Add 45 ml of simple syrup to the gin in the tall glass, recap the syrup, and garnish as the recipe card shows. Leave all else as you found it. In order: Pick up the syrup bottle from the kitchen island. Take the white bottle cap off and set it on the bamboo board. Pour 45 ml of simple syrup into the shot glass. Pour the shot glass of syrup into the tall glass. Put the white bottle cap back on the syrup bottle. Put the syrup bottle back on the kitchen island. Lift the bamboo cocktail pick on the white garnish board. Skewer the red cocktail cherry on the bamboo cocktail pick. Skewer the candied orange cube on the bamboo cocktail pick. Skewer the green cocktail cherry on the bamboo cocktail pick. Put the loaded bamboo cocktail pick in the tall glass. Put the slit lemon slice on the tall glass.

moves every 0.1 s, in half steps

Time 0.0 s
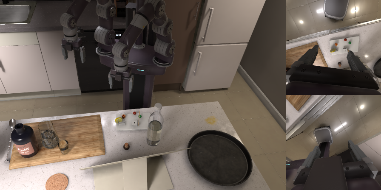C543 R418697529501600500403501524094e452606578 L485708483500600500597500476094e523615530

R501498501 L501498501
R501494501 L501494501
R501484501e500486500 L501484501e500484500
R501470501e500468500 L501468501e500468500
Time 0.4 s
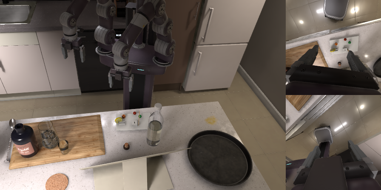C543 R418695528501600500403501524094e452605578 L485706483500600500597500476094e523614530

R503456503e500456500 L501456501e500458500
R503446503e503456503 L503446503e503456503
R503446503e503456503 L503446503e503454503
R501450501e501454501 L501450501e501454501
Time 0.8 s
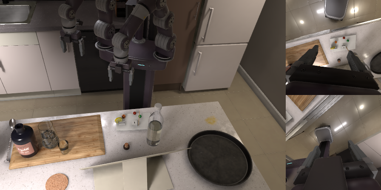C543 R418684529501600500403501524094e452596579 L485695483500600500597500476094e523605531

R501454501e500456500 L501456501e499456499
R501454501e500454500 L501456501e500456500
R501454501e500454500 L501456501e500456500
R503456500e500456500 L501454501e500456500
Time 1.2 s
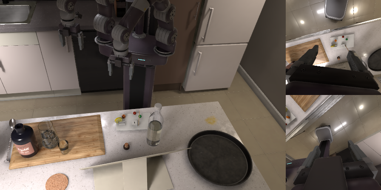C543 R418675529501600500403501524094e452587579 L485686483500600500597500476094e523595531

R503456500e500458500 L503456503e500456500
R501456501e500458500 L503458503e500456500
R503462503e499458499 L501464501e497458497
R503476503e496466496 L501476501e496468496
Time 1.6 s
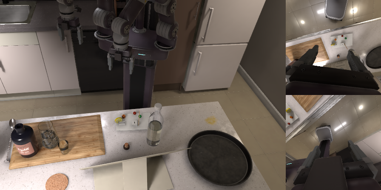C543 R418667528501600500403501524094e452578579 L485678483500600500597500476094e523586530

hold
hold
hold
R501496501
hold
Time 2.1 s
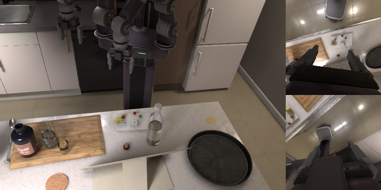C543 R418667528501600500403501524094e452575578 L485678483500600500597500476094e522584530

B501499501
B504493508
B510482519
B517471531
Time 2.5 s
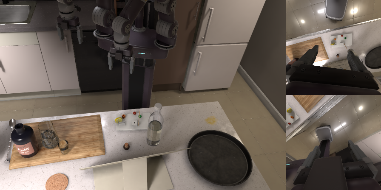C543 R418666527500600500402500522094e449575576 L486677483500600500597500478094e520584529

L489500497 B523461542
B528453551
B532448557
B534446560
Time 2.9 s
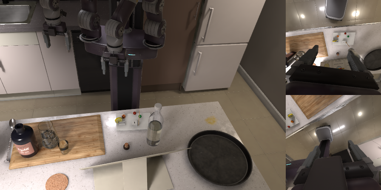C543 R404667507501600500400501507094e430575561 L478677473500600500600500492094e507584525

B535445561
B534446559
B531450555
B527456548
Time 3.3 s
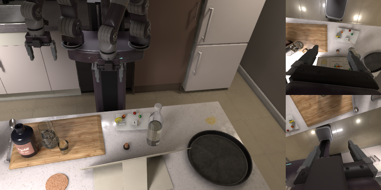C543 R395667484501600501400501492094e410575540 L473678462500600500600500508094e493584518

B521464539
B515474528
B508485517
hold
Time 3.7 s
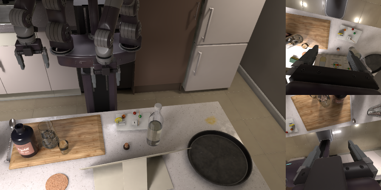C543 R391667468501600501402501482094e402575528 L470678454501600500598499518094e486584513

hold
hold
hold
hold
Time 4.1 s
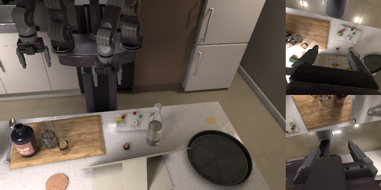C543 R392666469501600500402501481094e402575528 L472677456500600500598500519094e486584513

hold
hold
hold
hold
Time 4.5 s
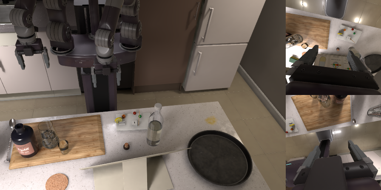C543 R391667468501600501402501481094e402575528 L471678455500600500598499519094e486584513

R514504500497496500500 L504498502499508501468
R527512494493492501500 L503496497497520503500
R549526484487486501500e504496499 L504494493496538504500
R570536478480482499500e505494490 L507492490493554504500e503498500
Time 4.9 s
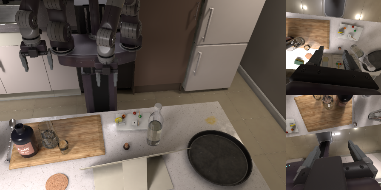C543 R395668467500600497403499477094e402575527 L471677454499600499600501509062e486584513

R590546473476478498500 L513490488490570504500
R601550470473476495500 L515488486489578505500
R607552468473476492500 L513486485486582505500
R610552468475476491500 L513488485484582504500
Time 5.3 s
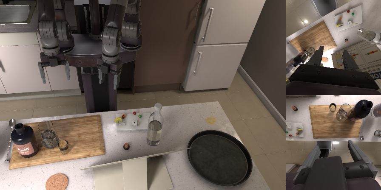C543 R413679461503598481407495463094e404576521 L474675451494600494591503458062e489583514

R610552468475478488500 L512488483483582500500
R611552469475480485500 L512488483482584498500
R610552471478482482500 L510488485479584495500
R613552471476484481500 L513488485478582494500
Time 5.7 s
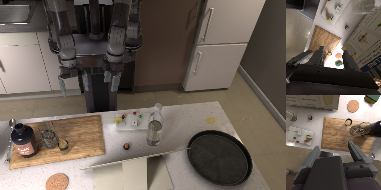C543 R438692452515592465414495449094e413581508 L476673447487598486544493411062e491583515

R615552474477482478500 L512486486478582494500
R620550475475480477500 L513486485478582491500
R620548475475470474500 L513486485475580488500
R615548476473462471500 L512488486473580487500
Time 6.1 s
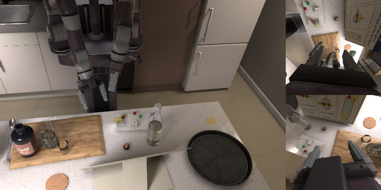C543 R462703446535582454422498437094e426592496 L479670443483596479486477404062e493582517

R615548476473452465500 L510488485474580484500
R615546479474444461500 L510486485474578484500
R615544482479438454500 L510488485476572484500
R612542485480438450500 L507490487478560485500
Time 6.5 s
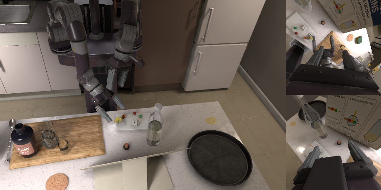C543 R484712441565563458446500416094e435612480 L481668440480594473440466427062e495582518

R599540489483442450500 L506492492483544488500
R582532494486448456500 L503494497490528493500
R555522497490460466500 L500496500496514496500
R533512499491474476500
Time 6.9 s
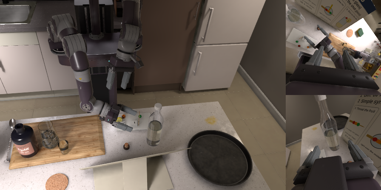C543 R504720438593534485483502401094e437638467 L483667438478593469420465451062e495582518

R514504500493488487500
hold
L498498504
R499498501500500500500
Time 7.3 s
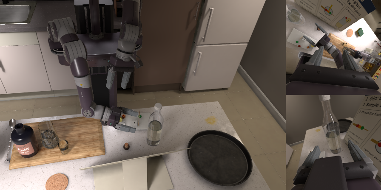C543 R507721438596526492492500400094e438642466 L483667438479593469419466452062e495582518

hold
hold
hold
R498498504 L498496504
hold
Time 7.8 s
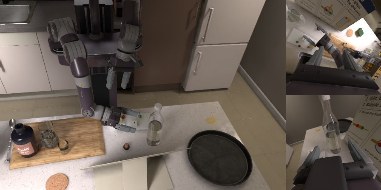C543 R507721438596526492492500400094e438642466 L483667438479593469419466452062e495582518

hold
R499496501
hold
R499498501
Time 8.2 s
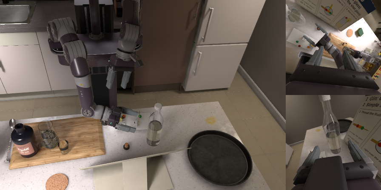C543 R507721438596526492492500400094e437642466 L483667438479593469419466452062e495582518

hold
hold
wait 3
R508500503
R521504502
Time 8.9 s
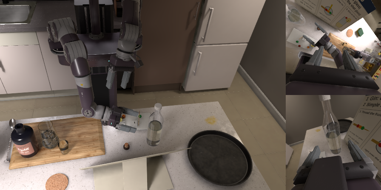C543 R508721438596526492492500400094e438642466 L483667438479593469419466452062e495582518

R540510501
R555516500
R569518498
R576520496500500500500
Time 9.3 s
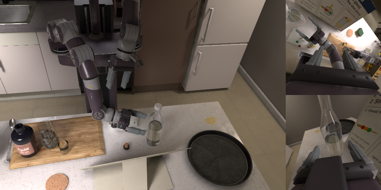C543 R519724438596526492492500400094e444648468 L483667438479593469419466452062e495582518

R574520496
R565516496 L497498503
R551510499
R538508500
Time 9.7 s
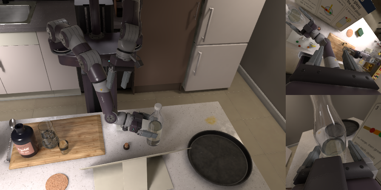C543 R534729437596526493492500400094e451657471 L483667438479593469419466452062e495582518

R524506499
R513502502
hold
R499500501
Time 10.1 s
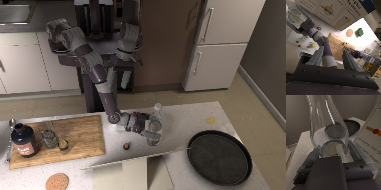C543 R537729436596526492492500400094e453659473 L483667438479593469419466452062e495582518

R499498501500500500460
R499498501500500500460
R499496501500500500460
R497498503500500500490
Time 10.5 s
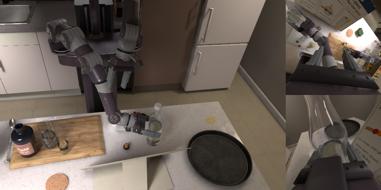C543 R537729436596526493492500400076e453659473 L483667438479593469419466452062e495582518

R497498503500500500490
R497498503500500500490
hold
hold
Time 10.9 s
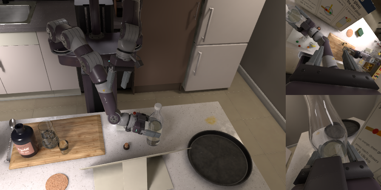C543 R537729436596526493492501400076e453659472 L483667438479593469419466452062e495582518

hold
hold
R497490503
R497480503
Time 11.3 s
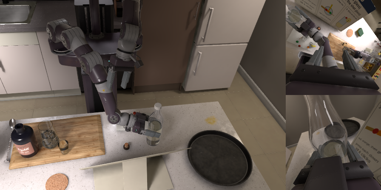C543 R537729436596526493492501400076e453659472 L483667438479593469419466452062e495582518

R492462500497500500500
R480444497496500501500
R455438493494500503500
R432438487491498503500
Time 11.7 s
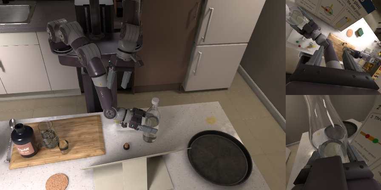C543 R530720435595529491492498400076e450648472 L483667438478593469420465452062e495582519

R414444482489498505500
R402452477487498507500
R395464476486498508500
R393478477486498508500
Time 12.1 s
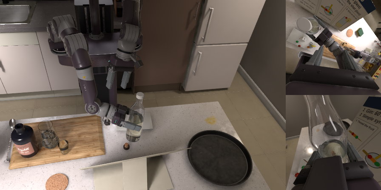C543 R512713431594533490493489401076e439634468 L483667438478593469419465452062e495582518

R390492477487498507500 L499498501500504497500
R393506477487498507500 L499498501502508493500
R400514479487498507500 L497498500503512492500
R410514481490498507500 L499498499505514490500
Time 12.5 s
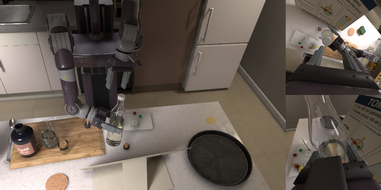C543 R488715426592538488496479402076e426631463 L482667437481594472415470457062e495582517

R434508485491498505500 L500498500505514490500
R459504492 L500498500503512492500
R482500498496500501500
L501498504
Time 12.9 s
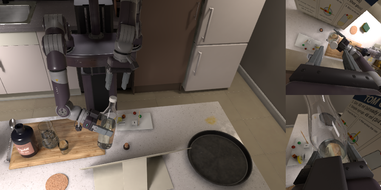C543 R481717424591539488497476403076e419632462 L482667437484596476411475462062e494583515

hold
hold
hold
R497494503
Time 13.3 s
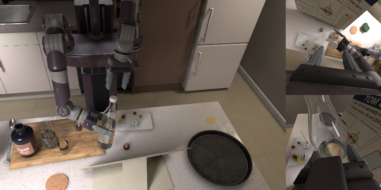C543 R481717424591539487497476403076e419632462 L483667437483596476411475462062e494583515

hold
hold
hold
hold
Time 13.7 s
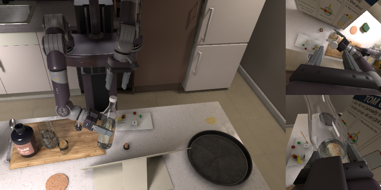C543 R481717424591539487497476403076e419632462 L482667437483596476411475462062e494583515

hold
L497506500500502500484
L494518497499506499500
L490532493499508499500
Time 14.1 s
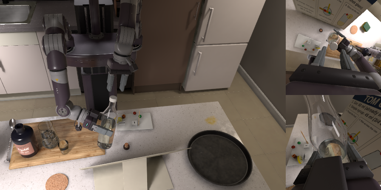C543 R481717424591539487497476403076e419632462 L482670436483596476410475464046e494584514

L490540490500508497500
L490542490
L492540491499504499500
L493528496
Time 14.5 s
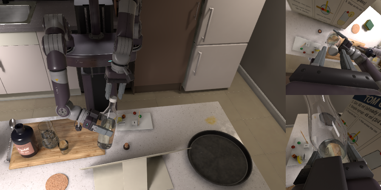C543 R481717424591539487497476403076e419632462 L480679433484596477408476468046e493587508

L496514498
hold
L500500503
L500498503500500500460
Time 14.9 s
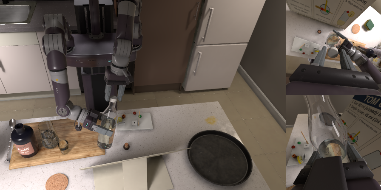C543 R481717424591539487497476403076e419632462 L480680433484596476408476468046e493588507

L500498503500500500460
L500498503500500500460
L498498504500500500490
L500498506499500501490
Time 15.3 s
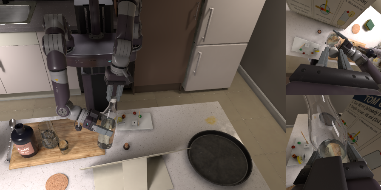C543 R481717424591539487497476403076e419632462 L480680433484596477408476468031e493588507

L500498506499500501490
L500496503500500500500
hold
L500498503
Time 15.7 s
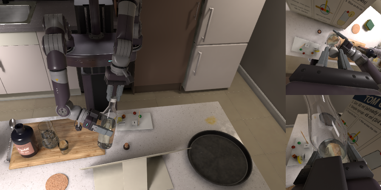C543 R481717424591539487497476403076e419632462 L480680433484596476408476468031e493588507

hold
hold
hold
hold
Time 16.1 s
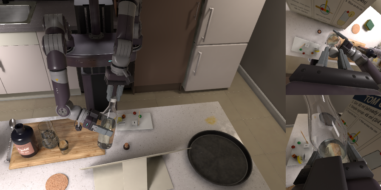C543 R481717424591540487497476403076e419632462 L480680433483596476408476468031e493588507

hold
L500496506
hold
hold
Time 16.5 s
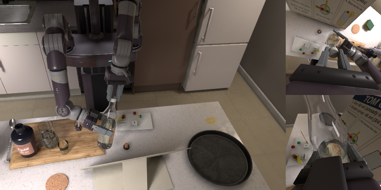C543 R481717424591539487497475403076e419632462 L480680433484596476408476468031e493588507

hold
R499494501499506499500 L501494504503486503500
R499494499499512496500 L501492504505466509500
R499494499499514496500 L500492506511434517500
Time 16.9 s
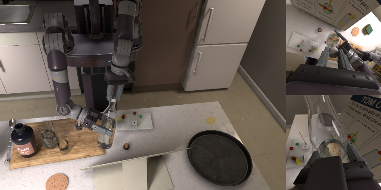C543 R481716424591538483493475404076e420631462 L480680433484596476413474458031e493588507

R499496499499514496500 L500492506516408523500
R499496501499514496500 L500492506519396526500
R499496501499514496500e509500497 L500494506520394527500e500502497
R500496500497514497500 L500492506519392529500
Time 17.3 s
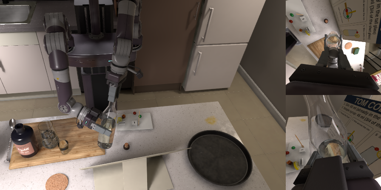C543 R480716423589535472481474405076e421631463 L480680433484596476477473407031e493588507

R499496499497514497500 L501492504518394527500
R499496499497514497500 L501492504519394529500
R499496501497514497500 L500494506519394529500
R500496500497512497500 L500492506520394527500
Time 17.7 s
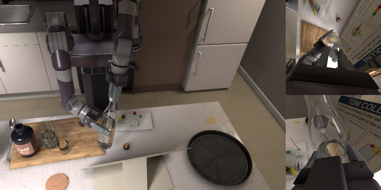C543 R480716422587533463471473408076e423631464 L480679433484596476554488417031e493588508

R500496500497512497500 L498492504519394529500
R497496500497514497500 L498494504519394529500
R497496500496514496500 L498492504519394529500
R500496500496512496500 L501492504518394527500
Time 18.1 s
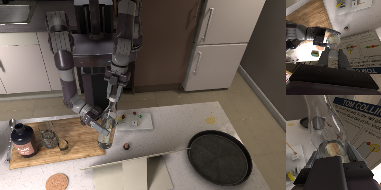C543 R480716421583530454461472412076e425631465 L480679433484596476597511479031e493588507

R500496500496512496500 L501494504518394527500
R497496500496514496500 L500492503518394527500
R497496500496514496500 L498492504519394529500
R497496500496512496500 L498492504518392530500
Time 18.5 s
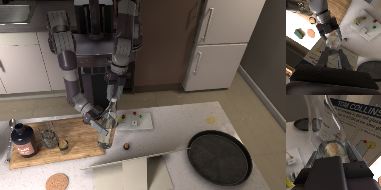C543 R480716421579528446453472416076e428632466 L480679433484596477585525546031e493588507

R497494500496512496500 L501492504518394527500
R499494501497514494500 L501492504518394527500
R497496500497514494500 L501492504518394527500
R497496500497512494500 L500494506518392527500
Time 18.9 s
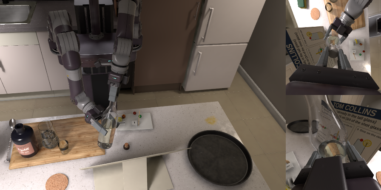C543 R479715421574525438444471422076e431633468 L480679433484596477523527594031e493587507

R497496500497512494500 L500492506518392527500
R497496500497514494500 L500492506518394527500
R497496500499514496500 L501492504518394527500
R497496500499514496500 L501492504518394527500
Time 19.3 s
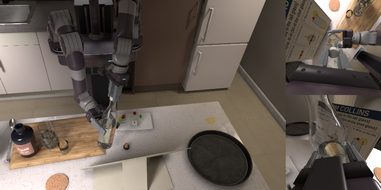C543 R479715420568522430436471429076e434634470 L480679433484596476446511583031e493587507

R497496500499512496500 L500492506518394527500
R497498500499512496500 L500494506518394527500
R497498500499512496500 L500494506518400525500
R497498500500510497500 L500494506512436516500
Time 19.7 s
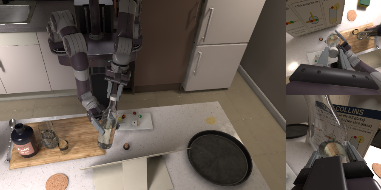C543 R478716420562519424429472435076e438636471 L480678433484596476403489523031e493587508

L498496504504476507500
hold
hold
L498500504
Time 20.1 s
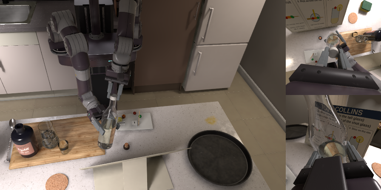C543 R478715419561518423428472437076e438636472 L480678433483596476402486512031e493587508

hold
R500492503 L498500504
L498500504
hold
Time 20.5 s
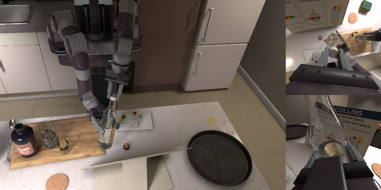C543 R479715420561518423428472437076e438636472 L480678433483596476402486512031e493587508

hold
hold
L498496504
L498490507
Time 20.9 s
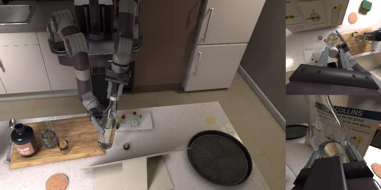C543 R479715419561518423428472437076e438636472 L480678433483596476402486512031e493587508

L501478513500502497500
L504468521500508497500
L500474538502526493500
L496490554503546489500
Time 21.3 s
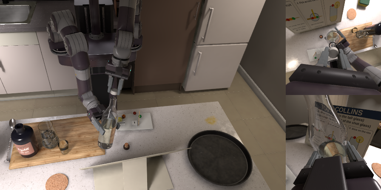C543 R479715419561519423428472437076e438636472 L481674437484596478403488520031e493584512

R494490500 L488514572505570485500
R490482495 L483536584506590480500
R483472488 L481550590508602482500
R475464482 L479554591508606485500
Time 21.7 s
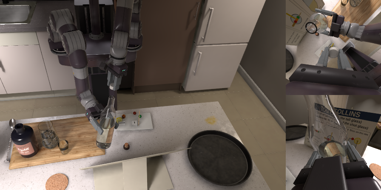C543 R476712417561519423428472436076e436633471 L477681456487599493438498579031e492583516

R465452472 L478556584509606489500
R459440465 L477556572510606490500
R452434460 L473560545509608495500
R449430458497500500500 L468566519506608497500
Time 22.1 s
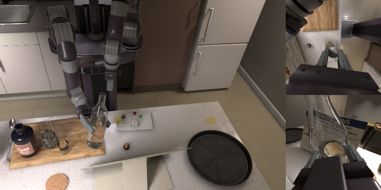C543 R467701410561519423428473436076e427624470 L472694468493599507511494599031e488585513

R449428458 L462572489501608501500
R449428458 L458574468498608504500
R449428458 L457576458497608506500
R450428456 L457576455494608505500
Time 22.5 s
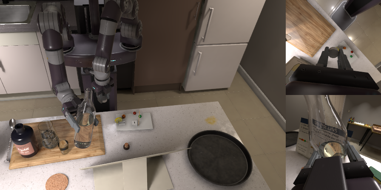C543 R458689401561519423428473436076e416613471 L465708462498599512572494569031e479597499

R452430460 L457576455493608507500
R457436466 L456578454491608508500
R465446472 L455578452491606508500
R472456477 L455578452490606507500
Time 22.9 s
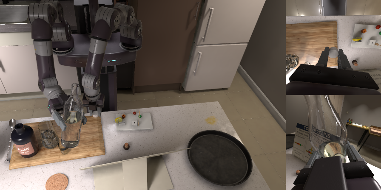C543 R448676393561519423428473436076e409606474 L454728451501600508599500488031e471613488

R482466484 L457578452490604507500
R490478493 L460578455489596505500
R497486500 L470572465489574505500
L479564475491552505500
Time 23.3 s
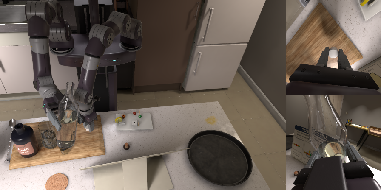C543 R446672390561518423428473437076e407604474 L446744443501600502574501432031e465630482

L489548488494528503500
L496534496496512501500
L500518500
L500506500
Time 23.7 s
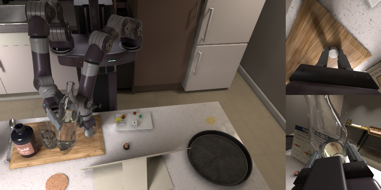C543 R446672390561518423428472437076e407604474 L445751441500600500567500426031e463637481

hold
hold
hold
hold
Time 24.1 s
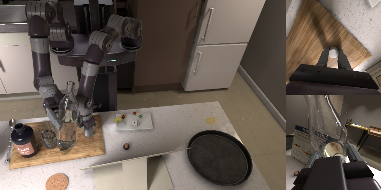C543 R446672390561518423428472437076e407605474 L445751441500600500567500426031e463638481

hold
R503494503
hold
hold
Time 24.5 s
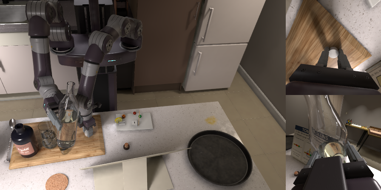C543 R446672390561518423428472437076e407605474 L445751441500600500567500426031e463638481

hold
R501494504
L503500503500500500525
hold
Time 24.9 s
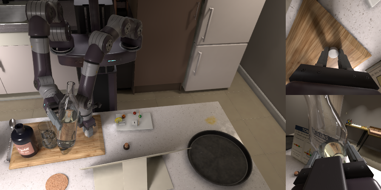C543 R446672390561518423428472437076e407605474 L445751441501600500567499426049e463638481

hold
L501496501
L501492504
L501486504
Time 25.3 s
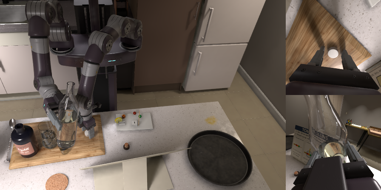C543 R446672390561518423428472437076e407604475 L445750441500600500567500426056e463637481

L500478503499504501500
L499468499494518503500
L497460494489534503497
L496462490482548504500
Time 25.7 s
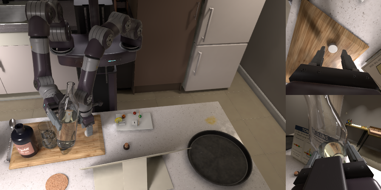C543 R446672390561518423428472436076e407604474 L445744440498600494553496416053e464632482

L495468483474554505500
L494474479466552505500
L494478476462544506500
L495480477463534505500
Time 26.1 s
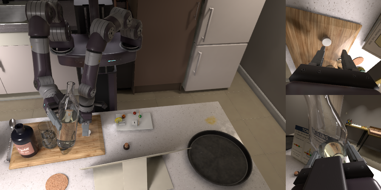C543 R446672390561518423428472436076e407604474 L443739435489595472521475405053e465625485

L496482479466526505500
L495484480469522505500
L495484483469524502500
L496482484466526499500
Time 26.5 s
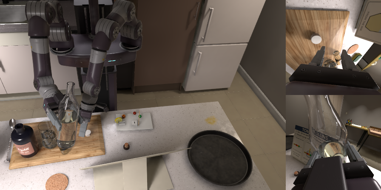C543 R446672390561518423428472436076e407604474 L441735429479586454505454411053e470628493

Re501500499 L497486489463538493500e535558566
L496488487461552485500
L495490486457566478500
L492492483455578473500e521522496
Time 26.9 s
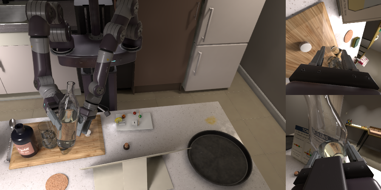C543 R446672390561518423428472437076e407604474 L440733426469576443472435429053e476638504

L490496487454582469500e518514478
L490496487450582467500e518518475
L492496488444582470500
L492492488441580473500
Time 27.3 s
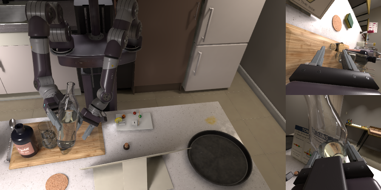C543 R446673390561518423428473437076e407604474 L437732422446562443427432495053e480642500

L490490490438578476500
L490492490436576478500
L492494491433572481500
L492494491428570482500
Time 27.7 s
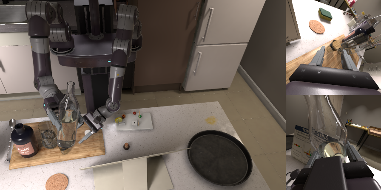C543 R446672390561518423428472437076e407604474 L435731420427548451431453556053e486652495

Re501500499 L493492493431564485500e521552467
Re502500496 L496492496437556488500e517540459
Re502500496 L496494498451542492500e512530466
Re502500496 L497496500468526495500e506520475
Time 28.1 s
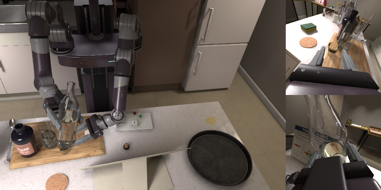C543 R446673390561518423428472437076e407604474 L433730418413536466462495592053e489661489

L499496501482514498500
hold
hold
L501498504500500500500
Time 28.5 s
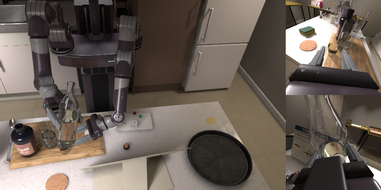C543 R446672390561518423428472437076e407604474 L433730418412534468466500594053e490662487

hold
hold
hold
hold
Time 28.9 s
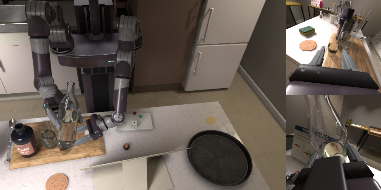C543 R446672390561518423428472437076e407604474 L433730418412534468466500594053e490662487

hold
hold
L497504503
L490514501
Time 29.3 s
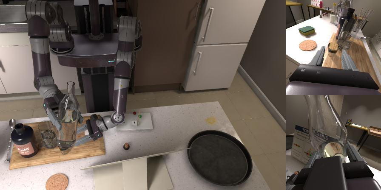C543 R446672390561518423428472437076e407604474 L433731418412534468466500594053e490663487

L482526498
L475536496
Re503502497 L468538495e481540488
Re502500496 L462532492e476534484
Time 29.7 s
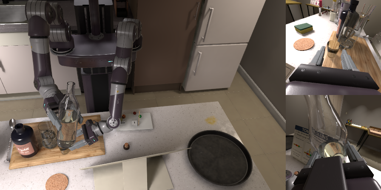C543 R446672390561518423428472437076e407604474 L427739416412534468466500594053e486670485

Re502500496 L463524490e478530488
L468514492
L478506494
L487502498
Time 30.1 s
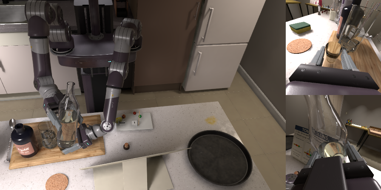C543 R446672390561518423428472437076e407604473 L420742414412534468466500594053e482675483

L496500501
L500498503
hold
L503496503500498500495
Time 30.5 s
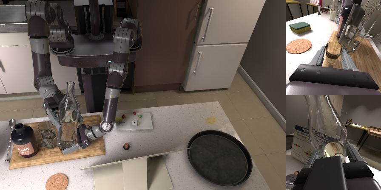C543 R446672390561518423428472437076e407604473 L420743414412534468466500594051e482676483

hold
L501496504499500501495
hold
L501496504500500500495
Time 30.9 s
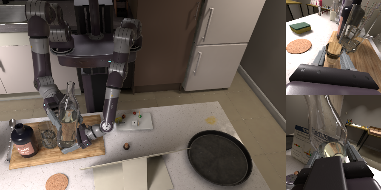C543 R446672390561518423428472437076e407604473 L420743414412534467465500594046e482676484

hold
hold
hold
hold
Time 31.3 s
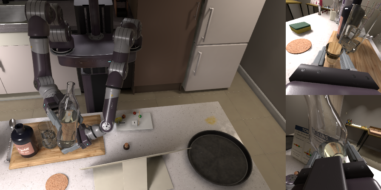C543 R446672390561518423428472437076e407604473 L420743414412534467465500594045e482676484

L503496503
L504494502
hold
hold
hold
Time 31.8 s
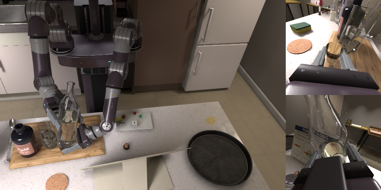C543 R446672390561518423428472437076e407604473 L420742414412534467465500594045e482676483

L504488504
R501494504499500501500 L507480504
R503496509 L514468506
R504500513497502506500 L524458511
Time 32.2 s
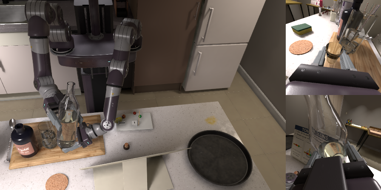C543 R446673390561518423428472437076e407604473 L421740414412534467465500594045e483672483

R506504521495506510500 L542450521500502500500
R510508531494508511500 L560446531
R514512541492510515500 L578446545500504500500
R514518547491512520500 L591448552
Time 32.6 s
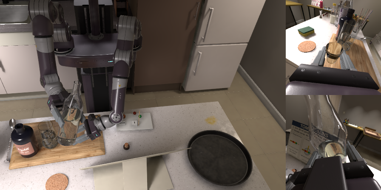C543 R447675396555520419427463442076e410602476 L433729419412535468465500594045e489658486

R517522553488514522500 L593450555500506500500
R517526556489514524500 L593452555
R515526557489516524500 L593452555500506500500
R515526557488516525500 L595452556
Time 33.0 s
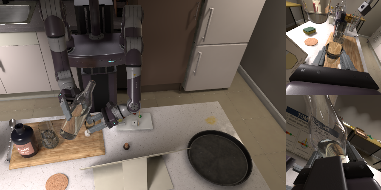C543 R450681406541522412429447454076e419603479 L453719430411535470468500595045e501645492

R517526558488516525500 L595452556500506500500
R517526558488514525500 L593452555
R515524560488514525500 L592452553501504501500
R514524558488516525500 L592454553501506501500
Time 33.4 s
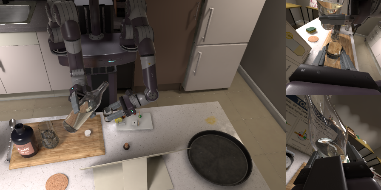C543 R453687418527521406437430467076e432607483 L473709440411534471469500595045e512636499

R514526558488516525500 L593452555
R515526557488514525500 L590452555500504500500
R515522554489514524500 L581456550500504500500
R516518551488512522500 L570462542500504500500
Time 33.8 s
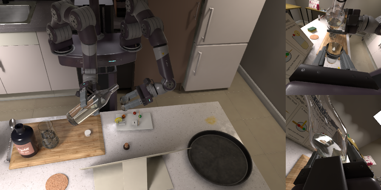C543 R456693429512517402448417480076e446615489 L491700451410534473472500596045e521629507

R514512544488510522500 L549474531501504499500
R513506537491508522500 L529482519
R513498526492506521500 L512490510500502500500
R514490517492502518500
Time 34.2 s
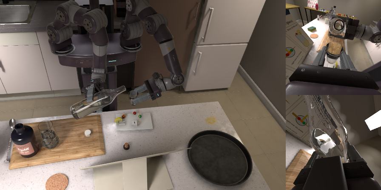C543 R459695437503512401459409488076e456620496 L499696455410535475473500596045e524626509

R514486512492500518500
R514484509494500517500
R511484506497500514500
R507486504498500510500
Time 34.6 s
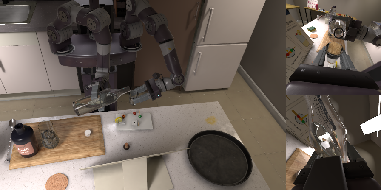C543 R462693438501508400471405492076e458620499 L499696455409534475473500596045e524627509

R504488504498500507500
R501492504497500506500
R500494503
hold
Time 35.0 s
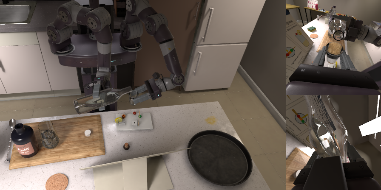C543 R463692439501507400475403493076e459620499 L499696455409534475473500596045e524627509

hold
hold
hold
hold
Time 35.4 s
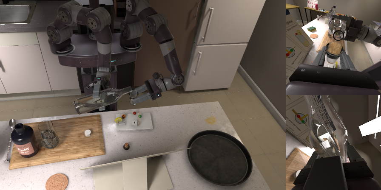C543 R463692439501507400475403493076e459620499 L499696455409534475473500596045e524627509

R494494503 L493498501
R491496503
hold
hold
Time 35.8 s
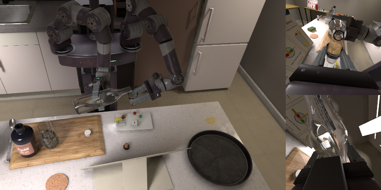C543 R462692439501507400475403493076e459620499 L499696455409534475473500596045e524627509

L497498503
hold
R500494503500500503500
R499492501498500504500
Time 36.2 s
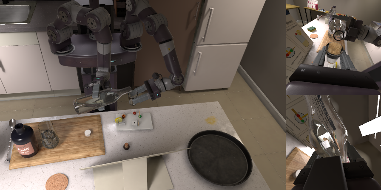C543 R463692439501507400476403493076e459620499 L499696455409534475473500596045e524627509

R499490501497500506500
R499490501497500506500
R500490503497500508500
R501488501497500511500
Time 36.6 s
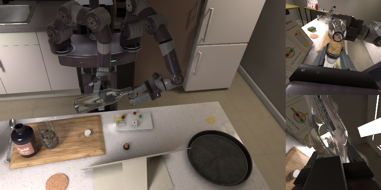C543 R463691438501505400480402495076e459620499 L499696455409534475473500596045e524627509

R501488501497500508500
R499488501497500506500
R497488503497500506500
R497488503498500507500
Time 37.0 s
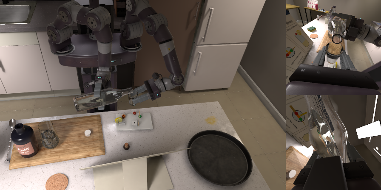C543 R464690438500504400485401496076e459619499 L499696455409534475473500596045e524627509

R497490503
R497490503498500504500
hold
R497492503
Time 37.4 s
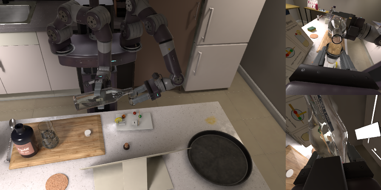C543 R464689438500503400488401497076e458618500 L499696455409534475473500596045e524627509

R497494503499500501500
hold
hold
hold
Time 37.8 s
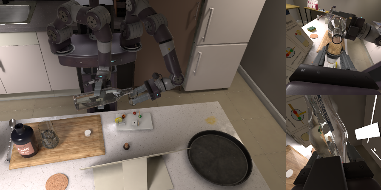C543 R464688438500503400488401497076e459618500 L499696455409534475473500596045e524627509

R497492503500500503500
hold
R497492503
R497494503499500501500
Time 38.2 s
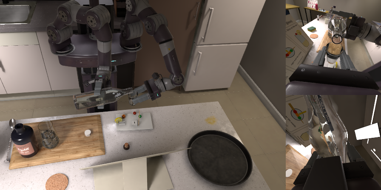C543 R463688438500503400489401497076e458618500 L499696455409534475473500596045e524627509

hold
hold
hold
R497492503499500501500
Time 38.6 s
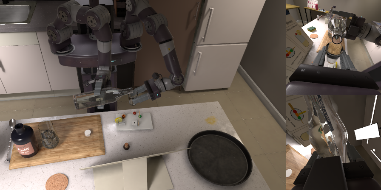C543 R464688438500503400490401497076e458618500 L499696455409534475473500596045e524627509

hold
R497492503499500501500
hold
hold
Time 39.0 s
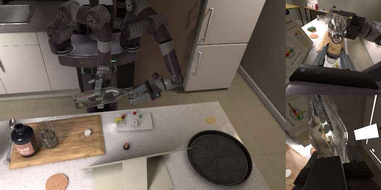C543 R463687438500502400491400498076e458618500 L499696455409534475473500596045e524627509

hold
hold
R497494503500500503500
R497492503498500504500
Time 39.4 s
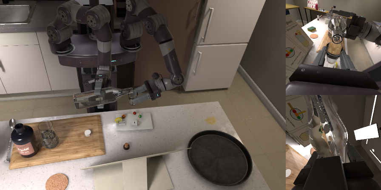C543 R463687438500503400491400497076e458617500 L499696455409534475473500596045e524627509

hold
hold
hold
hold
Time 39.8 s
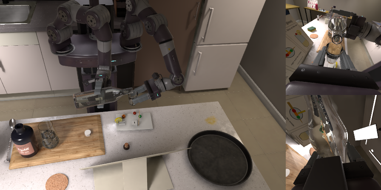C543 R464687438500502400492400498076e458617500 L499696455409534475473500596045e524627509

R497492503499500501500
hold
R497492503499500501500
hold
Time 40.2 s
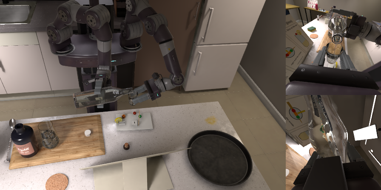C543 R463687438500502400493400498076e458617500 L499696455409534475473500596045e524627509

hold
hold
hold
hold
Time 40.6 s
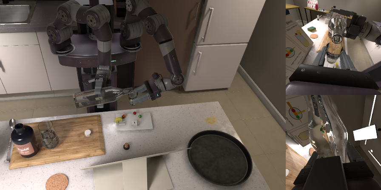C543 R464686438500502400493400498076e458617500 L499696455409534475473500596046e524627509

R497494503
R497494503500500503500
hold
hold
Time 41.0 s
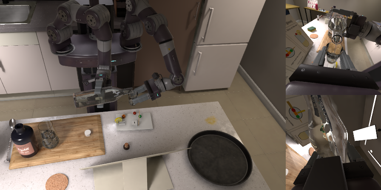C543 R463686438500502400494400498076e458617500 L499696455409534475473500596046e524627509

hold
hold
hold
hold
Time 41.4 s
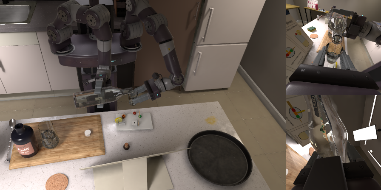C543 R464686438500502400494400498076e458617500 L499696455409534475473500596046e524627509

hold
hold
hold
hold
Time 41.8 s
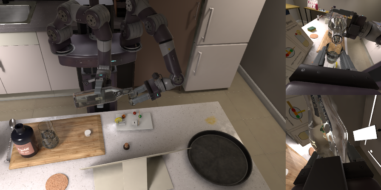C543 R463686438500502400494400498076e458617500 L499696455409534475473500596046e524627509

hold
hold
hold
hold
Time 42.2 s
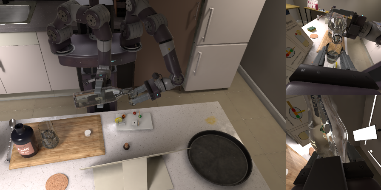C543 R464686438500502400494400498076e458617500 L499696455409534475473500596046e524627509

hold
hold
hold
hold
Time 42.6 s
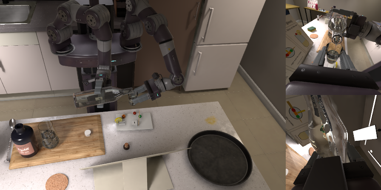C543 R464686438500502400494400498076e458617500 L499696455409534475473500596046e524627509

hold
hold
hold
hold
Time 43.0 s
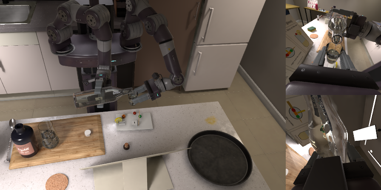C543 R464686438500502400494400498076e458617500 L499696455409534475473500596046e524627509

hold
hold
hold
hold
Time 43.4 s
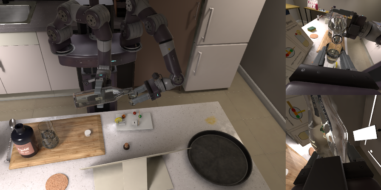C543 R464686438500502400494400498076e458617500 L499696455409534475473500596046e524627509

hold
hold
hold
hold
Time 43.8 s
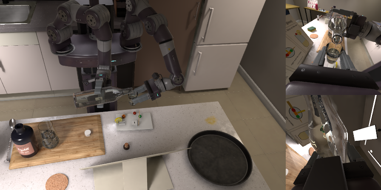C543 R464686438500502400494400498076e458617500 L499696455409534475473500596046e524627509

hold
hold
hold
hold
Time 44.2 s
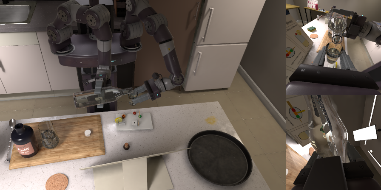C543 R464686438500502400494400498076e458617500 L499696455409534475473500596046e524627509

hold
hold
hold
hold
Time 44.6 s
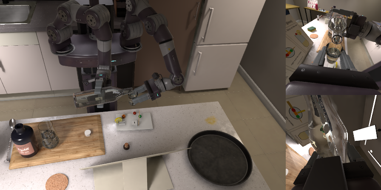C543 R464686438500502400494400498076e458617500 L499696455409534475473500596046e524627509

hold
hold
hold
hold
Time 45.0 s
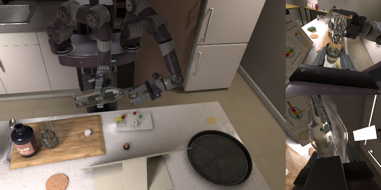C543 R464686438500502400494400498076e458617500 L499696455409534475473500596046e524627509

hold
hold
hold
hold
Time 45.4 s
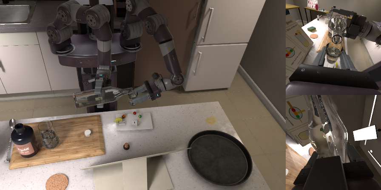C543 R464686438500502400494400498076e458617500 L499696455409534475473500596046e524627509

hold
hold
hold
hold
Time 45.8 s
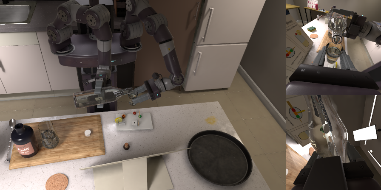C543 R464686438500502400494400498076e458617500 L499696455409534475473500596046e524627509

hold
hold
hold
hold
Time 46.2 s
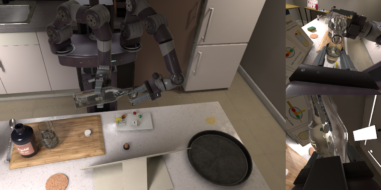C543 R464686438500502400494400498076e458617500 L499696455409534475473500596046e524627509

hold
hold
hold
hold
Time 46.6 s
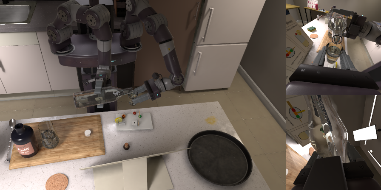C543 R464686438500502400494400498076e458617500 L499696455409534475473500596046e524627509

hold
hold
hold
R497502503500500494500
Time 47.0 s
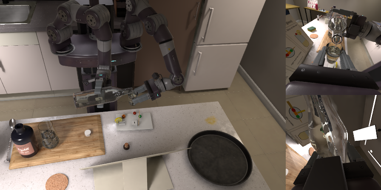C543 R464686438500502400494400498076e458617500 L499696455409534475473500596046e524627509

R497508503502500490500
R497514503503500489500
R497514503503500486500
R499514501505500485500
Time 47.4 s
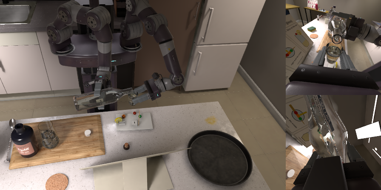C543 R464690438500504400485401496076e459619500 L499697455409534475473500596046e524627509

R500514503505500485500
R501510504503500486500
R501506504502500487500
R498500504502500493500
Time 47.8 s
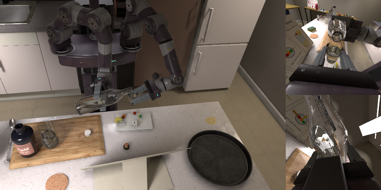C543 R464693438501507400475403493076e459620499 L499697455409534475473500596046e524627509

hold
hold
hold
R496494501499500499500
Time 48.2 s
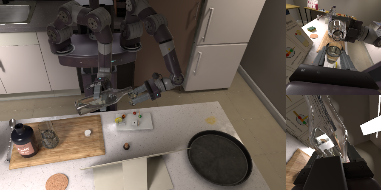C543 R464693438501508400472404492076e459620499 L499696455409534475473500596046e524627509

R493494501500500497500
R489494500502498493500
R484496501502498490500
R479500501505498487500
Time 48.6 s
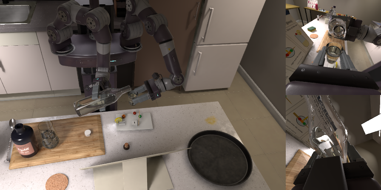C543 R463693438503509400467406491076e458619498 L499697455409534475473500596046e524627509

R475502499506496486500
R468508498509490483500 L489498500
R462516500509488483500 L477498497
R457524504510484485500 L458498493
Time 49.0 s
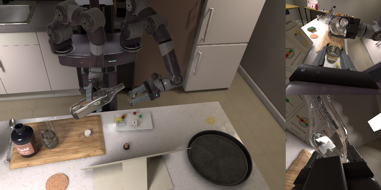C543 R457696437511514402456412483076e452619494 L497697454409534475473500596046e523626509

R455528507512482486500 L442498488
R454532510513480485500 L430500487
R456534512515478486500 L423500482
R456534514513476488500 L420498482
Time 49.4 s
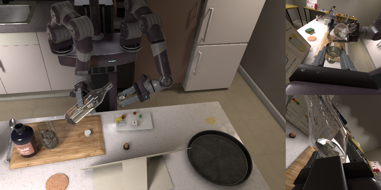C543 R448703439528522406450420467076e441624482 L483697451410535475474500596046e516625507

R456534517512478486500 L418500484
R456532520512478486500 L417500482
R457526521513478488500 L418500481
R454520524513478488500 L420500482
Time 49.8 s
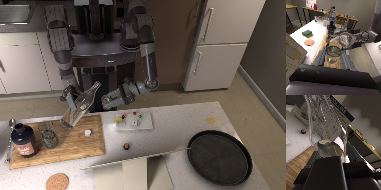C543 R440711442546526415448431450076e419631470 L466698446410535475474500596046e508625505

R453512526512478486500e351518473 L420500482
R451504530512476486500 L420498482499500501500e461510490
R451494530512476486500 L420498482e461512490
R450486531510478488500 L421500484e459512489
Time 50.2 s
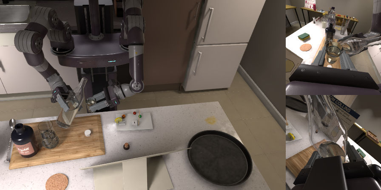C543 R432713447561528426449441437076e388632468 L452698442409535476474500597046e499627503

R450482531510478488500 L423498482e458510488
R451480530510476488500 L423500482e459512486
R451478530512476486500 L421500481e458514485
R451476530512478486500 L423500479e458516488
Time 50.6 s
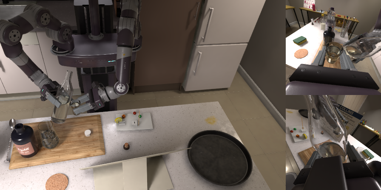C543 R420709454577525442456455422076e366627476 L432699438409535476474500597046e490629500

R453476528510478488500 L424498481
R457476527509478489500 L424498484
R460478524509480489500 L427498484501498501500
R468480522507484490500 L441500487506498497500
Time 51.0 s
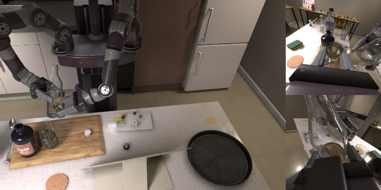C543 R410704459587522456464467413076e356623483 L416700433410535476474499596046e482633497

R475484518507488493500 L456502492510496493500
R486488511504492496500 L475504496514494489500
R491490505500496497500 L489508503519492485500
R498492504499498499500 L496508507522490482500
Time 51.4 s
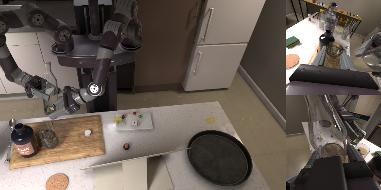C543 R406702461591519463469472409076e354622485 L409702432414544477470492595046e477631496

L498510507526486481500
L497512508533482480500
R500496503 L496514507537478478500
L493512507537474478500
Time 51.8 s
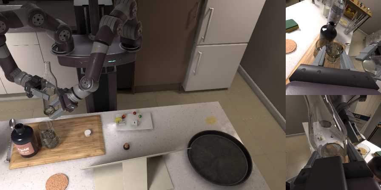C543 R406702461591519463469472409076e353622485 L408705433424562479456476587046e473625495

L491508508539470480500
R503494503499500499500 L490502510540466484500
L488500508539462488500
L489498505536460491500
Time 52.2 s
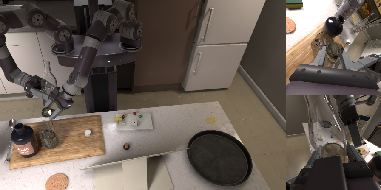C543 R406702461591518463469472409076e353623485 L405707434438577482434461564046e467619493

R501496504 L486498505536458494500
L487496504535458497500
L484496504534456501500
L486494500531454504500
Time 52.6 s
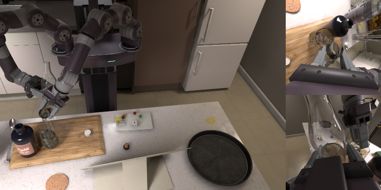C543 R406702461591518463469472409076e353623485 L402707434446583485419453535046e462618492

L484494498530454505500
L486492497529454508500
L487492495529454511500
L489492494529454514500
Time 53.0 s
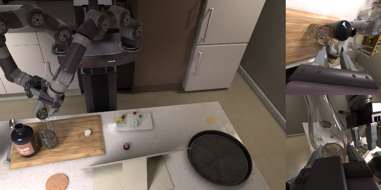C543 R406702461591518463469472409076e353623485 L399706433448584485416446495046e460619491

L490492493529454516500
L493494490528456518500
L496492487528458521500
L497492489526458525500
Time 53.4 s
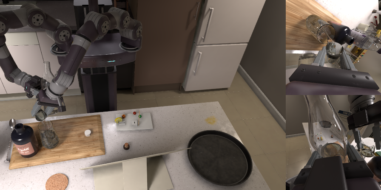C543 R406702461591518463469472409076e353623485 L396705430443581485430443457046e460620489

L500492489526460528500
L503492489526464530500
L506492489525468532500
L506492492522472532500
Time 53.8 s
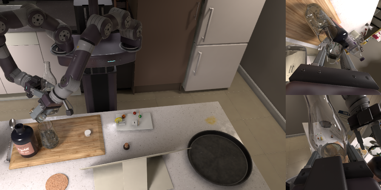C543 R406702461591518463469472409076e353623485 L396704427431570482462443427046e463622487

L507492493518476530500
L507494496512484524500
L507494499507490516500
L504496502504494507500
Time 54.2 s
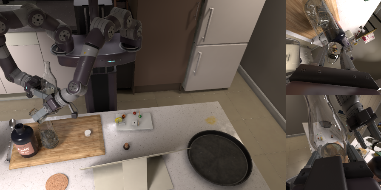C543 R406702461591518463469472409076e353623485 L397704425423560479480446418045e466624486

hold
hold
hold
hold
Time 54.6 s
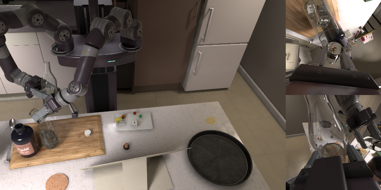C543 R406702461591518463469472409076e353623485 L397703425422559478483447417045e466624486

hold
R506494503 L505496506
R508494503
L505498506
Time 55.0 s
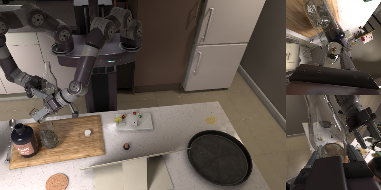C543 R406702461591518463469472409076e354623484 L397703425422559478483447417045e466624486

L504498504
hold
hold
L501498504497504494500
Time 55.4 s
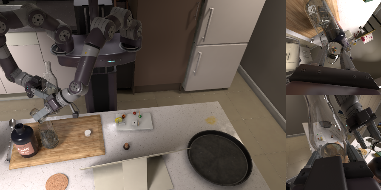C543 R407702461591518463469472409076e354623484 L398703425422559478483447417045e466624486

L498496507492510488500
L497496511486516480500
L498496516481524471500
L500498517474532464500
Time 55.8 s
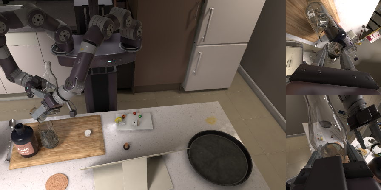C543 R407702461591518463469472409076e354623484 L397703426427566481470444423045e464622487

L499498520470538462500
L502498520470542465500
L506498521468546469500
L511500520468550475500
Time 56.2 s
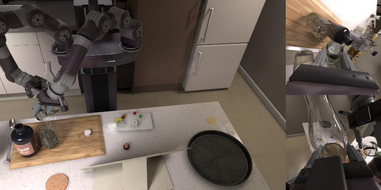C543 R407702461591518463469472409076e354623484 L397704430442580485432442454045e461619490

L512500519467552479500
L515500519467552482500
L518500516466552485500
L521498513465552489500
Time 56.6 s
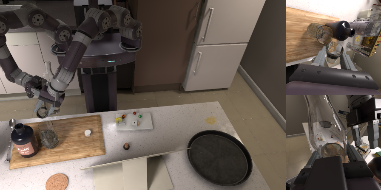C543 R407702461591518463469472409076e354623484 L400704433447584485415447498045e461617491

L522500512466552493500
L522498509463552496500
L521496505462552500500
L521496502460550505500
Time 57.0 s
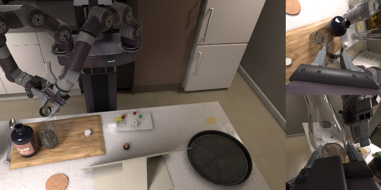C543 R407702461591518463469472409076e354623484 L404704434444581484422454543045e464616493

L523494501457548507500
L521490499456544512500
L518486499454542516500
L521484499453536520500
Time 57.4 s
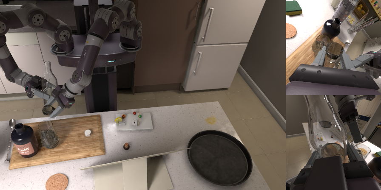C543 R407702461591518463469472409076e354623484 L408703433431570481445468577045e470618494

L528480504454532521500
L545480510461524520500
L562486513470516518500
L568506508478508515500
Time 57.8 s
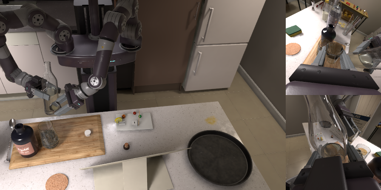C543 R407702461591518463469472409076e354623484 L414700434420555477462484591045e479621497

L561528497483504511500
L539554477486500508500
L515574455488500508500
L497588442488500508500
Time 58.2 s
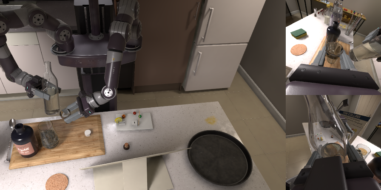C543 R407702462591519463469472409076e354623484 L424710429414544473466492594045e484633492

L489592436488498508500
L488592440488496508500
L489588450490496507500
L491578467491498505500
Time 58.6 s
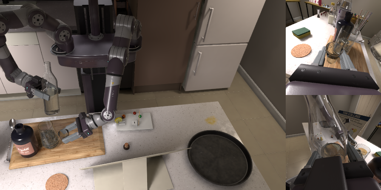C543 R407702461591519463469472409076e354623485 L422727418412537470466497594045e483659483

L492568483494498503500
Re499500499 L495552494e497572506
L496536501
L498520504
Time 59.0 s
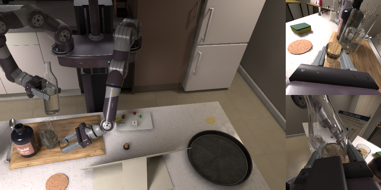C543 R407702461591518463469472409076e354623484 L420741414412535468465499594045e482674483

L500508503
hold
hold
hold
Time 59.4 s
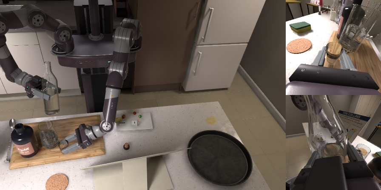C543 R407702461591518463469472409076e354623484 L420743414412535468465499594045e482676483

hold
hold
L503498503499500499510
L503498503499500499508
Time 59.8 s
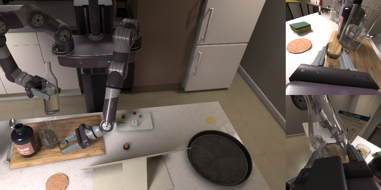C543 R407702461591518463469472409076e354623484 L420743414412535467465500594048e482676483

hold
hold
hold
L508494506
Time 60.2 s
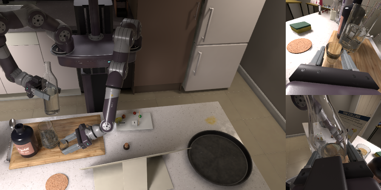C543 R407702461591518463469472409076e354623484 L420743414412535467465500594053e482676483

L517492509
L529484514
L539474518501500501500
L548464521507496504500
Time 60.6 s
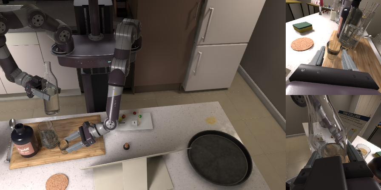C543 R407702461591518463469472409076e354623484 L426740416412535467465499594053e485671484

L548462521511494503500
L531474515e513458496
L511488506503498500500e503478486
Re500498500 L504496502504496502503e499484484
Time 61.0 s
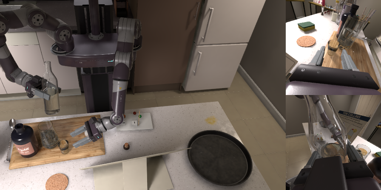C543 R407702462591518463469472409076e353623484 L432735418413535466462494592053e488662483

L513490507524484508500
L522482515546468511500
L521484513566452517500
L512494513576442522500
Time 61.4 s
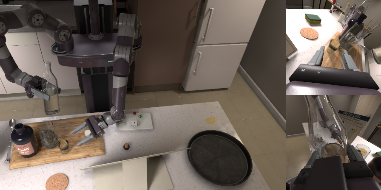C543 R407702461591518463469472409076e353623484 L435733419417539461448472581056e488653484

L508502512580436526500
L508504512578434528500
L510502510576432530500
L510502513571428532500
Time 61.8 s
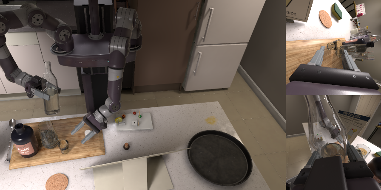C543 R407702461591518463469472409076e353623484 L437734421431552449434426512056e483643485

L510502513567426533500
L510502513564424536500
L510500513561422538500
L508502514558422538500
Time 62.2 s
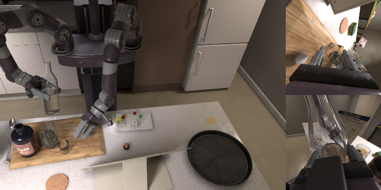C543 R407702461591518463469472409076e353623484 L438735423447563443467423445056e478636487

L508502514556420538500
L508500514553418541500
L509500516548416542500
L509502516546414542500
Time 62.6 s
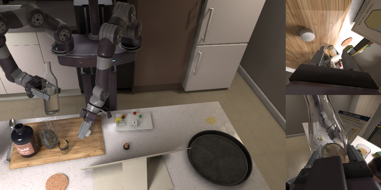C543 R407702461591518463469472409076e353623484 L440735426462572442530451419056e473631489

L509502516541414541500
L508500514539414538500
L508500517539424532500
L506502521539436527500
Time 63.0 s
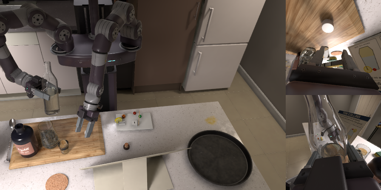C543 R407702461591518463469472409076e353623484 L442736429476581446583488445056e469628491

L508504523539450515500
L506504524542462507500
L508502526541468500500
L512502524540470495500
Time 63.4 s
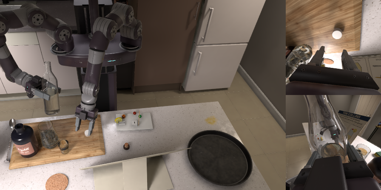C543 R407702461591518463469472409076e353623484 L442737433484593466596506474056e467625488

L514502523537464495500
L508500526534452498500
L508500526531436498500
L508498523527422499500
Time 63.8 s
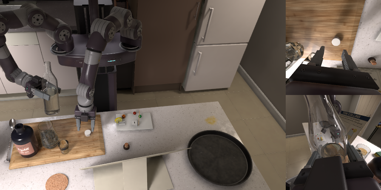C543 R407702461591518463469472409076e353623484 L444738437494599485600507503056e466626486

L506498521521418499500
L507500519516422499500
L505498514511440497500
L504498510507460499500
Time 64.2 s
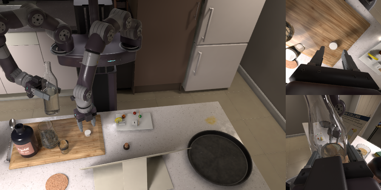C543 R407702461591518463469472409076e353623484 L445738441500600498582502557056e465628484

L501498507503480500500
hold
hold
hold
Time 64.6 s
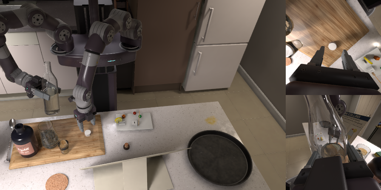C543 R407702461591518463469472409076e353623484 L445738442500600500574500567056e465628484

hold
hold
L501498501
hold
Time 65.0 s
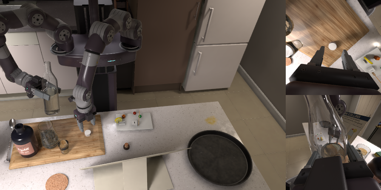C543 R407702461591518463469472409076e353623484 L445738442500600500574500567056e465628484

hold
hold
hold
hold
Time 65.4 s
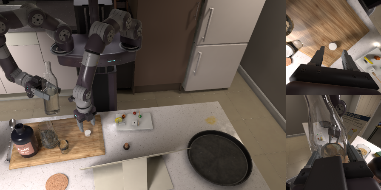C543 R407702461591518463469472409076e353623484 L445738441500600500574500567056e465628484

hold
hold
L501506501
L501516501
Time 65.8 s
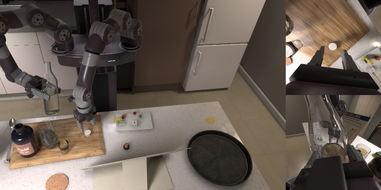C543 R407702461591518463469472409076e353623484 L445739441500600500574500567056e465629484

L500530503
L500538503
L499540501
L500536503
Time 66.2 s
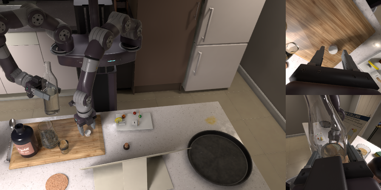C543 R407702461591518463469472409076e353623484 L445746441500600500574500567056e464635482

L500526503
L503514503
L501504501
hold
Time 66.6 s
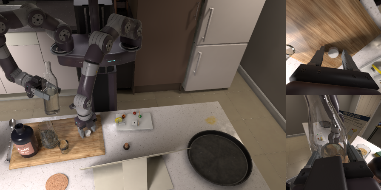C543 R407702461591518463469472409076e353623484 L445751441500600500574500567056e464638482

hold
L503498503500500500460
L503498503500500500460
L503498503500500500460
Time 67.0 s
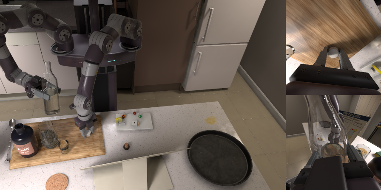C543 R407702461591518463469472409076e353623484 L445751441500600500574500567031e464639482

L501496504500500500469
hold
hold
hold
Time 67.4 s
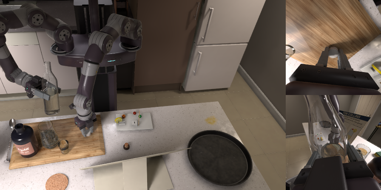C543 R407702461591518463469472409076e353623484 L445750441501600500574500567031e464638482

hold
hold
R507496499 L503486503500498500500
R514498495500502500500 L506468503500494500500
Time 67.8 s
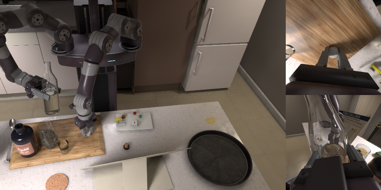C543 R407702461591518463469472409076e354623484 L445750441501600500574499568031e464638482

R526500489500504500500 L516442502500480503500
R536500485500508500500 L527420502501462504500
R550502477500510500500 L540402504503440503500
R560504471500512500500 L551392504504422504500
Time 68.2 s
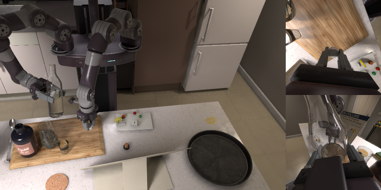C543 R414704457589518459464472411076e359624479 L449734441498600500554501584031e469624485

R569506465500514500500 L555388503503412506500
R573508461499516501500 L558388503503408506500
R576508461499516501500 L558388503503406509500
R578508460500516500500 L558386503501406510500
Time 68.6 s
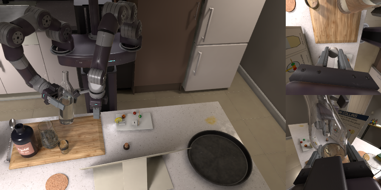C543 R429706448584518449455472415076e376628469 L461711441493600498491501600031e479606492

R578508460500516500500 L558386503498408513500
R576508461500516500500 L558386503497408514500
R576508461500516500500 L558386500497406517500
R578506460499516499500 L557386499498408518500
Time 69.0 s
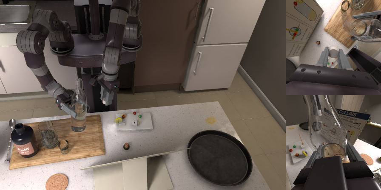C543 R445709439578519440446473421076e399631463 L472688440486598489431499572031e489592505

R576506458497516500500 L554396499497416517500
R576506458499516501500 L547408500497426517500
R578506460500516500500 L534432501495446513500
R576506458500516500500 L520454501497466508500
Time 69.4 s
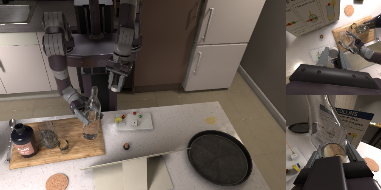C543 R461712430570519431437472428076e421633464 L482669440483596478405490529031e494584516

R570506461500516500500 L510478502498484504500
R563502465499514499500
R552502473499512499500 L499498501
R540498478500508500500
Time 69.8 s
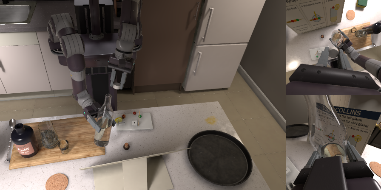C543 R475715422563518425430472434076e436635468 L483667439483596476403488522031e494583517

R526496487499506501500
R517492492
R509494497499502499500 L498498504
hold
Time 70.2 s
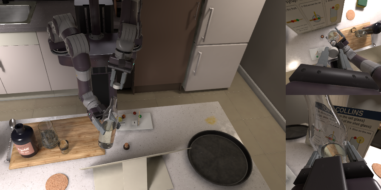C543 R479715420561518423428472437076e440636470 L483667439483596476403488522031e494583517

hold
hold
hold
hold
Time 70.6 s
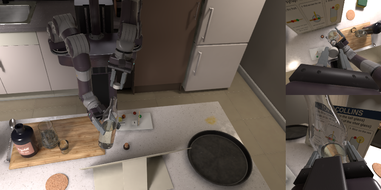C543 R479715420561518423428472437076e440636470 L483667439483596476403488522031e494583517

R496494501499500501500 L496498504
R494494503
hold
hold
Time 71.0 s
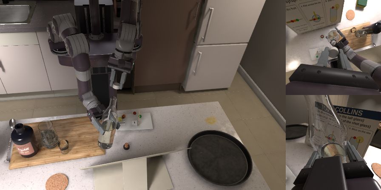C543 R479715420561519423428472437076e440636470 L483667439483596476403488522031e494583517

hold
hold
hold
hold
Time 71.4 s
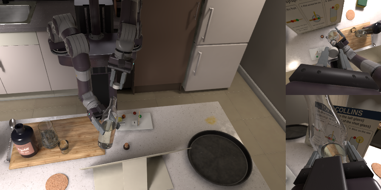C543 R479715420561518423428472437076e440636470 L483667439483596476403488522031e494583517

hold
hold
L497502503496498501500
L497506500493496501500
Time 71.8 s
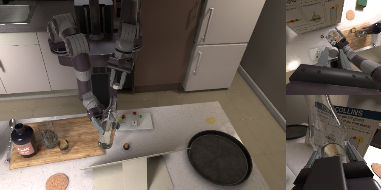C543 R479715420561518423428472437076e440636470 L483667439483596476403488522031e494583518

L496512498487492504500
L492518494483490505500
L492522494480490505500
L493522493480492505500
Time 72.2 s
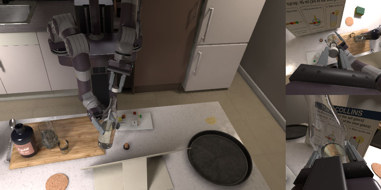C543 R479715420561518423428472437076e440636470 L482671438482591464402487517031e494583520

L495520494482494504500
L496516496486494502500
L496512498490496501500
L497508500
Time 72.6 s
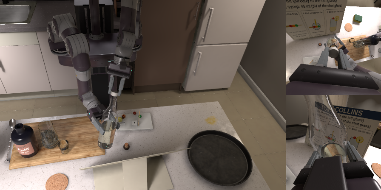C543 R479715420561518423428472437076e440636470 L481675436482587454402487514031e494584520

L497506500
L497506497
L497502494
L497500494
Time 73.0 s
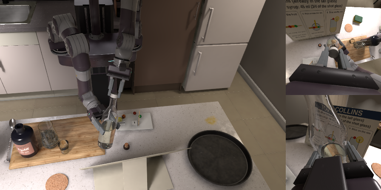C543 R479715420561518423428472437076e440636470 L481677435482587454402487514031e494585518

L497498494
L497496494503502500500
L497496497513502499500
L497498500520502498500
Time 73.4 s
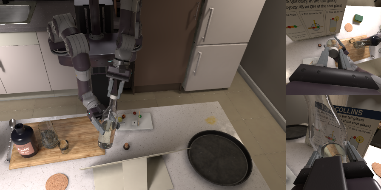C543 R479715420561519423428473437076e440636470 L480677433481589457402487515031e494586516

L499500501521504496500
L499502501521504496500
L497502503518502499500
L497502506516502499500
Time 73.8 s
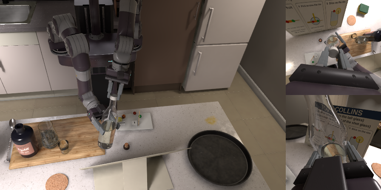C543 R479715419561519423428472437076e440636470 L480677433483594471402487515031e493587510

L498502507
L500502506
hold
L498498504
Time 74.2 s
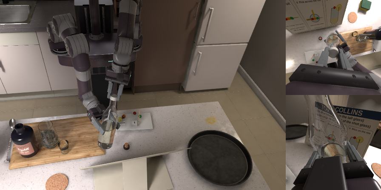C543 R479715420561518423428472437076e440636470 L480678433483595476402486515031e493588509

hold
hold
R500494503501494501500 L499504501499504499500
R501496504503490503500 L497508500499514496500
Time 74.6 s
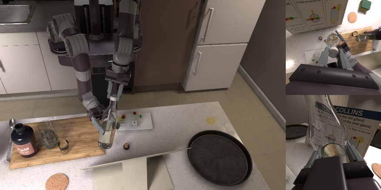C543 R479715420562519424429472436076e439636469 L480679433483595475402486516031e493588509

R501494504501486504500 L496508501493548487500
R501494504503486503500 L496504501484584480500
R501492504501486501500 L496504504479602475500
R503492506501486501500 L497504506481606474500
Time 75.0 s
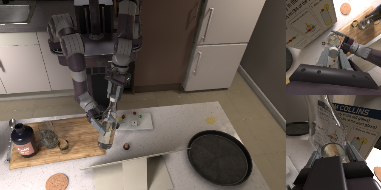C543 R479716420568522430436471428076e435634467 L480679433484596476421502562031e493589508

R503492506503486503500 L498502504481606474500
R501492504503486503500 L497502503481606474500
R500492506503488503500 L497504503481608474500
R500492506503488503500 L497504503481608474500
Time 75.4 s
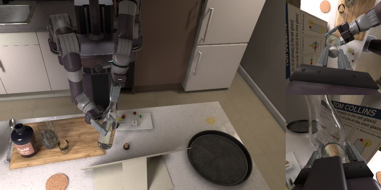C543 R479716420574525438445471422076e432633466 L480679433484596476489523597031e493589508

R501492507503486503500 L497504503481606474500
R501494507501486501500 L497504503481606474500
R501494507501486501500 L497504503481606474500
R501494507503486503500 L497504503481606474500
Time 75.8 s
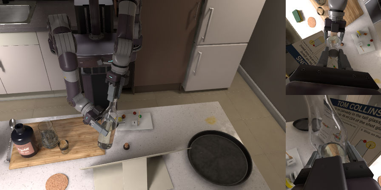C543 R480716421579528446453471416076e428632464 L480680433484596476562529573031e493590508

R501492507503486503500 L497504503481608474500
R500492506500488503500 L497504503481608474500
R500492506500488503500 L497504503481608474500
R501494507501486504500 L497504503479606475500
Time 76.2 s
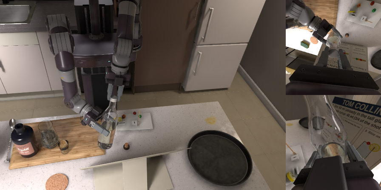C543 R480716422584531455462472412076e426631463 L480680433484596476598518504031e493590508

R500494506501486504500 L497504503479606475500
R500494506501486504500 L497504503481608474500
R501494507503486503500 L497504503481608474500
R500494506501488501500 L497504503481606474500
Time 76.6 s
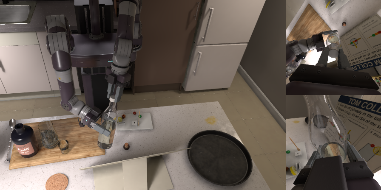C543 R480716422587534465473473408076e423630462 L480680433483596476574496433031e493590509

R500494506500488503500 L497504503481606474500
R500492508503486503500 L497504503481608474500
R501492507503486503500 L497502503481608474500
R500494506501486504500 L497504503479608475500
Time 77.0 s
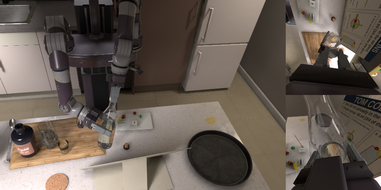C543 R480716423589536473482474405076e421630461 L480680433484596476514479403031e493591509

R500494506501488504500 L497504503479608475500
R500494506501488504500 L497504503481606474500
R500494506503486503500 L496504504480606473500
R498494507503488503500 L496504504479602475500
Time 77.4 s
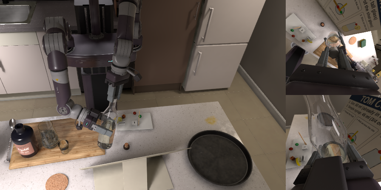C543 R481717424590539482492475404076e420631460 L480680433484596476440471426031e493591509

R498492504501494501500 L498504504485580481500
R498492504501498501500 L498504504492552488500
L497502506495534491500
L497502506
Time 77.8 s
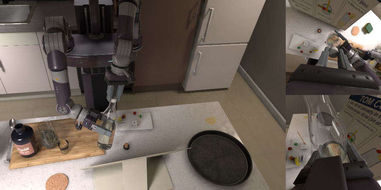C543 R480717423590539481491474404075e420630460 L480680433484596476411475462031e493592509

R501494510
hold
L498502504499512499513
L498500504500508500500
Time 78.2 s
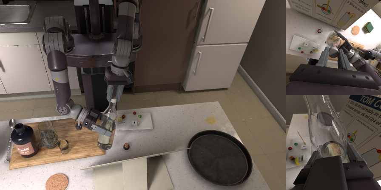C543 R480717423590540482492475404075e420630460 L480680433484596476410475464040e493592509

L500496506499502501500
L501484507
L505474511500500500500
L518462522501498499500
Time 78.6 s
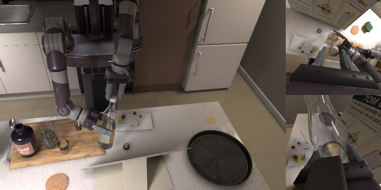C543 R481716424591540487496476403075e420630460 L480678434483596476410475463044e493591511

L532456533501494499500
L551460548503488497500
R501494504 L566470561504482496500
R510490505 L581484572504476496500
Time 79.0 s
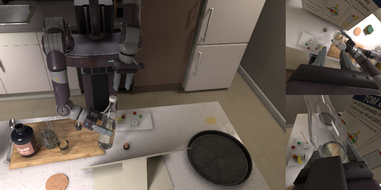C543 R481716424591540487496476403075e420630460 L490670442486596476413477456044e496585520

R521484508501500499500 L591492576504472496500
R541478511504500496500 L594496579504468496500
R558474514507500493500 L594498579504466496500
R576476519509500492500 L594498579503464494500
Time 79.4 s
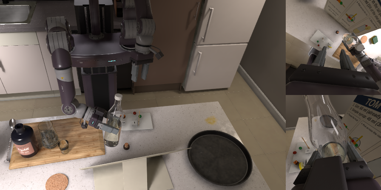C543 R489713426592538488496480402075e425629462 L509669458493597476424479438044e499582533

R586484521509502492500 L595498578502462493500
R591496524509502492500 L594498579502462493500
R593508525512502492500 L594498579502460493500
R591516524512502492500 L593496578502458493500
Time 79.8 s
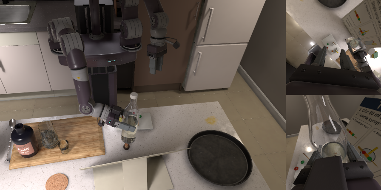C543 R508713430594533490494488401075e437633465 L529669473503597475443481420044e499581543

R591518524512502492500 L593496578502456493500
R590518522512502492500 L594496579502456493500
R586520521510502493500 L594496579500456492500
R572524518507500493500 L594496579500456492500
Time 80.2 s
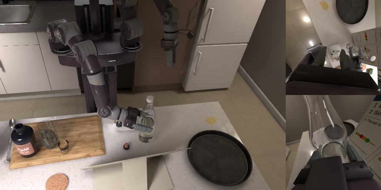C543 R526718434595529492493496400075e449644469 L547669487513597477466483408044e498580547

R553530516506500495500 L591496579502458490500
R531532509504502496500 L580496573503462492500
R513532505 L569496564502466493500
R500524503 L550496547500476494500
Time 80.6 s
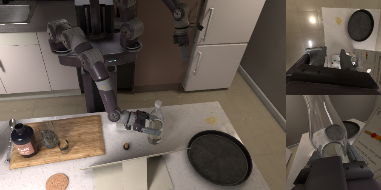C543 R537726436596526492492500400075e453655472 L567668503524596483495483402044e500580546

R496516501 L532496531502484496500
R496506501 L514496517
R496502501
hold
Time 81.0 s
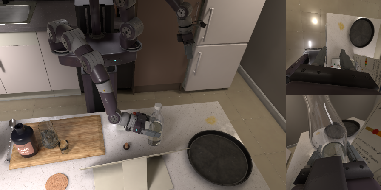C543 R537729436596526492492500400075e453658472 L571668507526595485501484401044e502580546

hold
hold
hold
hold
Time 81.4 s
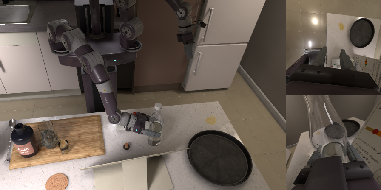C543 R537729436596526492492500400075e453658472 L571668507526595485501484401044e502580546

L496498501
L494498500
hold
hold
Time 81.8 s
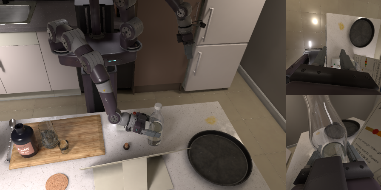C543 R537729436596526492492500400075e453659472 L571668507527595485501484401044e502580546

hold
R497496503
R497496503500500500517
L497496503
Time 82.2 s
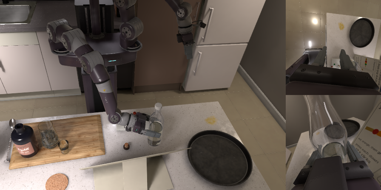C543 R537729436596526492492500400092e453658472 L571668507526595485501484401044e502580546

hold
hold
hold
R493496501
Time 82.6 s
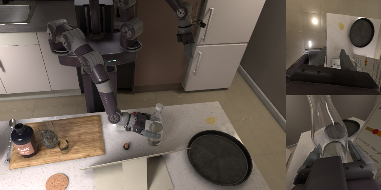C543 R537729436596526492492501400092e453658472 L571668507527595485501484401044e502580546

R486494502
R473492503
R460490505
R443484507
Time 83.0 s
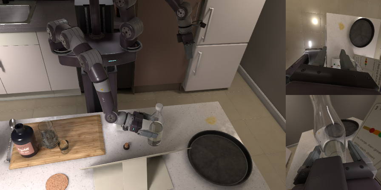C543 R532728437596526492491500400092e451655470 L571668507526595485501484401044e502580546

R430480508
R430480508
R435482507
R450486506501498499500
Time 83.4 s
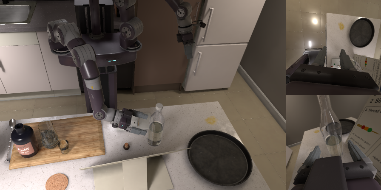C543 R518724438596526492491500400092e445647467 L571668507526595485501484401044e502580546

R467488506
R483494505
hold
hold
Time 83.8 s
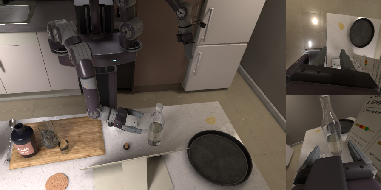C543 R514723438596526492492501400092e442645466 L571668507526595485501484401044e502580546

hold
R497488500e500490500 L497488503e500490500
R497472500e500474500 L497472503e500474500
R497456503e500458500 L497456503e500460500
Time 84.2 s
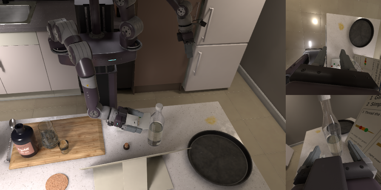C543 R514720438596526493492501400092e442642466 L571665507527595485501484401044e502577546

R497446503e500450500 L496446501e499454501
R497444503e500446500 L496444501e497454503
R499448501e500452500 L499448501e499456501
R499456501e500458500 L499456501e500458500
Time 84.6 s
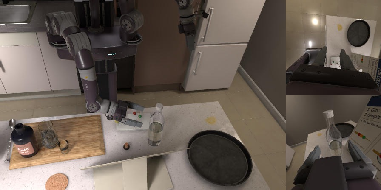C543 R514711438596526492492501400092e442631466 L571655507527595485501484401044e501568546

R499462501e500464500 L497462503e501458499
R496474501e501476499 L497474503e506464497
hold
R497498503
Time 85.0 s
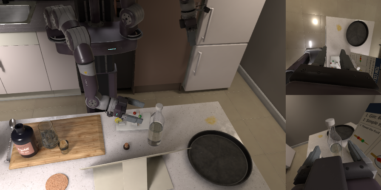C543 R514704438596526493492501400092e442626466 L571649507526595485501484401044e502561546

hold
hold
hold
R497498503505508506460
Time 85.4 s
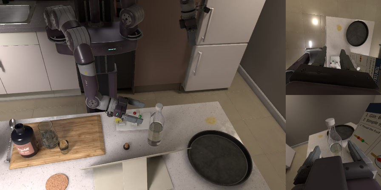C543 R514704438596526493492501400092e442626466 L571649507527595485501484401044e502561546

R497500503514520512460 L496498501
R498504507526536522460
R497506511537550528470
R495508515547564532500
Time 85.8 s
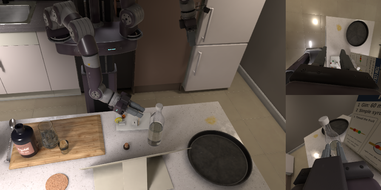C543 R514706439588542476468515407022e447617472 L571649507527595485501484401044e502561546

R494508520553572533500
R492508524553572527500
R491506525552568523500
R491506528549558523500
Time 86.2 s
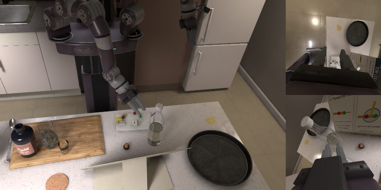C543 R513708443560569460424534444022e456605485 L571649507526595485501484401044e502561546

R494504528545544521500
R496504525532526516500
R495502518519512515500
R497500514514506512500
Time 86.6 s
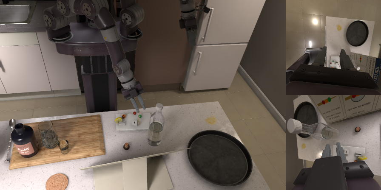C543 R512709448542585467410533471022e458601489 L571649507527595485501484401044e502561546

R500500514515504510500e511494497 Le501502499
R497502514517506512500
R492508518521512519500
R491514525525516526500
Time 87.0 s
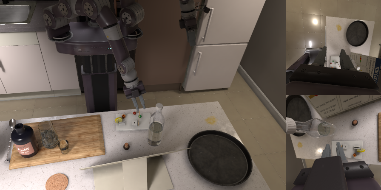C543 R512710452531592477406527480022e460601489 L571649507527595485501484401044e502561546

R491516525527520529500
R494518525529522528500
R494518522525522526500
R492514521519520523500
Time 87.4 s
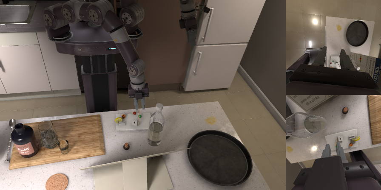C543 R511714456509599493400509499022e464608489 L571649507527595485501484401044e502561546

R492508515514516517500
R494504508510510510500
R496502504
hold
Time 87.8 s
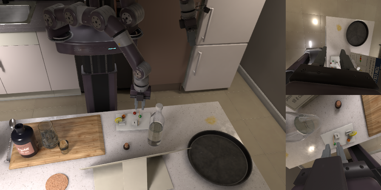C543 R510715458500600500400500507022e466613488 L571649507527595485501484401044e502561546

R497498503
hold
hold
hold
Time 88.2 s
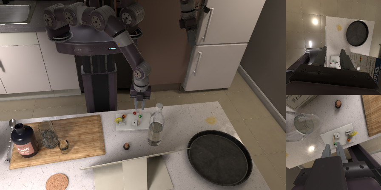C543 R510716458500600500400500507022e466613488 L571649507527595485501484401044e502561546

hold
hold
hold
R498504504500500500496
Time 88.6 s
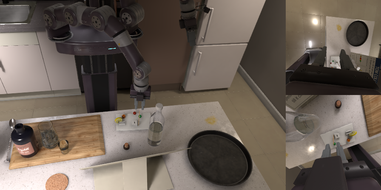C543 R510716458500600500400500507022e466613488 L571649507527595485501484401044e502561546

R500512508
R500522511500498500500
R500528514
R500536514500498500500
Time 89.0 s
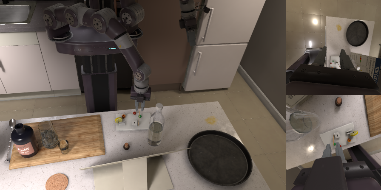C543 R511720460500600500400500506018e467616489 L571649507527595485501484401044e502561546

R500538511
R498534507
R498526504
R497518503
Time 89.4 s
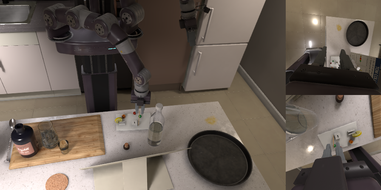C543 R511728462499600500400499505018e468622489 L571649507527595485501484401044e502561546

R499510501
R497504500
hold
hold
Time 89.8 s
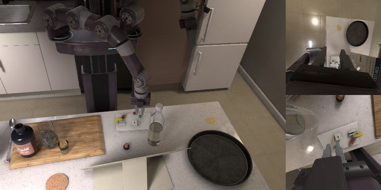C543 R511729461500600500400500506018e469623488 L571649507527595485501484401044e502561546

R497498503500500500495
hold
R499498501500500500496
hold
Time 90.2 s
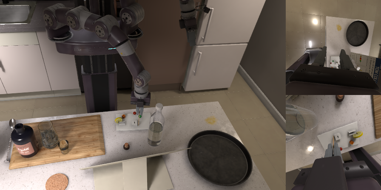C543 R511729462500600500400500506008e469623488 L571649507527595485501484401044e502561546

R497498503500500500497
hold
R499498501500500500497
hold
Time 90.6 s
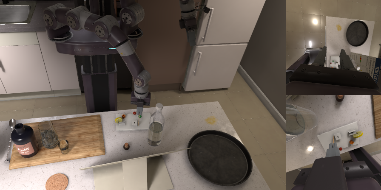C543 R511729462499600500400499506002e469624488 L571649507527595485501484401044e502561546

hold
R496498501499500499505
hold
hold
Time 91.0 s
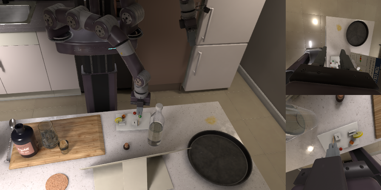C543 R511729461500600500400500506002e469623488 L571649507527595485501484401044e502561546

R499498501
hold
hold
hold
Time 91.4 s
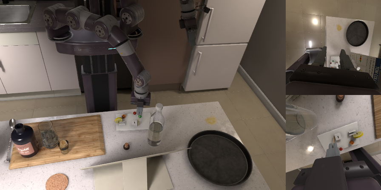C543 R511729461500600500400500506002e469623489 L571649507527595485501484401044e502561546

hold
hold
R496498501
hold
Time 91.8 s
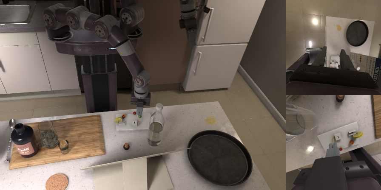C543 R511729461500600500400500506002e469623488 L571649507527595485501484401044e502561546

hold
hold
R497492503
R497486503
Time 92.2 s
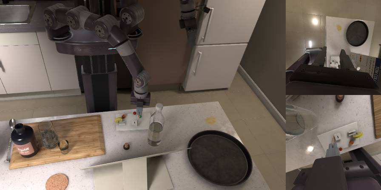C543 R511729461500600500400500506002e468623488 L571649507527595485501484401044e502561546

R494476503500498497500
R490470504497496494500
R480478508490490487500
R470488512485484481500
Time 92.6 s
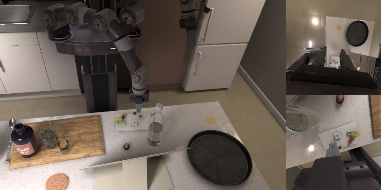C543 R510725462503600498400503503002e467615489 L571649507526595485501484401044e502561546

R463494516482480475500
R464498517481480474500
R474498511486486480500
R481498507490492487500
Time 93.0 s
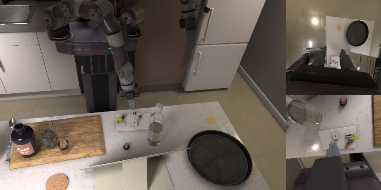C543 R502724465522596486403521488002e463606490 L571649507526595485501484401044e502561546

R486500505495494494500
hold
R494500503500498497500
Re470518518 Le500498500
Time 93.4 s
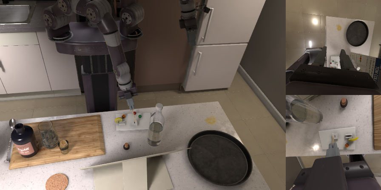C543 R501724465525595484404523484002e460607492 L571649507526595485501484401044e502561546

hold
hold
hold
hold
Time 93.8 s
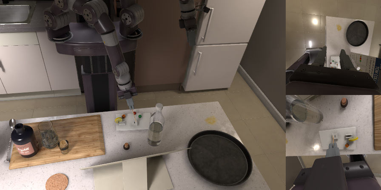C543 R501724465526595484404524484002e457609494 L571649507527595485501484401044e502561546

hold
hold
hold
hold
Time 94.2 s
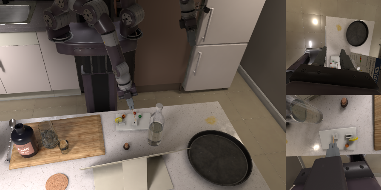C543 R501724465526595484404524484002e457609494 L571649507527595485501484401044e502561546

hold
hold
R494500500
R490502498500502500500
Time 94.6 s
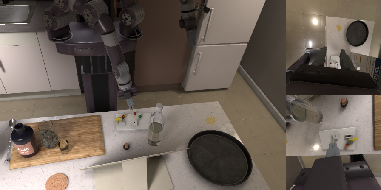C543 R501725465526595484404523484002e457609494 L571649507527595485501484401044e502561546

R490504498
R493504501
R496504501
R496506501
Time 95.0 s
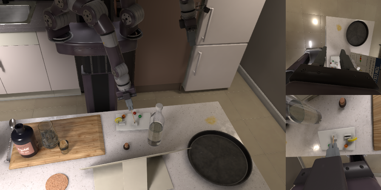C543 R500725465526595484404523485002e457610493 L571649507527595485501484401044e502561546

R494504503
R494502505
R494500505
hold
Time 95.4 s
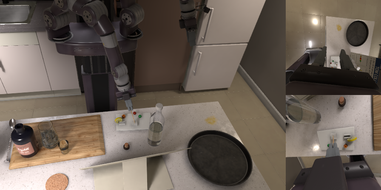C543 R499726465526595484404524485002e456610494 L571649507526595485501484401044e502561546

R503498500507500507500
R510496496514502517500e537496478 Le500498500
R516498491515504524500
R520500486515504527500
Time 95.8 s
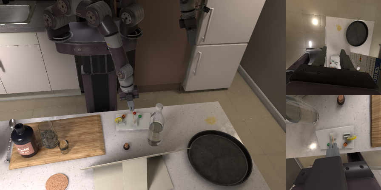C543 R501726465515598491402514488002e462611490 L571649507527595485501484401044e502561546

R520500486513502526500
R514498489511500517500
R509500495507500510500
hold
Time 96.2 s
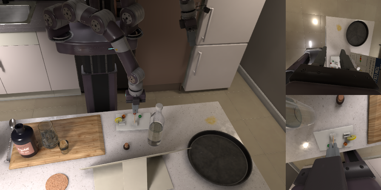C543 R505727462501600500401501489002e465618489 L571649507527595485501484401044e502561546

hold
hold
R499500501
R499504501
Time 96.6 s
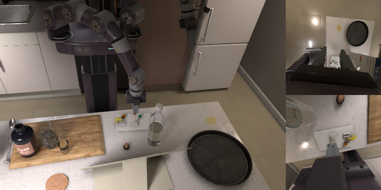C543 R505727462500600500401500489002e465619489 L571649507527595485501484401044e502561546

R499510501500500500500
R497512500
R497510500
R499506501
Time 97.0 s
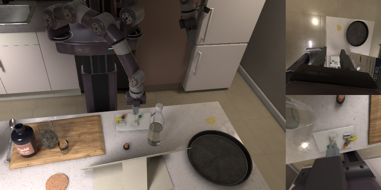C543 R505729462500600500401500489002e465621488 L571649507526595485501484401044e502561546

R497502503
hold
hold
R497500503500500500528
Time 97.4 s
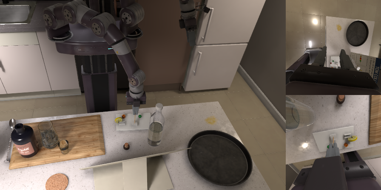C543 R505729462500600500401500489002e465621488 L571649507527595485501484401044e502561546

R497496503
R497490503
R497480503
R497470508500498500500
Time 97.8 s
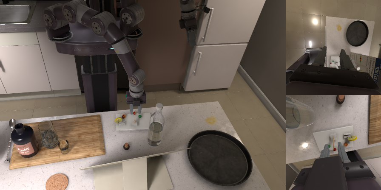C543 R505728462500600500401500489030e465619489 L571649507526595485501484401044e502561546

R498466516500496500500
R501474530501492501500
R499492542501488501500
R500522550500486500500
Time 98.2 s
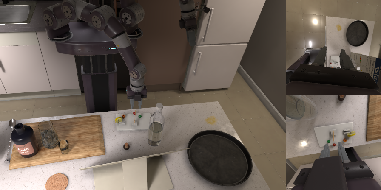C543 R506723466500600500401500485030e466614492 L571649507527595485501484401044e502561546

R500550552500484500500
R500564544500486500500
R501562533500490500500
R501546521501492499500
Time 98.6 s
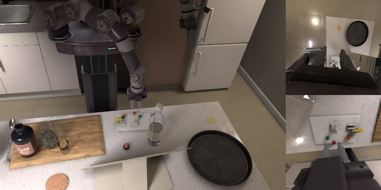C543 R506735476499600500403499474030e469622496 L571649507527595485501484401044e502561546

R500530514
R498514507499498499500
hold
hold
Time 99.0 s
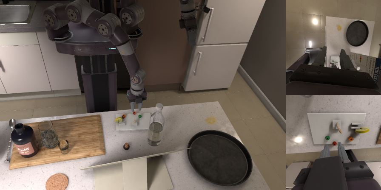C543 R506740478500600500404500472030e470625496 L571649507527595485501484401044e502561546

hold
hold
hold
hold
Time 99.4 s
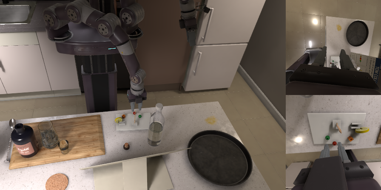C543 R506739478500600500404500472030e470625496 L571649507527595485501484401044e502561546

hold
R494504505500500500495
R491512511
R491526517
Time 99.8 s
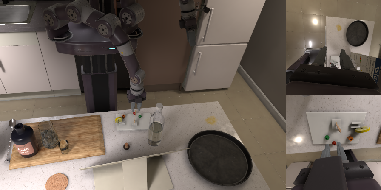C543 R506741479500600500404500472025e470626497 L571649507527595485501484401044e502561546

R491536517501500499500
R493542513
R497540506
R497532503
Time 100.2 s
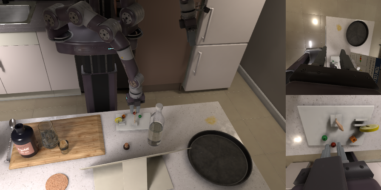C543 R505749481500600501404500472025e471633497 L571649507527595485501484401044e502561546

R499518501
R499508501
hold
hold
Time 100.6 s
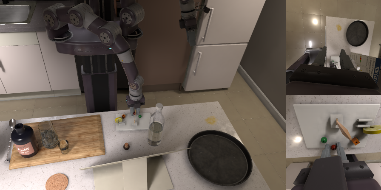C543 R505752481500600500404500472025e471635497 L571649507527595485501484401044e502561546

hold
R496498501500500500489
hold
R499498501
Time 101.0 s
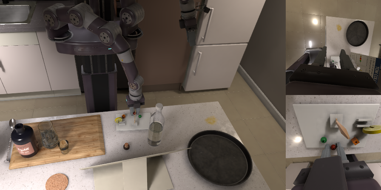C543 R505752481500600501404500472025e471635497 L571649507527595485501484401044e502561546

hold
hold
hold
hold
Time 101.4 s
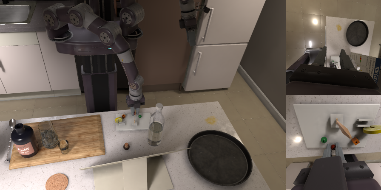C543 R505752481500600501404500472017e471635497 L571649507527595485501484401044e502561546

hold
hold
hold
hold
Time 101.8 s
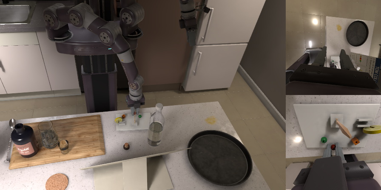C543 R505752481500600501404500472017e471635497 L571649507527595485501484401044e502561546

R497490500
R497480500
R499460496
R497442491500498500500
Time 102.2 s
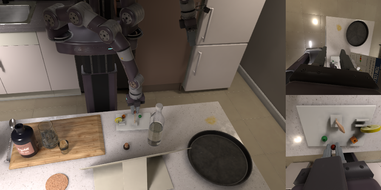C543 R505748481500600500404500472017e471631497 L571649507526595485501484401044e502561546

R499418482
R497402473500498503500
R498398463500498503500
R498404455
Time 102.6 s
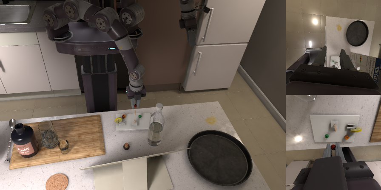C543 R505732477500600500404500471017e468616495 L571649507526595485501484401044e502561546

R499422449
R499444446500502500500
R498470455
R498488466500502500500
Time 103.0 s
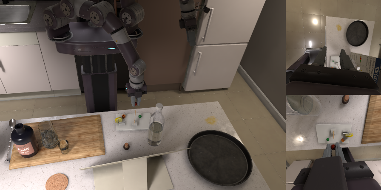C543 R505717466500600500404500471017e464610491 L571649507526595485501484401044e502561546

R498498483
hold
R499498501
hold
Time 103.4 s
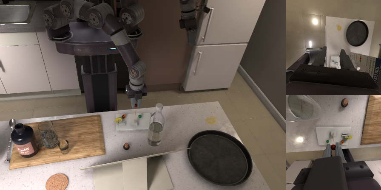C543 R505717462500600501404500472017e463611490 L571649507526595485501484401044e502561546

hold
hold
hold
hold
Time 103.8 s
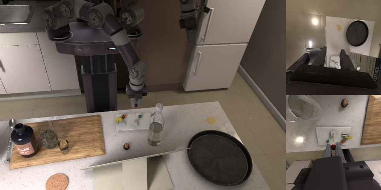C543 R505717462500600501404500472017e463611490 L571649507527595485501484401044e502561546

hold
R496504501
R496514501
R497524500
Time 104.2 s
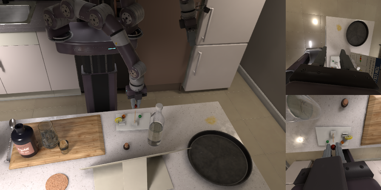C543 R505719462500600501404500472017e464612490 L571649507527595485501484401044e502561546

R497528500
R497528500
R499528501
R499534501
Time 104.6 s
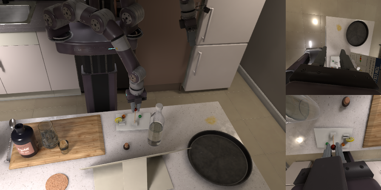C543 R505724462500600501404500472017e465617489 L571649507527595485501484401044e502561546

R497542503
R497550503
R499556501
R499556501
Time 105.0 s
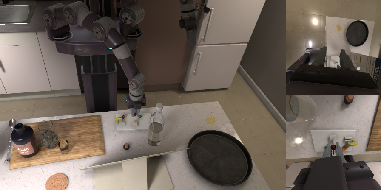C543 R505736462500600501404500472017e466627488 L571649507527595485501484401044e502561546

R499550501
R499536501
R497524503
R497512503
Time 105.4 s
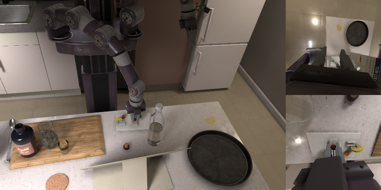C543 R505744462500600501404500472017e467635488 L571649507527595485501484401044e502561546

R499506501
hold
R496506501
hold
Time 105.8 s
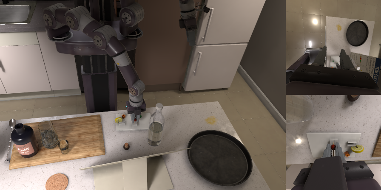C543 R505744462500600500404500472017e467635488 L571649507527595485501484401044e502561546

hold
R494502503
R494498503
R496496501
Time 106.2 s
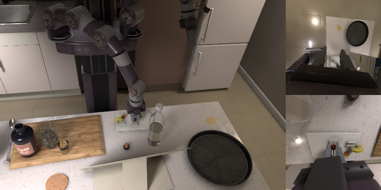C543 R505744462500600500404500472017e467635488 L571649507526595485501484401044e502561546

R497492503
hold
R499494501
hold
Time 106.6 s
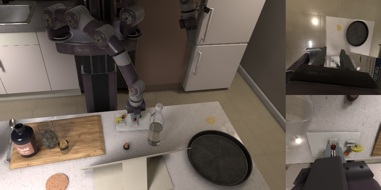C543 R505743462500600501404500472017e467634488 L571649507527595485501484401044e502561546

hold
hold
hold
hold
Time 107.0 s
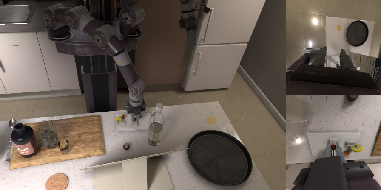C543 R505743462500600501404500472017e466634488 L571649507527595485501484401044e502561546

hold
hold
R499500501
R499504501
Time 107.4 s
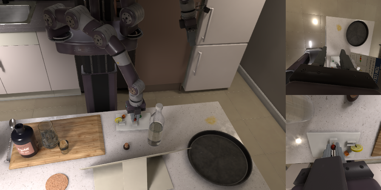C543 R505744462500600501404500472017e466634488 L571649507527595485501484401044e502561546

R497508503
R496508501
R496508501
R496510501
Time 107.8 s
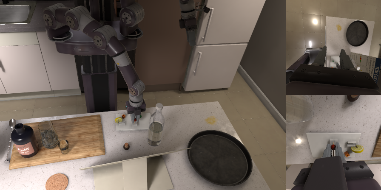C543 R505744462500600500404500472017e467635488 L571649507527595485501484401044e502561546

hold
hold
hold
R494506503
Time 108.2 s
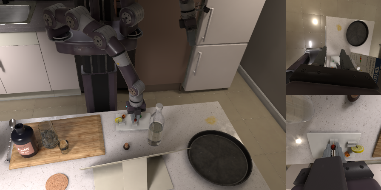C543 R506744462500600500404500472017e467635488 L571649507527595485501484401044e502561546

R494500503
R494496503
R497492503
hold
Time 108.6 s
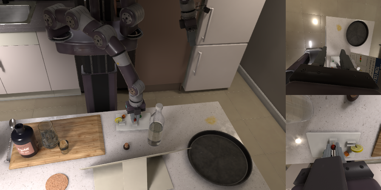C543 R505744462500600501404500472017e466634488 L571649507526595485501484401044e502561546

hold
hold
L497498503
hold
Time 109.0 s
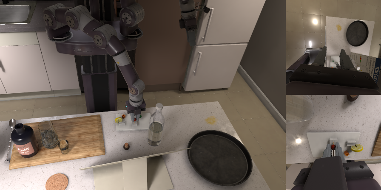C543 R505743462500600501404500472017e467634488 L571649507527595485501484401044e502561546

hold
hold
hold
R496488501
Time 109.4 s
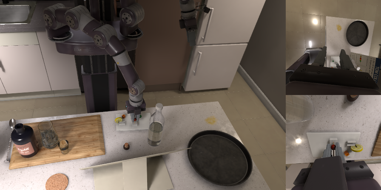C543 R505744462500600501404500472017e467634488 L571649507526595485501484401044e502561546

R496478501
R499468501
R499464501
R497474503
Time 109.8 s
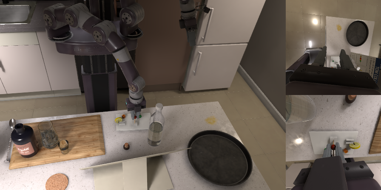C543 R505738462500600500404500472017e466628488 L571649507527595485501484401044e502561546

hold
R499512501
R497528500
R497534500
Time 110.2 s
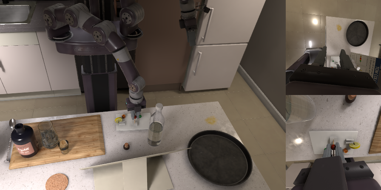C543 R505739462500600501404500472017e466630488 L571649507527595485501484401044e502561546

R499528501
R497518503
R497510503
R499506501
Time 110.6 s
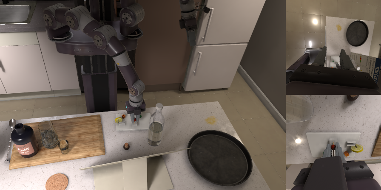C543 R505744462500600501404500472017e466635488 L571649507527595485501484401044e502561546

R496504501
hold
hold
hold
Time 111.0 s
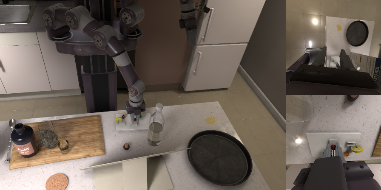C543 R505744462500600500404500472017e466635488 L571649507527595485501484401044e502561546

R499500501
R499498501
R499494501
R499492501
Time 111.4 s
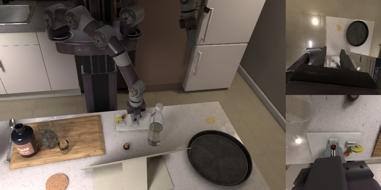C543 R505744462500600501404500472017e466635488 L571649507526595485501484401044e502561546

hold
hold
hold
hold
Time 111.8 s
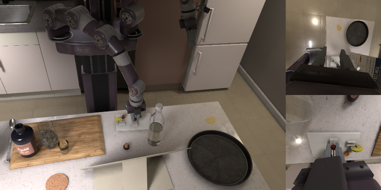C543 R505743462500600501404500472017e466634488 L571649507527595485501484401044e502561546

hold
hold
hold
hold
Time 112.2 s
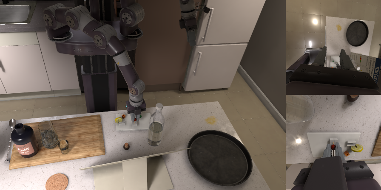C543 R505743462500600501404500472017e466634488 L571649507527595485501484401044e502561546

R497488503
R497478503
R499464501
R496454501
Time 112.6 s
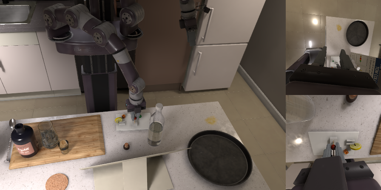C543 R505740462500600500404500472017e466630488 L571649507526595485501484401044e502561546

R496448501
R497446503
R497446503
R497446503
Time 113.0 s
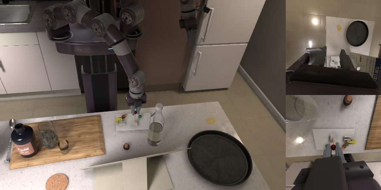C543 R505729462500600500404500472017e465620489 L571649507526595485501484401044e502561546

R496448501
R496450501
R496460501
R499472501
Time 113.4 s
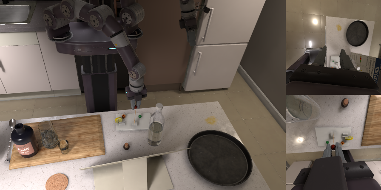C543 R505719462500600500404500472017e463612490 L571649507526595485501484401044e502561546

R499486501
hold
hold
hold
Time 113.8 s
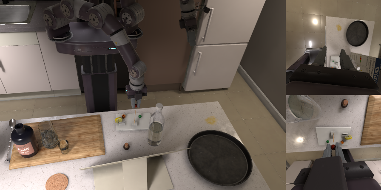C543 R505717462500600501404500472017e463611490 L571649507526595485501484401044e502561546

hold
hold
hold
hold
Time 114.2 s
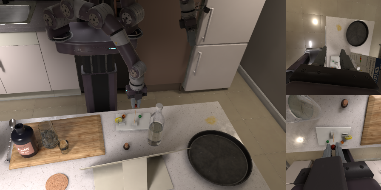C543 R505717462500600501404500472017e463611490 L571649507527595485501484401044e502561546

hold
R497506503
R497514503
R497524503
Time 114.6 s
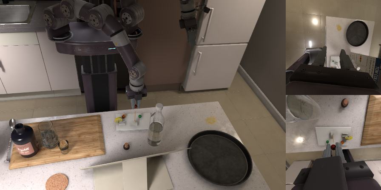C543 R505718462500600501404500472017e464613490 L571649507527595485501484401044e502561546

R499530501
R499530501
R499530501
R499538501
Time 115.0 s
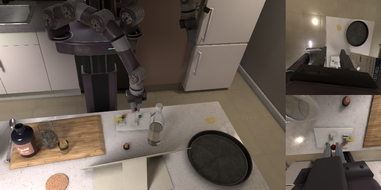C543 R505725462500600501404500472017e465618489 L571649507527595485501484401044e502561546

R497548503
R496556501
R497560500
R499554501
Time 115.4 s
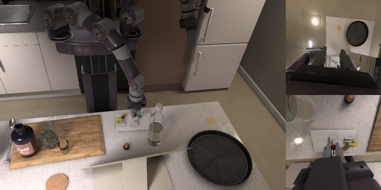C543 R505737462500600501404500472017e466628488 L571649507527595485501484401044e502561546

R499542501
R499524501
R499510501499500499510
R499502501
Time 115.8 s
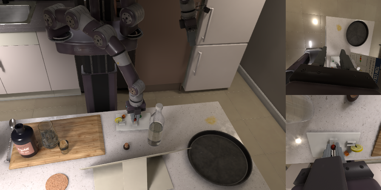C543 R505744462500600501404500472017e466634488 L571649507527595485501484401044e502561546

hold
hold
R499496501
R499484501
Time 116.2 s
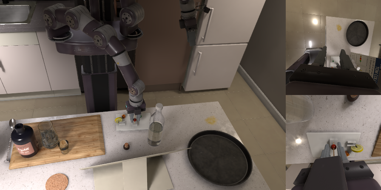C543 R505744462500600500404500472027e466634488 L571649507527595485501484401044e502561546

R497472503
R496454501
R496444501
R499448501
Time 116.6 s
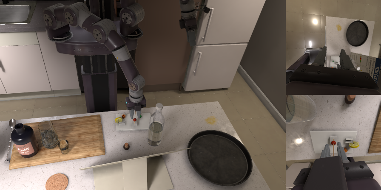C543 R505735462500600500404500472027e466626488 L571649507526595485501484401044e502561546

R497464503
R497480503
hold
hold
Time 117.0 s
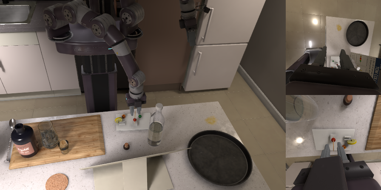C543 R505731462500600500404500472027e465622488 L571649507526595485501484401044e502561546

hold
hold
hold
hold
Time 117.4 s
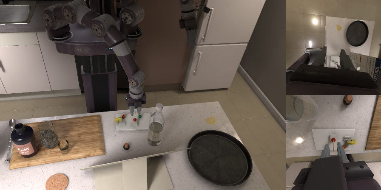C543 R505731462500600500404500472027e465622488 L571649507527595485501484401044e502561546

hold
hold
R499504501500500500496
R499514501
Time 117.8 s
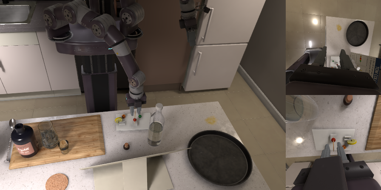C543 R505731462500600500404500472023e465623488 L571649507527595485501484401044e502561546

R497528500
R497538500
R499544501
R499542501
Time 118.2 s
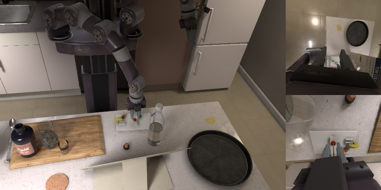C543 R505739462500600500404500472023e466630488 L571649507527595485501484401044e502561546

R497532503
R497520503
R499508501
hold
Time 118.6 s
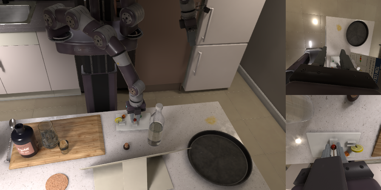C543 R505744462500600500404500472023e466635488 L571649507527595485501484401044e502561546

hold
hold
R496498501500500500497
hold
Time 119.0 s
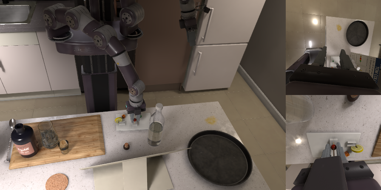C543 R505744462500600500404500472019e466635488 L571649507527595485501484401044e502561546

hold
R499498501
hold
hold
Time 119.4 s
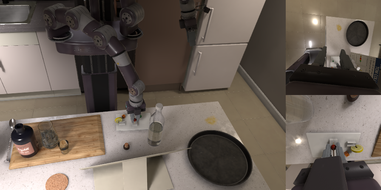C543 R505744462500600500404500472020e466635488 L571649507527595485501484401044e502561546

hold
hold
hold
R497498503500500500495
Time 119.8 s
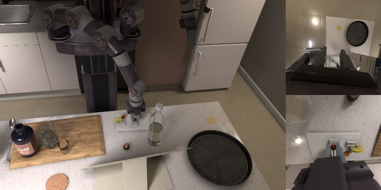C543 R505744462500600500404500472020e466635488 L571649507527595485501484401044e502561546

hold
R499498501
hold
hold
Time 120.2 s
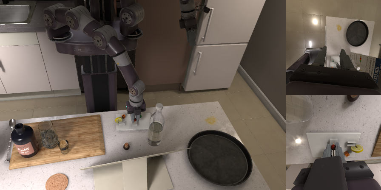C543 R505744462500600501404500472017e466635488 L571649507527595485501484401044e502561546

hold
hold
hold
hold
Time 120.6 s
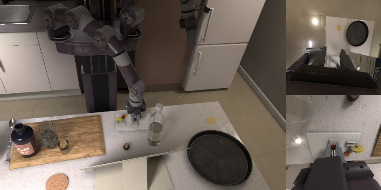C543 R505744462500600501404500472017e466635488 L571649507527595485501484401044e502561546

hold
hold
R497500503
R497502503
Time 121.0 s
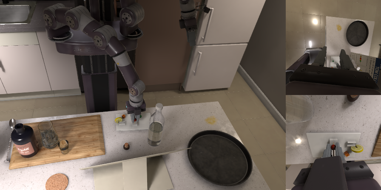C543 R505744462500600501404500472017e466635488 L571649507527595485501484401044e502561546

R496506501
R494510503
R494512503
R494514503
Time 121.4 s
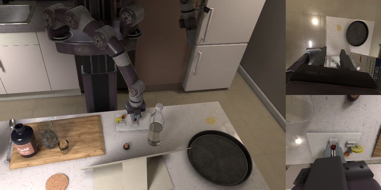C543 R505744462500600500404500472017e466635488 L571649507527595485501484401044e502561546

R494514503500500500500
hold
hold
hold
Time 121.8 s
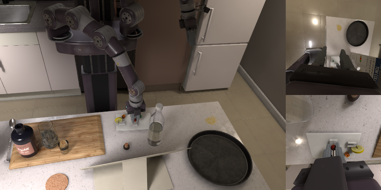C543 R505745462500600500404500472017e466636488 L571649507527595485501484401044e502561546

R494506503
R494504503
R497500503
R497496503
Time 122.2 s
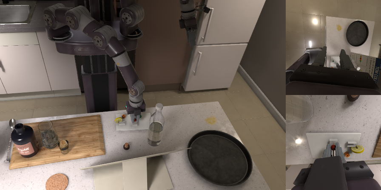C543 R505745462500600500404500472017e466635488 L571649507526595485501484401044e502561546

R497492503
R499492501
R499494501
hold
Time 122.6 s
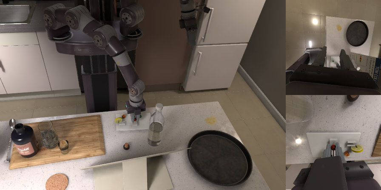C543 R505744462500600500404500472017e466634488 L571649507527595485501484401044e502561546

hold
hold
hold
hold
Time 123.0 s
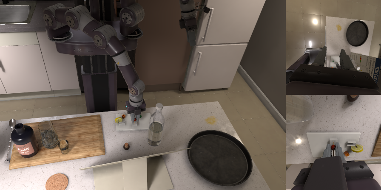C543 R505744462500600500404500472017e466634488 L571649507527595485501484401044e502561546

hold
hold
hold
R499502501
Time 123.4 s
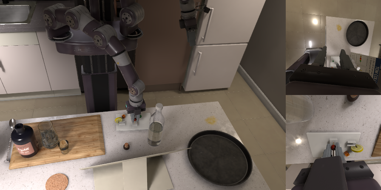C543 R505744462500600500404500472017e466634488 L571649507527595485501484401044e502561546

R499504501500500500510
hold
R496500501
hold
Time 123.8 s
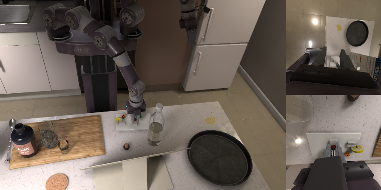C543 R505745462500600500404500472017e466635488 L571649507527595485501484401044e502561546

hold
R499498501
R499496501
R499488501
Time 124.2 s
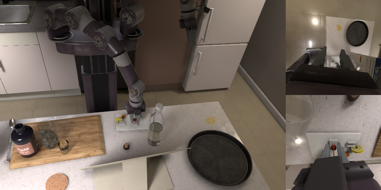C543 R505745462500600500404500472027e466635488 L571649507527595485501484401044e502561546

R497478503
R497460503
R497444503
R499428501
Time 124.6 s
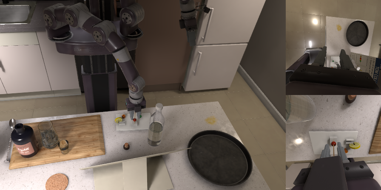C543 R505739462500600500404500472027e466628488 L571649507526595485501484401044e502561546

R497422506500502500500
R497434517500512500500
R492456532501522501500
R485490548501538501500
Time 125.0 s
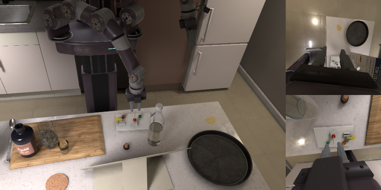C543 R505725464501600500403500477027e465615491 L571649507526595485501484401044e502561546

R476520556501556501500
R459546550501572501500
R444554531500582500500
R436552508499582499500
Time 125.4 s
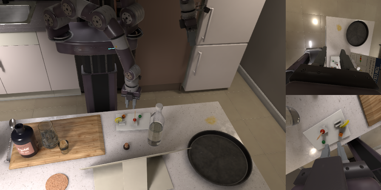C543 R499730474499600500402499520027e465616493 L571649507526595485501484401044e502561546

R439542491500576497500
R454528486500556497500
R471516486500536500500
R486506494500516500500
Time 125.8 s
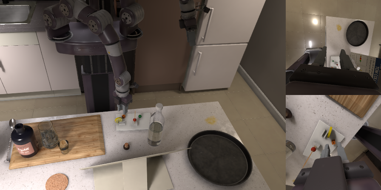C543 R488739472500600500423500564027e462619489 L571649507527595485501484401044e502561546

hold
R497498503
hold
hold
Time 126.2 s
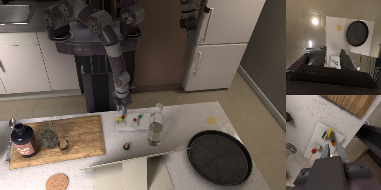C543 R487739472500600500426500567027e462619489 L571649507526595485501484401044e502561546

hold
hold
hold
hold
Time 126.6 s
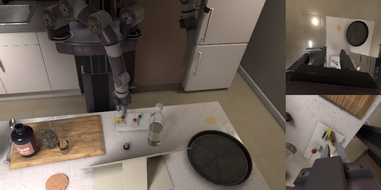C543 R487739472500600500426500567027e462619489 L571649507527595485501484401044e502561546

R501506504500500500495
R504514507
R507526510499500501500
R510534510
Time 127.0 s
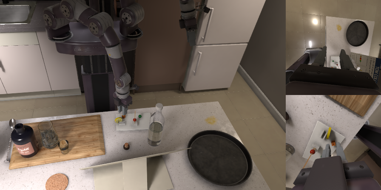C543 R488741473500600500425500567022e463622490 L571649507527595485501484401044e502561546

R505540509
R501540504
R499530501
R499520501
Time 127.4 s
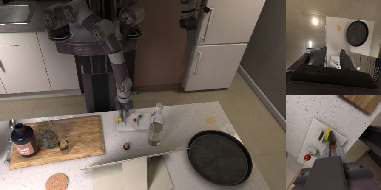C543 R489751474499600500426500567022e465630490 L571649507527595485501484401044e502561546

R499508501
hold
hold
R499498501500498500490
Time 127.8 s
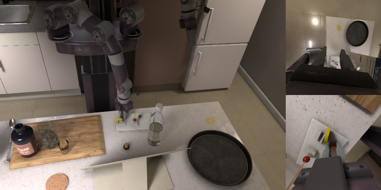C543 R490752474500600500426500567022e465631490 L571649507527595485501484401044e502561546

hold
hold
hold
R496498501
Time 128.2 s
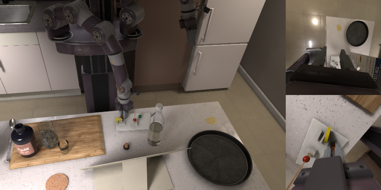C543 R490752474499600500425500566014e465631490 L571649507527595485501484401044e502561546

hold
hold
R499498501
hold
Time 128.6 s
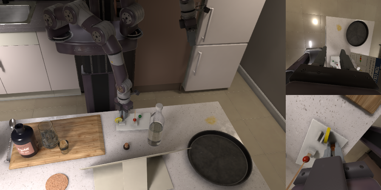C543 R489752474500600500425500566014e465631490 L571649507527595485501484401044e502561546

hold
R499490501
R499480501
R501460499500490500500
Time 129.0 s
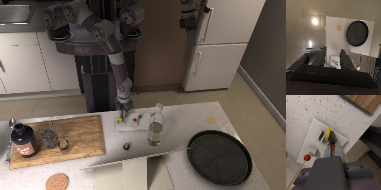C543 R490750474500600500425500566014e465629490 L571649507526595485501484401044e502561546

R506440495500478500500
R514418489501462501500
R520404484503450503500
R528398477503438503500
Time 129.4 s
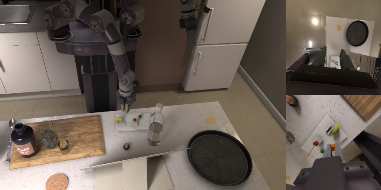C543 R493734472499600500411499545014e463617491 L571649507526595485501484401044e502561546

R535404473501432501500
R542424469500436500500
R545446466499444499500
R536472471499458499500
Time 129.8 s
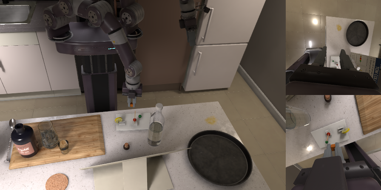C543 R500719466499600500400499506014e462609491 L571649507527595485501484401044e502561546

R526490478499474499500
R512498489500488500500
hold
hold
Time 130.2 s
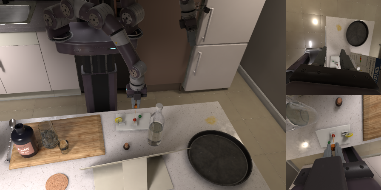C543 R505717462499600500401499489014e463612490 L571649507527595485501484401044e502561546

hold
hold
hold
R499498501
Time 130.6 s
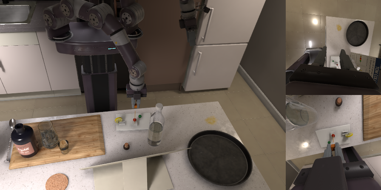C543 R505717462500600500401500489014e463612490 L571649507527595485501484401044e502561546

hold
hold
R497506503
R497514503
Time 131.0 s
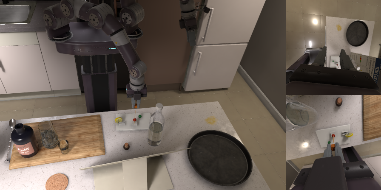C543 R505718462500600500401500489014e463612490 L571649507527595485501484401044e502561546

R499522501
R499528501
R497532503
R499532501
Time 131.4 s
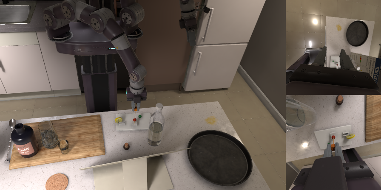C543 R505723462499600500401499489014e464617489 L571649507527595485501484401044e502561546

R499540501
R497548503
R497552503
R499552501
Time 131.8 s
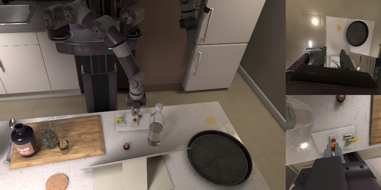C543 R505734462499600500401499489014e466625488 L571649507527595485501484401044e502561546

R497542500
R497528500
R499514501
R497506503
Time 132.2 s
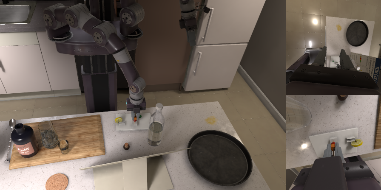C543 R506740462500600500401500489014e466631488 L571649507527595485501484401044e502561546

hold
hold
hold
R496508501
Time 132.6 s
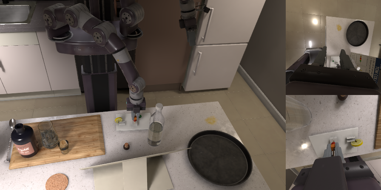C543 R506740462500600500401500489014e466631488 L571649507527595485501484401044e502561546

R494510503
R493512504
R493514504
R494514503
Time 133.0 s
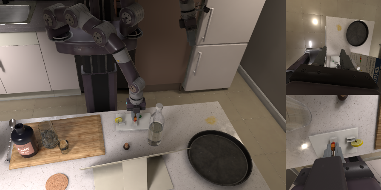C543 R506740462500600499401500489014e466632488 L571649507527595485501484401044e502561546

hold
hold
R496506501
R496500501
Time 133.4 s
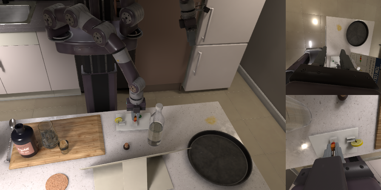C543 R506740462500600499401500489014e466632488 L571649507527595485501484401044e502561546

R496496501
R497492503
hold
R497494503
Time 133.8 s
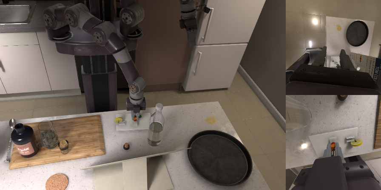C543 R505740462500600500401500489014e466631488 L571649507526595485501484401044e502561546

hold
hold
hold
hold
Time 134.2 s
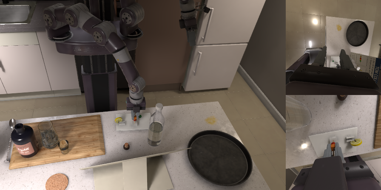C543 R505739462500600500401500489014e466630488 L571649507527595485501484401044e502561546

hold
hold
hold
hold
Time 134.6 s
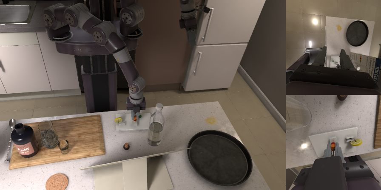C543 R505739462500600500401500489014e466630488 L571649507527595485501484401044e502561546

R499502501
R499504501500500500516
R499504501
hold
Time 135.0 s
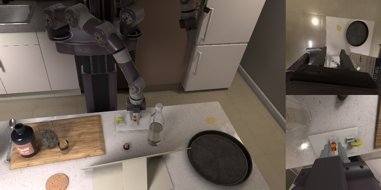C543 R505740462499600500401499489030e466631488 L571649507527595485501484401044e502561546

hold
R496496501
R496490501
R499480501
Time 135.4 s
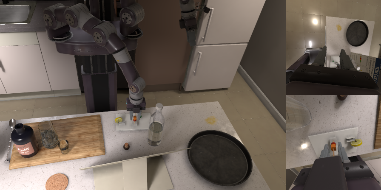C543 R505740462500600500401500489030e466631488 L571649507527595485501484401044e502561546

R499462501
R497446503
R498432504499498499500
R504426510
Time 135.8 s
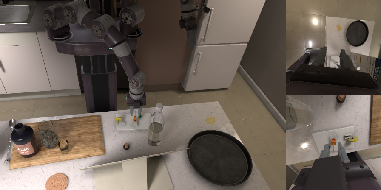C543 R505730462500600499401500489030e465621489 L571649507526595485501484401044e502561546

R515428522499494499500
R525440532499488499500
R529468539499484499500
R530500540499484499500
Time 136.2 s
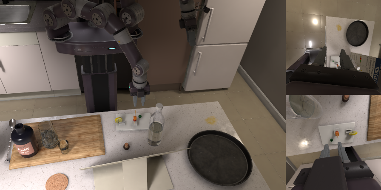C543 R510718468502600498402501482030e466612494 L571649507527595485501484401044e502561546

R523540530500486500500
R512568519501490501500
R503582509503494503500
R499576501503496500500
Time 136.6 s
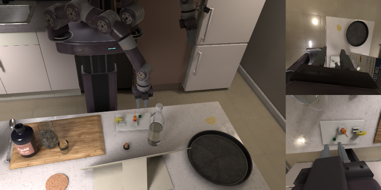C543 R514728472501600499403500474030e470623496 L571649507527595485501484401044e502561546

R496558501501496499500
R497536500
R497516503
R499504501500500500500
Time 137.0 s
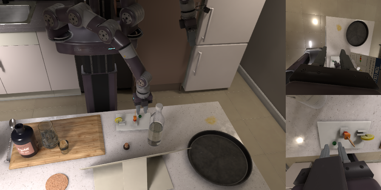C543 R514739472500600500404500472030e471631495 L571649507527595485501484401044e502561546

hold
hold
hold
hold
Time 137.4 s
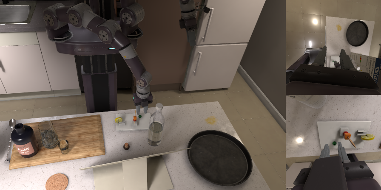C543 R514739472500600500404500472030e471632495 L571649507527595485501484401044e502561546

hold
hold
hold
R496504507500500500494
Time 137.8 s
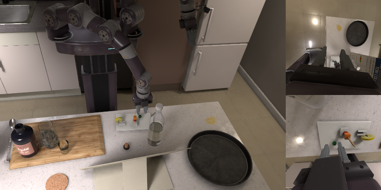C543 R514739472500600500404500472030e471632495 L571649507527595485501484401044e502561546

R493512513
R491524517
R492534515
R494540511
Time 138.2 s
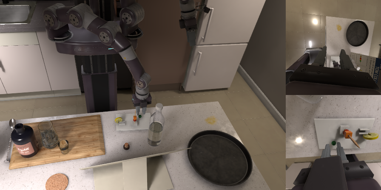C543 R513744475500600500404500472024e471635496 L571649507527595485501484401044e502561546

R496540507
R497530503
R499520501499500499500
hold
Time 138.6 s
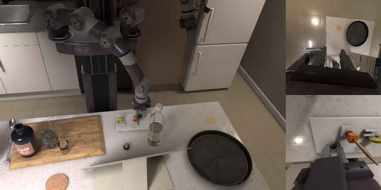C543 R513751476500600500404500472024e471641496 L571649507527595485501484401044e502561546

hold
hold
hold
R499498501500500500490
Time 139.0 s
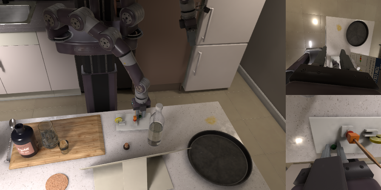C543 R513752476500600500404500472024e471642496 L571649507527595485501484401044e502561546

hold
hold
hold
hold
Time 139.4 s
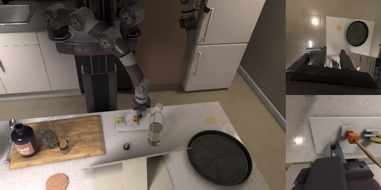C543 R513752476500600500404500472016e471642496 L571649507527595485501484401044e502561546

hold
R497492500
R497480500500498500500
R496464498500486500500
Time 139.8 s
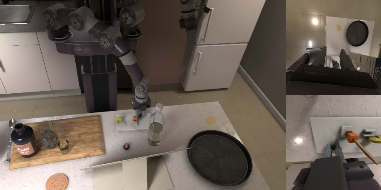C543 R513750475500600500404500472016e471640496 L571649507527595485501484401044e502561546

R493448498500472500500
R492432494500452500500
R490422490500432503500
R490414487500416503500
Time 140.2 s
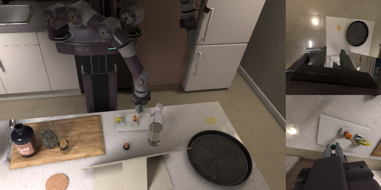C543 R512737474500600499419500442016e470627496 L571649507526595485501484401044e502561546

R489414486499408501500
R485422478500406500500
R481432474500408503500
R477450467500420503500
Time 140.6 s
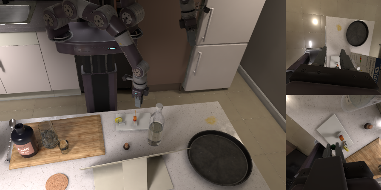C543 R509721469501600499472500404016e466614494 L571649507526595485501484401044e502561546

R477468464499432501500
R480484467500452500500
R484494477501470501500
R490498490500486503500
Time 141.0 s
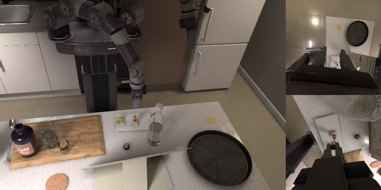C543 R506717463501600500507500400016e463611490 L571649507527595485501484401044e502561546

R496498498499496501500
hold
hold
hold
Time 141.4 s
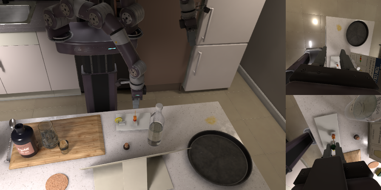C543 R505717462500600500511500401016e463611490 L571649507526595485501484401044e502561546

hold
hold
hold
hold
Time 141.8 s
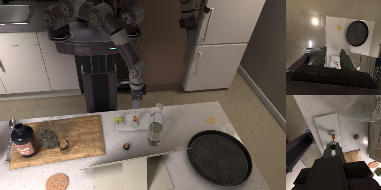C543 R505717462500600500511500401016e463611490 L571649507527595485501484401044e502561546

R499506501
R497514500
R497522500
R497528500
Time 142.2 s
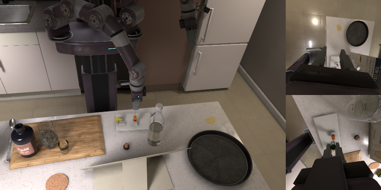C543 R505720462500600500511500401016e464614490 L571649507527595485501484401044e502561546

R499530501
R499530501
R497534503
R497540503
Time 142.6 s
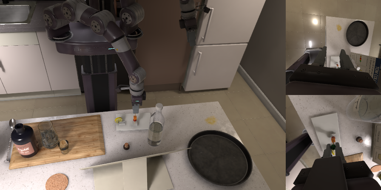C543 R505726462500600500511500401016e465619489 L571649507527595485501484401044e502561546

R496542501
R497540500
R499528501
R499518501
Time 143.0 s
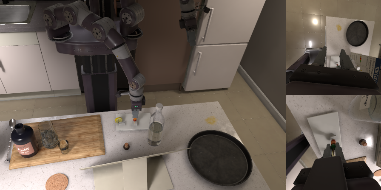C543 R505735462500600500511500401016e466627488 L571649507527595485501484401044e502561546

R497510503
R493512504
R493514504
R494514503
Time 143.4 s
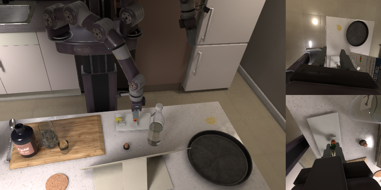C543 R505736462500600499511499401016e466627488 L571649507527595485501484401044e502561546

hold
hold
hold
hold
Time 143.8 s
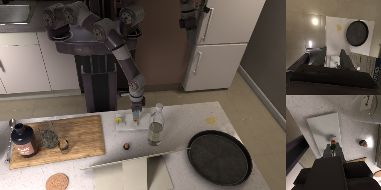C543 R506736462501600499511499401016e466628488 L571649507527595485501484401044e502561546

R494506503
R494498503
R496494501
R496490501
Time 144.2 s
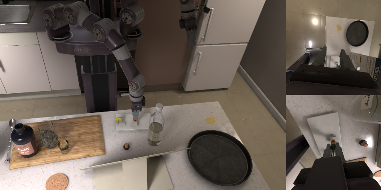C543 R505736462500600500511500401016e466627488 L571649507526595485501484401044e502561546

hold
hold
hold
hold
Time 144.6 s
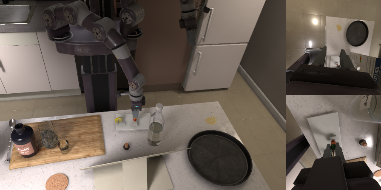C543 R505735462500600500511500401016e466626488 L571649507527595485501484401044e502561546

hold
hold
hold
hold
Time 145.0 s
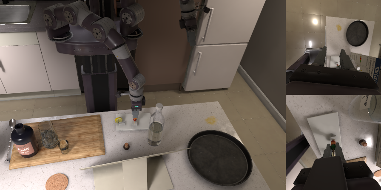C543 R505735462500600500511500401016e466626488 L571649507526595485501484401044e502561546

hold
R499502501
R499506501500500500507
hold
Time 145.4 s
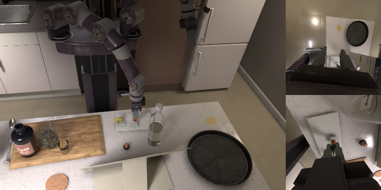C543 R505736462500600500511500401021e466627488 L571649507527595485501484401044e502561546

hold
hold
hold
R497492503
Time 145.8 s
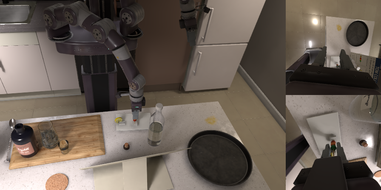C543 R505736462500600500511500401023e466627488 L571649507527595485501484401044e502561546

R497482503
R497472503
R499468501500500500495
R499472501
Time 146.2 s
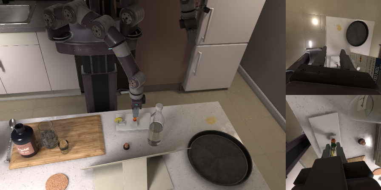C543 R505731462500600500511500401018e465623489 L571649507526595485501484401044e502561546

R497480503501500499496
R497488503
R497494503500500500500
hold
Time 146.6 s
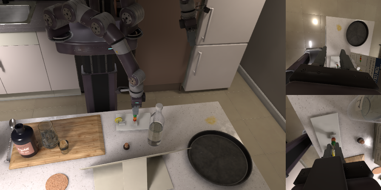C543 R505729462500600500511500401014e465621489 L571649507527595485501484401044e502561546

R499498501500500500496
hold
R499498501500500500497
hold
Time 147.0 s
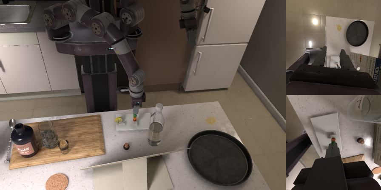C543 R505729462500600500511500401004e465621489 L571649507527595485501484401044e502561546

R497498503500500500497
hold
hold
hold
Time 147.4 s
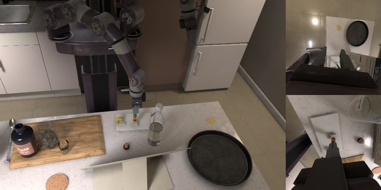C543 R505729462500600500511500401002e465621489 L571649507527595485501484401044e502561546

Re507494496 Le501502499
R499498501500500500505
Re510492493 Le501502499
hold
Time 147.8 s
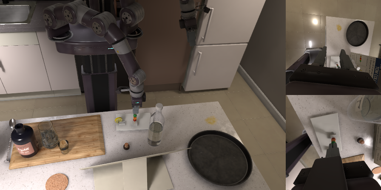C543 R506729462500600500511500401002e466619488 L571649507527595485501484401044e502561546

hold
hold
hold
R497494500
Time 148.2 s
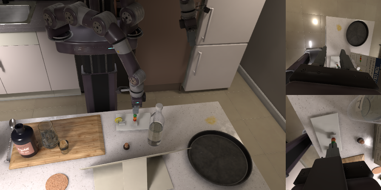C543 R506729462500600500511500401002e467619488 L571649507526595485501484401044e502561546

R497488500
R496474501
R494462503499496499500
R487448501496486496500
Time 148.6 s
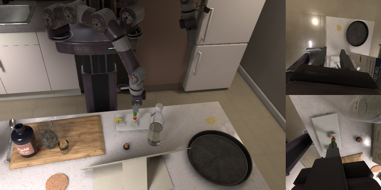C543 R505724462501600500512500401002e466615488 L571649507526595485501484401044e502561546

R477440497493476493500e483428502 Le501502499
R463436490486464488500
R451438489481456485500
R445438486475458482500
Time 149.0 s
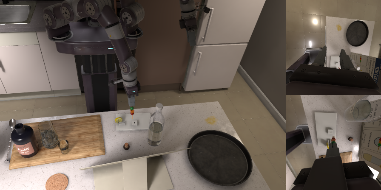C543 R499711460511599491535488407002e459598489 L571649507526595485501484401044e502561546

R441444484472466482500
R447458487478476485500
R458472493483486488500
R462480489483492491500
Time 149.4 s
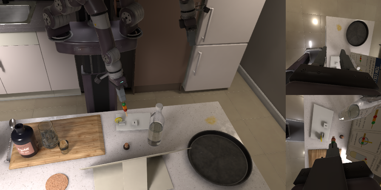C543 R489703458524595480548470418002e450586490 L571649507526595485501484401044e502561546

R454484486480492491500
R435486481473492492500
R423490479468494492500
R414492476463500499500
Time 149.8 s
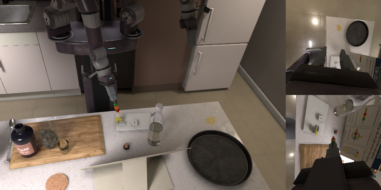C543 R477700453532587464551452429002e444582488 L571649507526595485501484401044e502561546

R412494476457506507500
R410494475453510517500
R409498473450510531500
R407500475448510544500
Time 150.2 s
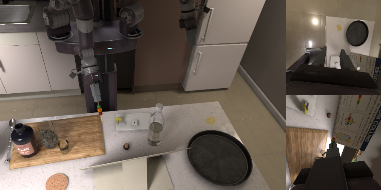C543 R460698449524576440553438442002e444587486 L571649507527595485501484401044e502561546

R407506478447510558500
R409514479450510572500
R413522481454510582500
R416526483457514588500
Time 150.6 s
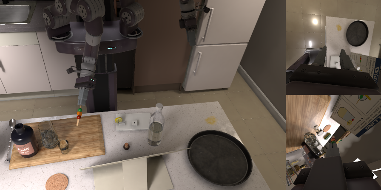C543 R439701443487549414580454461002e457605485 L571649507527595485501484401044e502561546

R423528488458520587500e555654492 Le500502500
R432526492464522578500
R448520497471522563500
R462514500480518540500
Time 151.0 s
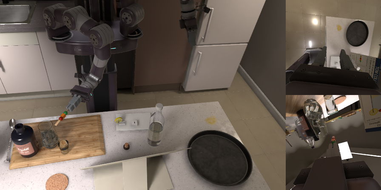C543 R426705440457510410590493456002e463633482 L571649507527595485501484401044e502562546

R476510504488510522500
R489504503495504510500
hold
hold
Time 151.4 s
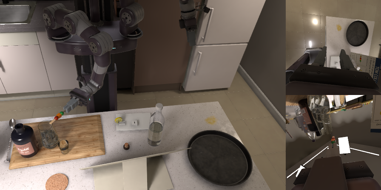C543 R423707440452500412588500452002e463640482 L571649507527595485501484401044e502562546

hold
hold
hold
R497500500
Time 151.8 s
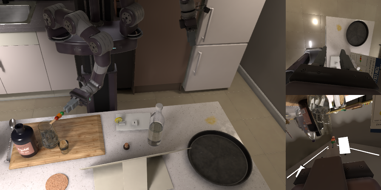C543 R423707440452500412588500452002e463640482 L571649507526595485501484401044e502562546

hold
hold
hold
R499498501
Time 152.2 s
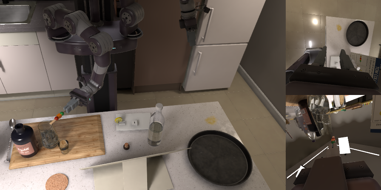C543 R423707440452500412588500452002e463640482 L571649507527595485501484401044e502562546

hold
hold
hold
hold
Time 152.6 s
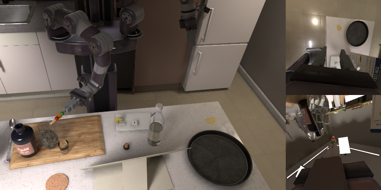C543 R423707440452500412588500452002e463640482 L571649507527595485501484401044e502562546

R492500497
R485500492
R472500485
R461500479
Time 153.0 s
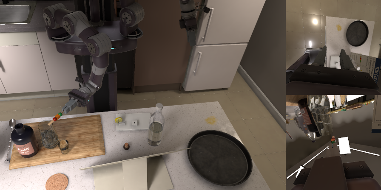C543 R421707438452500412588500452002e460640479 L571649507526595485501484401044e502562546

R454500475497500500500
R453502473
R458504476
R465506481
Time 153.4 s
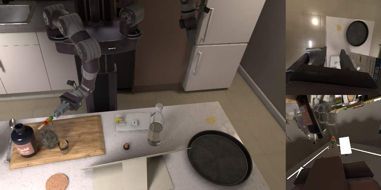C543 R413708433452500412588499452002e450642470 L571649507526595485501484401044e502562546

R476512489
R489516497
R496516501
R499512501
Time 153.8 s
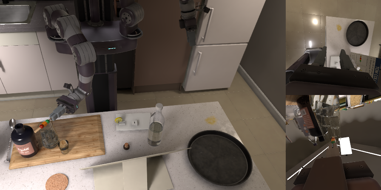C543 R409710431452499412588499452002e447645468 L571649507527595485501484401044e502562546

R499508501
R499504501500500500516
R497502503
hold
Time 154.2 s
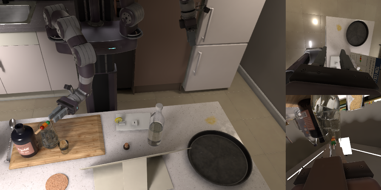C543 R409712431452499412588500452018e446646468 L571649507527595485501484401044e502562546

hold
hold
hold
hold
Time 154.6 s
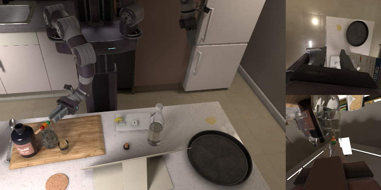C543 R409712431452499412588500452018e446647468 L571649507527595485501484401044e502562546

hold
hold
hold
R500494506
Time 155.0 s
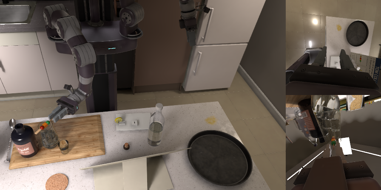C543 R409712431452499412588500452018e446646468 L571649507527595485501484401044e502562546

R501486510
R507478516501500499500
R514474520503498494500
R525480523509492483500
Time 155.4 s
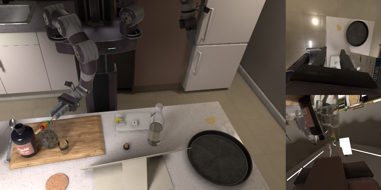C543 R411709433452501412588499452018e450642470 L571649507527595485501484401044e502562546

R536490526516488468500
R553508527527486447500
R567524527537484432482
R574534529543486423500
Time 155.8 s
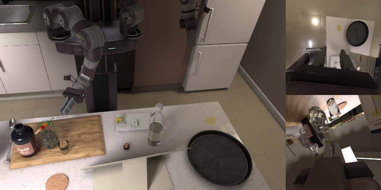C543 R420709438464526410589480459013e455627475 L571649507527595485501484401044e502562546

R577536532546492423500
R580536532549498426500
R580536535551502432500
R581534536554502443500
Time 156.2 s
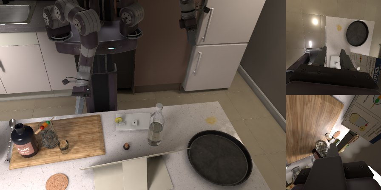C543 R438718445496569427569449448000e451611475 L571649507527595485501484401044e502562546

R581532536554502452524
R578530536553500463500
R575528536552500473500
R573526536549500484500
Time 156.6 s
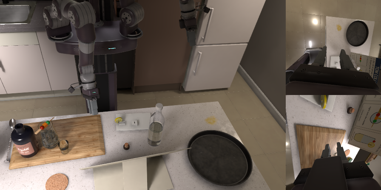C543 R455725453516589457554455429024e447604475 L571649507527595485501484401044e502562546

R570526536547500494500
R568526534541504503500
R564524530535508511500
R560520529527510513500
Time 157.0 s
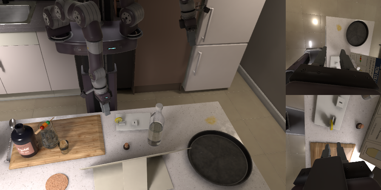C543 R469730460514598484551479417024e453605478 L571649507527595485501484401044e502562546

R552518525521512513500
R547516524518514513500
R546516523512516513500
R542514521510518510500
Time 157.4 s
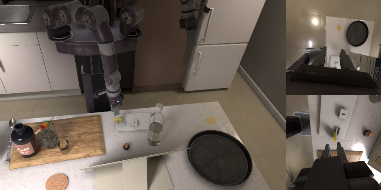C543 R479734465504600495545494411024e460611482 L571649507527595485501484401044e502562546

R532512516508516506500
R519506512504512502500
R507502504
hold
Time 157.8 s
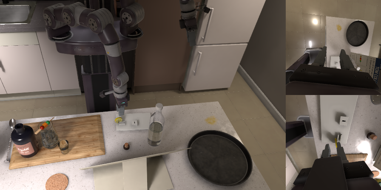C543 R485736467500600499536499407024e463614484 L571649507527595485501484401044e502562546

R499498501500502500500
hold
hold
hold
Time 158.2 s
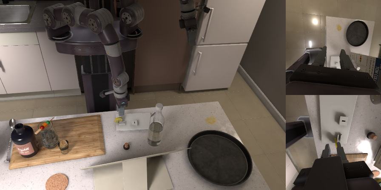C543 R485736467500600499535500406024e463614484 L571649507527595485501484401044e502562546

hold
hold
hold
hold
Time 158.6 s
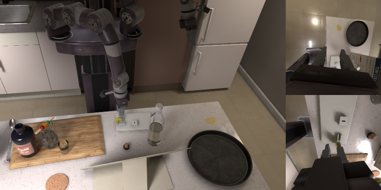C543 R485736467500600499535500406024e463614484 L571649507527595485501484401044e502562546

R494504497500500500494
R492510494
R490520490501498499500
R489528488
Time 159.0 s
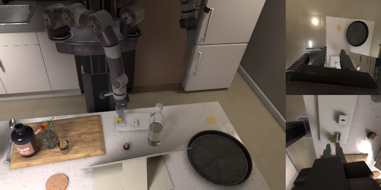C543 R485738466500600500536500407018e463617483 L571649507527595485501484401044e502562546

R490532490
R493528493
R494520497
R496512501
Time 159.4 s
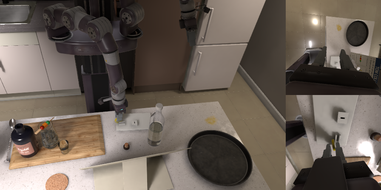C543 R483744464500600500536500407018e463623481 L571649507527595485501484401044e502562546

R499504501
hold
hold
R497498500499500499490
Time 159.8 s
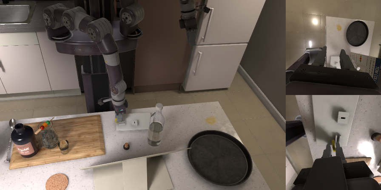C543 R483746464500600500536500407018e463623481 L571649507527595485501484401044e502562546

hold
hold
hold
hold
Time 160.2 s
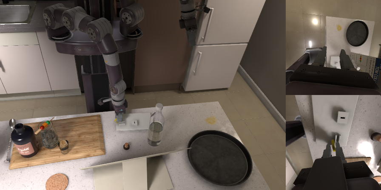C543 R483746464501600500536499407018e463623481 L571649507527595485501484401044e502562546

hold
hold
hold
R497490503
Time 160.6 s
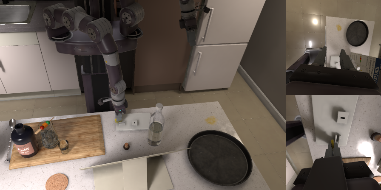C543 R483745464501600500536499407007e463623481 L571649507527595485501484401044e502562546

R496480501500502500500
R487466498501504501500
R472454494503506503500
R452440482503514503500
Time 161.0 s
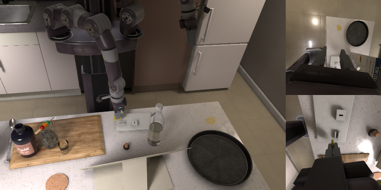C543 R482741464500600500534500406007e461617480 L571649507526595485501484401044e502562546

R431436474503520503500
R412436468504526504500
R402436463504530504500
R399436460503532503500
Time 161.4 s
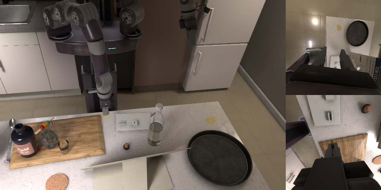C543 R464726456498600503516503401007e448604475 L571649507526595485501484401044e502562546

R399436460501532501500
R401436462501532501500
R401436462499534501500
R399438460497534500500
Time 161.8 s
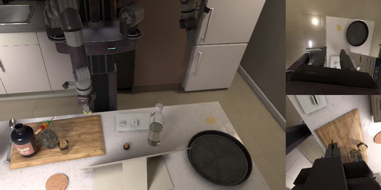C543 R444713448499600504493504400007e432591471 L571649507526595485501484401044e502562546

R396440460497534500500
R394450457496536501500
R394464457496536501500
R399480458497534503500
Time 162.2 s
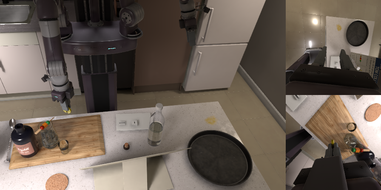C543 R423702439501600501468502405007e415584471 L571649507526595485501484401044e502562546

R409490462499528501500
R431496474499522501500
R457498483499514501500
R479500492
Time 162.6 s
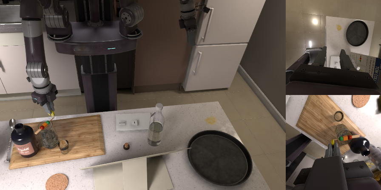C543 R409701433501600501453501412007e406585469 L571649507527595485501484401044e502562546

R493500498499502501500
hold
R500498503
hold
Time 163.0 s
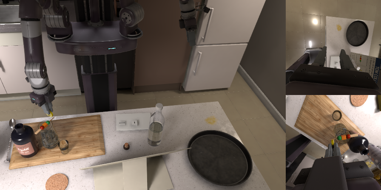C543 R408701432500600500452500412007e405585469 L571649507527595485501484401044e502562546

hold
hold
hold
hold
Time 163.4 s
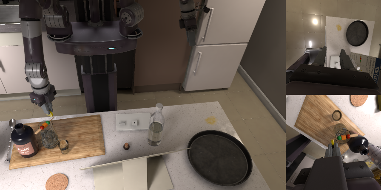C543 R408701432500600500452500412007e405585469 L571649507527595485501484401044e502562546

hold
hold
R490500498
R482502492
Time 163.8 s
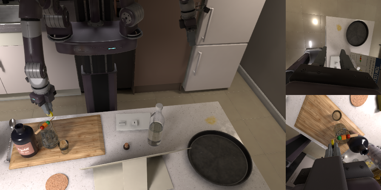C543 R407702432500600500452500412007e405585469 L571649507527595485501484401044e502562546

R469504485
R461506479
R462510478
R469514482
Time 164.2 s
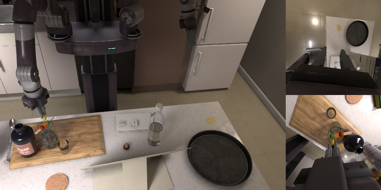C543 R401703428501600500452501412007e401588467 L571649507527595485501484401044e502562546

R480518491
R493522498
R499520501
R500520503
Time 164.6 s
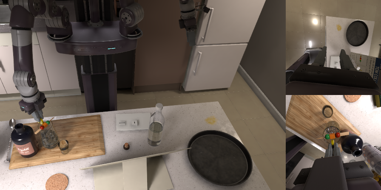C543 R398707426501600500452500412007e399592464 L571649507527595485501484401044e502562546

R500518503
R500514503
R499510501
R497506503
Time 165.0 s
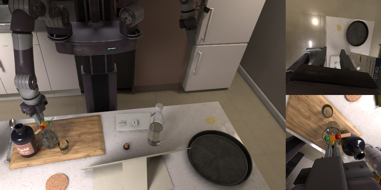C543 R398711426501600500452500412007e399594463 L571649507527595485501484401044e502562546

hold
R500500503
hold
hold
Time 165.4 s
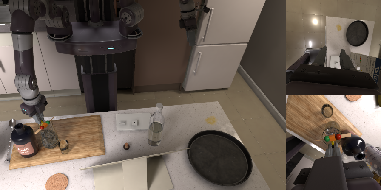C543 R398711426500600500452500412007e399595463 L571649507527595485501484401044e502562546

hold
hold
hold
hold
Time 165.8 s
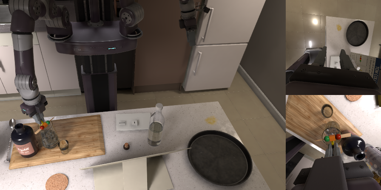C543 R398711426500600500452500412007e399595463 L571649507527595485501484401044e502562546

hold
R500500503500500500513
hold
hold
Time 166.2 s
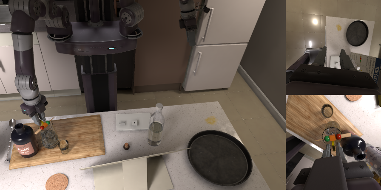C543 R398712426500600500452500412020e399595463 L571649507527595485501484401044e502562546

R499498501
hold
R500494503
R500488503
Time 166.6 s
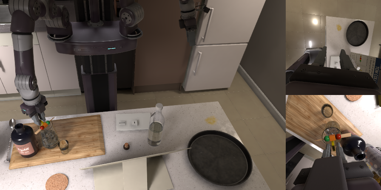C543 R398711426500600500452500412020e399595463 L571649507527595485501484401044e502562546

R500480503
R498472504
R504464513
R513460526500500500540
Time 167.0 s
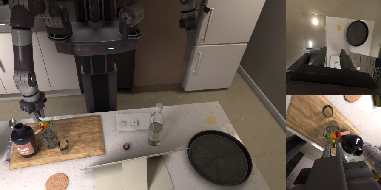C543 R399706427500600500452500412020e399590465 L571649507527595485501484401044e502562546

R523460544
R532460560
R542462576
R547466585
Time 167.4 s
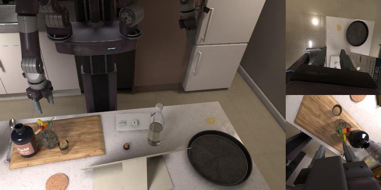C543 R405698438500600499452500412060e404580474 L571649507527595485501484401044e502562546

R543470580
R536474570
R525482550
R516488532
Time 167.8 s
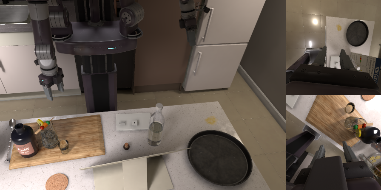C543 R412693452500600499452499412060e408572483 L571649507527595485501484401044e502562546

R507494516
R501498507
hold
hold
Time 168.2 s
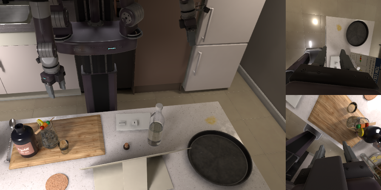C543 R414692454500600500452500412060e409572484 L571649507527595485501484401044e502562546

hold
hold
hold
hold
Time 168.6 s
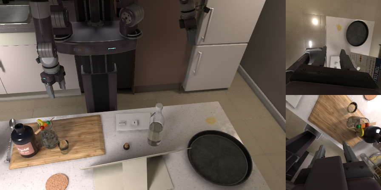C543 R414692454500600500452500412060e409572484 L571649507527595485501484401044e502562546

hold
hold
hold
hold
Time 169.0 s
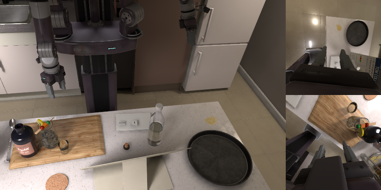C543 R414692454500600500452500412060e409572484 L571649507527595485501484401044e502562546

hold
hold
hold
hold
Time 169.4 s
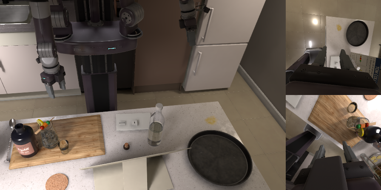C543 R414692454500600500452500412060e409572484 L571649507527595485501484401044e502562546

done
